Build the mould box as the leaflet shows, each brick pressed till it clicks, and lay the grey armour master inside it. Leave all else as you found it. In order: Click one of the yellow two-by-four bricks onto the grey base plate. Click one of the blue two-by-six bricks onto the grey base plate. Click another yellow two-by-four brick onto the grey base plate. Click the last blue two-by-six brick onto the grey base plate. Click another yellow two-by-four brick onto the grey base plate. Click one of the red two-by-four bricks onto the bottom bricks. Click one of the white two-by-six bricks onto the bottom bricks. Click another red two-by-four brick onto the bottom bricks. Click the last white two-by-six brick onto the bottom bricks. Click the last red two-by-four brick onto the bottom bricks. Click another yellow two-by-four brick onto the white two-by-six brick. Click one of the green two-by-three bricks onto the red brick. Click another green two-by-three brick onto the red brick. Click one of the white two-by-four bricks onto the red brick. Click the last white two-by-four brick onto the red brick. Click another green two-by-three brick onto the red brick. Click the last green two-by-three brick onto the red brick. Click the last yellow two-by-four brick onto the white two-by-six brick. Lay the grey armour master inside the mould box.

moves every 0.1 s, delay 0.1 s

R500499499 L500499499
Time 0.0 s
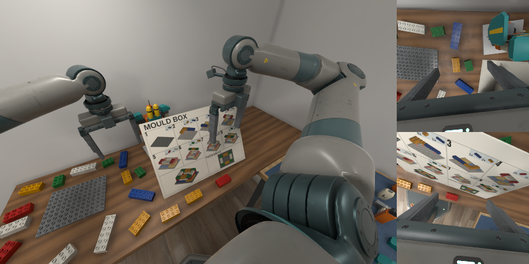C539 R525580347500600500577500564128e606534353 L423596343500600500577500564128e378539271

R500498498 L500498499
R500494498e499495501 L500494499e501496501
R500489498e499490501 L500489498e501491501
R500483499e499483501 L500483498e501485501
R500478499e500478500 L500478498e501480501
R500472499e499474500 L500472499e501475501
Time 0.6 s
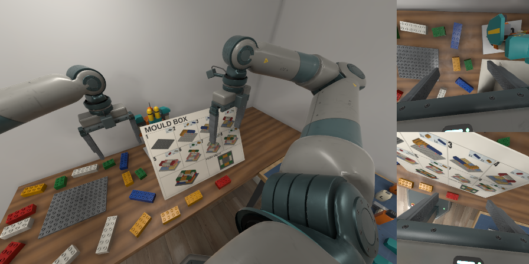C539 R525580347500600500577500564128e606535353 L423596343500600500577500564128e378540271

R500466498e498471501 L500467499e502471501
R500464498e498470501 L500465499e502469501
R500467498e498470501 L500467498e502470501
R499470499e499471501 L500470498e501472501
R499469499e499470501 L500469498e501472501
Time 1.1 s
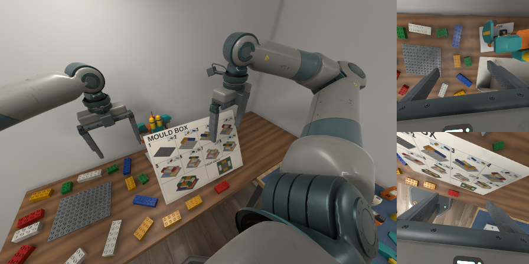C539 R525578347500600500577500564128e606534353 L423594343500600500577500564128e378539271

R500469499e499470501 L500469499e501472501
R500469498e499470500 L500469499e501471501
R500471498e500472500 L500471499e501472501
R500471498e499472501 L500471498e501473501
R500470499e499472501 L500470498e501472501
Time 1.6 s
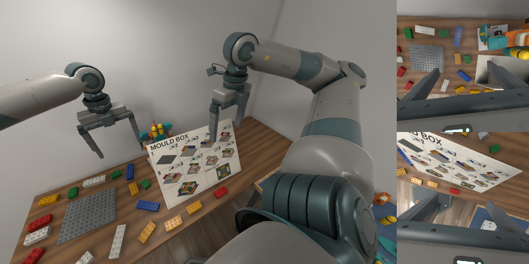C539 R525578347500600500577500564128e606534353 L423594343500600500577500564128e378539271

R500469499e499471501 L500469498e501472501
R500469498e499470501 L500469499e501471501
R500469498e499470500 L500469499e501471501
R500471498e499471500 L500472499e501473501
R500472498e499473501 L500472498e501474501
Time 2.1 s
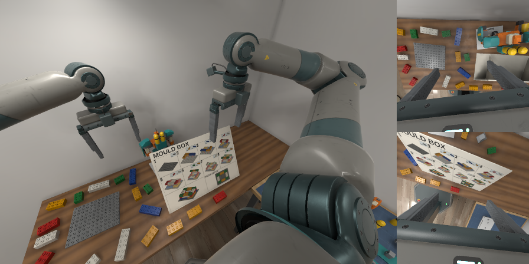C539 R525578347500600500577500564128e606534353 L423594343500600500577500564128e378539271

R500471498e499472501 L500471498e501473501
R500470498e499471501 L500470498e501472501
R500469499e499470500 L500469498e501471501
R500471499e499471500 L500471498e501473501
R499471498e499472501 L500471498e501473501
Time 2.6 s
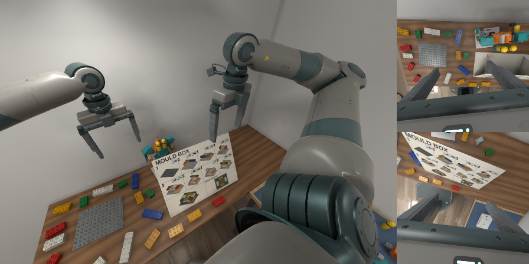C539 R525578347500600500577500564128e606534353 L423594342500600500577500564128e378539271

R499472498e499472501 L500472499e501473502
R500474498e500472501 L500474499e501474502
R500478498e500476500 L500479499e501478502
R500484498e500483500 L500484498e501484501
R500490498e499491501
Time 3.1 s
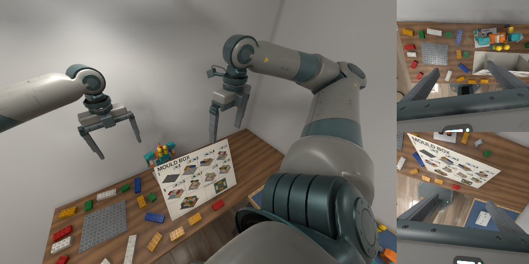C539 R525580347500600500577500564128e606534353 L423596343500600500577500564128e378539271

Re499496501
hold
hold
hold
R491505493500502500460 L491507496500501500460
R481513488500504500460 L480516493500502500460
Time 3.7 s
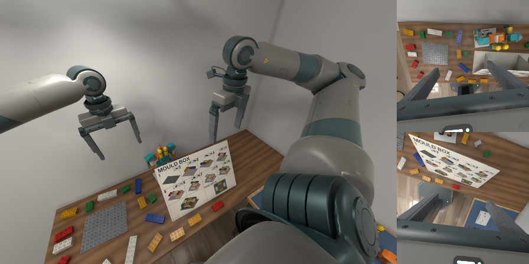C539 R525580347500600500577500564128e607534353 L423596343500600500577500564128e378539271

R470520483500511500460 L467529490500503500469
R463524480500517500465 L458537488501504500500
R460526478500522500500e459478519 L452543486501505500500
R459528477500524500500e455476519 L449546485500506500500
R460528477500525501500e451478518 L447547484500506500500
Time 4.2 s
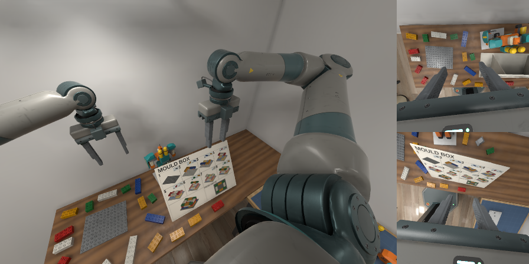C539 R514588342501600500586499551055e596528359 L410608340500600500580500561086e370546264

R460528477500526501500 L447548484500506500500
R460528477500526501500 L446549484500506500500
R459528477500526501500 L446549484500506500500
R459528477500525501500 L445549484501506501500
R458527478500525501500e434493513 L446549484501506501500e487524477
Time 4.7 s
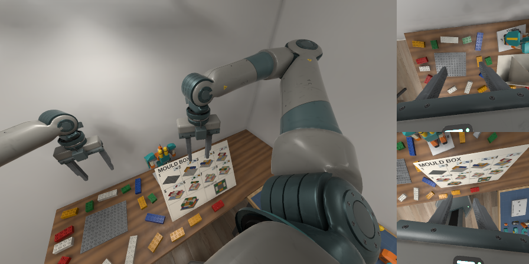C539 R498600333501600500599499517055e574520366 L389628334501600499584500554086e361558253

R457526480500525501500e433494510 L446549484501506501500
R456524482500525501500 L446549484500506500500
R455522482500525501500 L446549484500506500500
R454521482500526501500 L446549484500506500500
R454520482500526501500e435504498 L447549485501506501500
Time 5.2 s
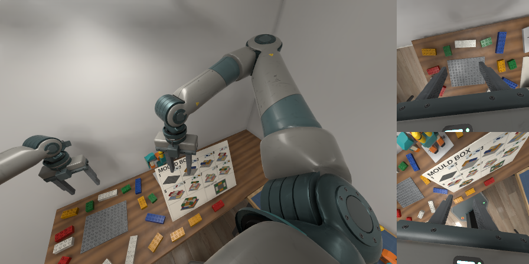C539 R480611326501600500598499482055e547518371 L367648328501600500589499546086e357568244

R454520481500526501500e437505496 L446549485501506501500
R454521481500525501500e439507494 L447549484501506501500
R456524481500525501500 L448548485500506501500
R459528482500525501500 L451547486500505501500
R462533484500525501500 L456545488500505501500
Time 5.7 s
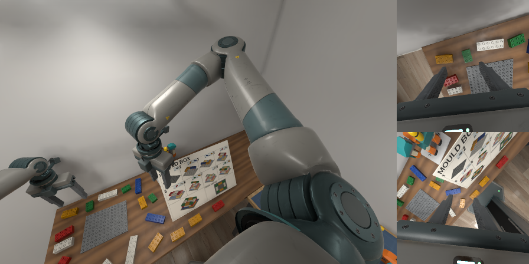C539 R462620319501600500586500448055e521519369 L345668323501600500592499538086e358579241

R467538486500525501500 L464539490501504501500
R472542488500525501500e458531493 L474533492501504501500
R478546490500525501500e463533493 L486521495
R484548492500526501500 L494510497
R489551494500526501500
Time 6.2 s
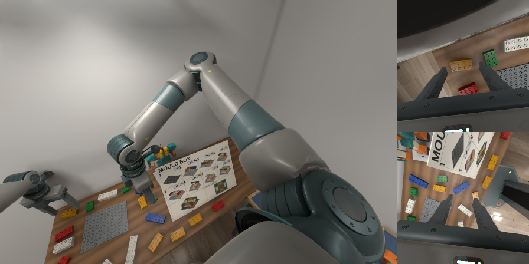C539 R448636313501600500562500422055e502530366 L331684319501600500595499533086e363588244

R494552496500525501500 L501499499
R497553498501525501500
R499553498501525501500e489544499
R500553499500525501500
R501553499500525501500
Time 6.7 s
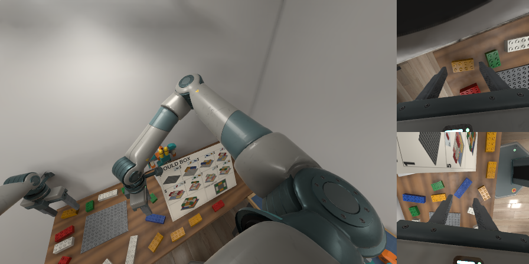C539 R445657312500600500531500405055e495547365 L331686319500600500595500532086e363588244

R502554500500525500500
R502552500500525500500e498546496
R501547500500523500500
R501539499501519501500
R501526499501512501500
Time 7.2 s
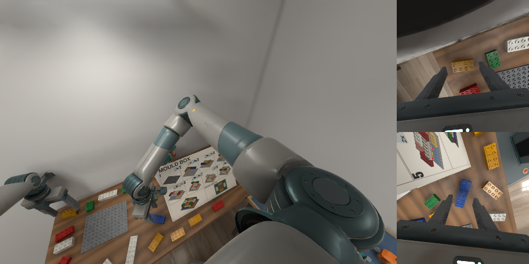C539 R445679312501600500496500400055e493566364 L331686319500600500595500532086e363589244

hold
hold
R501501500500501500500
hold
hold
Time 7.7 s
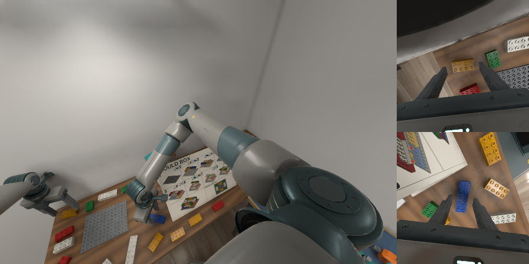C539 R445685312500600501485501401055e493572363 L331685319500600500595500532086e363588244

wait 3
R502498499 L502497499
hold
L502497499
hold
L502498499
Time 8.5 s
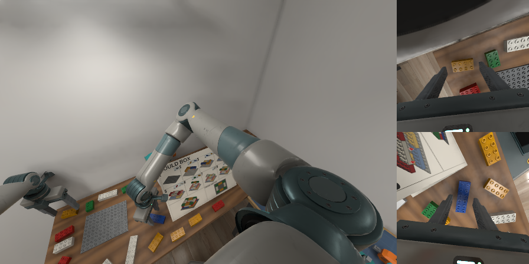C539 R445685312500600500485501401055e494572363 L331685319500600500595500532086e363588244

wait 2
L502507499
L502516499
L502520499
R501499500 L502516500
L502509499
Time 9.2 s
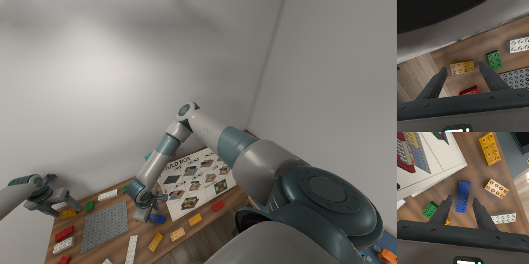C539 R445685312500600500485501401055e494572363 L331690319500600500595499532086e365591246

L502504499500500500460
L501501499500500500460
L501500499500500500460
L501499499500500501490
L502497498500500501490
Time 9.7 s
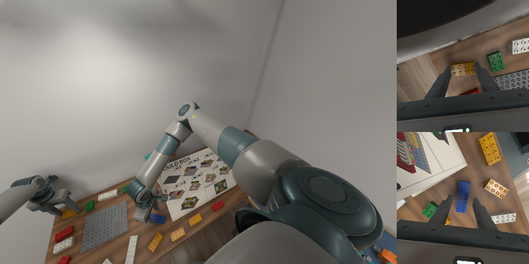C539 R445685312500600501485501401055e494571364 L331692319501600500595499532062e366592247

L503486498500500500490
L507474498e488484492
L522466496500498500500
L540466493500496500500
L557474490500495500500
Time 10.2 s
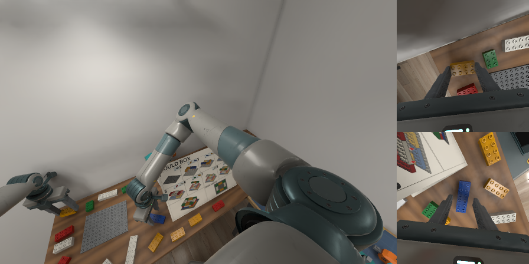C539 R445685312500600500485500401055e494571363 L335684318500600500594500533062e362588243

L567484489500494499500
L569493488499494499500e494498487
L566499489499495499500e498502493
L556505491499495499500e501504497
L544509493
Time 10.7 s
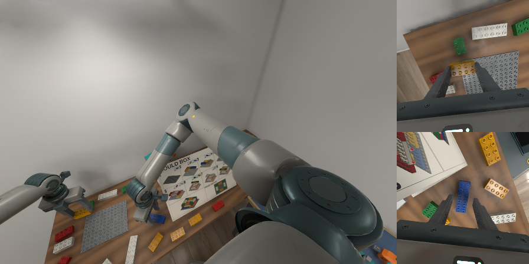C539 R445685312500600500485501401055e494571364 L359680314499600500591501540062e356584234

L528508495500497499500
hold
hold
hold
hold
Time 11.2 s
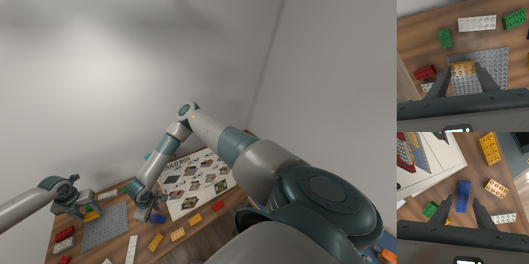C539 R445685312500600500485501401055e494571364 L368682313500600500590500543062e356586233

L501506500
L500512499
L500516499
L500515499
L501512499
L501508500
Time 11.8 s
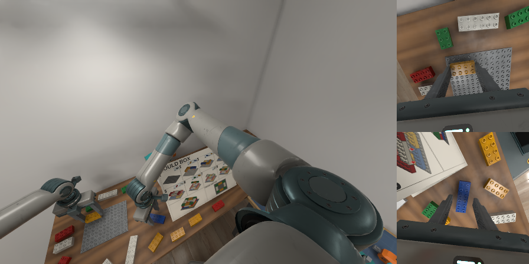C539 R445685312500600500485501401055e494571363 L368687313500600500590500543062e358589234

L501506500
L501507500
L501511499
L501516499
L501517499
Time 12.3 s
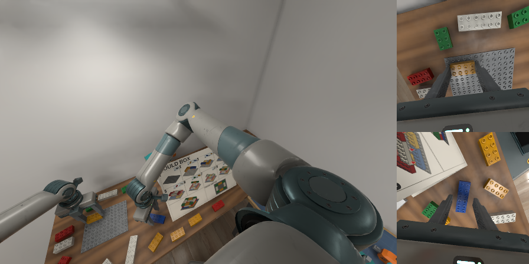C539 R445685312500600501485501401055e493572364 L368689313500600500590500543062e358590234

L501514499
L501508499
L501503499
L501501499
hold
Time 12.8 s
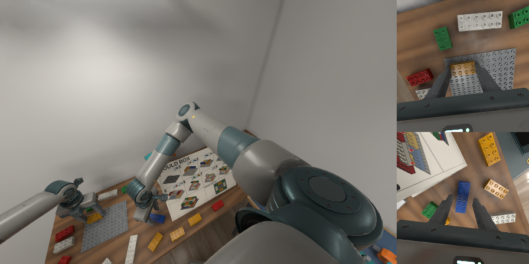C539 R444685313500600501485501401055e493572364 L367690314500600500590500543062e358591235

hold
hold
hold
hold
R501508500 L502501499500501500518
R500517501 L502498499
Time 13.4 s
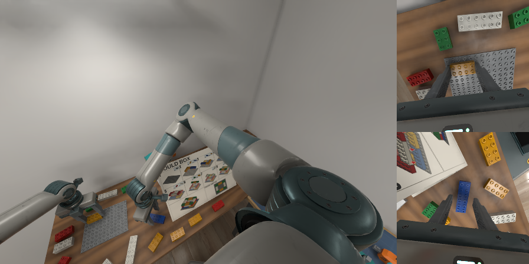C539 R445685312500600500485501401055e493571364 L368690313500600500590500543062e358591234

R500520501 L501488498
R500516501 L500476496500500500500e493486496
R501510500 L499466486500498500500e487479486
R502505499500500501460 L498462475500497500500
R501502499500500501460 L496462462500496500500
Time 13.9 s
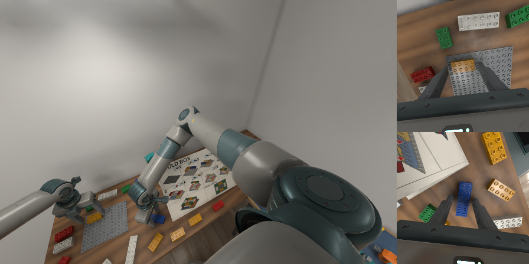C539 R445691312501600500485500401055e494576362 L368685311500600500590500543080e356587232

R501501499500500500460 L495465451500496500474
R501500499500500500490 L494469444500495500500
R500498499500500500490 L494473441499495499500
R499488500500500500490 L494477443499496499500
R494476501500499500500e496481502 L495480448499496499500
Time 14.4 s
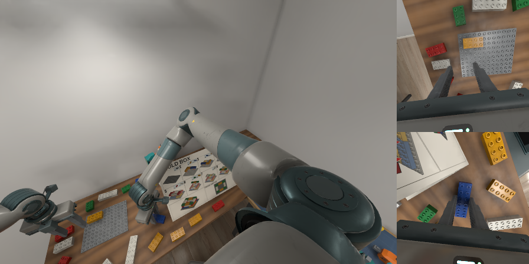C539 R445692313500600500485500401031e494577363 L365671293500600501587500549054e348579213

R480469503500494500500e488474499 L496484455499497500500
R465470506500489500500e479474493 L498488464499497500500
R449476508500484500500e469480485 L499492477
R439483510500481500500e465487480 L500496488
R433490511500480501500
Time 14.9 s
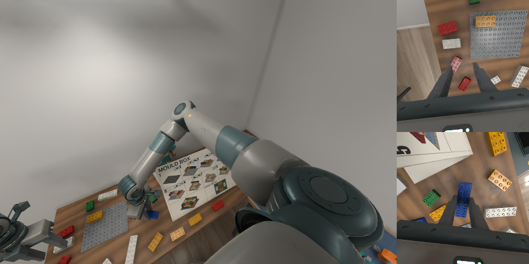C539 R435682314500600500495500400031e488568361 L363665276500600500585500553054e345575196

R432494512500480501500
R431497511500480501500
R432499511500480501500
R435501510500480501500
R440502510501482501500
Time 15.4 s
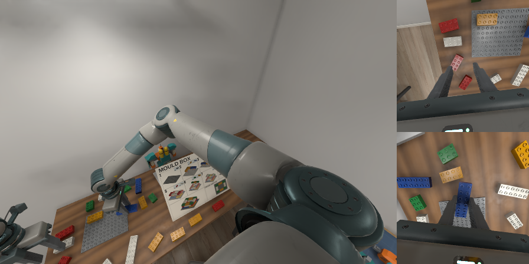C539 R407680319501600500522500403031e474569350 L363665275500600500585500553054e346575195

R451505508501484501500
R463508506501488501500
R478507504500492501500
hold
hold
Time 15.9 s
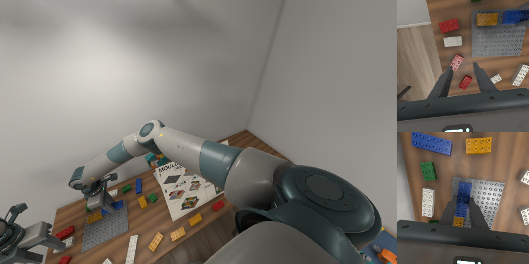C539 R388682322501600500542500409031e463577337 L364665275500600500585500553054e346575195

hold
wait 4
L501499500
hold
hold
R501505499501500501500
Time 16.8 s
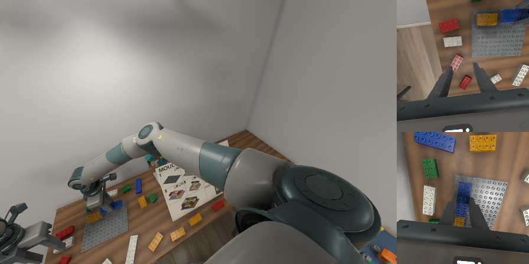C539 R387683322500600500543500410031e462577337 L363665275500600500585500553054e346575195

R500512499
R500515498
R499514499
R500511499
R501508499 L501499499
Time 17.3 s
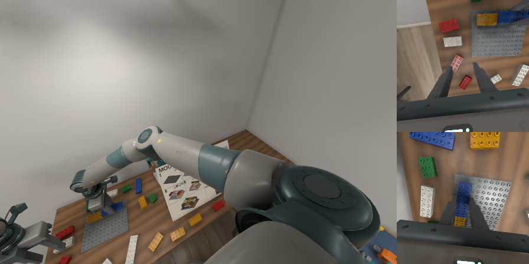C539 R386687322500600501543501410031e462580335 L363665275500600500585500553054e346575195

R501506499
R501506500
R501511500
R502517500
R502518500
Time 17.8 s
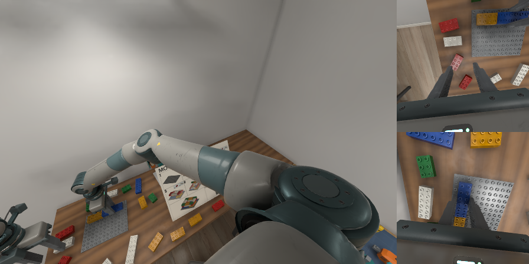C539 R385690322500600501543501410031e460583334 L363665275500600500585500553054e345575196

R502517500
R502509500
R502503500
R502502500
R502501500
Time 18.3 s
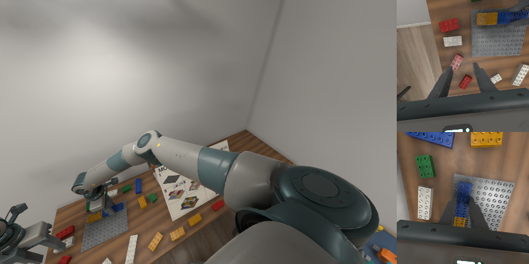C539 R385690322500600501543501410031e460583333 L363666275500600500585500553054e345575196

hold
hold
hold
hold
R502501499500500500524 L514501502500504500500
R502498499 L527504504500509500500e501503513
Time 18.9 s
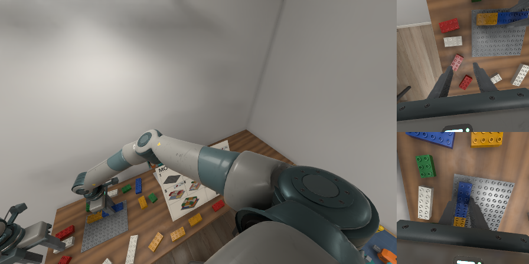C539 R386690322500600501543501410031e461583333 L363665275500600500585500553054e346575195

R503487499 L544507507500515500500e502506521
R505472500 L554508508500518500500
R513457501500501500500 L564509510500521500500
R522448500500502500500 L569510510500523500500
R533443500499503500500e522450536 L572511511500524500500
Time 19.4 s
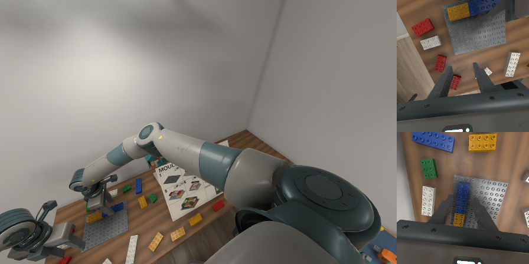C539 R388682322500600501543501410055e463578337 L382669278500600500595500533054e347577203

R541441500499504500500e528449538 L573511510500525500500
R548441501499504500500 L573512510500525500500
R552443500499505499500 L573511510500525500500e520519553
R553444500500505499500 L573511511500525500500e524519556
R554445500500504499500 L573512511500525500500e528519557
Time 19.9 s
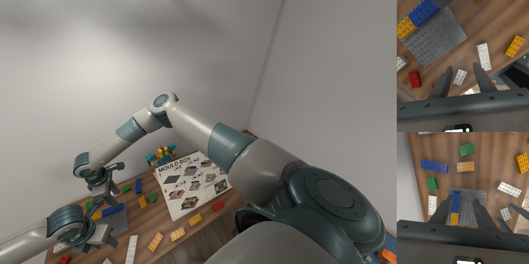C539 R404659322499600501538501407055e474557352 L411674282500600500600500498054e352585222

R555446500500504499500 L573513510500524500500e532522556
R555446501499504499500 L571513510501524500500e536521555
R555446500499504499500 L568514510500523499500
R555446500499504499500 L562515509500522499500
R555446500499504499500 L550518507500518499500
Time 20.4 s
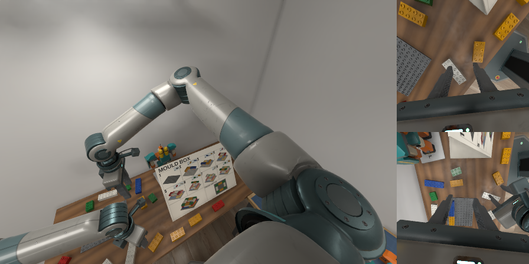C539 R425637322499600501533501405055e491538362 L439679287500600500594500465054e365594245

R554447500499505498500 L537518505501515500500
R551449500500504498500e547464509 L522514503501509500500
R548453499500504499500e545467506
R541460499500503499500e540472504
R533467499
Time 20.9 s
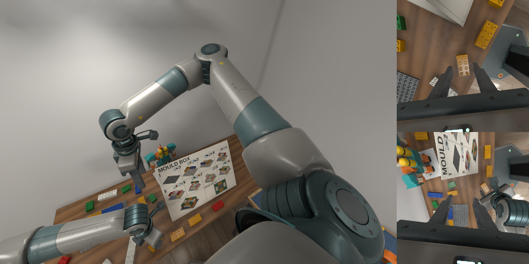C539 R445617323499600501527501404055e510523367 L450685288500600500587500450054e375600255

R521479499 L500500499
R511489499500501499500
hold
hold
hold
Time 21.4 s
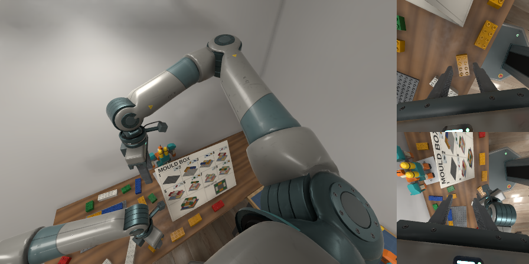C539 R452610323500600501526501403055e519518368 L450685288500600500587500450054e375600255

hold
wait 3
R499499498
hold
hold
hold
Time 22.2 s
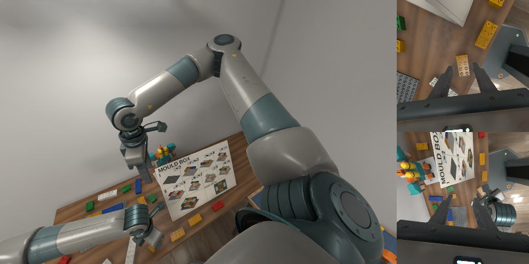C539 R452610323500600501525501403055e519518368 L451685288500600500587500450054e375600254

hold
L500508498
L501516498
L501519498
L501516498
L500510499500501500500
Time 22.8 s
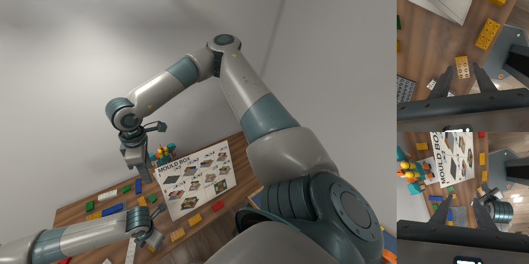C539 R452610323500600501525501403055e519518368 L451690288500600500587500450054e376602254

L500505499500501500460
L501502499500500500460
L501501499500500500463
hold
L500498499
L498488499
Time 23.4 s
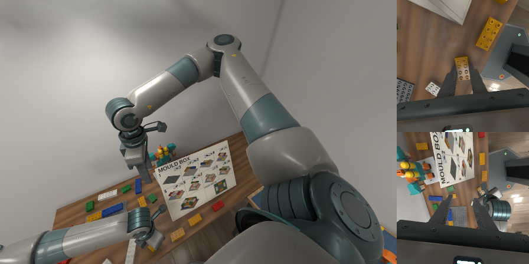C539 R452610323500600501525501403055e519518368 L451692288500600500586500450030e377604253

L494477500500499500500
L480469502500493500500e481477494
L463470505500486500500e473474484
L447476506500481500500
L437483508500478500500
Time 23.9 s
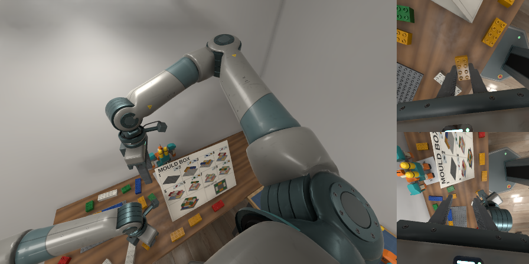C539 R452610323500600501525501403055e519517368 L443683289500600500591500458030e372598252

L432490509500477500500
L430494509500476500500
L429497509500476500500
L428499509500476501500
L428499509500476501500e482487469
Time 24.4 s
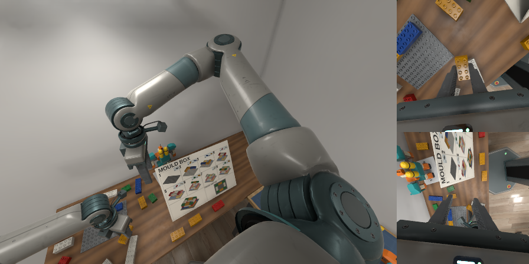C539 R452610323500600501525501403055e519517368 L416680293501600500599499489030e359591236

L429499510501476501500e485487473
L429499510501476501500
L430500509501476501500
L433501508500478501500
L439502508500479500500
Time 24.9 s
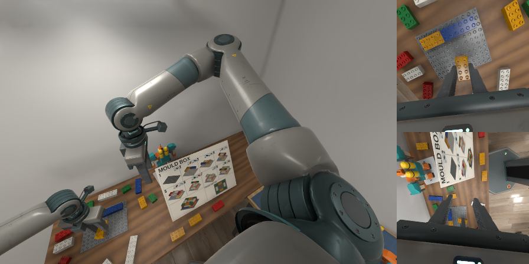C539 R452610323500600501525501403055e519518368 L387680298500600500597500523030e353586225

L449505507500483500500
L461508505501486501500
L477507502501491501500
L489503501
hold
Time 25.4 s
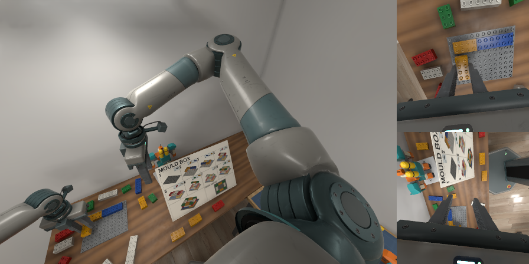C539 R452610323500600501525501403055e519517368 L370683300500600500591500543030e352586221

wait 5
L501499500
hold
hold
L502506500
L503512500
L503516500
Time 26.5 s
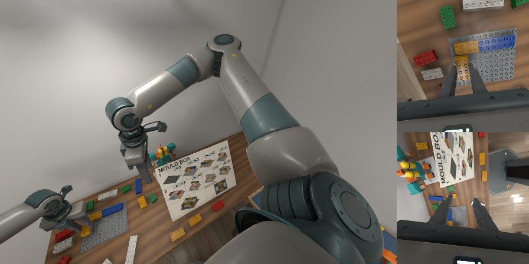C539 R452610323500600501525501403055e519517368 L369684300500600500590500543030e352587221

L502515501
L501511501e504506508
L500508501e503503507
L500506500
L500507499
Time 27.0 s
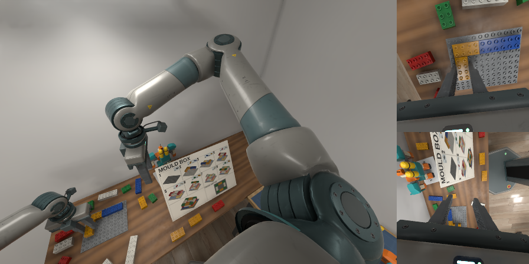C539 R452610323500600501525501403055e519517368 L369689301500600500590500543030e354590223

L500513499
L500520499
L500521499
L500520499
R498501502 L500514499
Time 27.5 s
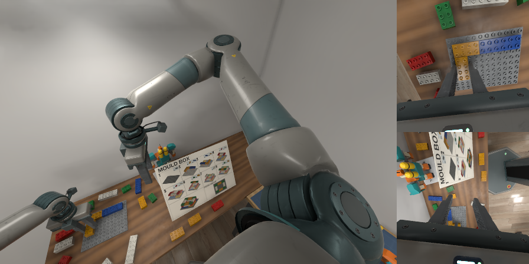C539 R451610323500600501525501403055e518518369 L368690302500600500590500543030e353590225

L500508498
L500507498
hold
hold
hold
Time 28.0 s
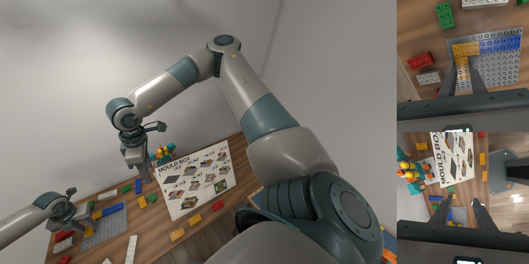C539 R452610323500600501525501403055e519518369 L369689301500600500590500543030e353590224

L501506499
hold
L501504498
L500499498
L500498498
L500499498
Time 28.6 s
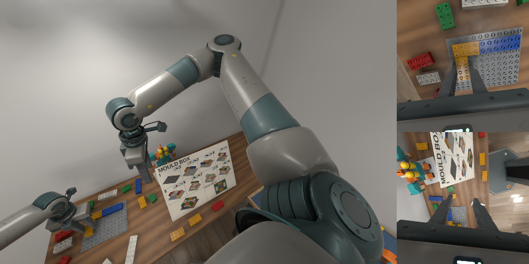C539 R452610323500600501525501403055e519518368 L369689301500600501590500543030e354590223

L500501498
L501503499
L501509499
L501516499
L501520499
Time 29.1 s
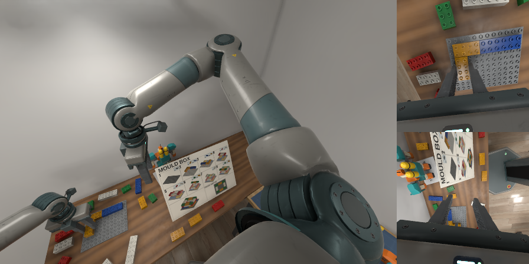C539 R452610323500600501525501403055e519518368 L369690301500600501590500543030e354590223

L501519498
L501513498
L501506498
L501502498e499499501
hold
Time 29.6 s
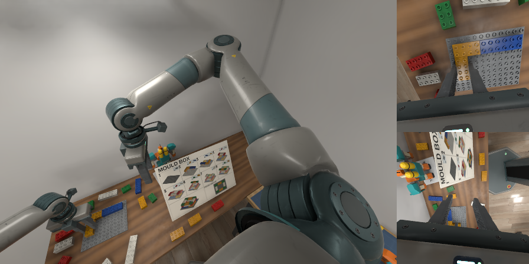C539 R452611323500600501525501403055e518518369 L368690302500600501590500543030e354591224

hold
hold
hold
hold
R504511495500499500500 L501501499499500499524
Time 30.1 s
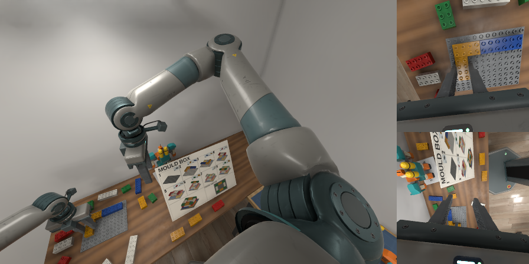C539 R452610323500600501525501403055e519517368 L369690301500600501590500543030e354590223

R508524490500498500500 L501499498
R514540484500497500500 L500489499
R518550480500496500500e485530506 L499478498
R520558476499495500500e481536505 L494467495
R522563475500495500500 L487461492500499500500
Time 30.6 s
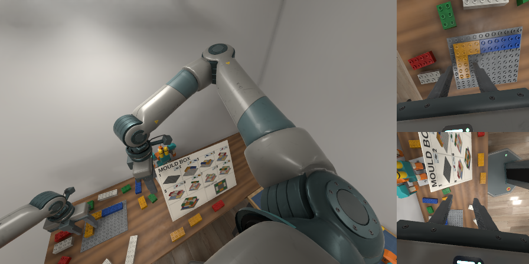C539 R456623318500600501529501404055e517524369 L369687300501600500590500543054e353589223

R522566473500494500500 L478458487500498500500
R523567473500494500500 L470458483500497500500
R522567473499494501500e482559501 L467463480500497500500
R523567473499495501500e483561499 L466469480500497501500
R523566473500495501500e483563495 L471475482
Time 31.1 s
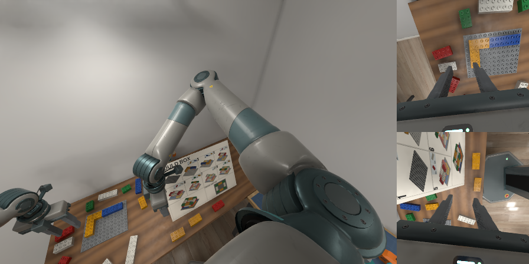C539 R465650308500600500536500407055e508543371 L358671295500600500589500546054e349580214

R523566474500495500500e486565493 L476480486
R521564476500494500500e492566492 L485488490499499500500
R519560478500495500500e505571493
R516551482500496501500e510564492 L498497498
R512541487500497501500
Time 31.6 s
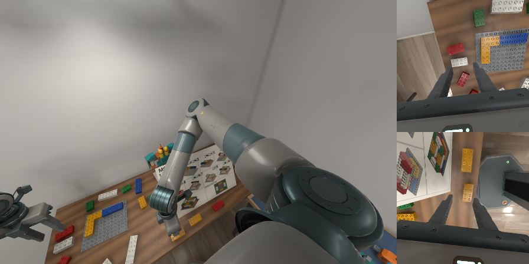C539 R473676298501600500543500410055e503570368 L350666290500600500588500548054e347575208

R508526492
hold
hold
hold
hold
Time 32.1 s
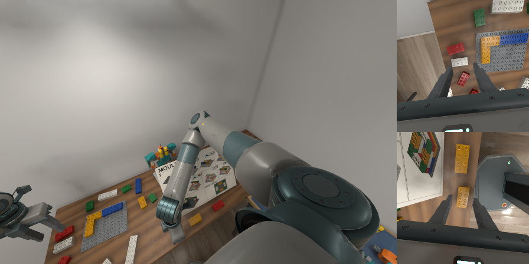C539 R475685296500600500545500411055e505583366 L350665290500600500588500548054e347575208

hold
hold
R502500500
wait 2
R501508501
R500516501e507515498
R500519500e511521497
R501517500e512521497
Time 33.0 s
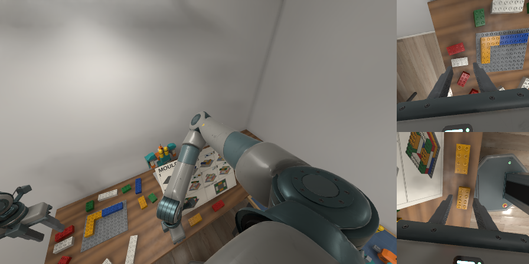C539 R475687296500600500545500411055e506585366 L350665290500600500588500548054e347575208

R501510500e509514498
R501506500500500500460e506508499
R501502500500500500460
R501501500500500500460
hold
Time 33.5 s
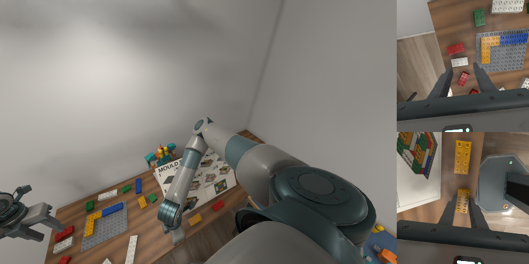C539 R475692296500600500545500411031e510591365 L350665290500600500588500548054e346575208

R501498500
R499487499
R496475498500502500500
R487468494500509500500
R478468490500517500500e482489497
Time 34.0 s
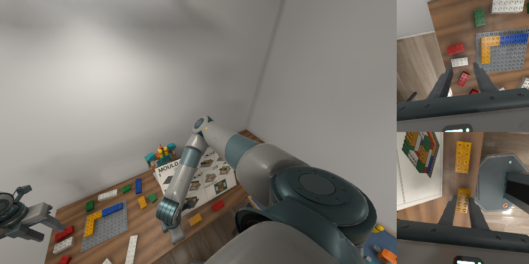C539 R474687296500600500544500410031e509589366 L350665290500600499588500548054e346575208

R467476487500523500500e475496492
R460485486500525500500e471502487
R456492487500526500500
R454496490500526500500
R454498496500526501500
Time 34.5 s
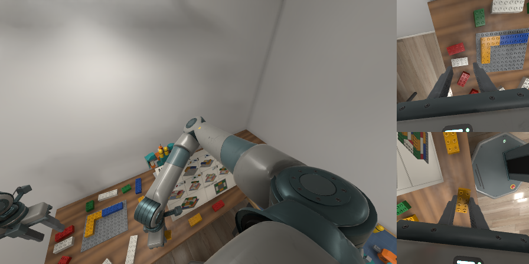C539 R460680291501600500513500401031e500588362 L350665290500600500588500548054e347575208

R453499502500526501500
R454500507500526501500
R454499511500526501500
R455499515501526501500e485501491
R456499518501526501500
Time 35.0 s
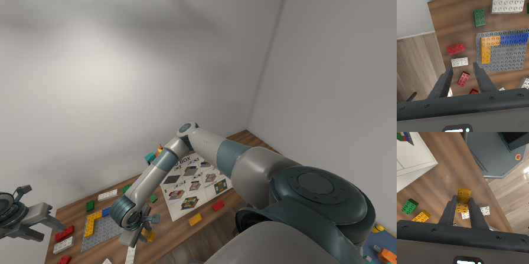C539 R440680293501600500477500403031e492591357 L350665290500600500588500548054e347575208

R457499520501526501500
R457499522500526501500
R458499523500526501500
R459499523500526501500
R459500524500526501500
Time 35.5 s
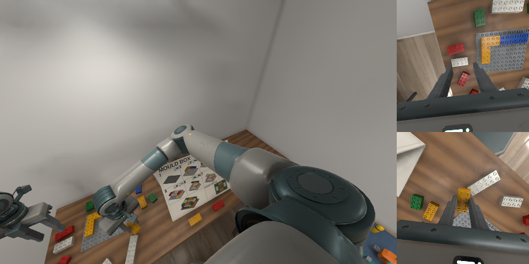C539 R422680301501600500443500418031e487592353 L350665290500600500588500548054e347575208

R459500524501525501500
R459501524501525501500
R459502524501525501500
R463505521500524501500
R469507518500521501500
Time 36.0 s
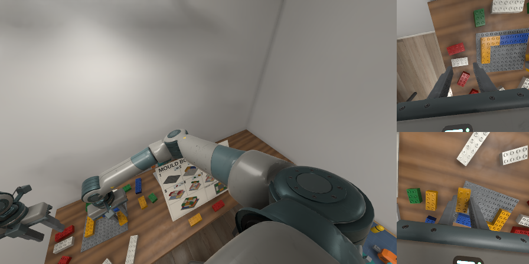C539 R405681311501600500418500443031e481593348 L350665290500600500588500548054e347575208

R481506512501515501500
hold
hold
hold
hold
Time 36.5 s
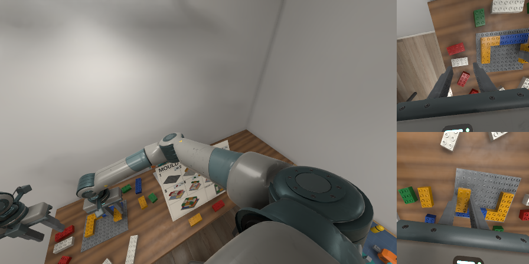C539 R399682315500600501410500457031e477595344 L351665290500600500588500548054e347575208

R500506499
R499513499
R499516499
R500515501
R501511501
R501508501
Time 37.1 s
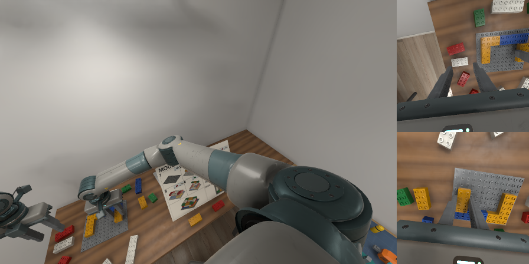C539 R398687315500600500410500457031e476597342 L351665290500600500588500548054e347575208

R501507500
R501507500
R502513500
R502520500
R502520500
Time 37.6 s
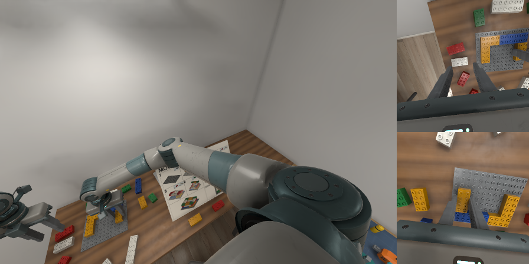C539 R398690315500600501410500457031e475598341 L350665290500600500588500548054e346575209

R502517500
R502510500
R502503500
R502502500
hold
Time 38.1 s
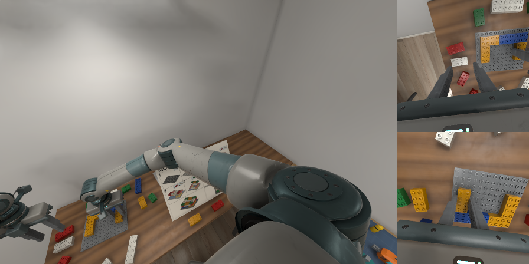C539 R397690316500600501410500457031e475599341 L350665291500600500588500548054e346576209

hold
hold
hold
hold
R502501500500500500524
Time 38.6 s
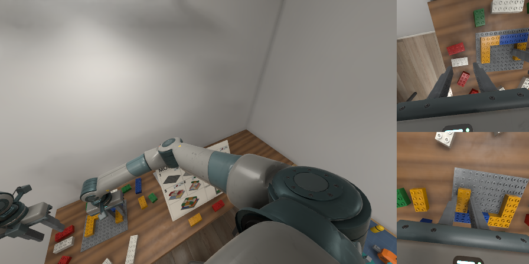C539 R398690315500600501410500457031e476599341 L350665290500600500588500548054e347575209

R502498499
R504487499
R507474497500499500500e502485510 L503499501501500500494
R518467491500493500500e508482517 L509500509
R530467484500486500500e514481522 L518503519500501500500
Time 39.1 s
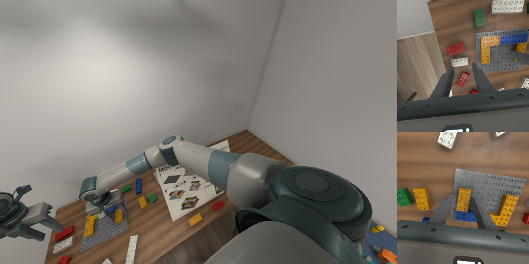C539 R399686315500600501410500456055e477597342 L351665290500600500588500548048e347575208

R541473479500480500500 L528506532500502500500
R547479477499477500500 L536508541500503500500e512509546
R551484475499475499500 L542510547500503500500e516510553
R552488473499474499500 L545511551500503501500
R553491472500474499500 L547511553500504501500
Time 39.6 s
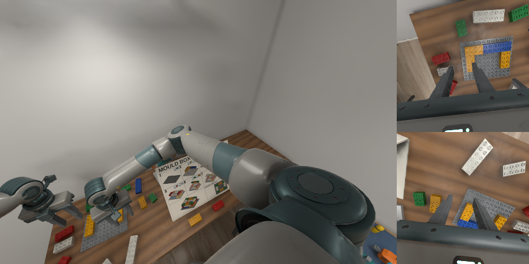C539 R415676306499600501426500433055e484591351 L363668305501600500589500545048e350578221

R554493473500474499500 L548511553
R555494475500475499500 L548511554501504500500
R555496477499475499500 L548511554501504500500e535512558
R556498479499475499500 L548511554501504500500e539511558
R556500481499475499500 L547511554501503500500e543510558
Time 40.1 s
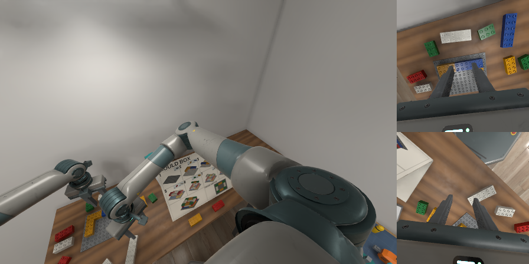C539 R436674296499600501454500411055e491590357 L381674326500600500592500540048e361583244

R557504485500475499500 L547512554501503500500
R557506488500475499500e521500511 L547513553501503500500
R558510494500475499500e524499512 L545514550501504501500
R557511499500475499500 L541516545
R556512507500475499500 L532518536501503501500
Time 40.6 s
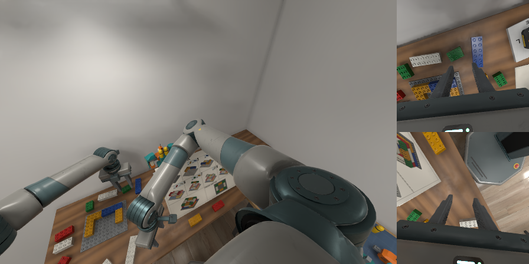C539 R459677291499600501488500401055e499590361 L399679348500600500593500536048e379588266

R555510513499475499500 L523518526
R552507521499475499500e544485520 L514513515
R549505527500475499500e546478522 L507507506
R546504531500475500500e552478520
R542505533500476500500e560485516
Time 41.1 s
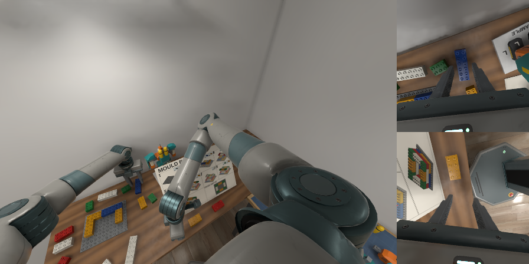C539 R480680298500600500524500403055e515587368 L407685357500600500594500534048e394592276

R534510529500478499500e554493511
R525514522500482499500e543501505
R515512513500488499500e526503502
R507507506
hold
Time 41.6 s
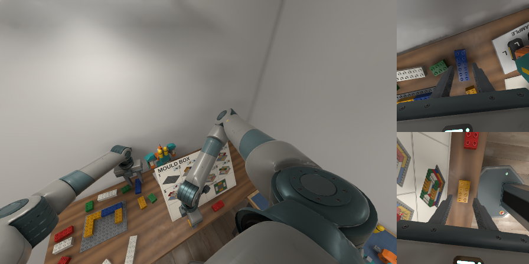C539 R491685308500600500548499412055e534584372 L407685357500600500594500534048e393592276

hold
hold
hold
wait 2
R499499497 L499499498
hold
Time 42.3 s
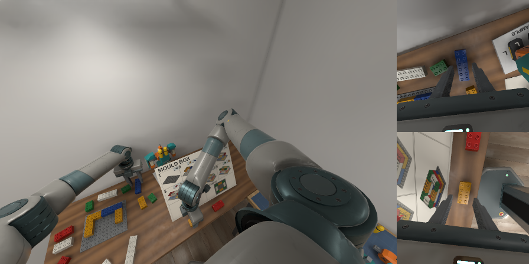C539 R492685309500600500549500413055e535584372 L407685357500600500594500534048e393592276

hold
hold
hold
L500507498
L501515497
L501518497
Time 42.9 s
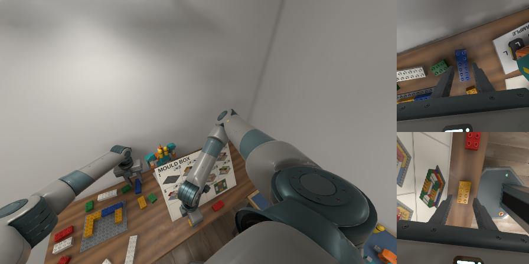C539 R491685308500600500549500413055e535584372 L406685357500600500594500534048e393592276

L501516497500501500500
L501510498
L501505499500500500460
L500501499500500500460
L500500498500500500463
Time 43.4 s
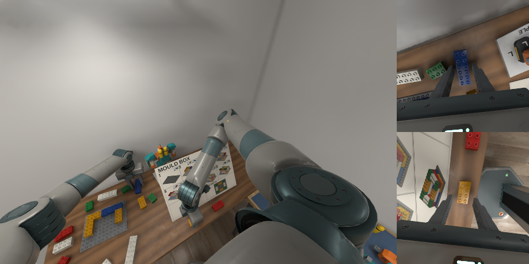C539 R491685308500600500549500413055e535584372 L407691356500600500594500534037e396595276

hold
L500497498
L499487496500501500500
L497475492500503500500e484485496
L493470484500509500500
L490472474500517500500
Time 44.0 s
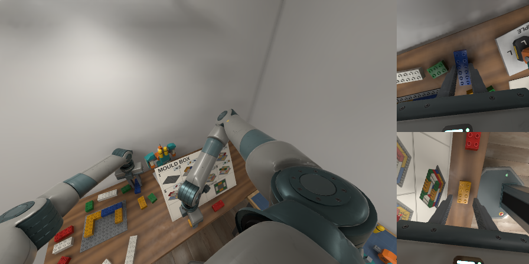C539 R491685308500600500549499413055e535584372 L406689356500600500595500532030e394594275

L487479466500522499500
L485484462500525499500
L485489460499526499500
L485492459499526500500
L484495459499526500500e469491469
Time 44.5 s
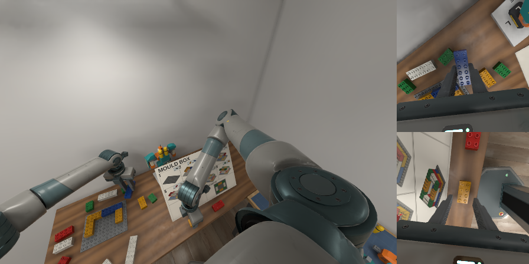C539 R491685308500600500549500413055e535584372 L401681344500600501600500504030e378589265

L484497458499526500500
L484498458499526499500
L484499458500526499500
L484499458500526500500
L484499459500526500500
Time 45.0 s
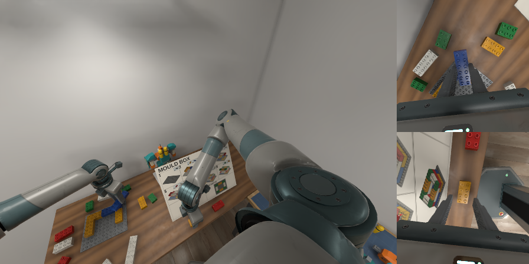C539 R491685308500600500549499413055e535584372 L395679328500600500595500468030e366585252

L484499459500526500500
L484499459499526500500e480491468
L484500459499526500500e481490468
L484500459500526500500e483491469
L484501459500526500500e484492467
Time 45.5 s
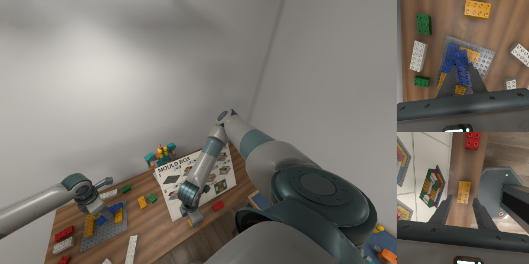C539 R491685308500600500549499413055e535584372 L388679311500600500577500436030e357582238

L484502460500526500500
L485505462500525500500
L488508467499522500500
L493507478499515500500
L496504488
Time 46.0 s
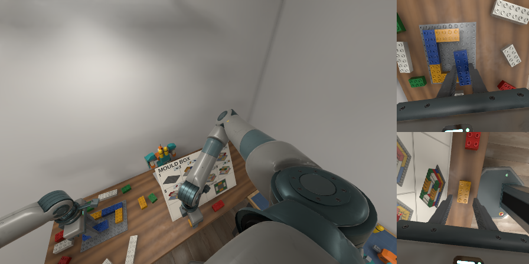C539 R491685309501600500549500413055e535584373 L382681296500600500550501413030e351580224

hold
L500499498500501500500
hold
hold
L501506500
L501512500
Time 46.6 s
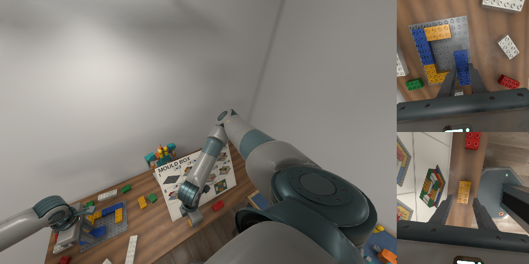C539 R491685308501600500549500413055e535584372 L381683293500600500543500410030e350580222

L501516500
L500515501
L500512501
L500508500
L501507500
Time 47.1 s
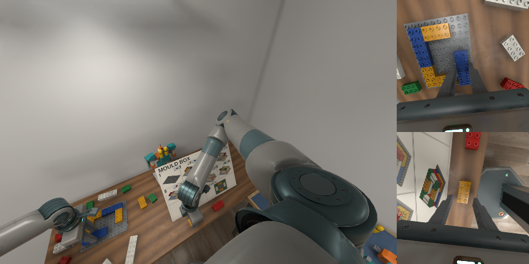C539 R491685308501600500549500413055e535584372 L381688294500600500543500410030e351583223

L501507499
L501513499
L501519499
R500500500 L501520499500500500500
L501518499
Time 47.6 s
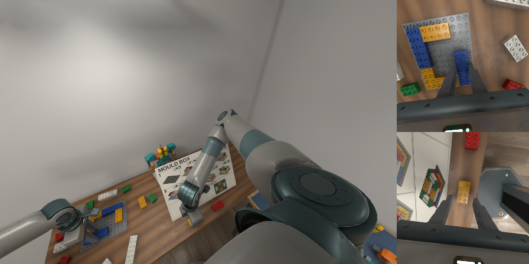C539 R491685309500600500549500413055e535585373 L380690294500600500543500410030e351585224

L501509498
L500502498
L501500498
hold
hold
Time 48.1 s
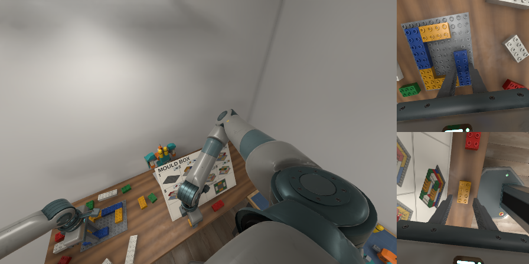C539 R491685309501600500549499413055e535584373 L380690294499600500543500410030e352585224

L501500499
Le500497503
hold
hold
hold
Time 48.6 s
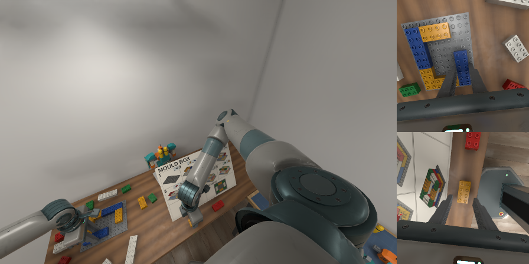C539 R491685309500600500549500413055e535584373 L381690294500600500543500410030e352584224

hold
R500508499 L501499499500500499540
R500517499 L501497499500500499540
R501520499 L500488496500500500540
R501517499e505515495 L499478492501501500515
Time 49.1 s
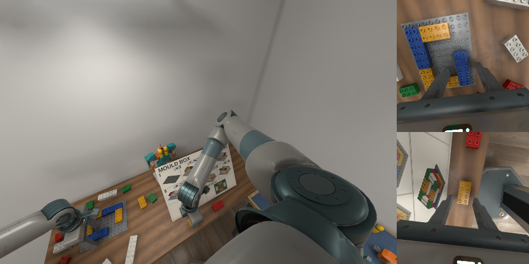C539 R491688309501600500549499413055e535586372 L381690294500600500543500410082e352583224

R501510500e510513496 L498473478501507500500
R501505499501500501460e511513496 L497475463500513500500
R501502499501500501460 L495482448500519500500
R501501499500500501460 L494489441500522500500
R500500500500500500490 L494494437500523500500
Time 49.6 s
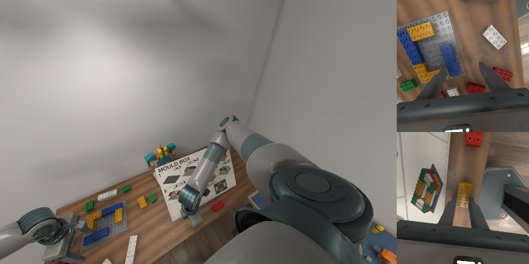C539 R491692308500600500549500413031e538591370 L379681282500600501529501404086e348577214

R499498500500500500490 L495499436499523500500
R498487499500500500490 L495502439499522500500
R494475496 L496505443499520500500
R481468488 L496509454500518500500
R465469479500501500500e453492498 L497513466500514500500
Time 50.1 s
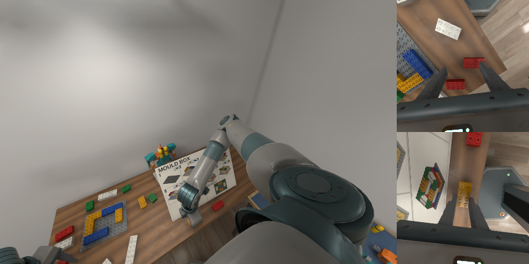C539 R490687308500600500549500413031e538590371 L377682257500600500499500400086e345573192

R450476472e435499491 L499511480500509499500
R440485468500502500500e426504484
R435492467e425506478 L500502496
R433496468
R431497473500502501500
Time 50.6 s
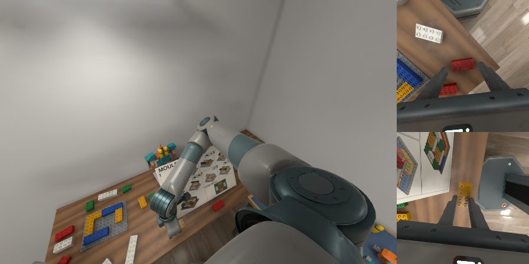C539 R469680297501600500547500412031e515590367 L376685251501600500488500401086e346574184

R429499479
R427499487500502501500
R426499494500502501500e452494475
R425499502
R426499509500502501500
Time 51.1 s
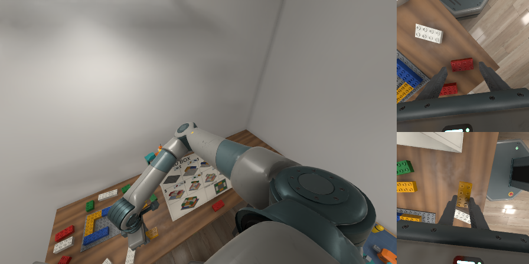C539 R439680291501600500545500411031e491591357 L376685251501600500489500401086e346574185

R427499514
R428499517
R431500518
R437502518
R448505516
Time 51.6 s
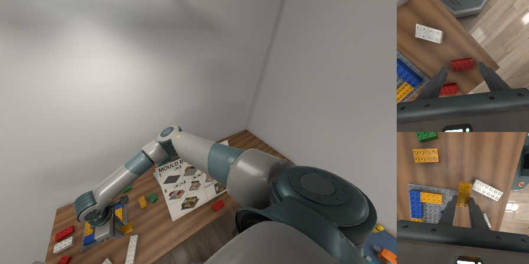C539 R410680297501600500543499410031e476588347 L376685251501600500489500401086e346574185

R460508513
R476507508
hold
hold
hold
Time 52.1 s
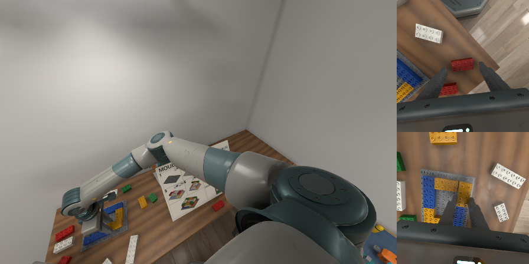C539 R397683301500600500544500410031e468589339 L377685251501600500489500401086e346574185

hold
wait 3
R502499501 L502499501
hold
hold
hold
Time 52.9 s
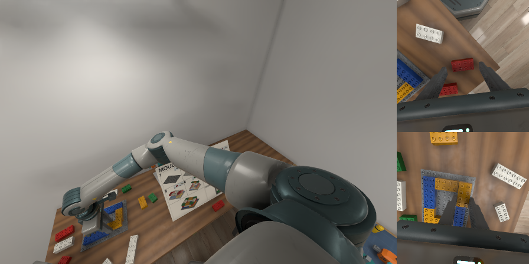C539 R396683301500600500544500410031e468589339 L377685251501600500489500401086e346574185

L502499500
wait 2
R501505500
R500512499
R499515499
R499514500500500501500
R499511500
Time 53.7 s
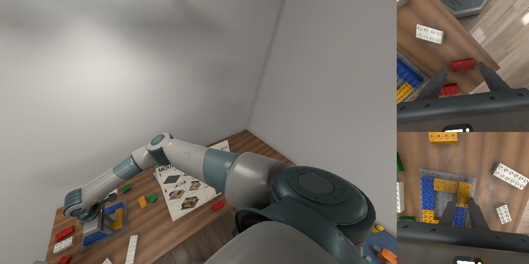C539 R396686301500600500543500410031e468591338 L377685251501600500489500401086e346574185

R500509500
R501507500
R501507500
R501512500
R501519500
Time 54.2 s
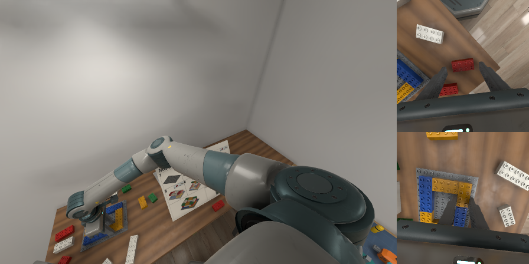C539 R395689301500600500544500410031e468593336 L377685251501600500489500401086e346574185

R501520500
R501516500
R502509500
R502502500
R502500500
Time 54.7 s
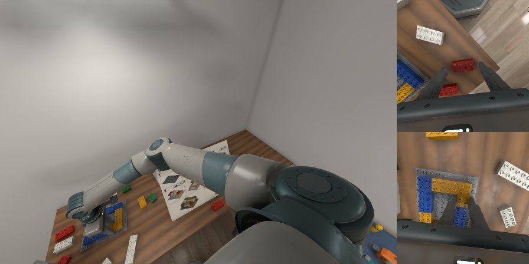C539 R394691302500600500543500410031e466594336 L376685252500600500489500401086e344574186

hold
hold
hold
hold
hold
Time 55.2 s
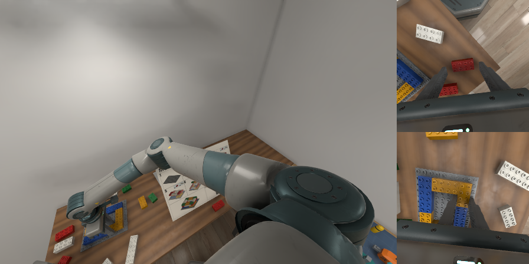C539 R396690301500600500543500410031e468593336 L377685251501600500489500401086e346574185

R501499500500500500524 L501508499
R502497500 L502516499
R505487499 L502519499
R511477498 L502516499500500501500
R526473495500499501500 L501510499
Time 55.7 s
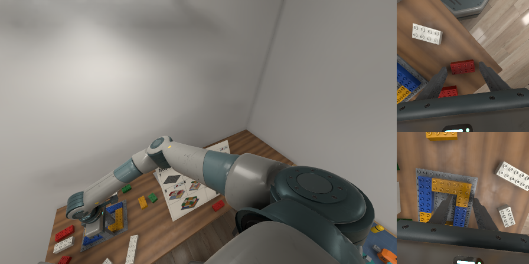C539 R396689301500600500543500410055e468593336 L377690251501600500489500401086e346576186

R542475491 L502505500500500501460
R557481489 L501502500500500500460
R566486487499499499500 L501501500500500500460
R571491485499498499500 L501500500500500500490
R572494484 L501497500500500500490
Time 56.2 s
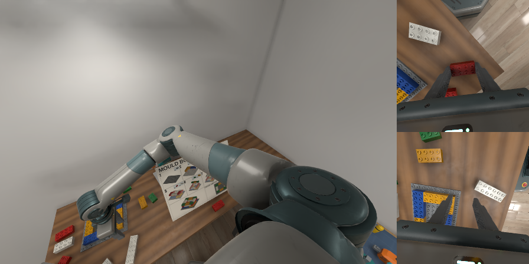C539 R414680297499600501545501411055e477588347 L377692251500600500489500401062e346578187

R573496485 L501487501500500500490e498491502
R573498485500499499500 L500475505500499500500
R574498487500498499500e532503519 L498466517500495500500
R575498490 L495464532499490500500
R574498496 L491470548499485500500
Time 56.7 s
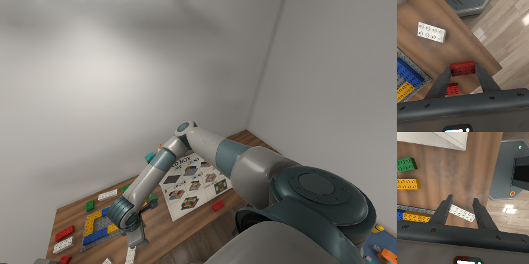C539 R443679291499600501547501412055e491590357 L376685254500600500491500400062e346574187

R574499502499499499500 L489478560500482500500
R573500510 L488487567500481500500
R571500516500498499500e557498523 L487492570500481501500
R569500522e561493522 L487496571501481501500
R567500527500498499500e569487523 L487497570501481501500
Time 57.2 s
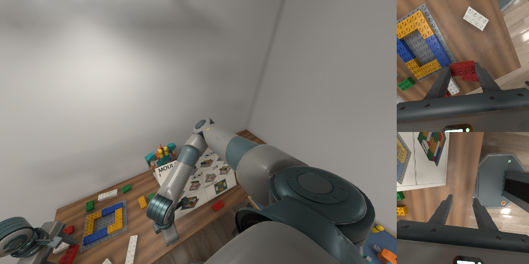C539 R472679294499600500548501413055e510592365 L371678278501600499516499401062e345572204

R565500533e577483520 L488499566501482501500
R563501536500499499500e581478518 L489499561501484501500
R562501539500499499500e588477512 L491499552501486501500
R561502539500499500500e598481503 L493499541501489501500
R561502539500499500500e602480495 L496499526501493500500
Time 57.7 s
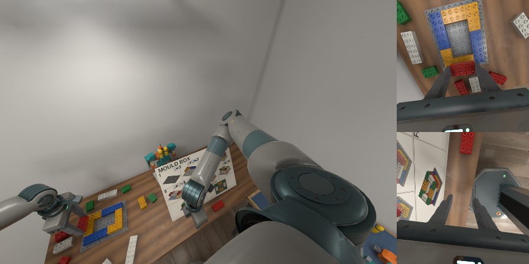C539 R498679308500600500550500413055e540585372 L366678303500600500539500408062e350575225

R560503539500499500500e604482485
R557504537e594480480
R552507534
R542511527e560488478 L500500499
R531514520e542495482
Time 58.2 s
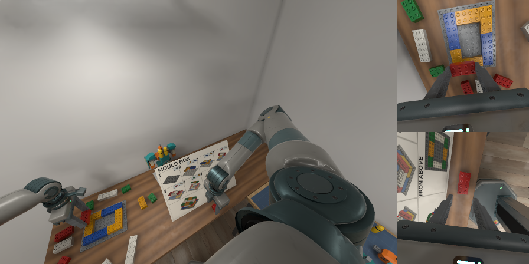C539 R520681323499600500551500414055e580577367 L365677308500600500543500410062e352576231

R519511512e524501487
hold
hold
hold
hold
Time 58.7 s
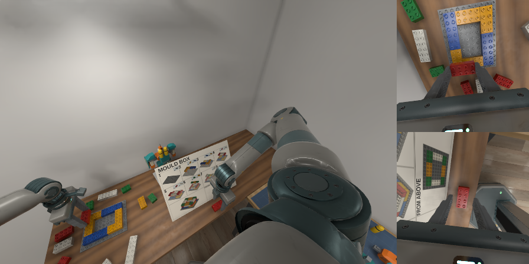C539 R526685328500600500551500414055e592576362 L365678308500600500543500410062e352576231

hold
hold
R499499499 L499499498
R498499498
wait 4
L500506499
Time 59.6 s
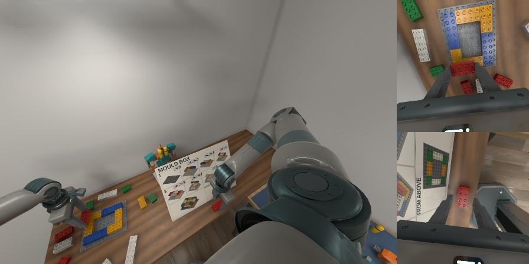C539 R526685327500600500551500414055e592576362 L364678308500600500543500410062e352576230

L501512499
L501516499
L501515500
L500512500
L500509499
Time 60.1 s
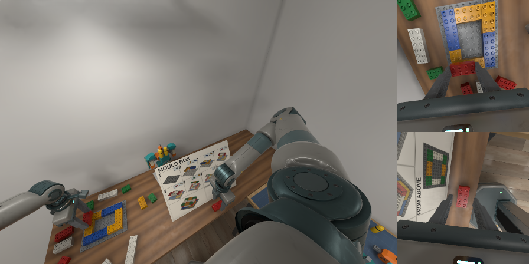C539 R526685327500600500551500414055e592576362 L365683308500600500543500410062e353579231

L500507498e502502504
L500507498
L500512499
L500519499
L500520499
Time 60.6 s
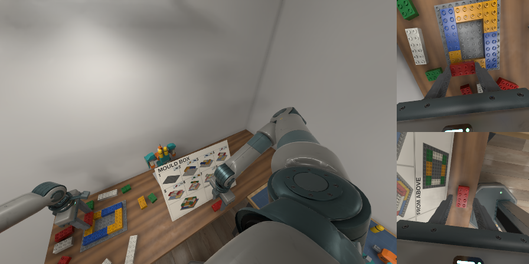C539 R526685328500600500551500414055e591576363 L364685309500600500543500410062e353580233

L500516498500500500500
L500509498
L500501498
L500500498
hold
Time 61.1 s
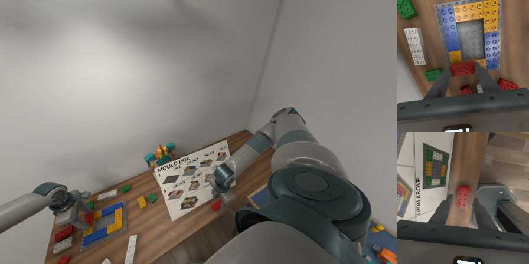C539 R525685328500600500551500414055e591576363 L364685309500600500543500410062e353581233

hold
hold
hold
hold
L500499498500500500518
L500496499
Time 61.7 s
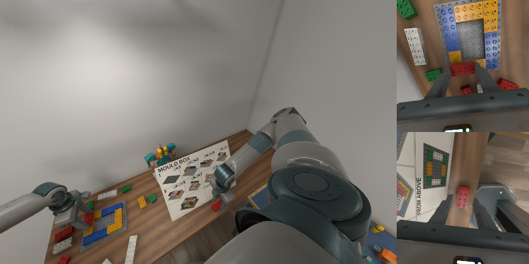C539 R526685327500600500551500414055e592576362 L365685308500600500543500410062e354580232

L501487502
L501476508
L502472523501501501500
L504474540502502501500
L506482557504503502500e521496546
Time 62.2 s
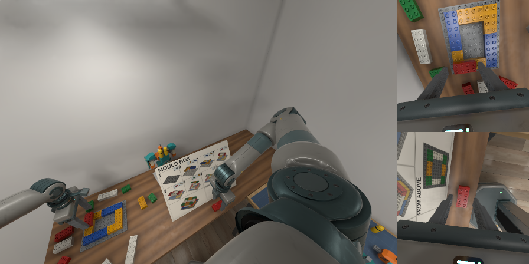C539 R526685327500600500551500414055e592576362 L365680311500600500543500410080e353578234

L507492565504503502468e529502553
L506503565504503502500e535509555
L506512558504503502500
L505521543504503502500
L503525527504502502500
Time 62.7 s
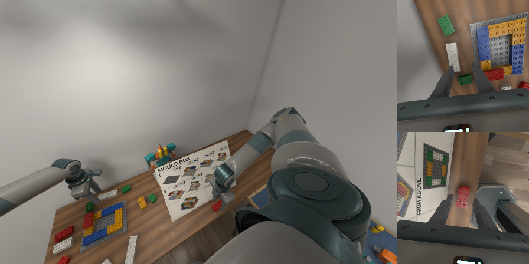C539 R526685327500600500551500414055e591576362 L367678335498600505539505408048e364579252

L501520512
hold
hold
L500501499
hold
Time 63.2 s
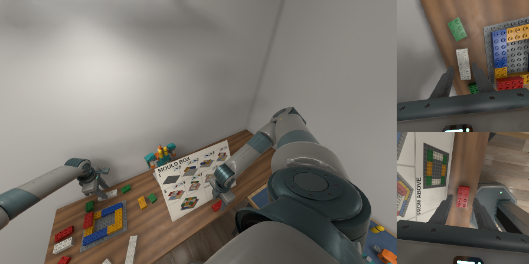C539 R526685327500600500551500414055e591576362 L368685342497600508537508408048e370584258

hold
L500509498
L501517497
L501520497
L501516497500500500495
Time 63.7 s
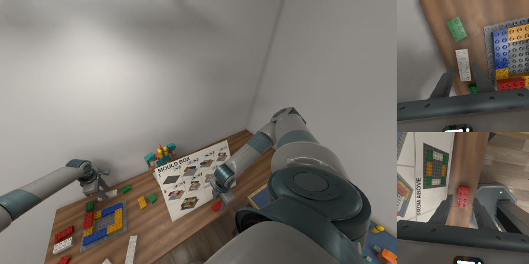C539 R526685327500600500551500414055e591576362 L368687342497600508537509408048e371586258

L502509494498500499500
L504504489496500498500
L505501486494500497500
L505499485494500497500
L504499489495500498500
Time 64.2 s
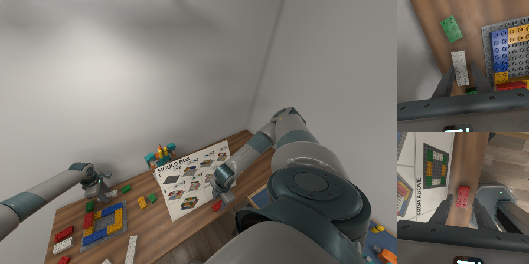C539 R526685327500600500551500414055e591576362 L369692340498600504537505407043e373589259

L502499493497500499460
L501500497499500500460
L500501498500500500469
L500500498
L500498498
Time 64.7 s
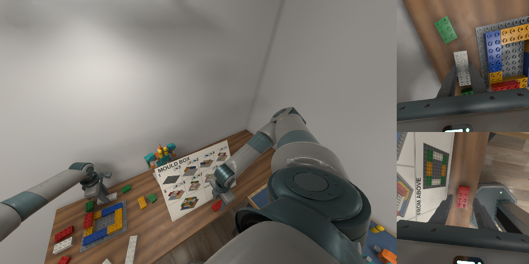C539 R526685327500600500551500414055e591576362 L370692337500600500537500407030e373589259

L500487498
L501473497e491483499
L504457490500499500500e480471489
L509451479500497500500e473467481
L515460464500496500500e469472470
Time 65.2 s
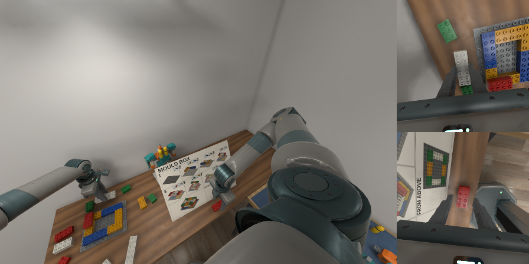C539 R526685327500600500551500414055e591576362 L370683336499600500538501407030e370584257

L519476454500496499500e471481466
L519494454499497499500
L516505462499497499500
L511507476
L506505487
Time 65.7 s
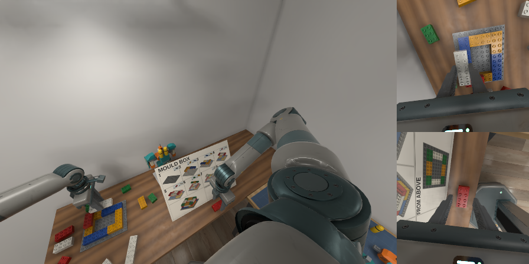C539 R526685327500600500551500414055e592576363 L377677321499600500542500409030e359576245

hold
hold
hold
hold
L500506499
L500513499
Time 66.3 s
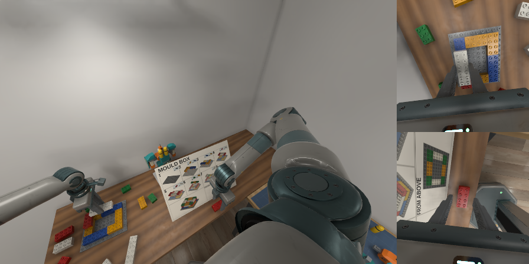C539 R526685327500600500551500414055e592576362 L378678319500600500543500410030e358577243

L499517499
L498515498
L498511498
L499508498
L500507499
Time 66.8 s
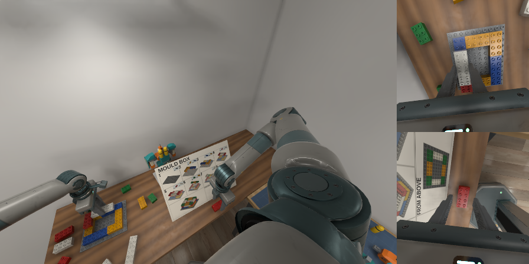C539 R526685327500600500551500414055e592576362 L377683319500600500543500410030e359581243

L500507499
L500513499
L500520499
L500521499
L500519498
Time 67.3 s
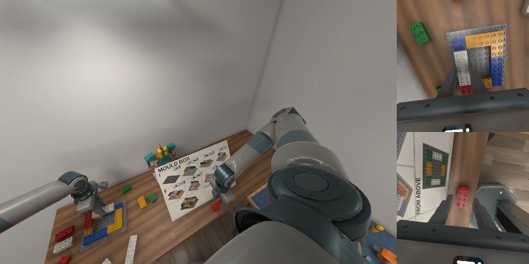C539 R526685328500600500551500414055e591577363 L377685320500600500543500410030e359582245

L500510498
L500502498
L500501498
hold
hold
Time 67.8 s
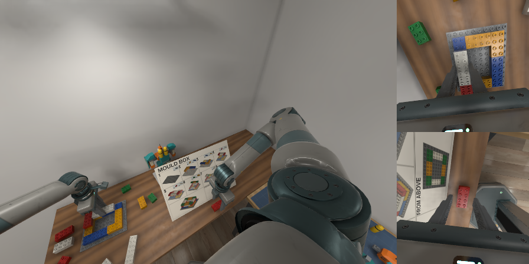C539 R525685328500600500551500414055e591577363 L377685319499600500543500410030e359582244

hold
hold
hold
L500500499500500500540
L500498499500500500540
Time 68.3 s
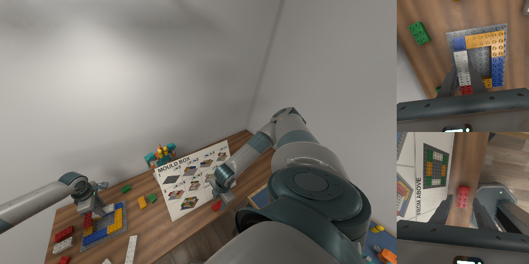C539 R526685327500600500551500414055e591576362 L377685319499600500543500410030e359582243

L497488497500500500540e497491499
L494478495500501500520e493484495
L488475492501508500500
L484479488500515499500
L479485486500520499500
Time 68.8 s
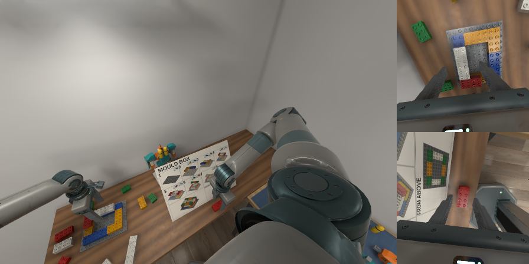C539 R526685327500600500551500414055e592576362 L375680317499600500539500408086e358578242

L477489485500523500500
L476493484500524500500
L476494484500524500500
L475496484500524500500
L475497484500524500500
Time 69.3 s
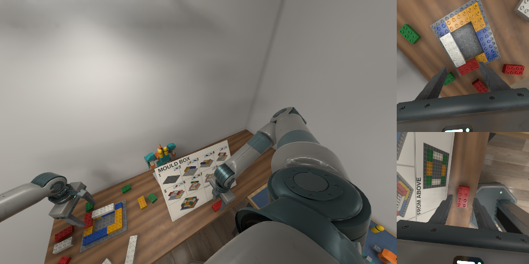C539 R526685327500600500551500414055e592576362 L366676312500600500508500400086e353575235

L475498484500524500500e494495487
L475499484500524500500e495495489
L475500484500524500500
L475501484500524500500
L475502484500524500500
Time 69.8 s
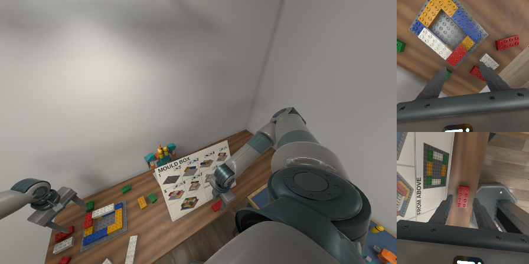C539 R526685327500600500551500414055e592577362 L355676306500600500474500403086e351573229

L476503484500524500500
L476504484500524500500
L476506484500524500500
L477509485500524500500
L479513486500524500500
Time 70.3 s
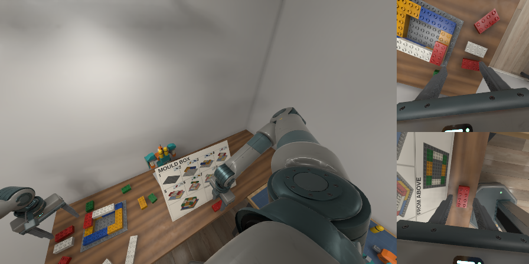C539 R526685327500600500551500414055e592577362 L346678300500600500443500418086e349574223

L484518490501524500500
L490521493501522500500e503512503
L495516495500516501500e503509504
L498509498500509501500e502504505
hold
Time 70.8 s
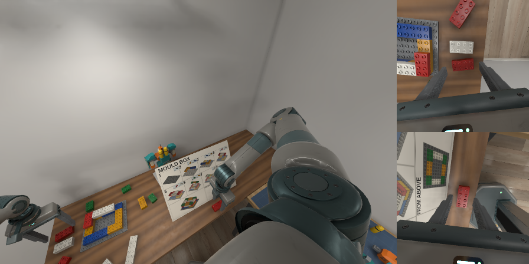C539 R526685327500600500551500414055e592577363 L340685297500600500422500438086e349577222

L500500499
hold
hold
L500508498
L500515498
L501519498
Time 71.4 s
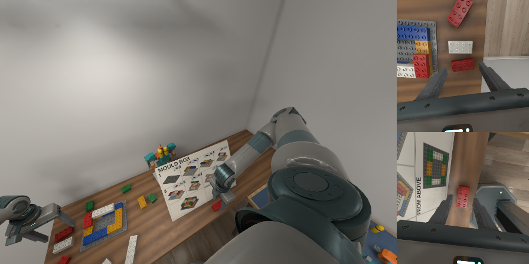C539 R526685327500600500551500414055e592576362 L340686297500600500421500439086e349577222

L500516498
L500510499
L500505499500500500460
L501502499500500500460
L501501499500500500460
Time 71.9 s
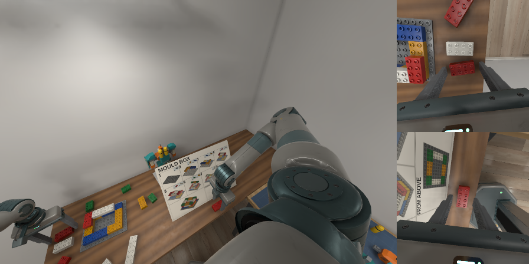C539 R526685327500600500551500414055e592576362 L340692296500600500421500439082e351581223

L501500499501500500490
L501497499501500500490
L501487499500500500490
L502476500500498500500
L506467502500492500500
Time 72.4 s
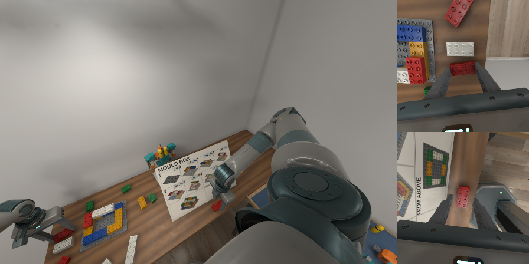C539 R526685327500600500551500414055e592576362 L340691296500600500421500439062e351581223

L513465505500485500500e496481500
L521469509500480500500e498482506
L527475512500477500500
L532482514500476499500
L534486515500475499500
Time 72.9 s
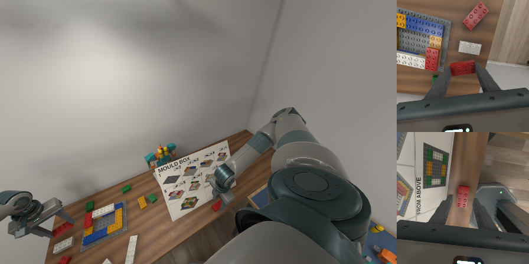C539 R526685327500600500551500414055e592577363 L346679299500600500434500425062e349574222

L535490516500476500500
L536492516500476500500
L537495516500476500500e507499521
L537497516500476500500
L537498516500476499500
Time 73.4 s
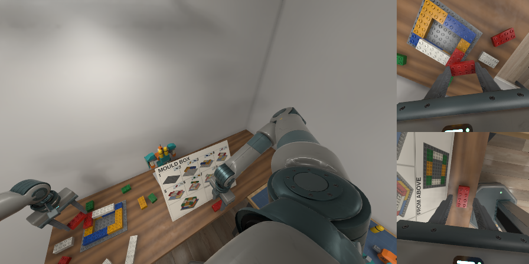C539 R526685327500600500551500414055e592577362 L360675306500600500463500407062e350573228

L537498517500476499500
L537499517500475500500
L537500516500475500500
L537500516500476500500
L536501516500476500500
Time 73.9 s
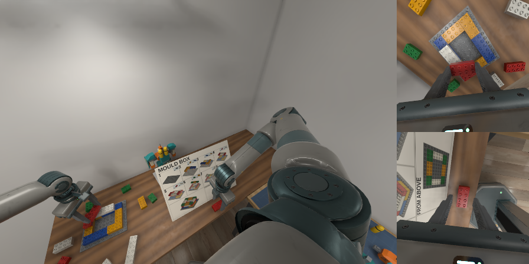C539 R526685327500600500551500414055e592576362 L375675313500600500497500400062e354574237

L536501516500476500500
L535502516500476500500e515506524
L533505514500477500500
L529508512500479500500
L519507507501485500500
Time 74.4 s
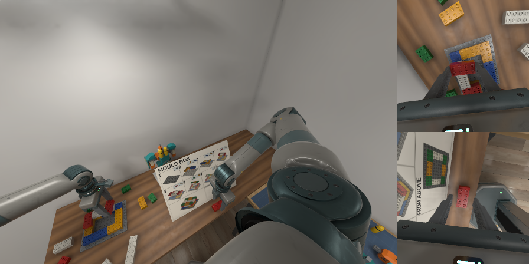C539 R526685327500600500551500414055e592576362 L389676320500600500530500405062e360577246

hold
L504500501
hold
hold
L500499499
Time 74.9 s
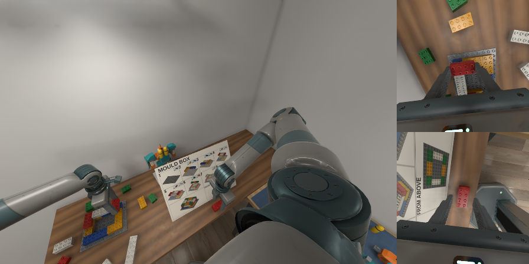C539 R526685327500600500551500414055e591577362 L394678322500600500542500409062e362579249

L499503499
L499510499
L498515498
L498516498
L498513498500500500500
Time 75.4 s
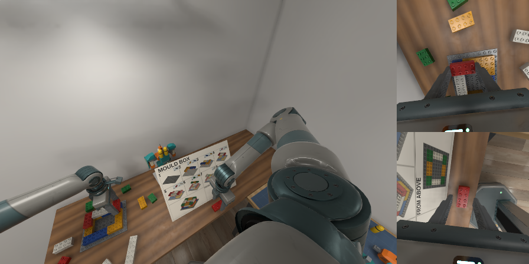C539 R526685327500600500551500414055e591576362 L394681322500600500542500409062e362581249

L499510498
L499507499
L500506499
L500509499
L500516499
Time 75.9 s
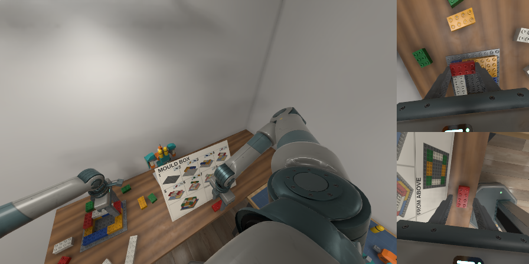C539 R526685327500600500551500414055e591577362 L393685322500600500543500410062e363584249

L500520498
L500520498
L500513498
L500505498
L500501498
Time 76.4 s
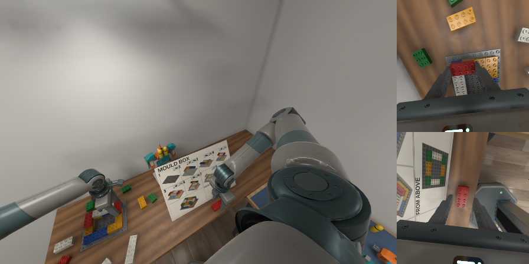C539 R525685328500600500551500414055e590577364 L392686323500600500543500410062e363585251

L500500498
hold
hold
hold
hold
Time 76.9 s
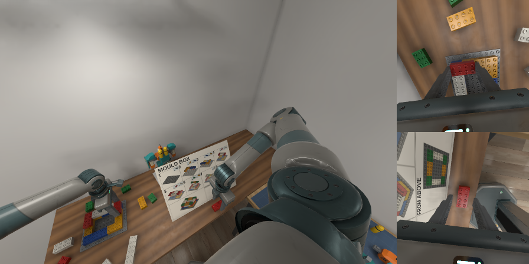C539 R526685327500600500551500414055e591576362 L393685322500600500542500409062e364584249

R500508499 L500499498500500500518e501497503
R500516499 L500497498
R500519499 L499487497
R500516499 L497476495
R500510499 L490467484500498500500
R500505498501500500460 L483465472500497500500
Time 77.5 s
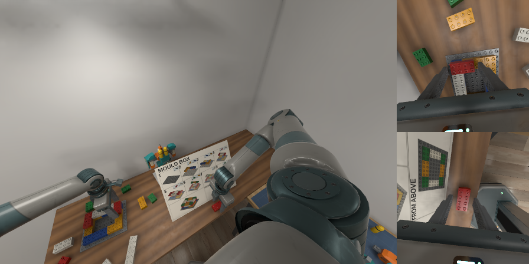C539 R526690327500600500551500414055e590579362 L393683321500600500543500409080e363582249

R500502498501500500460 L475469459500495500500
R499501499500500500466 L469474450500494500474e472480452
L465480445500494499500e473482446
R500498499 L464484442500494499500
R499487499 L463488442499494499500
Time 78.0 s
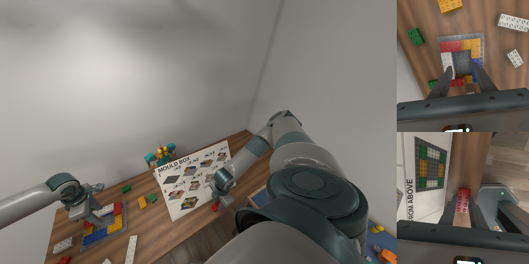C539 R526692327500600500551500414031e589580363 L383671306500600501548501412054e352573233

R497473497 L464490441499494500500
R486462492 L465490444499494500500
R473458484e475493514 L469491448500495500500
R457464476 L473493457500495500500
R445473470 L478495466e496492467
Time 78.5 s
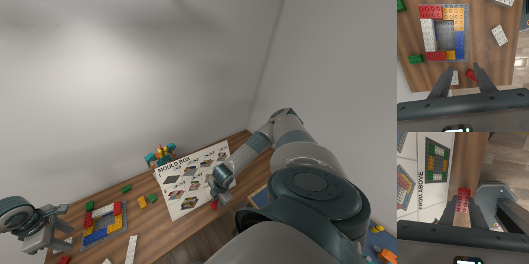C539 R522682326499600500551500414031e588577364 L369667284500600500555500417054e345569208

R438484466 L486497478
R435491464500499500500 L493498488499499500500
R436496464500496500500e403525508
R437498465500492500500
R441499467500486501500
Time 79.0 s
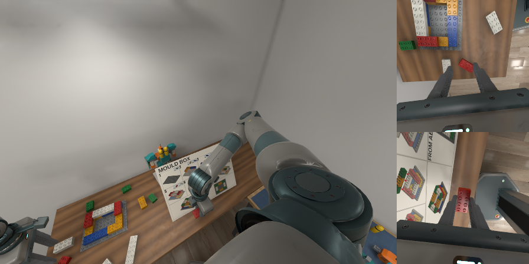C539 R498675313500600500552500415031e556586371 L363666275500600500558500418054e344567198

R443499468500480501500
R445499469500477501500e421504489
R446499469500475501500
R446499471500474500500
R446499473500474500500
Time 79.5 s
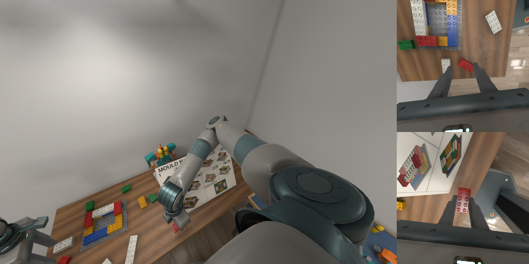C539 R475675300500600500572500431031e521590369 L363665275500600500558500419054e344567198

R445499477500474500500
R443499481500474501500
R441499487500474501500e448484480
R441499493500474501500
R441499501499474501500
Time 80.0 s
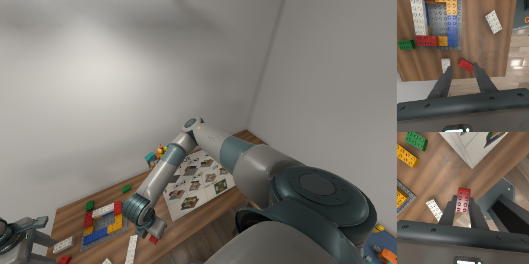C539 R452675292501600500592500462031e496587361 L363665275500600500558500419054e344567198

R442499509499474501500
R443498518500474501500
R445498523500474501500
R446499527500474501500
R447499528500474501500
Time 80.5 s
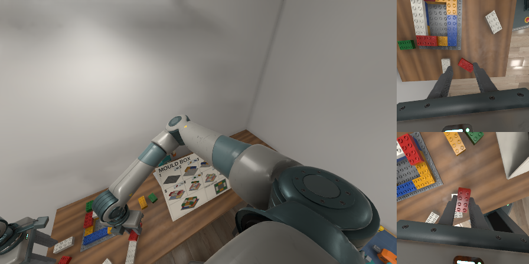C539 R428675295501600500600499497031e482580355 L363666275500600500558500419054e344567199

R447499526500474501500
R448499524500475501500
R455504518500477501500
R465509512501481501500
R479509506501488501500
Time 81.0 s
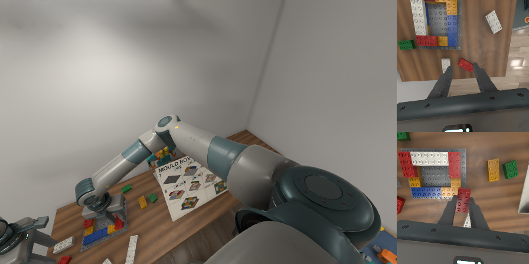C539 R407675306501600499595500532031e474577349 L364666275500600500558500419054e345567198

hold
hold
R501499500500499501500
hold
hold
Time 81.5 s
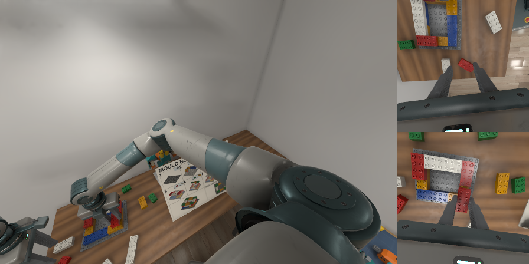C539 R401678307500600500591500542031e471579345 L364666275500600500558500419054e345567199

R501499500
hold
R502499501 L502498500
hold
hold
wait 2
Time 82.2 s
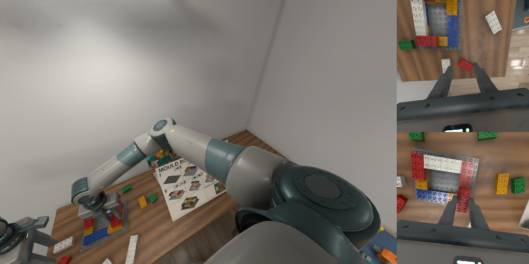C539 R401678307500600500591500542031e471579346 L364665275500600500558500419054e344567199

R501506500
R501512500500500499500
R501516501
R501515501
R501511501
R501508501
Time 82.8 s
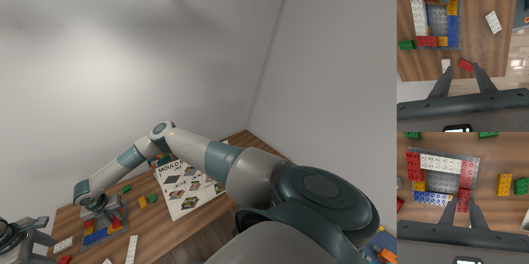C539 R401682308501600500591499542031e471582344 L364665275500600500558500419054e345567199

R502507500 L502499500
R502508500
R502513500
R502519500
R502520500
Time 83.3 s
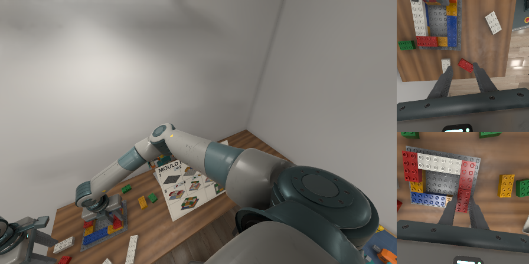C539 R401685308500600500591500542031e470584344 L364665275500600500558500419054e344567199

R502517500
R502509500
R502502500
R502500500
hold
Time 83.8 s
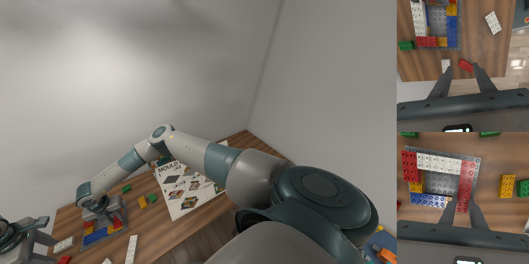C539 R400686308500600500591499542031e469584343 L363666276500600500558500419054e344567199

hold
hold
hold
hold
R502499500500500500518 L512501501500495500500
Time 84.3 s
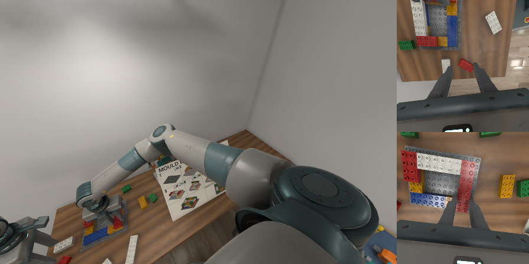C539 R401685308500600500591499542031e470584343 L364665275500600500558500419054e344567199

R502497500 L524503503500489500500
R503486501 L537505504500483500500
R504472503 L545506505500480500500
R508457509 L550507505500478500500
R514447514 L551507505500477500500
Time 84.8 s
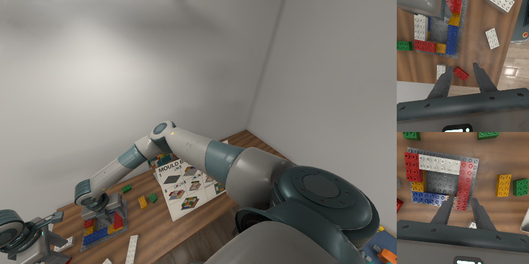C539 R402681309500600500591499542049e471582345 L375667277500600500572500431054e345569202

R519440520 L552508505500477500500e506516527
R523436524 L552507506500476500500
R525435527 L552508505500476500500
R526435529499500500500 L552507506500476500500
R527436529499500501500e534458526 L552508505500477500500
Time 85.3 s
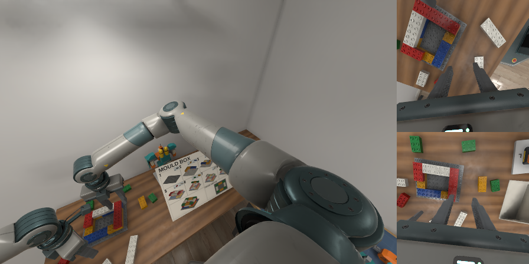C539 R409656317500600501591500542049e479566355 L395670279500600500591500458054e348576212

R527436529499500502500 L551509505500477500500
R527436529498500502500 L551512505500477500500
R527437530498500503500 L550514505500476500500
R529439532498499503500 L548518505500476500500
R531441535498499504500 L544522505500477500500
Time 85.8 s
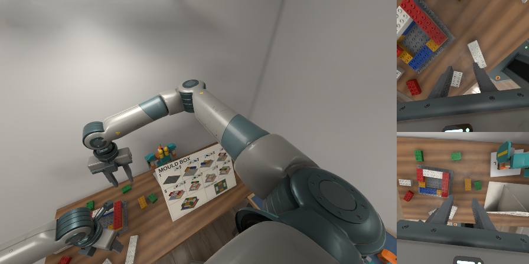C539 R419631329496600498591504542049e495550366 L415676281500600500599500489054e354587225

R534447539498500504500 L534525503500480500500
R536453542498500503500e556478515 L523525502501483500500
R540461547498500503500 L512519501501489500500e508516503
R542469550498499503500
R544479553498499504500
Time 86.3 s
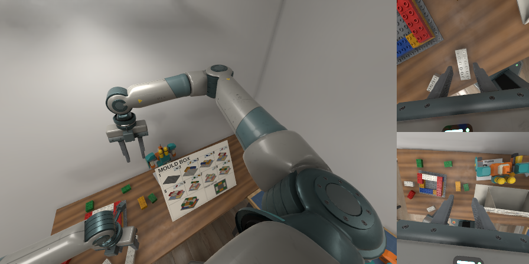C539 R433611346491599496590510543049e518539373 L426685282500600500599500514054e361600231

R545486555498499504500
R546493556499500504500
R546497557499500503500e556509502
R546500557499500503500e551510500
R546502556498500503500e548511498
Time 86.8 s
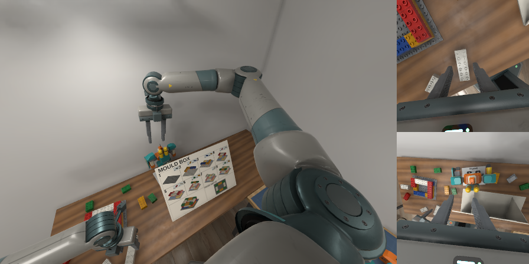C539 R451607369485599493589516543049e544540376 L426685282500600500599500515054e361600231

R545507556498500504500e544514497
R544515554499500504500e539515496
R540528549499500503500
R535541543500500502500
R527554532
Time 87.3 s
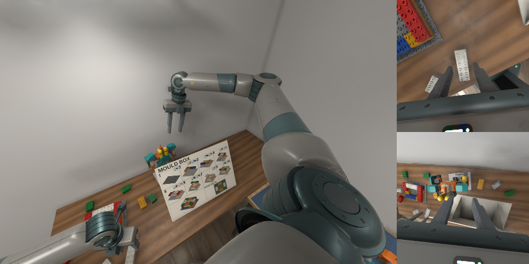C539 R468613391480597490588522543049e562546375 L426685282500600500599500514054e361600231

R519563522
R511569512
R506571506e494527501
R502573501
R501573500
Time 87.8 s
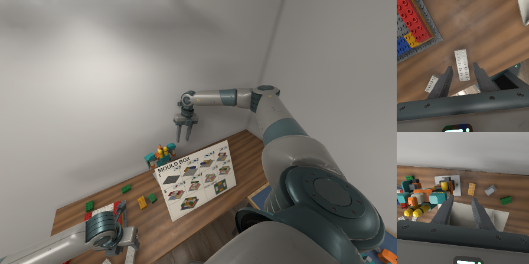C539 R474639399480597490587523543049e566557374 L426685282500600500599500514054e361600231

R500573498
R500573498
R500570498
R501564498
R500554499
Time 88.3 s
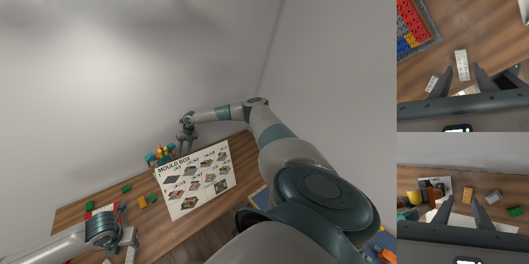C539 R475669399480597490587523543049e561570374 L426685282500600500599500514054e361600231

R501543499
R500527499e487514499
hold
hold
hold
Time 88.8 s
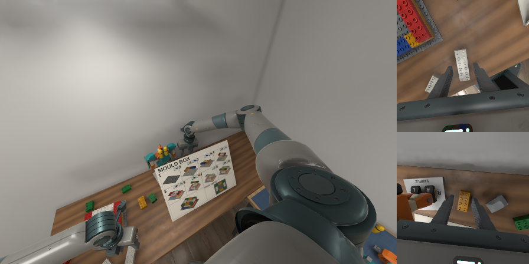C539 R475684399480597490587523543049e557578373 L426685282500600500599500514054e361600231

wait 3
R499499498 L499499498
R499498497
L498500498
hold
hold
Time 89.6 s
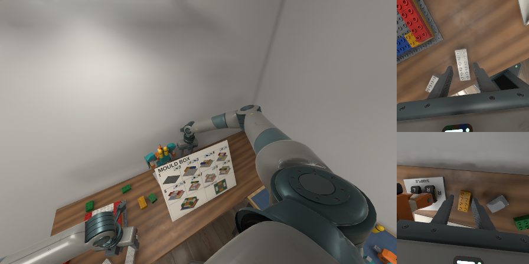C539 R474684399480597490587523543049e557578373 L426685282500600500599500514054e361600231

L500499499
hold
L501500499
L501508499
L502516498
L501518498
L501515499
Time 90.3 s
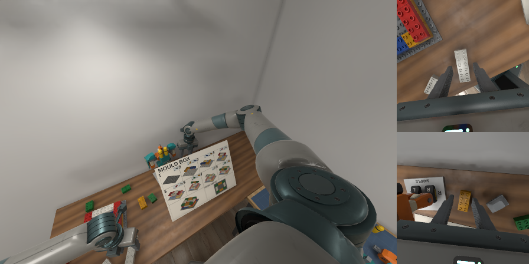C539 R474684399480597490587523543049e557578373 L426688282500600500599500514054e361601230

L500510499
L500505499500500500460
L500502499500500500460
L500501499500500500460
L500500499500500500490
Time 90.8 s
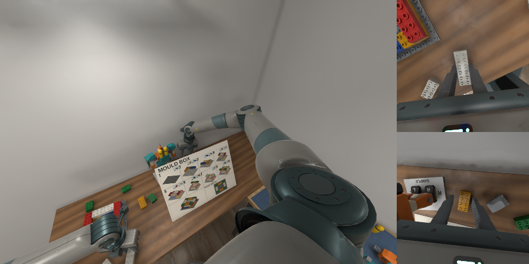C539 R474684399480597490587523543049e557578373 L426692282500600500599500514030e362603230

L500498499500500500490
L499487499500500500490
L498476499500502500500
L495468501500508500500
L492468502500516500500
L486471504500522500500
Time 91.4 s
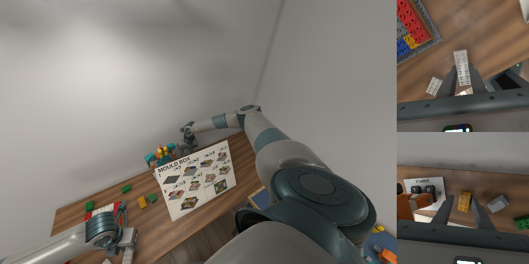C539 R474684399480597490587523543049e557578373 L425685282500600500600500510030e361600230

L481476506500524500500e487469502
L477481507500525500500e487469500
L474485508500525500500
L471489509500525500500
L470492510500525500500
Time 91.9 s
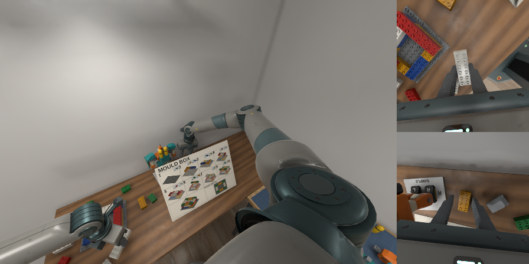C539 R474684399480597490587523543049e557578373 L417676285500600500597500476030e356589231

L470495510500525500500
L470496511500525500500
L470498511500525500500
L469499511501525500500
L469500510501525500500
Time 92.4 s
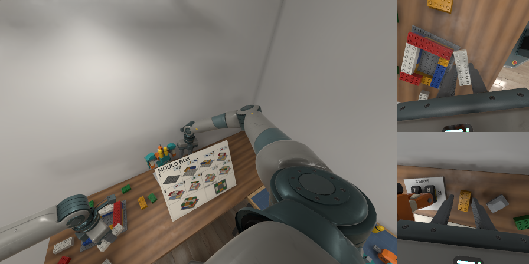C539 R475684399480597490587523543049e557578373 L405675290500600499583499444030e353581229

L469500510501525500500
L469501510500525501500
L470502510500525501500e498490501
R500499499 L472505509500525501500e499492502
L476507508501523500500e500495503
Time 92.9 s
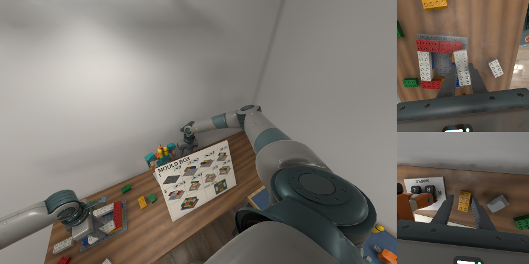C539 R475684399480597490587523543049e557578373 L392676295500600500558500419030e351576227

L483507505501516500500
L491503503501509500500
hold
hold
hold
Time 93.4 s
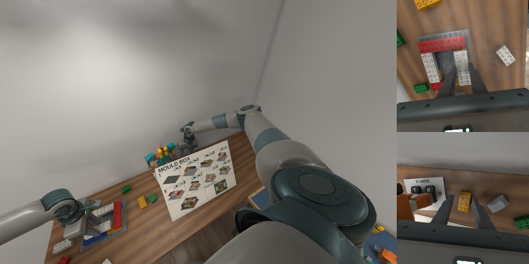C539 R475684399480597490587523543049e557578373 L387678297500600500543500410030e351575228

hold
L501507499
L501514500
L502517500
L502516500500501500500
L502512500
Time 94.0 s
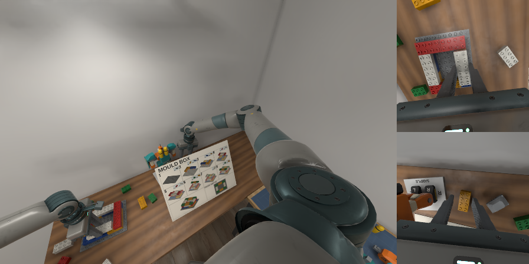C539 R475684399480597490587523543049e557578373 L387682297500600500543500409030e352577228

L501508499
L500506499
L500507499
L500513499
L500520498
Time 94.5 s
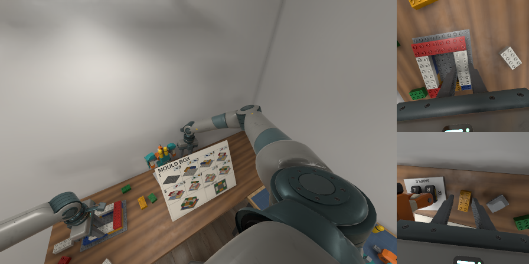C539 R474683399480597490587523543049e557578373 L387685297500600500542500409030e352579229

L500521498
L500518498
L500510498
L500502498
L500501498
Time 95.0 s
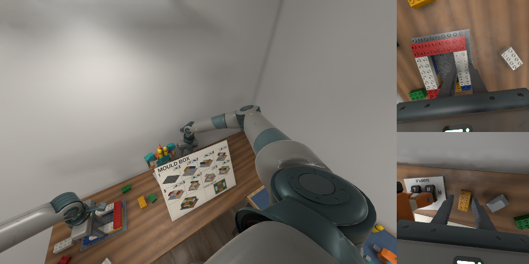C539 R474684400480597490587523543049e555579374 L387686298500600500542500409030e352580230

hold
hold
hold
hold
hold
L500500499500500500524
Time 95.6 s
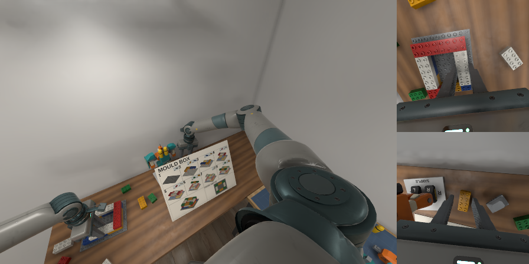C539 R474683399480597490587523543049e557578373 L387685297500600500542500409030e352580229

L500498498
L498489497
L496478495500499500500
L490474490500493500500e492482489
L485477485500486500500
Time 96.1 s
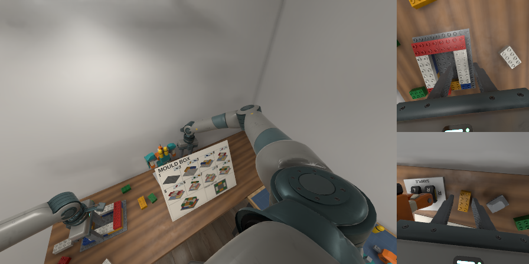C539 R475684399480597490587523543049e557578373 L387683297500600500542500409054e352579228

L480483481500480500500
L478489479500478499500
L476493478500477500500
L475495478500477500500
L475497477500477500500
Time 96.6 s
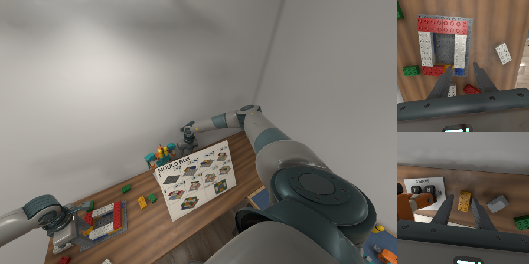C539 R475684399480597490587523543049e557578373 L379676290500600500563500423054e348574219

L475499477500477500500
L476501477500477500500
L476502478500476500500
L475503478500476500500
L476506478500477500500e498501479
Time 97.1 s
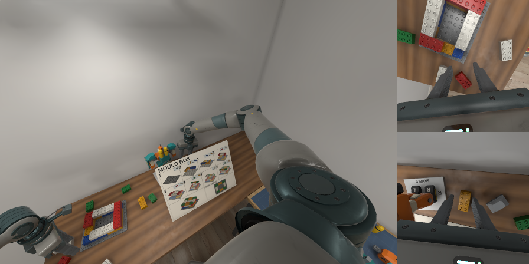C539 R475684399480597490587523543049e557578373 L369676281500600500585500447054e346574207

L477510479500477500500e499503482
L480514480500477500500e500505485
L485520485500478500500
L490522489500479500500
L495517494500486500500
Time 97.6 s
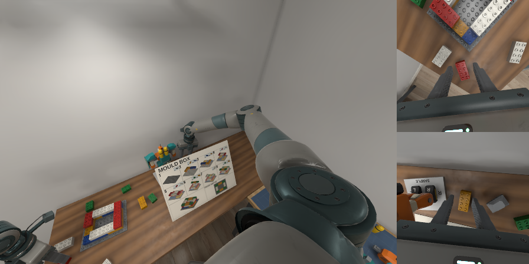C539 R475684399480597490587522543049e557578373 L360681274500600500597500477054e345575199

L498509497500492500500
L500503499
hold
hold
hold
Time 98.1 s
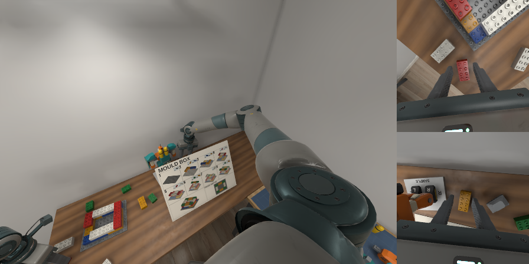C539 R475684399480597490587522543049e557578373 L359685272501600500599499490054e346578198

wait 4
L501507498
L501515497
L501519497
L500516498
L500510499
L500505499500500501460
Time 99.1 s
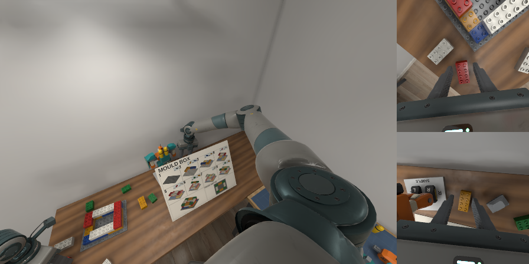C539 R475684399480597490587522543049e557578373 L359690272501600500599499490054e347581199

L501502499500500501460
L501501499500500500460
L501500499500500500490
L500497499500500500490
L501486500500499500490
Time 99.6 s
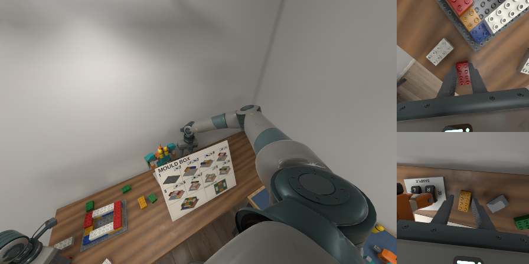C539 R475684399480597490587522543049e557578373 L359692272500600500599500490030e347582199

L501473501500498500500
L504461508500491500500e496483503
L508456516500484500500e496481509
L513462529500478500500e499488524
L518472539500475500500e502494536
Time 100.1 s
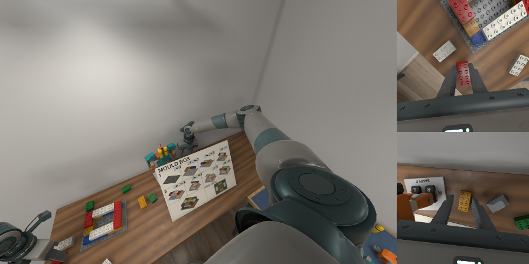C539 R475684399480597490587522543049e557578373 L360680275500600500600500501030e346577199

L521485546500475500500
L521494549500475500500
L519503543500478500500
L516509534501481500500
L510508521501488500500
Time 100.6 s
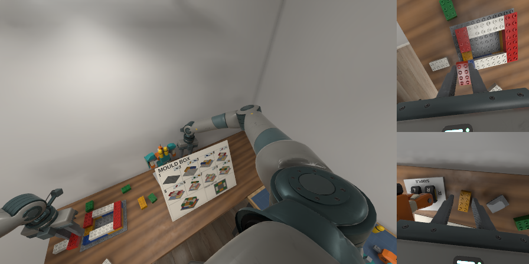C539 R475684399480597490587522543049e557578373 L368676293500600499594500534030e348577214

hold
hold
L501500499
hold
hold
L500507499500499500500
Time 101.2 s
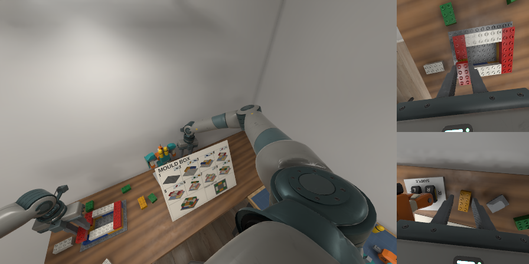C539 R475683399480597490587522543049e557578373 L370678297500600500591500542030e350580220

L500513500
L500517501
L501515502
L501512501
L501509500
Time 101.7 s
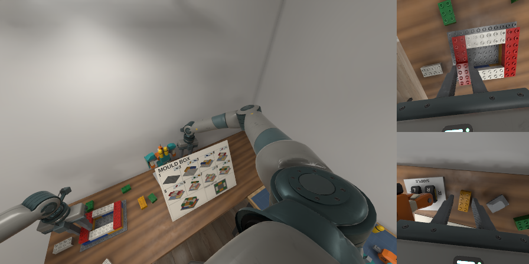C539 R475684399480597490587522543049e557578373 L370683298500600500591500542030e351582221

L501507499
L501507499
L500513499
L500520499
L500521499
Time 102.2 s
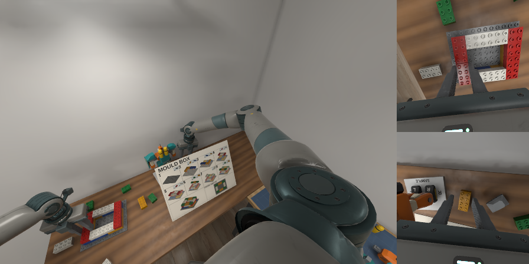C539 R474683399480597490587523543049e557578373 L369685298500600499591500542030e351584222

L500517499
L500510498e501502502
L500502498
L501501498
hold
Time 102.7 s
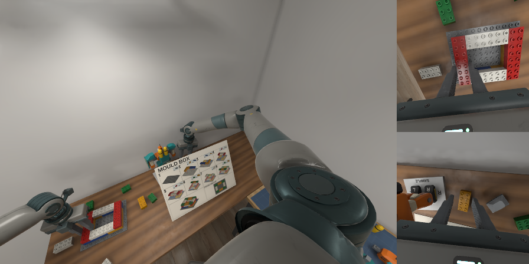C539 R474684400480597490587523543049e556579374 L369685298500600500591500542030e351584222

hold
hold
hold
hold
R500510497 L501500499500500500524
R500520496500499500500 L501497499
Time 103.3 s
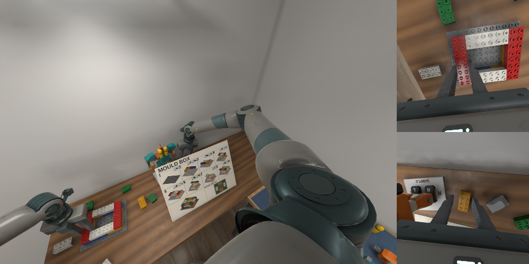C539 R474684399480597490587522543049e557578373 L370685298500600500591500542030e351584222

R500523496 L502487498
R500517498 L504475496
R500510499 L513465488
R500504499500500500460 L523462478500499500500
R500502499500500500460 L535464468
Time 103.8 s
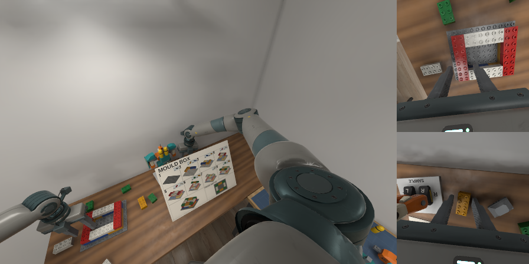C539 R475691398480597490587523544049e555582372 L371680296500600500591500542054e350581220

R500501498500500500460 L542470461500498500500e493487481
R500500499501500500490 L545476459
R502500500500500500490 L544481461
R507499508500500500490 L538486466499499499500
R512499517 L531490472499499499500
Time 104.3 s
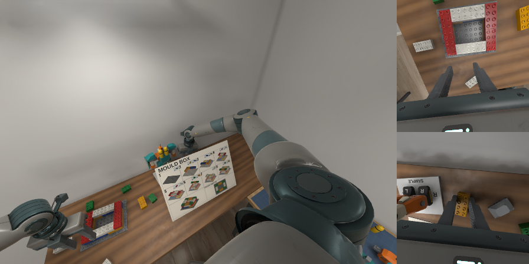C539 R474691399480597490587523544032e554583372 L387668283499600501590500544054e347576212

R517499524 L520494482
R517499524 L511496490
R513499518
R508499510501500500511
hold
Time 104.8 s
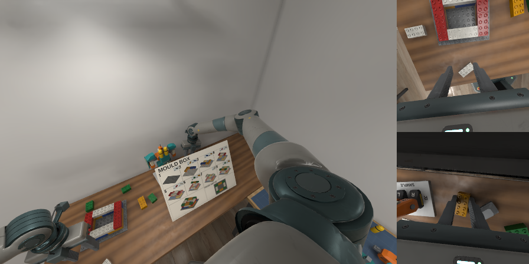C539 R480691407479597489587523543032e556584372 L395665276500600500589500545054e346576209

R501499500501500499500
R502499496503500494500
R503499494506500488500
R504499492508500484500
R504499492509500484500
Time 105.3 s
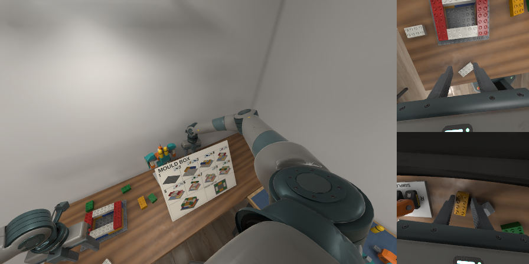C539 R481692407485598492588517544043e554583372 L395665276500600500589500545054e346576209

R503499494507500488500
R502499496504500493460
R501500498501500497460
R501500499500500499465
hold
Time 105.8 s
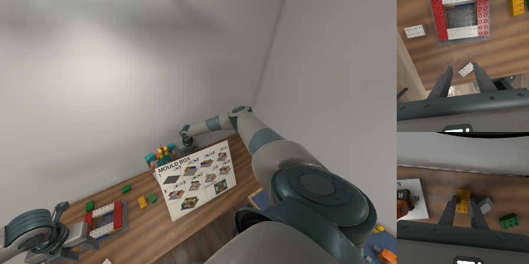C539 R482692405500600500589500545031e549580374 L395665276500600500589500545054e347576209

R501497499
R501486499
R501472499e504483504
R500455499
R500442498
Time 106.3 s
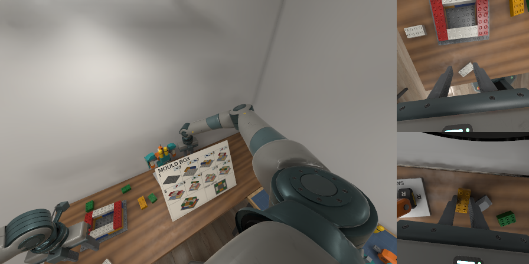C539 R482687405500600500589500545031e550578374 L395665276500600500589500545054e347576209

R500433498
R500427499
R501425499
R500424498
R499424497e508464501
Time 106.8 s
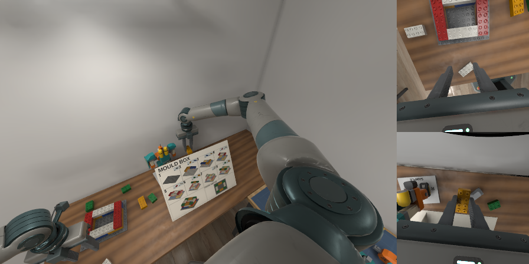C539 R482659405500600500589500545031e557564375 L395665276500600500589500545054e347576209

R497424494
R493425490
R489427484
R481432476
R474439468
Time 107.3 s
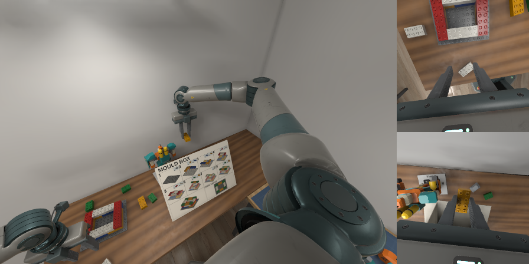C539 R479629402500600500589500545031e560550375 L395665276500600500589500545054e346576209

R467449459
R461458453500502500500e468476501
R455467450500507500500
R451474449500514500500
R447482450499520500500
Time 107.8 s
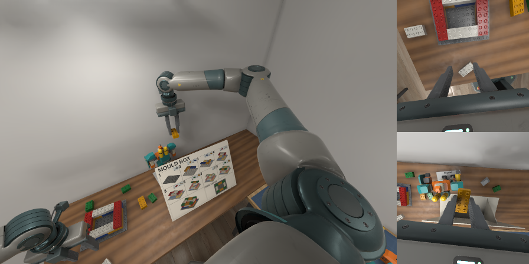C539 R465611386500600501591500541031e551540376 L395665276500600500589500545054e347576209

R443487452499523500500
R441494454499525500500e438492495
R439500456500525501500e435494492
R438507458500525501500e434498489
R438514460500525501500e433503486
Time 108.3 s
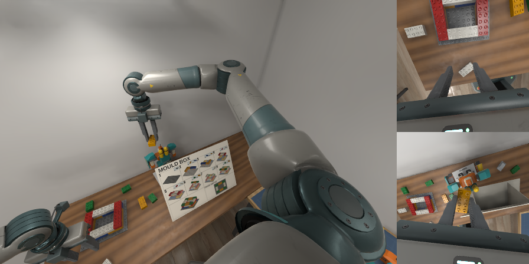C539 R441608367501600500600499510031e528536374 L395665276500600500589500545054e347576209

R440521461500525501500
R443527462500525501500
R447535463501525501500
R451540464501525501500
R454546464500526501500
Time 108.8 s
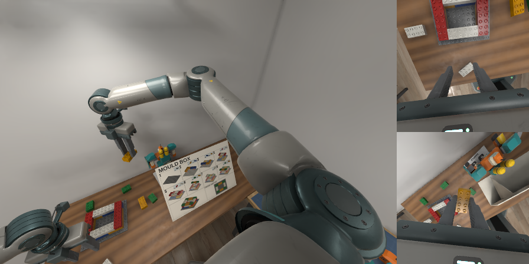C539 R417618352501600500597499474031e503539368 L395665276500600500589500545054e347576210

R458549465500525501500
R461553466500525501500
R464551469501524501500
R475538478501517501500
R487520487
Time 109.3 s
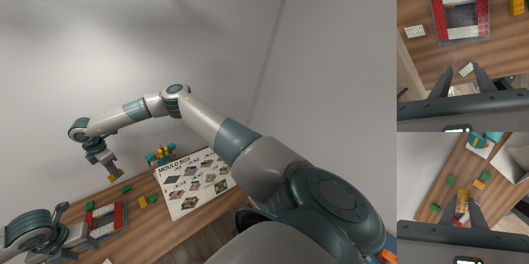C539 R401639339501600500582499443031e483551359 L395665276500600500589500545054e347576210

R497507495500504501500
hold
L502499500
hold
R494508494500504500500
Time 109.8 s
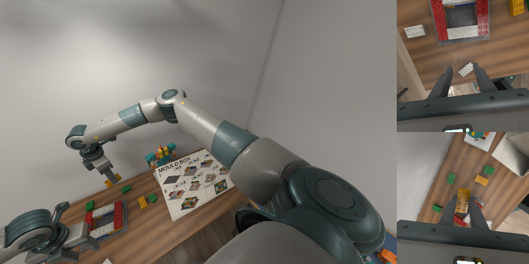C539 R398642337500600500579500438031e479555356 L395665276500600500589500545054e347576210

R483525484500511500500
R473542475500519500500
R467552471500523501500
R466553470501524501500
R467551471501523501500
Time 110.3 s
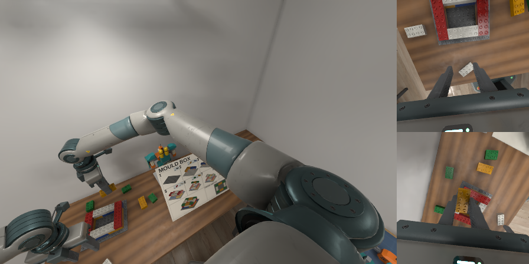C539 R389656329501600500565499424031e471562349 L395666276500600500589500545054e347577210

R471545473501521501500
R476538478501517501500
R483527484501513501500
R491515491
R497506496
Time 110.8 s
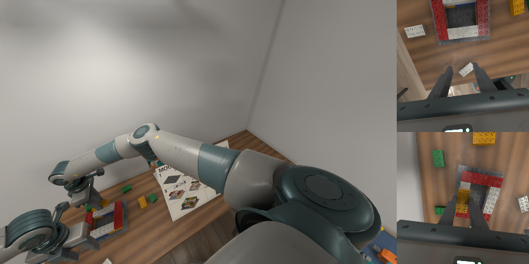C539 R379672320501600500543500410031e459576333 L396665276500600500589500545054e347577210

R500501499500501501500
hold
hold
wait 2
R503499500
R503499501
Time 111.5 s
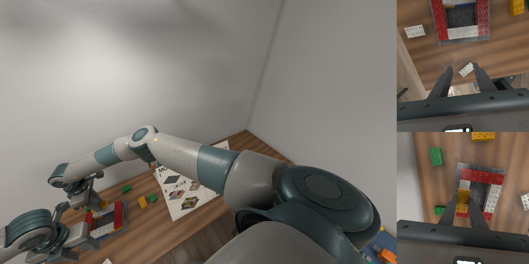C539 R378673319500600500542500409031e458577331 L396665276500600500589500545054e347577210

hold
hold
hold
R502505500
R503511499
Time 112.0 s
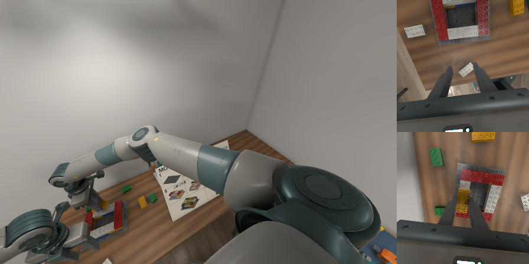C539 R378673320500600500542500409031e458577332 L396665276500600500589500545054e347577210

R503515499500500501500
R503514499
R502511500
R502508500
R501506500
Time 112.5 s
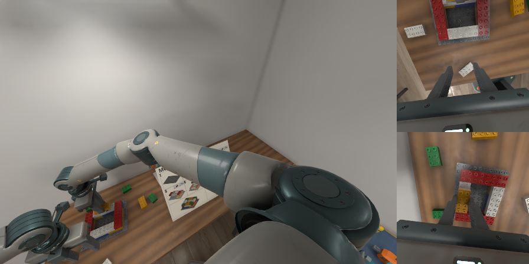C539 R379679320499600500542500409031e459581330 L396665276500600500589500545054e347577210

R501507500
R502512500
R502519500
R502520500
R502516500
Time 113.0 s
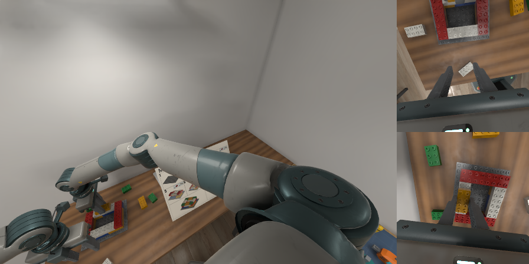C539 R378681320499600500542501409031e457583330 L395665276500600500589500545054e346577211

R502509500
R502501500
R502500500
hold
hold
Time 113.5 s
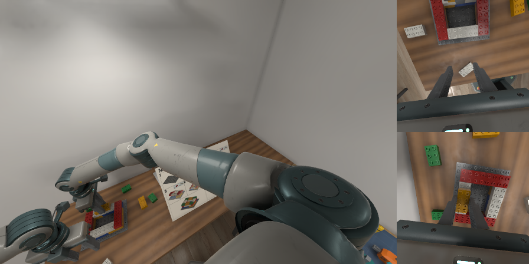C539 R378681320499600500542500409031e458582329 L395666276500600500589500545054e347577210

hold
hold
hold
R502499499500500500540
R503496499
R504486500
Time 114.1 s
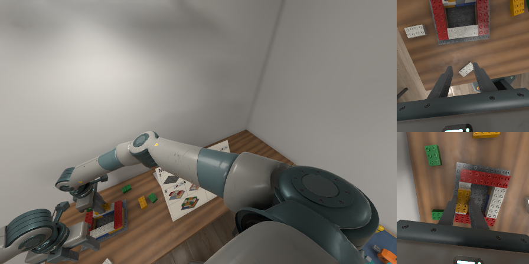C539 R378681320499600500542501409031e458582330 L396665276500600500589500545054e347576210

R507472503500501500500e503480513
R514459508500503500500
R523450513500505500500
R532445517500507500500
R539443521499508500500 L501499502500501500500
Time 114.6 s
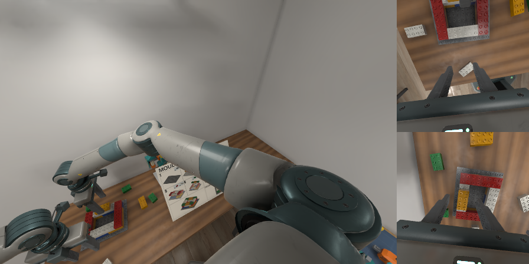C539 R382670322499600501540501408071e462573337 L396665276500600500589500545054e347576210

R543443524499509499500 L501500512500506500500
R545443525499509499500 L500501525500512500500
R545444525500509499500 L499502539500518500500
R546444526500509499500 L498503548500522500500e509495543
R546445526500510499500 L498503553500524500500
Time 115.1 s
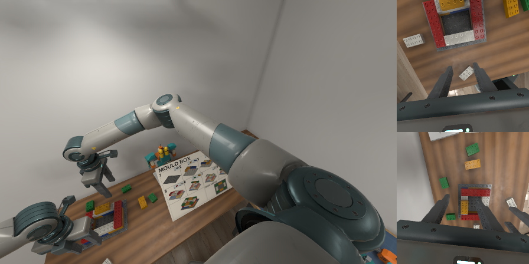C539 R398647331499600501529501404071e477556355 L395666282500600500594500535054e348576215

R547445526499510499500 L497503554501525501500
R547446526499509500500 L498503555501525501500
R549448527499509500500e551466522 L498503554501525501500
R551451529500509499500 L498503555501525500500
R553456532500509499500 L497503555501525500500
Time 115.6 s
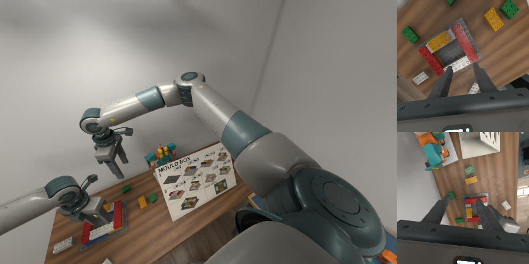C539 R416626342499600500516501401071e497541366 L394667304500600499600500501054e354575233

R555462534500509499500 L497503555501525500500
R557468536500509499500 L497503555501525501500
R559475538499509499500 L497504554501525501500
R561482539499509499500 L498506554501525501500
R561488540500509499500e563498508 L497510553501526500500e535507544
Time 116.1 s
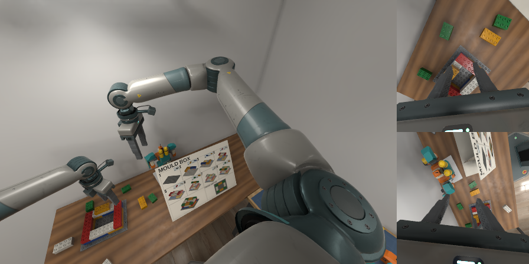C539 R438611356499600500503500400071e521532372 L392669326500600499594499467054e363576250

R562493540500509499500e561500505 L497514551501526500500
R562498541500509499500e561504503 L497522547501525500500
R561502540500509500500e560509501 L498529540501524501500
R561507540500509500500e556513499 L498533528501522501500
R560511540500509500500e556513496 L499532516501519501500
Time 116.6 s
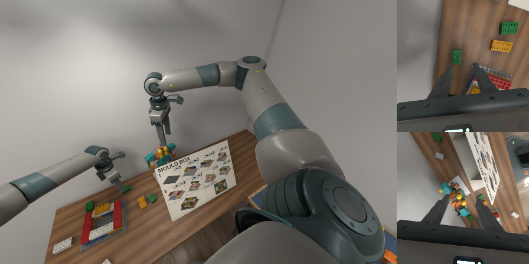C539 R462609372499600500490500400071e548533374 L391676346501600499577499436054e378581267

R560515539500509499500 L499524506501513501500
R559518538501509499500
R558523536501509499500
R557527536501509499500
R556532534500509500500
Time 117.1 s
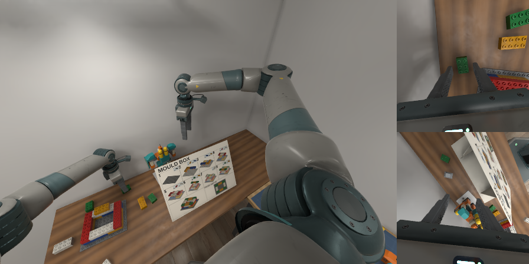C539 R486615389499600500478500402071e570539372 L390685351500600499564500423054e385586271

R554535534500509500500e534518490
R552541531500509500500e528518491
R548545529501509499500
R542552525501509499500
R536557522501509499500
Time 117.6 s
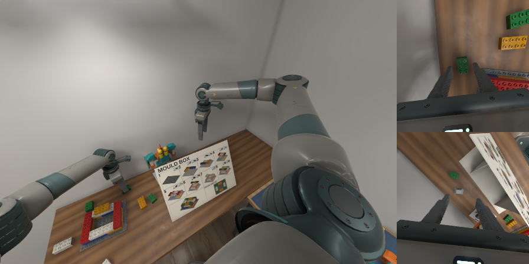C539 R507630403499600499466499406071e584547368 L390685351500600500564500423054e384586271

R529563517501510500500
R521567512501509500500
R514570507501509500500e486523506
R507571504501508500500
R503568501501506500500
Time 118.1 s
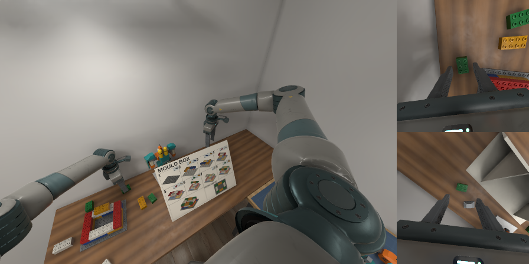C539 R519656410500600499454500411071e585556367 L390685351500600500564500423054e384586271

R501563499
R501554498
R501543498
R501527499
hold
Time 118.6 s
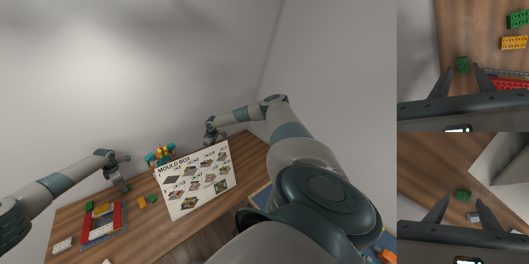C539 R520681411500600500449500414071e578566370 L390685351500600500564500423054e384586271

hold
hold
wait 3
R499499498
hold
R498498497
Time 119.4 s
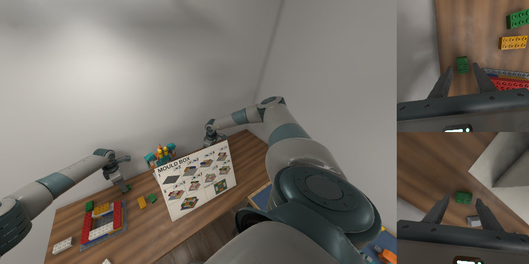C539 R520685411500600500449500414071e577568370 L390685351500600500564500423054e384586271

R499498498
hold
hold
L500507498
L500515498
L500518498
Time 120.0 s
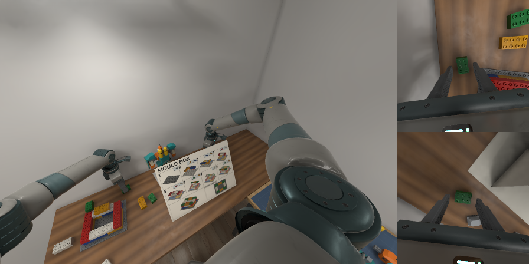C539 R519685411500600500449500414071e577568370 L390686351500600500564500423054e385587271

L501515499
L501509499
L500504499501500500460
L499502498501500500460
L500501498500500500460
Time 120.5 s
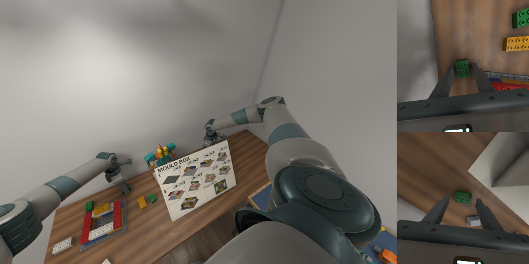C539 R519685410500600500449500414071e577568370 L390691351500600500564500423034e387590272

L500500498500500500490
L500498498500500500490
L500488498500500500490
L499476497
L497462494500502500500
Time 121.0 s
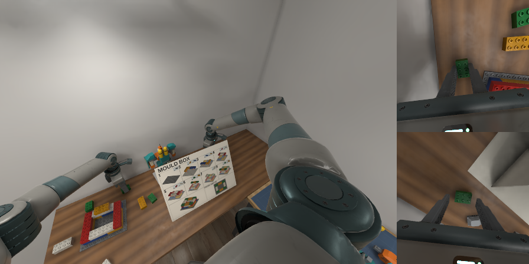C539 R519685410500600500449500414071e577568370 L390690351500600500564500423030e387590272

L493453488500505500500e475471490
L485453476500507499500e465469479
L477458465500509499500
L470469454500509499500
L466480447500509499500
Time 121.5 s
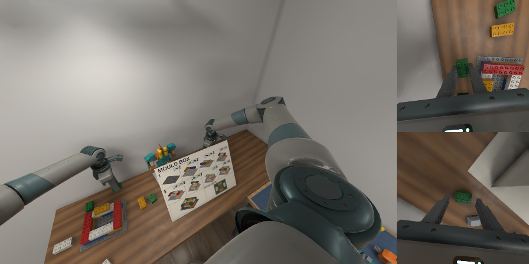C539 R519685410500600500449500414071e576568370 L384674343500600500558501418030e374580264

L464489444499509500500e462489452
L463495444499509500500e466490451
L465499447499508500500
L468502452499508499500
L475506460500507499500
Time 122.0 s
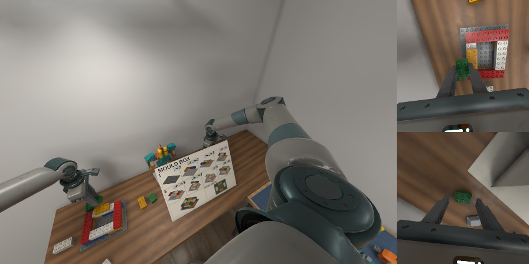C539 R520685411500600500449500414071e577568370 L370670323500600500547500412030e358574245

L481509469500505500500
L488507480500503500500
hold
hold
L499500498
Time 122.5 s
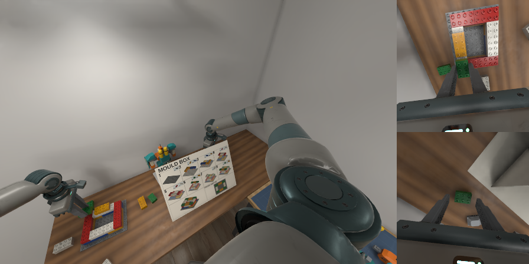C539 R520685411500600500449500414071e577568370 L364673313500600500542500409030e353575234

hold
hold
hold
L501506499
L502512500
L503516500
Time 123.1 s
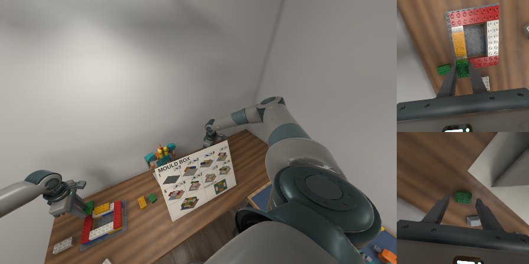C539 R520685411500600500449500414071e577568370 L364674313500600500542500409030e353575234

L503515500
L502512499
L501508499
L500507499
L500507499
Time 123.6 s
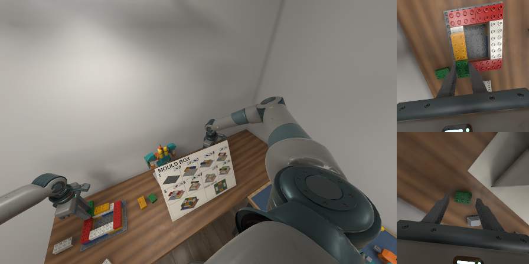C539 R520685411500600500449500414071e577568370 L365679313500600500542500409030e354579235

L500513498
L500519498e506511508
L500520498e505509506
L500516498
L500509498
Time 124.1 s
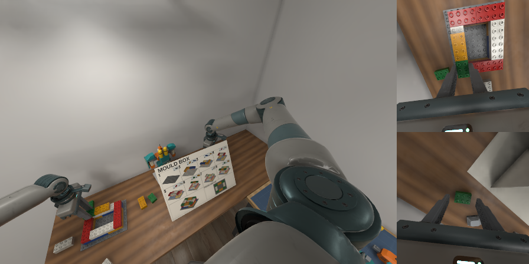C539 R519685411500600500449500414071e575568371 L363681315500600500542500409030e354580237

L500502498
L500500498
hold
hold
hold
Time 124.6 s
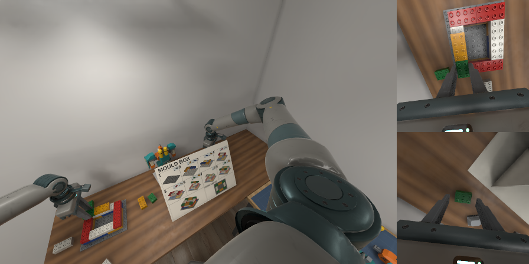C539 R519685411500600500449500414071e576568370 L364680314500600500542500409030e355579236

hold
hold
L501499498500500500524
L500497498
L499487499
L497477501500498500500
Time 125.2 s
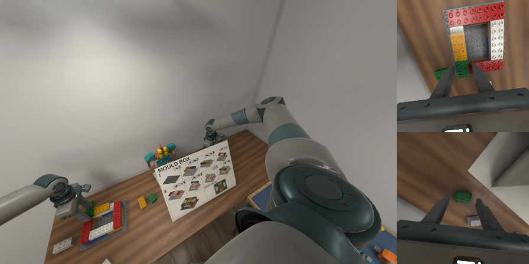C539 R520685411500600500449500414071e577568370 L365680313500600500542500409055e355579235

L495475504500492500500
L494479505500484500500
L493486506500479500500
L492490507500476500500
L490493508500475500500
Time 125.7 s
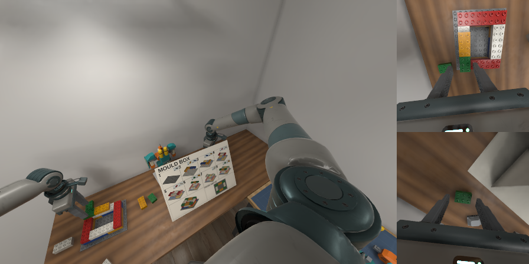C539 R520685411500600500449500414071e577568370 L363673315500600500554500416054e354575235

L490495509500475500500e505499511
L489496509500475500500
L489497509500476500500
L489498509500476500500
L489500509500475500500
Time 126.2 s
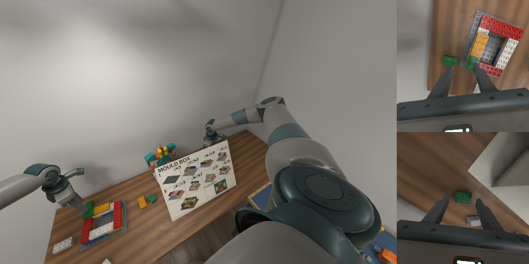C539 R520685411500600500449500414071e577568370 L359671319500600499580499440054e355575238

L490502509500475501500
L490503508501475501500
L491505508501476501500
L491507507501475500500
L492509506500475500500e510508514
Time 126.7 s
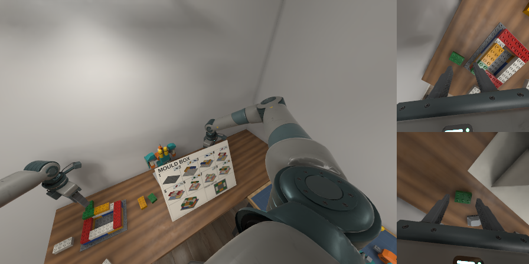C539 R520685411500600500449500414071e577568370 L354672323500600500596500471054e357577242

L493511505500475500500e510508514
L494512504500476500500e509506512
L495513503500476500500e509509510
L496513502500476500500
L498513502500475500500
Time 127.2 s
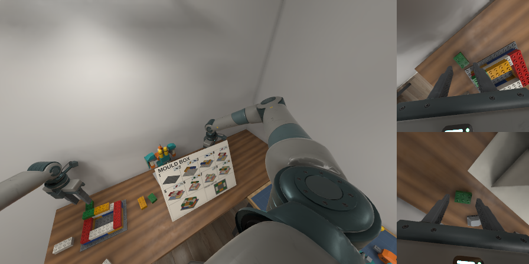C539 R520685411500600500449500414071e577568370 L351676326500600499600500505054e360579246

L499514500500475501500
L499514500501475501500
L499514499501475501500
L499513499500477500500
L500509498500483500500
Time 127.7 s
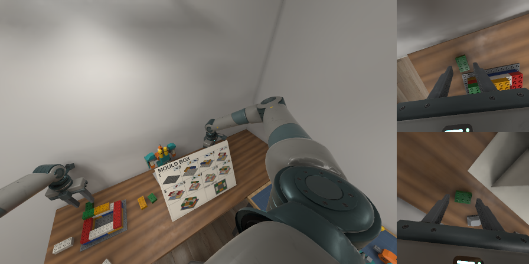C539 R520685411500600500449500414071e577568370 L351682327500600500592500539054e363583247

hold
L500501499
hold
hold
hold
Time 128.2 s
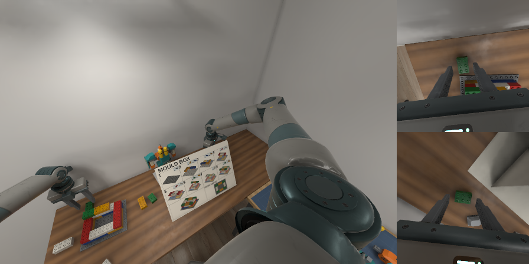C539 R520685411500600500449500414071e577568370 L351685327500600500585500553054e364585248

L501508499
L501516499
L501519499
L500516499
L500509499
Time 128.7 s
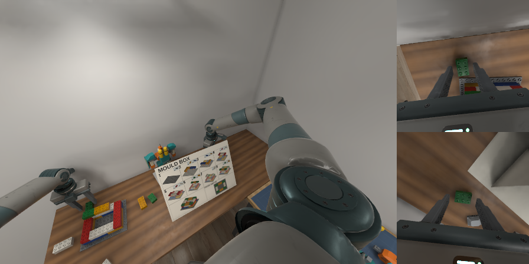C539 R520685411500600500449500414071e577568370 L351690327500600500585500553054e365588249

L500505498500500500460
L500502498500500500460
L500501498500500500460
hold
L500497498
L501487498e497491500
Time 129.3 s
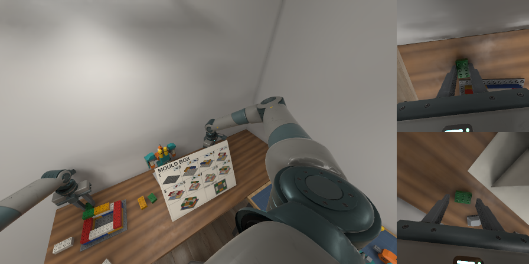C539 R520685411500600500449500414071e577568370 L351692327500600500585500553030e367590250

L501475498500498500500e493485498
L502467499501491500500e490481496
L504466498500483500500e491481496
L508469498500478500500e492483496
L511471498500476500500e493485497
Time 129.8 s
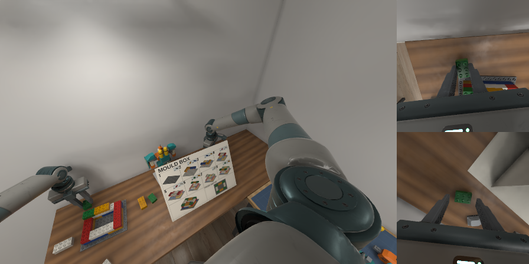C539 R520685411500600500449500414071e577568370 L351683327500600500581500559030e363584248

L516474498500475499500e494486497
L519477498500474499500
L523481498500474499500
L526484497500474500500
L527487498500475500500
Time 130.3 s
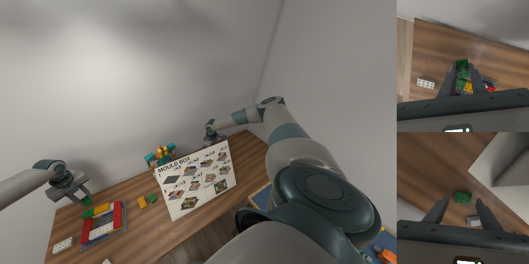C539 R520685411500600500449500414071e577568370 L358673326500600500555500583030e360578245

L529491497500475500500
L529494497500474500500
L530497497500474499500
L530498497500474499500
L531499498500475499500e504502505
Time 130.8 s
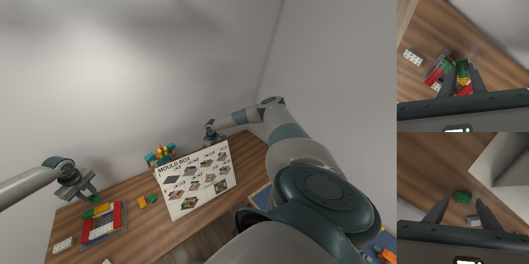C539 R520685411500600500449500414071e577568370 L369670326500600500522500598030e359577245

L531499498500475500500
L531500498500475500500
L530501497500474500500
L530503497500474500500
L528505497500475500500
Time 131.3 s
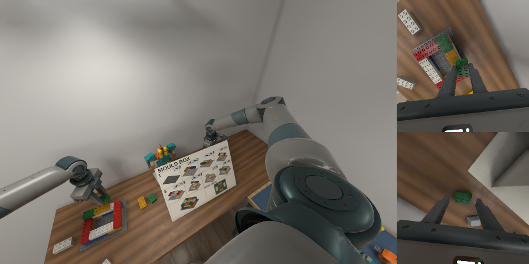C539 R520685411500600500449500414071e577568370 L381670326500600500486500599030e360578246

L525508498500476500500
L517507498500483499500
hold
hold
L501499499501499500500
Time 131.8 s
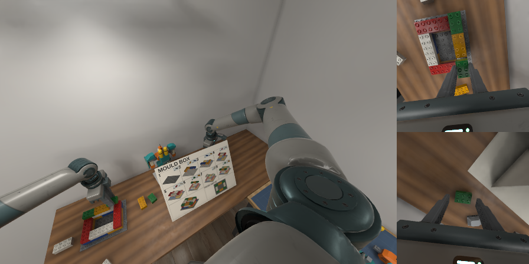C539 R519685411500600500449500414071e577568370 L390673325500600499459501591030e362582248

hold
hold
hold
L500506499e503501504
L499513499
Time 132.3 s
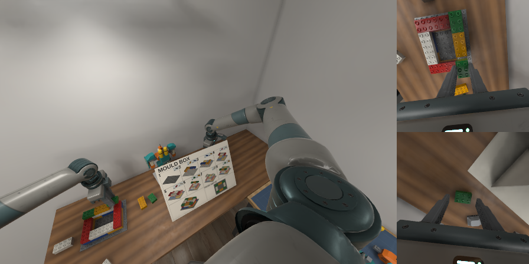C539 R519685411500600500449500414071e577568370 L390673325500600500458500591030e362582248

L498517498
L498516498
L498512498
L499508498
L500506498
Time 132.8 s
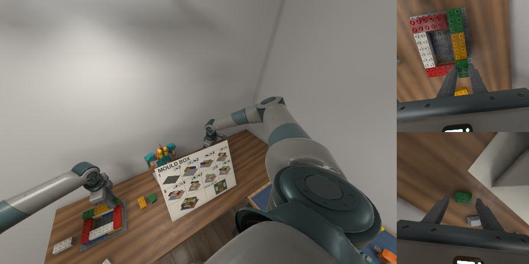C539 R519685411500600500449500414071e577568370 L390679325500600500458500591030e363584248

L500507499
L500513499
L500520499
L500520499
L500517498
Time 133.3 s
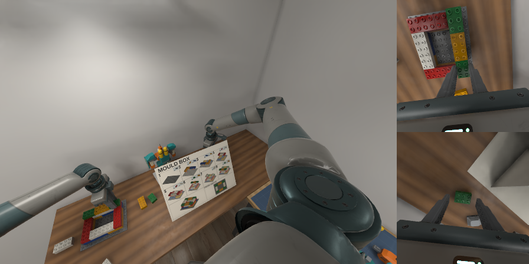C539 R519685411500600500449500414071e576568371 L389681326500600500458500591030e364586249

L500510498
L500503498
L500501498
hold
hold
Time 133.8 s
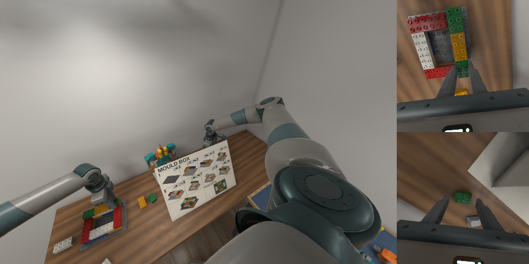C539 R519685411500600500449500414071e576568371 L389681326500600500458500591030e364586249

hold
hold
hold
L500500498500500500524
L500498498
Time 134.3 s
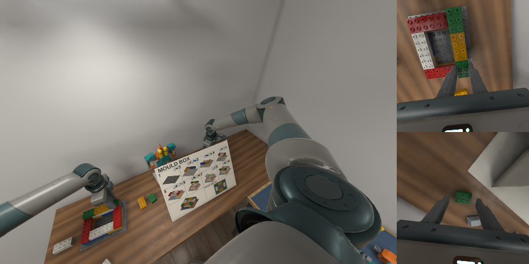C539 R519685411500600500449500414071e577568370 L390681325500600500458500591033e364586248

L497487496
L492476491e490484493
L480473479501499500500e482481481
L468475468e476481467
L456483457500498500500e474486457
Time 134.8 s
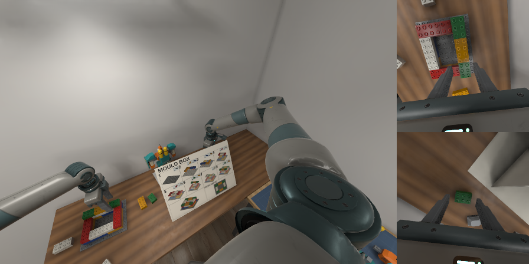C539 R519685411500600500449500414071e577568370 L386674322500600500458500591054e361582245

L450489451500498500500e474489449
L448494448500498500500e477492449
L447498447499498500500e480493447
L447503447499498500500e484496450
L448510448499498500500e488500452
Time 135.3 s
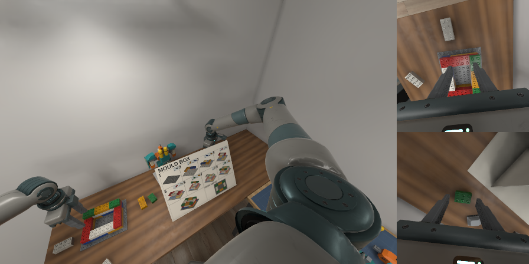C539 R520685411500600500449500414071e577568370 L366671303500600500455499589054e350577225

L453519453500498500500e492504459
L460527460500498500500e496509469
L472533472500498500500e500513483
L484533483
L493523492
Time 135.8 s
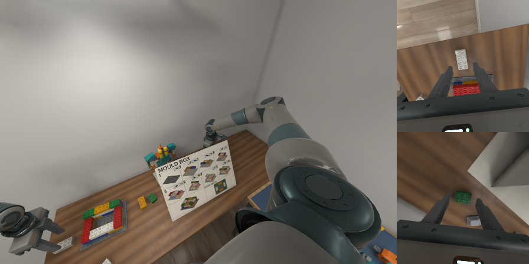C539 R520685411500600500449500414071e577568371 L350680287500600500453500588054e347579209

L498512496
hold
hold
L500500499
hold
L499504500
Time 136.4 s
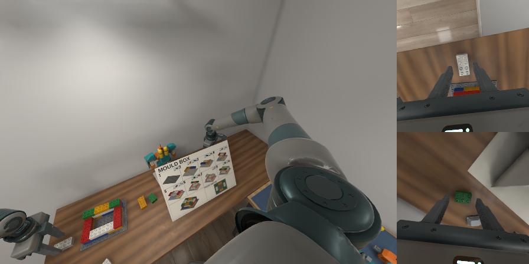C539 R520685411500600500449500414071e577568370 L348685286500600500452500588054e348582208

L499512500
L499518500
L499518499
L500513499
L500507499
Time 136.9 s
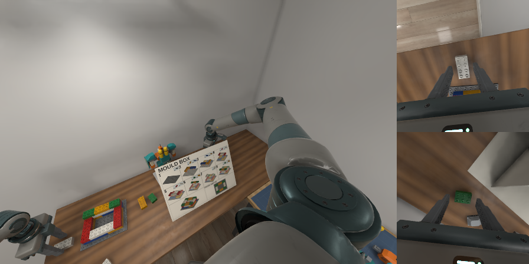C539 R520685411500600500449500414071e577568370 L348690286500600500452500588054e349584209

L500503499500500500460
L500502499500500500460
L501500499500500500460
L501500499500500500490
L501493499500500500490
L501481499500501500490
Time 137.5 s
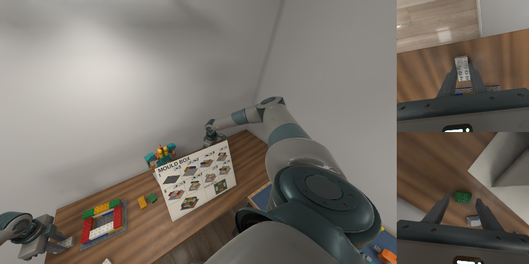C539 R520685411500600500449500414071e577568370 L348692286500600500452500588030e349585210

L500472499500506500500
L501471500500513500500
L501474500500520500500e496484500
L502478500500524500500e496484502
L503479501500526500500
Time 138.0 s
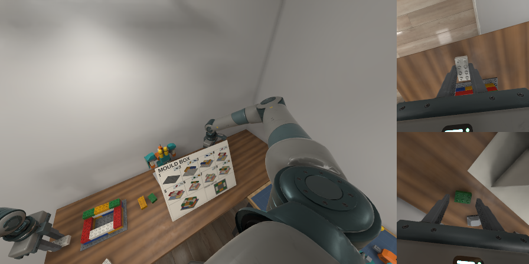C539 R520685411500600500449500414071e577568370 L348683286500600500463500593030e347581208

L505480502500526500500
L506480504500526500500
L508481505500526500500
L509483507500526500500
L511485508500526500500
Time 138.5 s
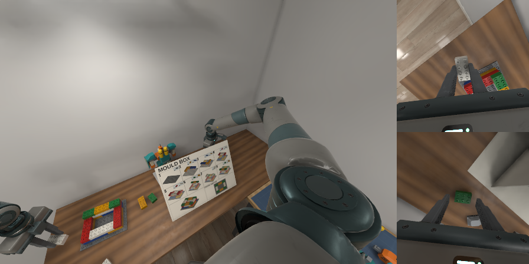C539 R520685411500600500449500414071e577568370 L350675287500600500499500600030e346575208

L513487509500526500500
L514489510500526499500
L515492511500526499500
L515495511500525500500e503497518
L516497511500526500500e503496518
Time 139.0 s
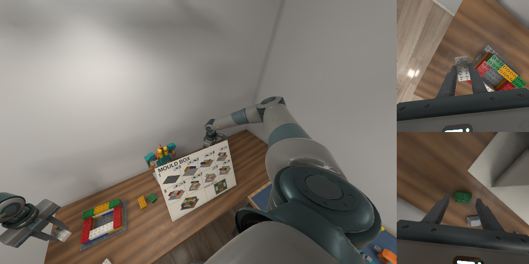C539 R520685411500600500449500414071e577568370 L355670292500600500535500594030e346573212

L516499511500526500500
L516499512500526500500
L516500512500526500500
L516501512500526500500
L516502511500526500500
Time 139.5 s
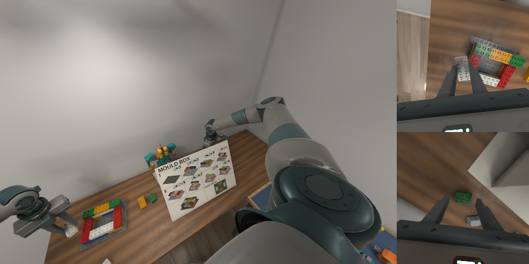C539 R520685411500600500449500414071e577568370 L361670297500600500566500575030e347572218

L516504511500526500500
L514507509501526500500
L510507507501521500500
L506505503501513500500
hold
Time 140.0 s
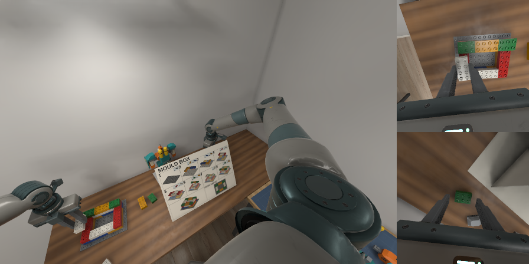C539 R520685411500600500449500414071e577568370 L367672301500600500588500547030e349574223

L501500499500502500500
hold
hold
L500507499e502502505
L500513500
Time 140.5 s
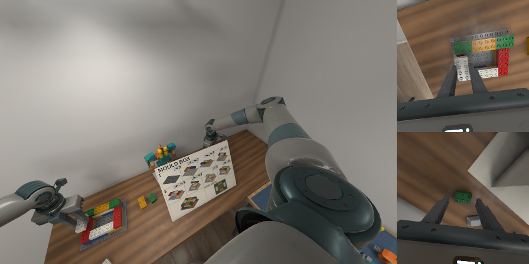C539 R520685411500600500449500414071e577568370 L368673302500600500591500542030e349574224

L499517500
L499516500
L499512500
L500508500
L500506499
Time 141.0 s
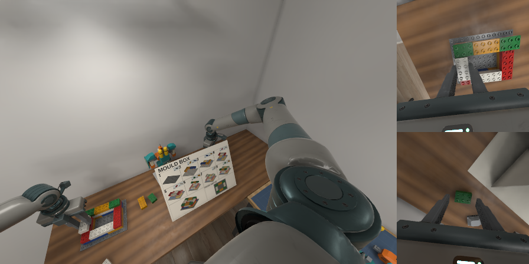C539 R520685411500600500449500414071e577568370 L368679302500600500591500542030e351577226

L500507499
L500513498
L500520498
L500521498
L500517498
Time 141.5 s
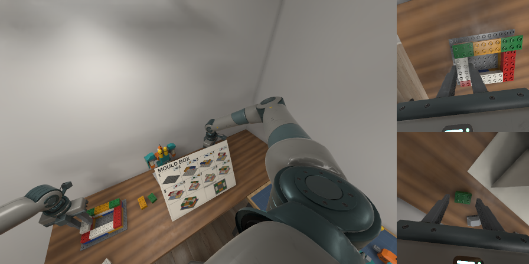C539 R519685411500600500449500414071e576568371 L367681303500600500591500542031e350579227

L500510498
L500502498
L500501498
hold
hold
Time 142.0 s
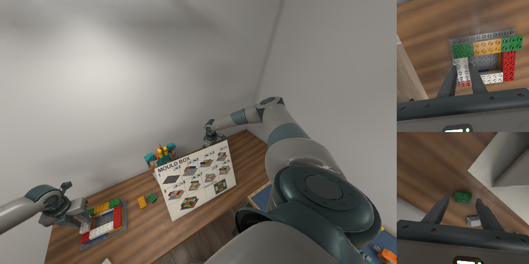C539 R519685411500600500449500414071e576568371 L367680303500600500591500542030e351579226

hold
hold
hold
L500500498500500500524
L501497498
L503488495500501500500e498491500
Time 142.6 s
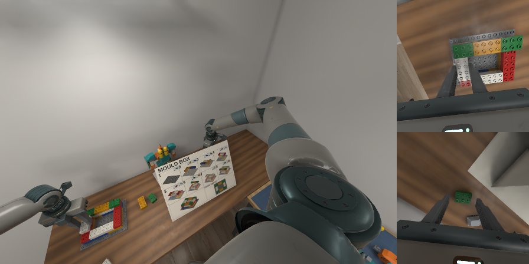C539 R520685411500600500449500414071e577568370 L367681303500600500591500542035e351579226

L507477491500502500500
L515474482500509500500
L524476473500516500500
L531483466500522499500
L533489462500524499500
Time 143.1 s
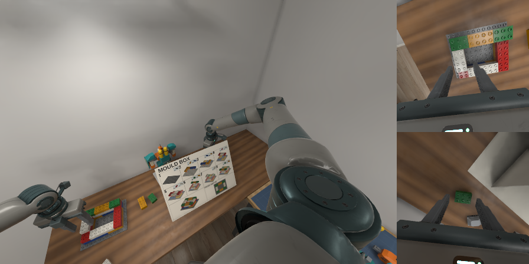C539 R520685411500600500449500414071e577568370 L372674298499600500594501535054e349574222

L535494461500525499500e495494483
L536497461500525500500
L536499461500525500500
L536502460499525500500
L535506460499525499500
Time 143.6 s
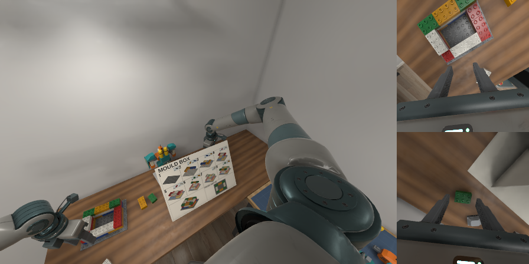C539 R520685411500600500449500414071e577568370 L386671283499600501600501501054e346572214

L534511461499525499500
L532519465500525499500e502513496
L528526469500525500500e503516500
L521531477500523500500e504517504
L513531486500519500500e505516507
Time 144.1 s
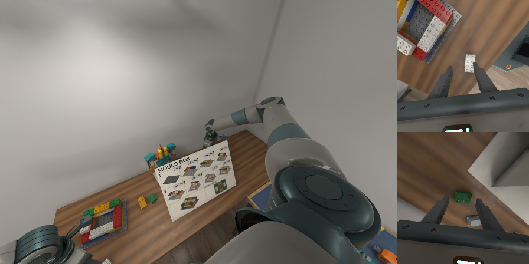C539 R519685411500600500449500414071e577568370 L399677269500600500594500466054e346575211

L506523493500513500500
hold
hold
hold
hold
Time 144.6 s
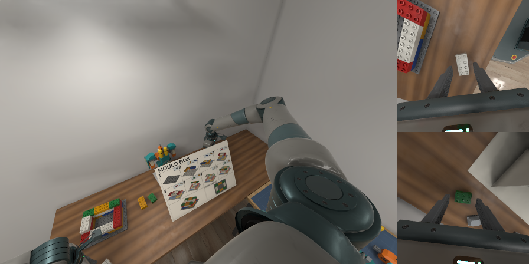C539 R520685411500600500449500414071e577568370 L402685265500600500586500450054e348580212

hold
hold
hold
L500500500
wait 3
L500508499
L501515500
L501519499
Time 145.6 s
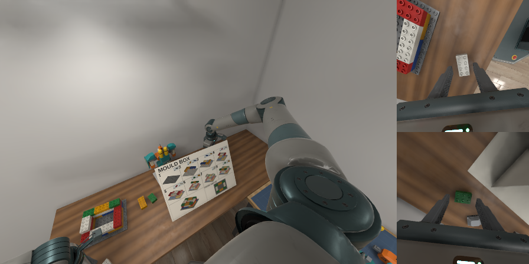C539 R519685411500600500449500414071e577568370 L402686266500600500586500450054e348580213

L501516499
L500510499
L500505499500500500460
L500502499500500499460
L500501499500500499460
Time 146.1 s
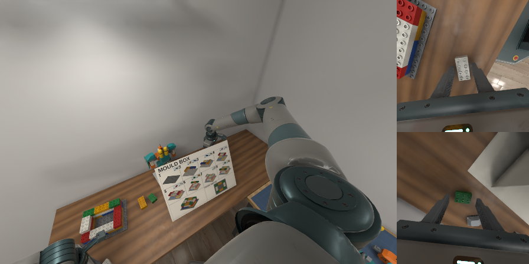C539 R519685411500600500449500414071e577568370 L402692266500600500586500450032e349584213

L500501499500500500490
L500498499501500500490
L500487499501499500490
L500474500500498500500
L499461505500491500500
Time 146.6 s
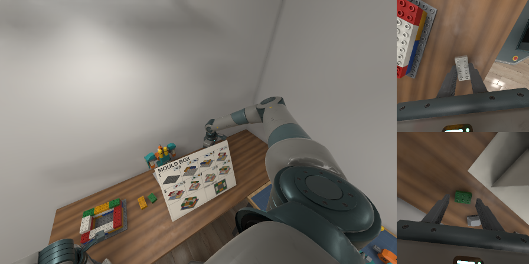C539 R520685411500600500449500414071e577568370 L402690266500600500587500450030e349583213

L499456511500484500500
L498457522500478500500e498480512
L496463533500476500500e501483521
L496472542500475500500e504487529
L495480548500475500500
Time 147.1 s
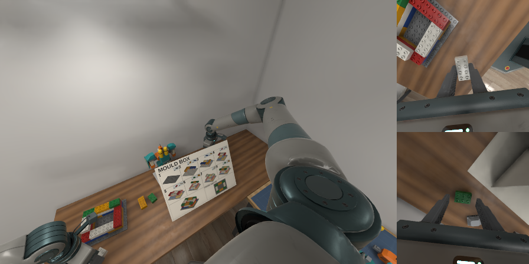C539 R519685411500600500449500414071e577568371 L401674274500600500596500473030e347576215

L495488550500475500500
L494493552500475500500
L495496552501475500500
L494499552501475500500
L494501552501475500500e516506536
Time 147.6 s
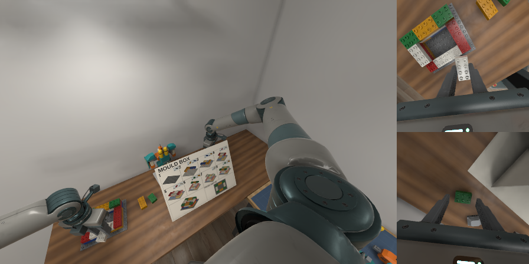C539 R520685411500600500449500414071e577568370 L399670295500600499600500508030e351575228

L494503551501475500500
L495505545501478500500
L496508536501481500500
L498506523501487500500
L499504511
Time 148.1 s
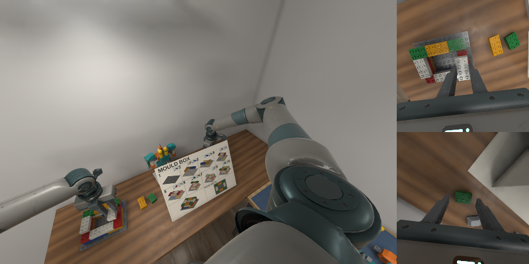C539 R519685411500600500449500414071e577568370 L397672313501600499592500538030e357578241

hold
hold
hold
L500506499
L499512499
L499516499
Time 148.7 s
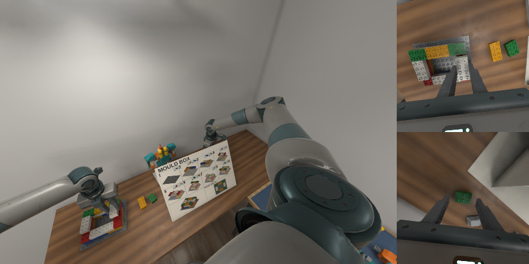C539 R520685411500600500449500414071e577568370 L397673316500600500591499542030e359579243

L499515500
L499512500
L499508500
L500507499
L500508499
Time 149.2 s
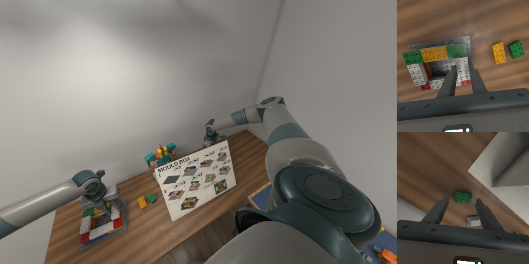C539 R519685411500600500449500414071e577568370 L396679316501600500591500542030e360583244

L500514498
L500520498
L500521498e506510505
L500517498
L500510498
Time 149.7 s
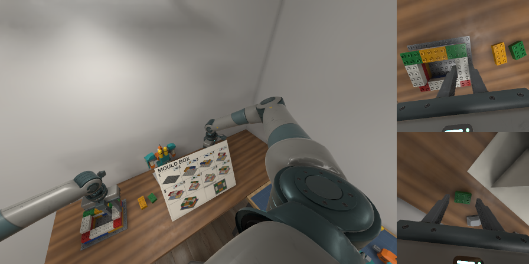C539 R519685411500600500449500414071e575568371 L396681317500600500591500542031e360584245

L500502498
L500500498
hold
hold
hold
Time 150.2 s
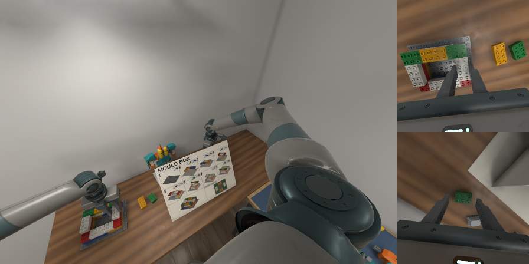C539 R519685411500600500449500414071e576568370 L396681316500600500591500542030e360583244

hold
hold
R500507499 L501500498499500500524
R499515499 L501497498
R499519499 L501487497
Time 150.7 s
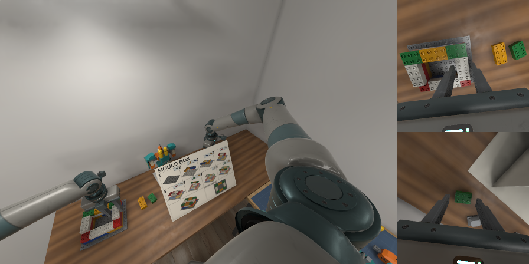C539 R519686411500600500449500414071e576568370 L396681316500600500591500542054e360583244

R499515499 L501476494
R500509499 L503468481501499500500
R500504498500501500460 L506467466501497500500
R500501498500501500460 L509472450500496500500e481485469
R500500498500500500460 L512479440500495500500e481488464
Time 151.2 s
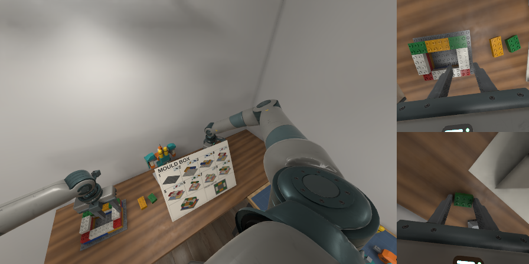C539 R519692411500600500449500414047e574571370 L398671309500600500590500544054e357579240

R500500499500500500490 L513486435499494500500
R500497499500500500490 L513491432499494500500
R500486499500500500490 L514494431499494499500
R500472499 L514496431500495499500
R500454499e513476499 L513496434500495499500
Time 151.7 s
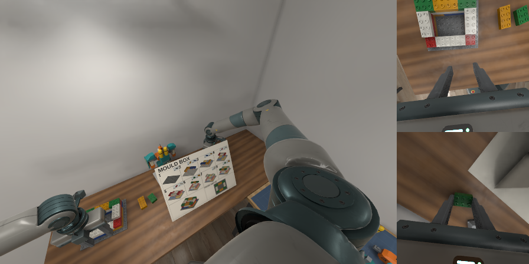C539 R519690411500600500449500414047e574571370 L403666284500600500586500551054e350576223

R500442498 L512497439500495500500
R500433498 L511497448499496500500e495502469
R500429498 L509498459499497500500e496500476
R500426499 L505498474
R500425499 L503499486
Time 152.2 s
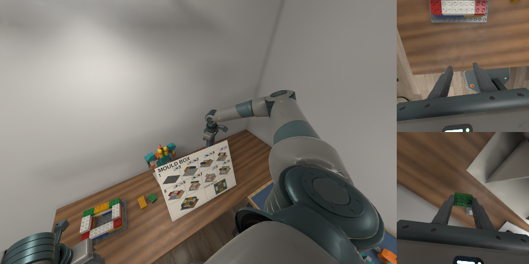C539 R519666411500600500449500414047e582561369 L407665263500600501583500556054e346577208

R500424499
R500424498
R499424497e509477495
R497425495e504476497
R490427489e499477499
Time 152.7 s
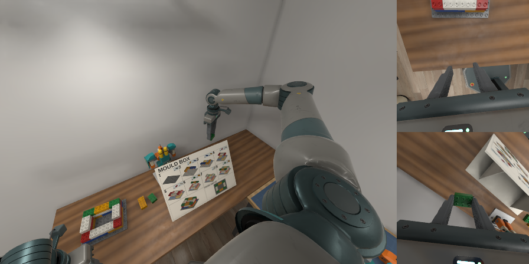C539 R519636411500600500449500414047e589551366 L408665260500600500583500556054e346577206

R482432482e494477501
R470442472
R461452464
R453467456
R449479452
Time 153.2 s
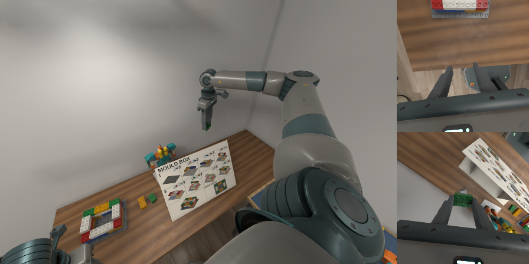C539 R509611402500600500449500414047e588542366 L408665261500600500583500556054e346577206

R447489450e464485512
R445495449
R445497448500501501500
R445499448500503501500
R445499448500505501500
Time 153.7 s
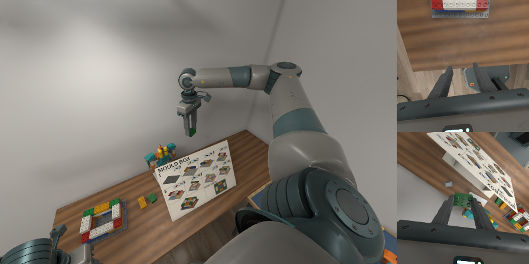C539 R487608382500600501448501414047e573536371 L408665260500600500583500556054e346577206

R445499448499506500500e442488509
R444499448499507500500e438488507
R444499448499507500500e436487504
R445499448500508501500e436490501
R445499448500508501500e433489497
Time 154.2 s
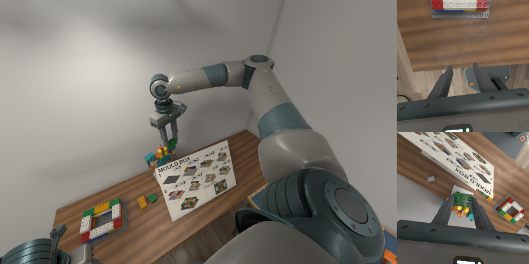C539 R465608362501600500441501419047e551532374 L408665260500600500583500556054e346577206

R445499448500508501500
R446499449500507500500
R445499449500507500500
R445500449500507501500
R445499449500508501500
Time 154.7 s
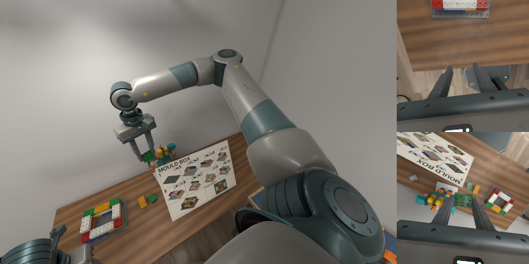C539 R442608342501600500432501426047e523527372 L408665260500600500583500556054e346577206

R446499449500508501500e433496476
R446500449500508501500e434496472
R446502449500507501500e435499469
R447508450500507501500e437505467
R449516452500507501500e440511466
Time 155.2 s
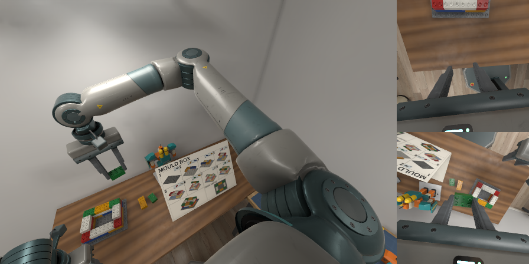C539 R420608322501600500425501434047e496525362 L408665260500600500583500556054e347577206

R454529456500507501500
R461542463500508501500
R471555472500508501500
R481564481500508501500
R490570489500507501500
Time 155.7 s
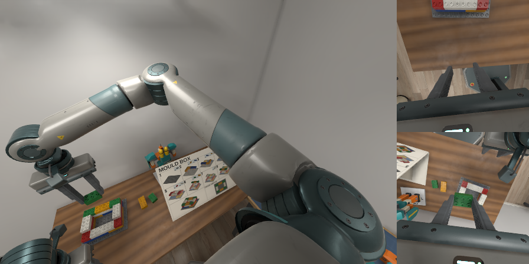C539 R403623306501600500418501443047e474533350 L408665261500600500583500556054e347577207

R496572495500507501500
R500573498500507501500
R501573499500507501500
R502570499500507501500
R502565500500507501500e495543493
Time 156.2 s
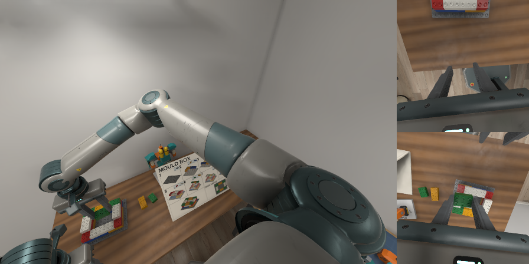C539 R400653304501600500413501451047e468552346 L408665261500600500583500556054e347577206

R502555500500506501500e495536492
R502544500500504501500
R502528500
hold
R501504500500501500500
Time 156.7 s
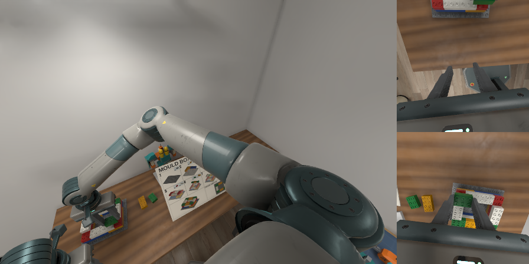C539 R401672304500600500410500457047e466566344 L408665261500600500583500556054e347577206

hold
hold
hold
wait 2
R503499501 L503499500
hold
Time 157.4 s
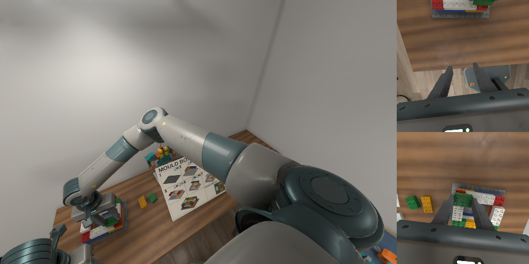C539 R401673304500600500409500458047e466567343 L408665261500600500583500556054e347577206

hold
hold
hold
R500505500
R500511500501500501500
R500515501
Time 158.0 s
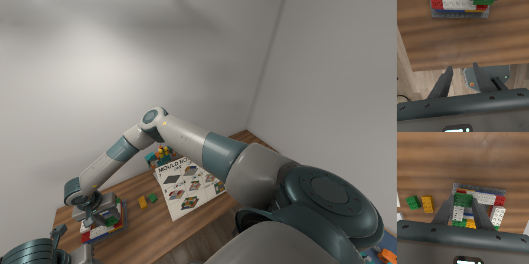C539 R401673305500600500409500458047e466567344 L409665261500600500583500556054e347577207

R500515501
R500511502
R501508501
R501506500
R501507500
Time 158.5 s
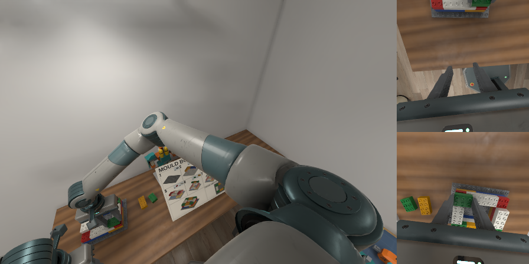C539 R400679305500600501409500458047e466571342 L409665261500600500583500556054e347577207

R501513499
R501518500
R501519500
R501516500
R502508500
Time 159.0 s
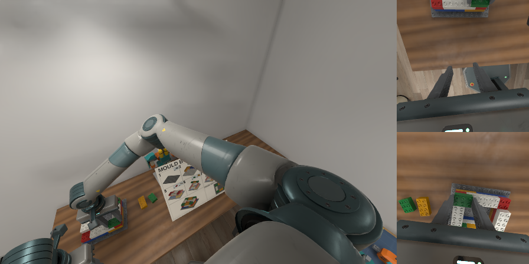C539 R399681306500600500409500457047e464573342 L408665261500600500583500556054e346578207

R502501500
R502499500
hold
hold
hold
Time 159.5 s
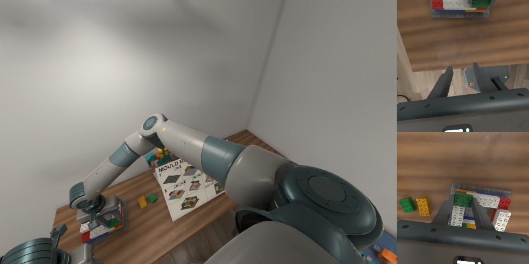C539 R400680305500600501409500458047e466572342 L408665261500600500583500556054e347577207

hold
hold
R501498499500500500518
R501496500
R503485501500499500500
R505472503500498500500
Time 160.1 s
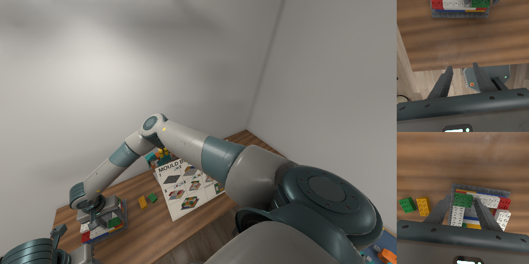C539 R400680305500600501409500458065e466572342 L409665261500600500583500556054e347577207

R512457508500492500500
R520448513500486500500
R527441518500481500500e524455527
R532438522500478500492e530452529 Le500500500
R535437525500476499500e534452528
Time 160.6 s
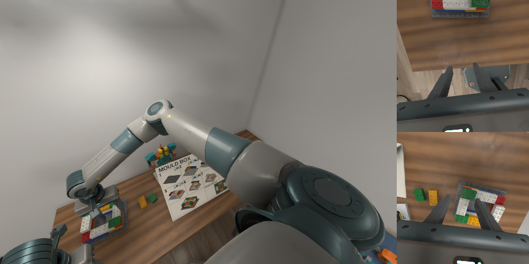C539 R405664309499600501416500446065e471560349 L409665261500600500583500556054e347577207

R537438526500476499500 L502499502500500500510
R538438526499475499500 L505500512500505500500
R539439527499475499500 L509502525500511500500
R539439527499475499500 L513502538500518500500
R539440529500476499500 L516503548500522500500
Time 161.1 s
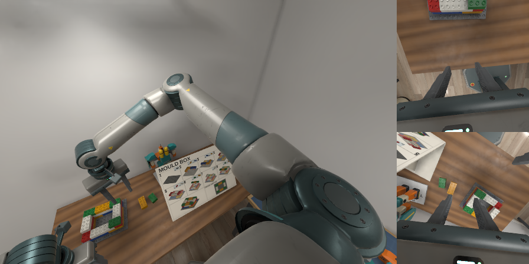C539 R419640319499600501438500421057e487541361 L410666264500600500585500552064e348578210

R540443532500476500500 L517503552500524500500
R542448536500476500500e556472517 L518503554500525501500e517496559
R544455542500476499500 L518503554501526501500e519495556
R545462547500476499500 L519503554501526500500e521494554
R546472552500476499500 L518502555501526500500e523497550
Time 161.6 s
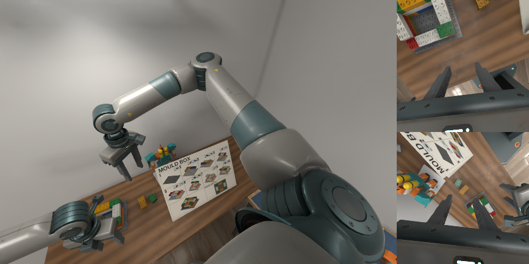C539 R435617333499600500468500405057e510528368 L416667284500600499598500521064e353577232

R545481556500475499500 L518503555500525500500e525497549
R544491559500475499500 L518503555501525500500
R543498561500475499500 L518503554501525500500
R543504561500476500500 L518504554501526500500
R543508561501476500500 L517506553501526500500
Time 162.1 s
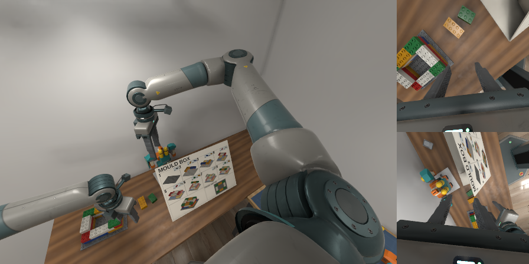C539 R452610355499600500503500400057e535528373 L422669306500600499599500486064e363576251

R544512559501475500500e546516502 L517510552501526500500
R545514558501475500500 L516514551501525500500
R545518556501475499500 L515522547501525500500
R546521555501476499500 L513528541501525500500e536516529
R546526552501476499500 L509533528501522500500e530518521
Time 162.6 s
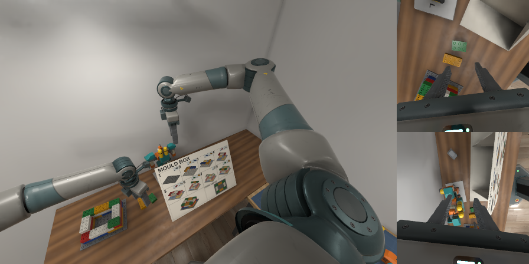C539 R470615380499600500536500407057e555535374 L429673328500600499587499451064e376578267

R545530550501475500500 L505533516501519500500
R543537546501475500500 L502524507
R540544541501475500500
R534553535501476500500 L500504500501502500500
R528560528501476500500e503526501 L500500499
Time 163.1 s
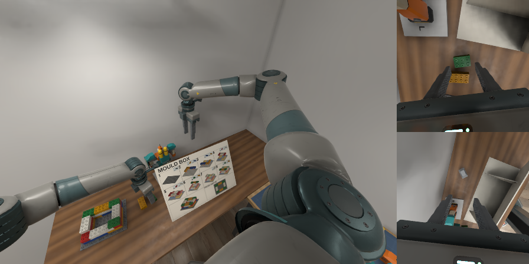C539 R487628400499600499566500425057e567544373 L431685335500600499574499432064e384584272

R520567520501475500500
R514570513501475500500
R508572507501475500500
R504573503501476500500
R501570500501479500500
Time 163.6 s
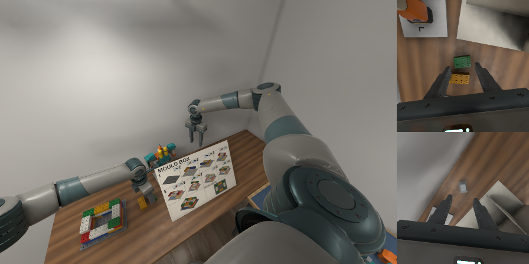C539 R496656409500600499587500451057e567556374 L431685335500600500573500432064e384584272

R500565499501483500500e476533502
R500556498501489500500
R500544498
R500528498
hold
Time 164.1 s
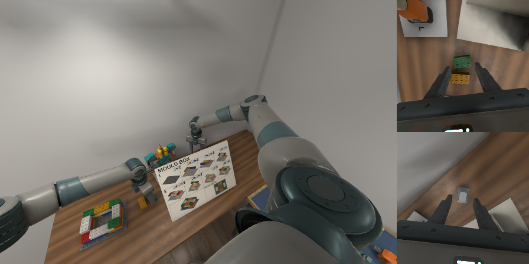C539 R496682409500600499596500472057e560569374 L431685335500600500573500432064e385584272

hold
hold
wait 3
R499499498 L499499498
R499498498
hold
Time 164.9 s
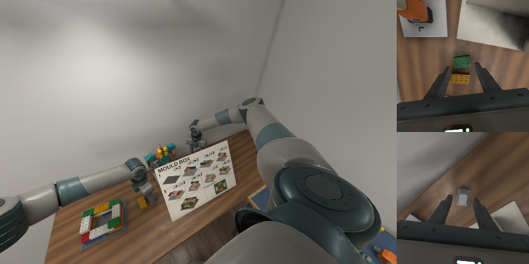C539 R496685409500600500596500472057e558571374 L431685335500600500573500432064e384584272

R499498498
hold
hold
L500507498
L501515498
L501519498
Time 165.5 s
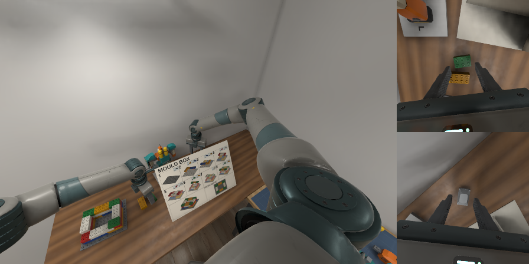C539 R496685409500600500596500472057e558571374 L431686335500600500573500432064e384585272

L501516498
L500510499
L500505499500500500460
L500502499500500500460
L500501498500500500460
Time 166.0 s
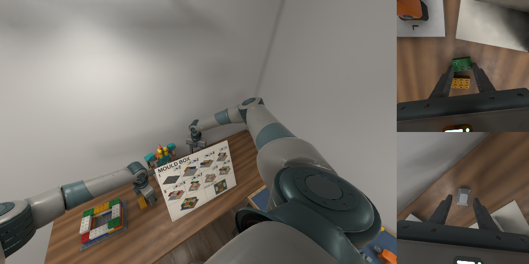C539 R496685409500600500596500472057e558571374 L431692335500600500573500432047e386589272

L500501498500500500490
L499500498500500500490
L494500497500500500490
L490499495
L490500495
L493500496500500500513
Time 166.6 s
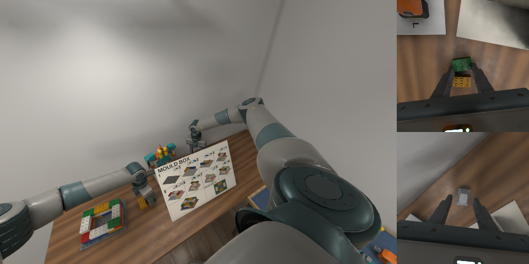C539 R495685409500600500596500472057e558571374 L429692335500600500573500432046e385589271

hold
L499499499
L503499503
L507499506
L507500506
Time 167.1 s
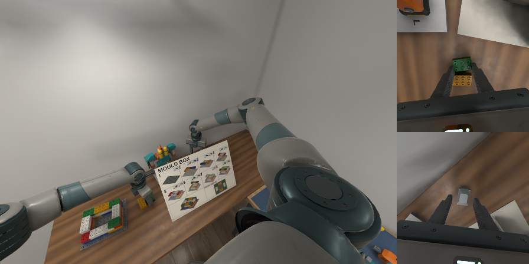C539 R496685409500600500596500472057e558571374 L429692335500600500573499432059e385589271

L505500503501500500460
L502500501501500500460
L501500499501500500460
L500499499500500500490
L500497499500500500490
L500487499500500500490
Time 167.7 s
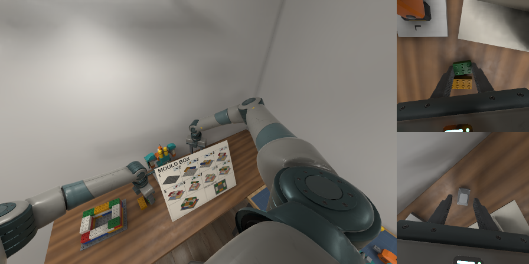C539 R496685409500600500596500472057e558571374 L430692336500600500573500432046e387589272

L499474498500498500500e493482502
L494461494500492500500
L488454489500485500500
L479456482500480500500
L471462475500477500500
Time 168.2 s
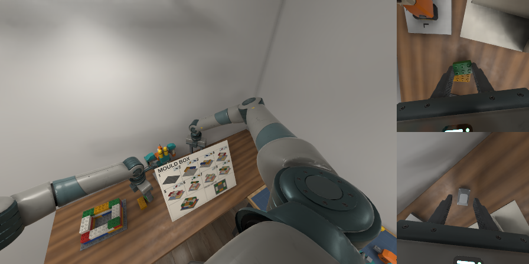C539 R495685409500600500596500472057e558571374 L429682335500600500578500437046e382582271

L463472469499476500500
L459480466499475500500e465487465
L456487464499475500500e466490462
L456493463500475500500e467493459
L456497463500476500500e470496459
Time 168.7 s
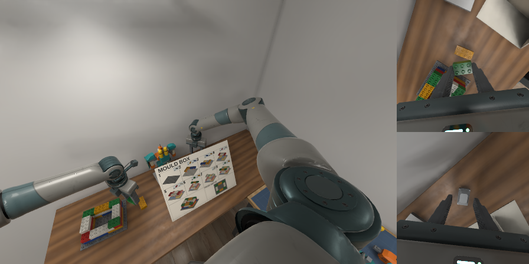C539 R496685409500600500596500472057e559571374 L415671324500600500594500467046e368575259

L455498463500476500500
L455499463500476500500
L455499462500475500500
L455500462499475500500
L455500462499475500500e480497455
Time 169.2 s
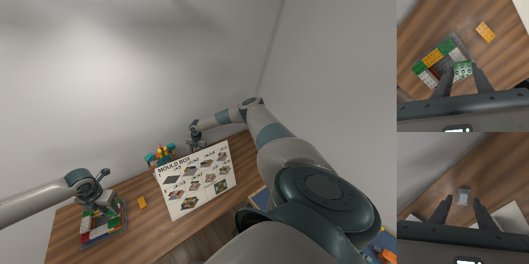C539 R496685409500600500596500472057e559571374 L397670310500600501600500500046e356573240

L456502463500476500500e483497457
L457503465500477500500
L463506469500480500500
L471508475500483500500
L482507484500489500500
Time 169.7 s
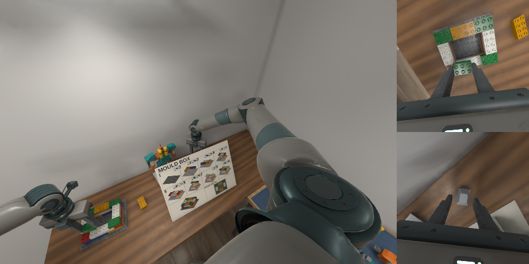C539 R496685409500600500596500472057e559571374 L379671296500600500594500533046e349573222

hold
hold
hold
hold
L500506497
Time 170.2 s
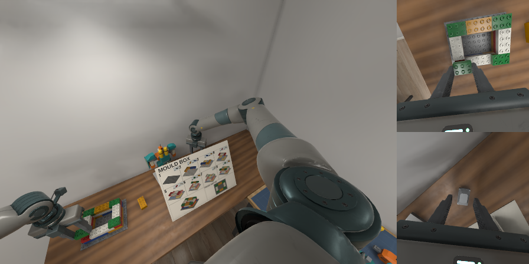C539 R496685409500600500596500472057e559571374 L375673292500600500591500542046e348574217

L500513497
L500516498500499500500
L500515500
L500511500
L500509500
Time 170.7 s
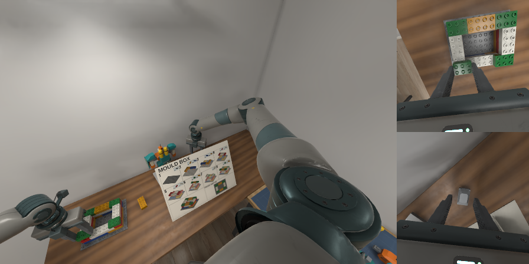C539 R496685409500600500596500472057e559571374 L375677292500600500590500543046e348576218

L500507499
L500508499
L501513499
L500520498
L500521498e504509508
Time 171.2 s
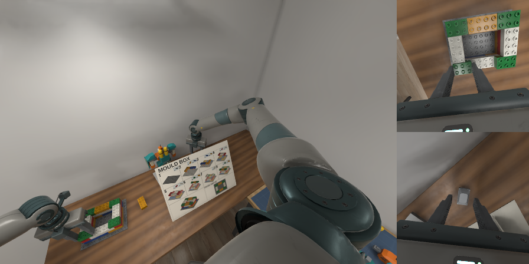C539 R496685410500600500596500472057e558571375 L374680293501600501590499543046e348578218

L500516498e503506506
L500509498
L500501498
L500500498
hold
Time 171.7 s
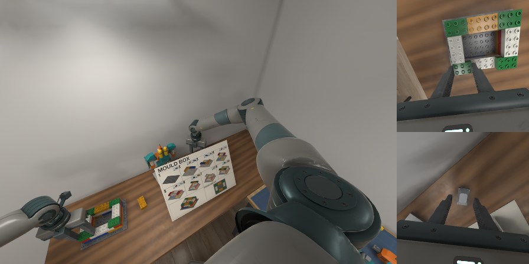C539 R495685410500600500596500472057e557571375 L374681293500600500590500543046e348578220

hold
L501499498
hold
hold
L501499499500500500518
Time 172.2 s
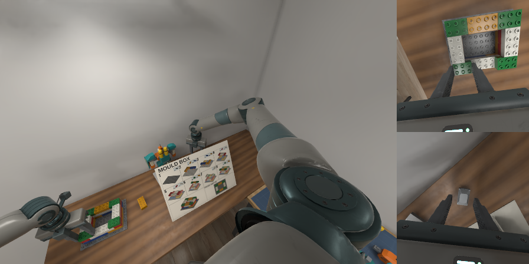C539 R496685409500600500596500472057e559571374 L375681292500600500590500543046e349578219

L501497499
L503488501
L507478505
L517475513500499500500
L529477523500498500500
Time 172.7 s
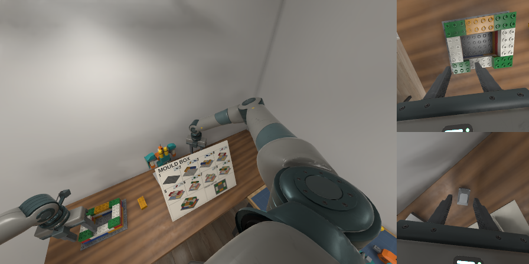C539 R496685410500600500596500472057e559571374 L376677293500600500590500543064e349577219

L540482532500496500500e513497543
L547487539500495500490
L551493541500495500500
L552496542500495500500
L553499542500495500500e531509556
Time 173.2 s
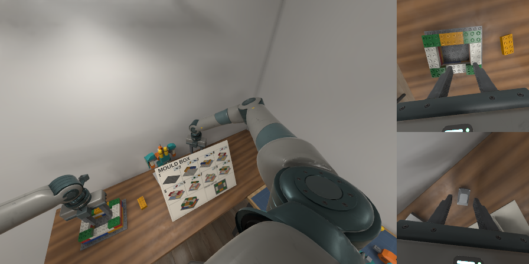C539 R496685409500600500596500472057e559571374 L392671307500600500588500548054e353575234

L552501542500495500500e533510553
L552506542501495500500e537512553
L551512540501495500500e539516548
L545520535501495500500e538520541
L536527529501495500500e536523533
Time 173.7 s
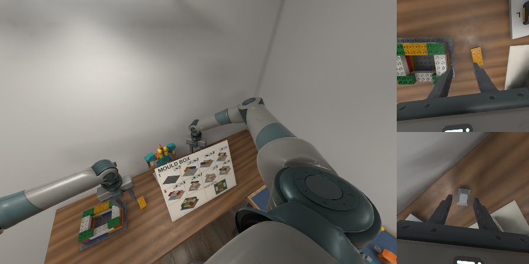C539 R496685409500600500596500472057e559571374 L413674324500600499584501554054e367580255

L524531518501496500500
L513529510501497500500
L506521503
hold
hold
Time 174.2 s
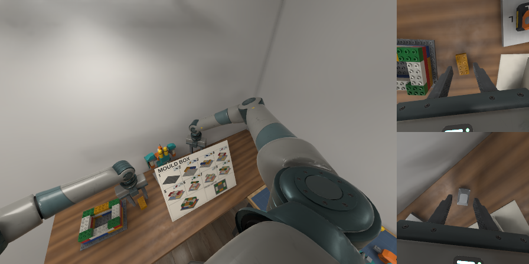C539 R496685409500600500596500472057e558571374 L421684331500600500581500558054e377588264

hold
hold
L499508499500498500500
L498516500500497500500
L499519499
L499515499
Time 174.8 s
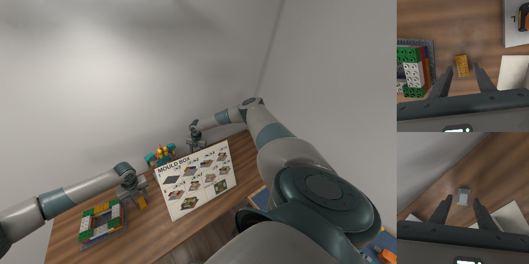C539 R496685409500600500596500472057e558571374 L421687331500600500580500560054e378590264

L500510499
L500505499500500500460
L500502499500500500460
L500500499500500500460
L500500499501500500490
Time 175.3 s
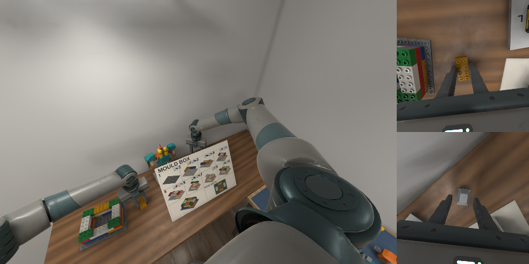C539 R496685409500600500596500472057e558571374 L421692331500600500580500560031e379593264

L500497499501500500490
L500487498500499500490
L499476498500498500500e494485502
L498467497500492500500
L496465495500485500500
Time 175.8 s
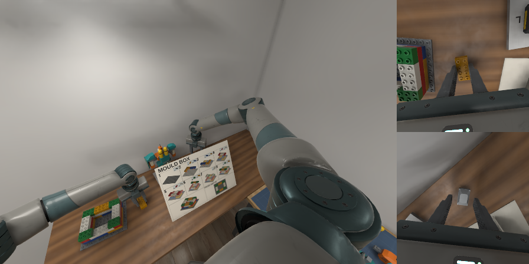C539 R496685409500600500596500472057e558571374 L421689331500600500579500561030e378591263

L493466491500479499500
L489468488500477499500
L484473484500476500500
L481477481500476500500
L479482478500476500500
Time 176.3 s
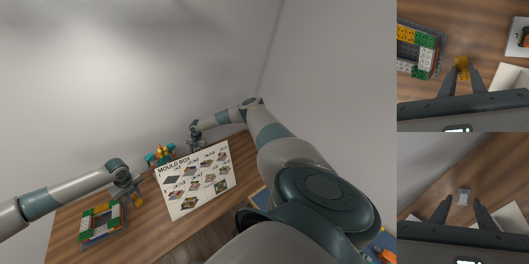C539 R496685409500600500596500472057e558571374 L418676328500600501561500580030e372585259

L478486477500476500500e481493478
L476489476499476500500e481494476
L475493475499476500500e482496475
L475495475500476500500e483499474
L475497474500476500500e483500472
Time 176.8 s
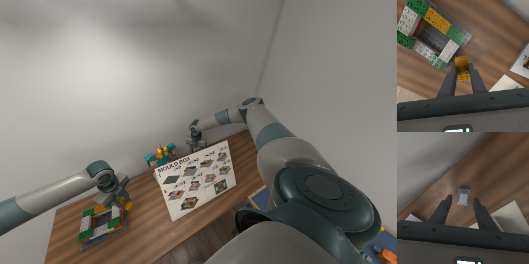C539 R496685409500600500596500472057e559571374 L409670319500600500531500595030e364582250

L475498474500476500500
L474499474500476500500
L475500475500476500500
L475501475500476500500
L475502474500476500500
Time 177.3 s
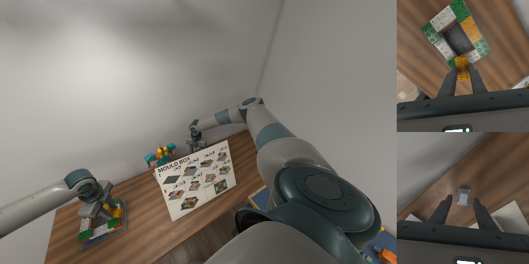C539 R496685409500600500596500472057e559571374 L398670310500600500497500600030e357582238

L475503475500476500500
L476505476500477500500e491502474
L480508479500479500500e493503478
L486507485500485500500
hold
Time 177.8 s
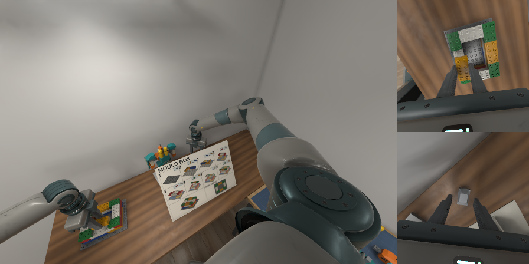C539 R496685409500600500596500472057e559571374 L389672300500600500465500594030e353584226

hold
hold
hold
L500503499
L500506498
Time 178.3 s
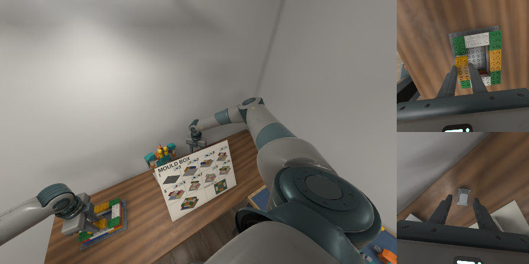C539 R496685409500600500596500472057e559571374 L387673299500600500458500591030e352584224

L500508498
L500508498
L500507499
L500506499
hold
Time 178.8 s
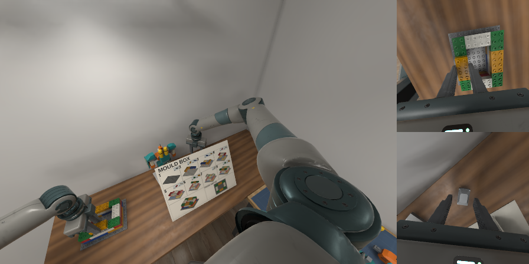C539 R496685409500600500596500472057e559571374 L387676299500600500458500591030e352586224

hold
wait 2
L501503499
L501506499
L501508499
L500507499
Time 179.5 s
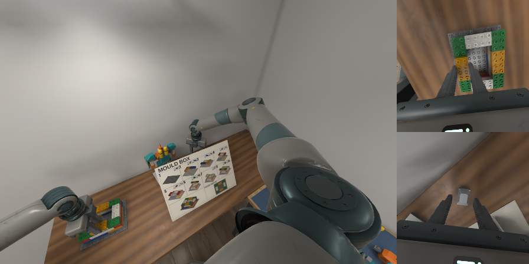C539 R496685409500600500596500472057e559571374 L387678299500600500458500591030e353587224

L500506499
L500507498
L500513499
L500519499
L500520499
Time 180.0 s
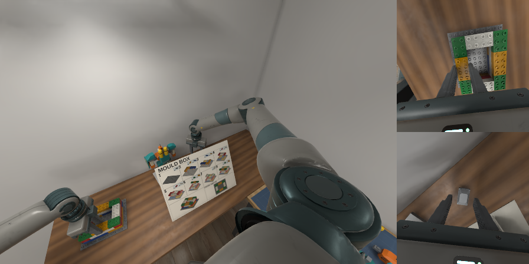C539 R496685410500600500596500472057e558571375 L387680299500600500458500591030e353588224

L500516498
L500509498
L500502498e499499499
L500500498e499498500
Le500499500
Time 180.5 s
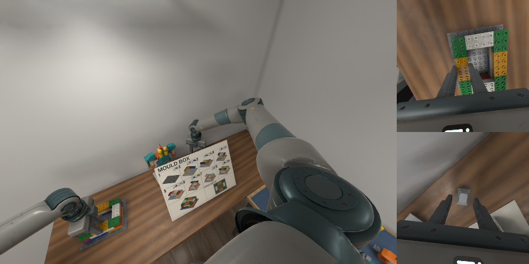C539 R495685410500600500596500472057e557571375 L386681299500600500458500591030e353589225

hold
L501500498
hold
hold
R501510498 L501499498500500499524
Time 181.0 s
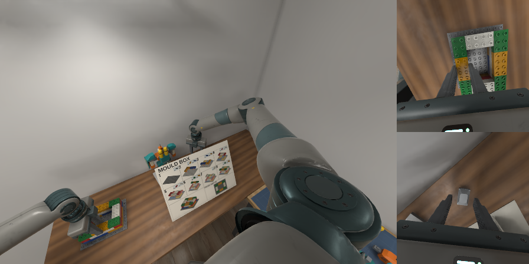C539 R496685409500600500596500472057e559571374 L387681299500600500458500591030e353588224

R501521498 L501497498
R501524498 L500488497
R500518499 L499478495
R500510499 L496470485500498500500
R499504498500500500460 L492468473500497500500e487480475
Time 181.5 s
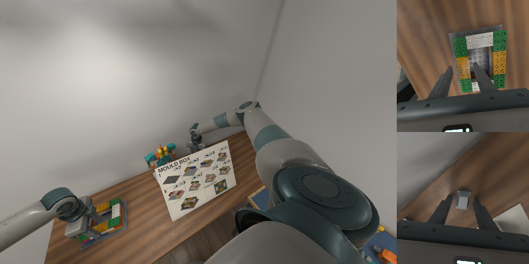C539 R496692409500600500596500472057e557575374 L387677298501600500458500591054e353587223

R500502498500500500460 L488472458500495500500e485480462
R500501498500500500460 L485478448500495500500
R500500498501500500490 L484484441500494500500
R500497498500500500490 L484488440500494500500
R500486499500500500490 L484492442499494500500
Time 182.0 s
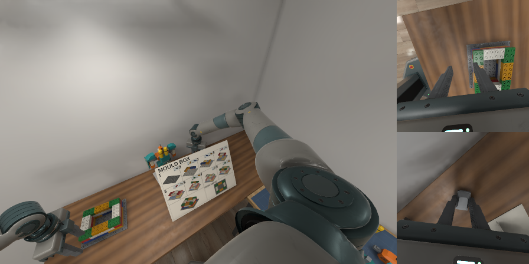C539 R496693409500600500596500472033e556576374 L382667280500600501452499588054e347580207

R501471500500499500500 L486495447499495500500
R501454500500495500500 L488496455499496500500
R500441499500491500500e516468502 L491497464500496500500
R501432499500488500500e516464502 L494498477e500493480
R500427498500486500500e516464501
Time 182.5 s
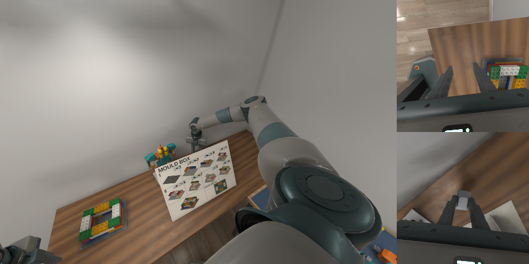C539 R496678410500600500598500478033e560569375 L376665262500600501446500584054e346576186

R500425498500486500500e517466499 L499499495
R500425498499485500500e515466499
R497424495499485500500
R493425491500485499500
R485428484500485499500
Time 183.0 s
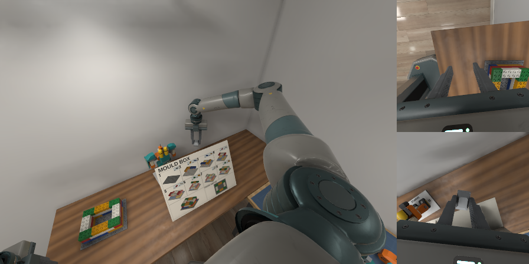C539 R495648409499600500600501498033e568554374 L376665260500600500445500584054e345575183

R478432478500485499500
R470439471500485500500
R463446464499486500500e477476503
R457454459499486500500e469477504
R453460456500485500500e462476504
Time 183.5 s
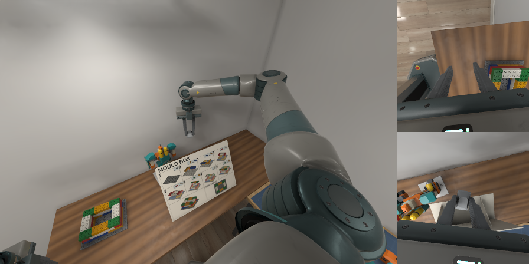C539 R484623399500600500598500519033e567544374 L376665260500600500445500584054e345575183

R450465454500485500500
R448467455500485500500
R447468456499487500500
R445468458500489500500
R443471459500493500500e442482497
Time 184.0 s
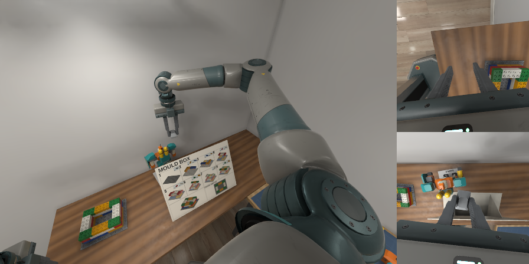C539 R464609381500600500593500538033e551535375 L376665260500600500445500584054e346575183

R442476460500496500500e439483494
R441489459e437489492
R442502458e437497491
R445518457e438505490
R450529456
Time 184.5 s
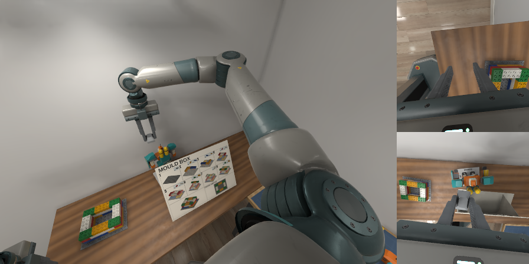C539 R440604365501600500591499542033e527529373 L376665260500600500445500584054e346575183

R454539457
R457544458
R460547459
R461548460
R461549460
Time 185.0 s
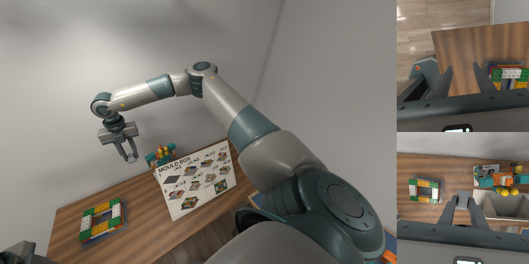C539 R421620348501600500591499542033e504536368 L376665260500600500445500584054e346575183

R461549460e450532478
R461549459e451532475
R461549459e452534472
R462549460e452534469
R462549460 L502499500
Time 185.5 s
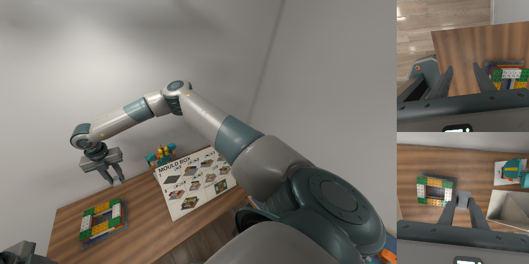C539 R405641332501600500591499542033e484548360 L376665260500600500445500584054e346575183

R461549460
R462549460
R464548462
R467545466
R474539473
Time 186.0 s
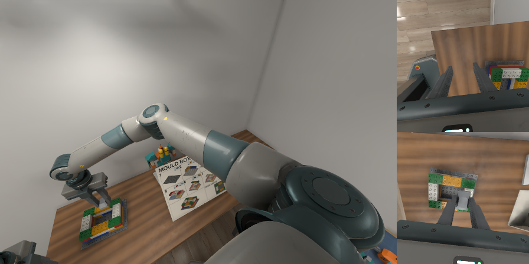C539 R389661316501600500591499542033e466563344 L376665260500600500445500584054e346575184

R481533480
R490521488
hold
R499502498
hold
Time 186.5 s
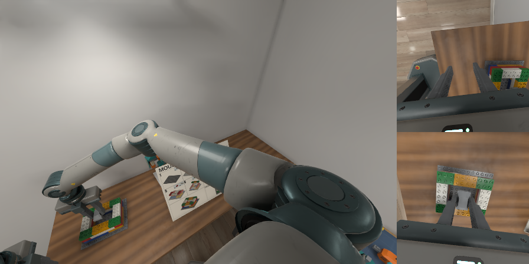C539 R383672310500600500591500542033e459573334 L376665260500600500445500584054e346575184

R501499499
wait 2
R502499500
R503499501 L502499501
hold
R503499501
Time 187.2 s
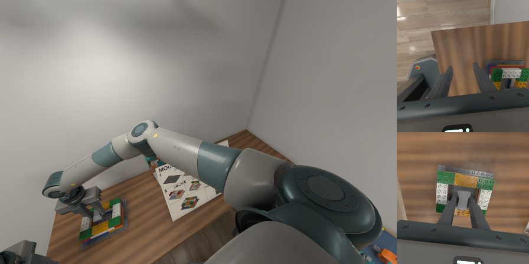C539 R382672310500600500591500542033e459573333 L376665260500600500445500584054e346575184

hold
hold
hold
R501506499
R501515499
R502525498
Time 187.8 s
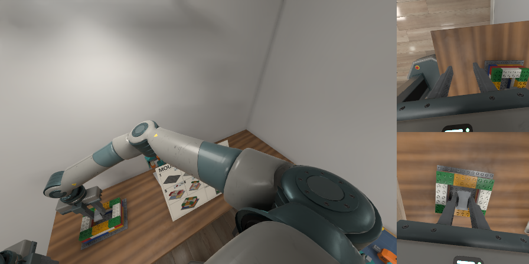C539 R383673310500600500591500542033e459574334 L376665260500600500445500584054e346575184

R501530499
R502533499
R501532500
R502526500
R502519500
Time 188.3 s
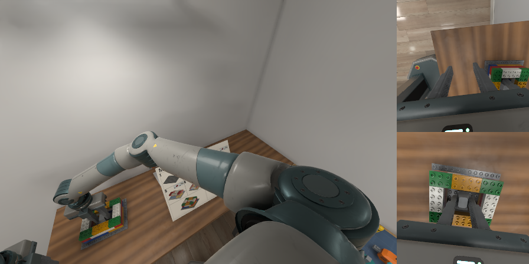C539 R383686310501600500591500542033e458582329 L376665260500600500445500584054e346575184

R502512500
R501507500
hold
hold
hold
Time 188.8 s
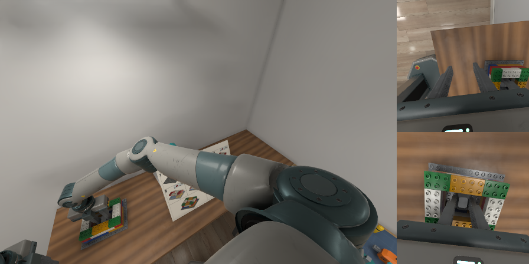C539 R383690310500600500591500542033e458586327 L376665260500600500445500584054e346575184

R502500500500500500510
R502500500500500500508
hold
hold
R501497500
R501494500
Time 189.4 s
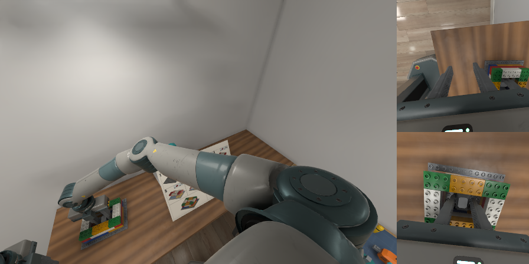C539 R383691310500600500591500542041e458586327 L376665260500600500445500584054e346575184

R501488500
R502480500
R502471499
R502462500
R502457499
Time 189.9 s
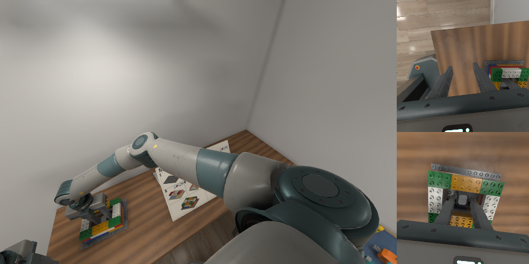C539 R383684310500600500591500542041e458583329 L377665260500600500445500584054e346575184

R507457501
R514460503
R527462507
R540464511500500500539
R552465515e535467543
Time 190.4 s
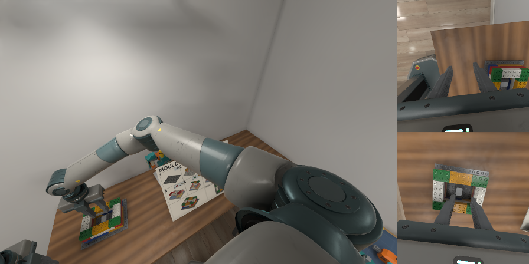C539 R388668311500600500591500542041e462571338 L377665260500600500445500584054e346575184

R559467517e541467544
R561469517
R558473516
R550477514
R541482511
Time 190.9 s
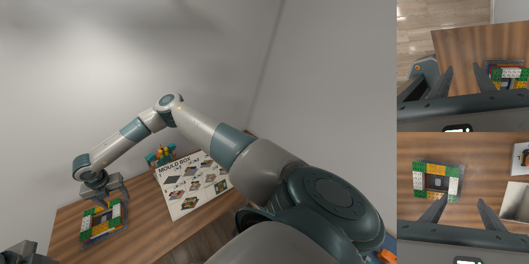C539 R409656318499600501591500543080e477558355 L376666260500600500445500584054e346575184

R527488507
hold
hold
hold
hold
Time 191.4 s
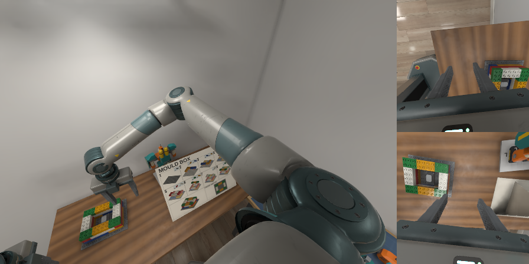C539 R418653320500600500591500543080e486554361 L376666260500600500445500584054e346575184

hold
hold
hold
hold
hold
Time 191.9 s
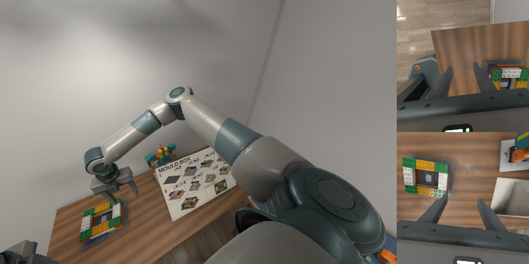C539 R418653320500600500591500543080e486554361 L376666260500600500445500584054e346575184

hold
hold
hold
hold
hold
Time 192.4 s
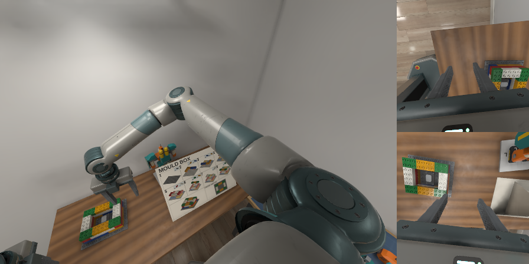C539 R418653320500600500591500543080e486554361 L376666260500600500445500584054e346575184

done
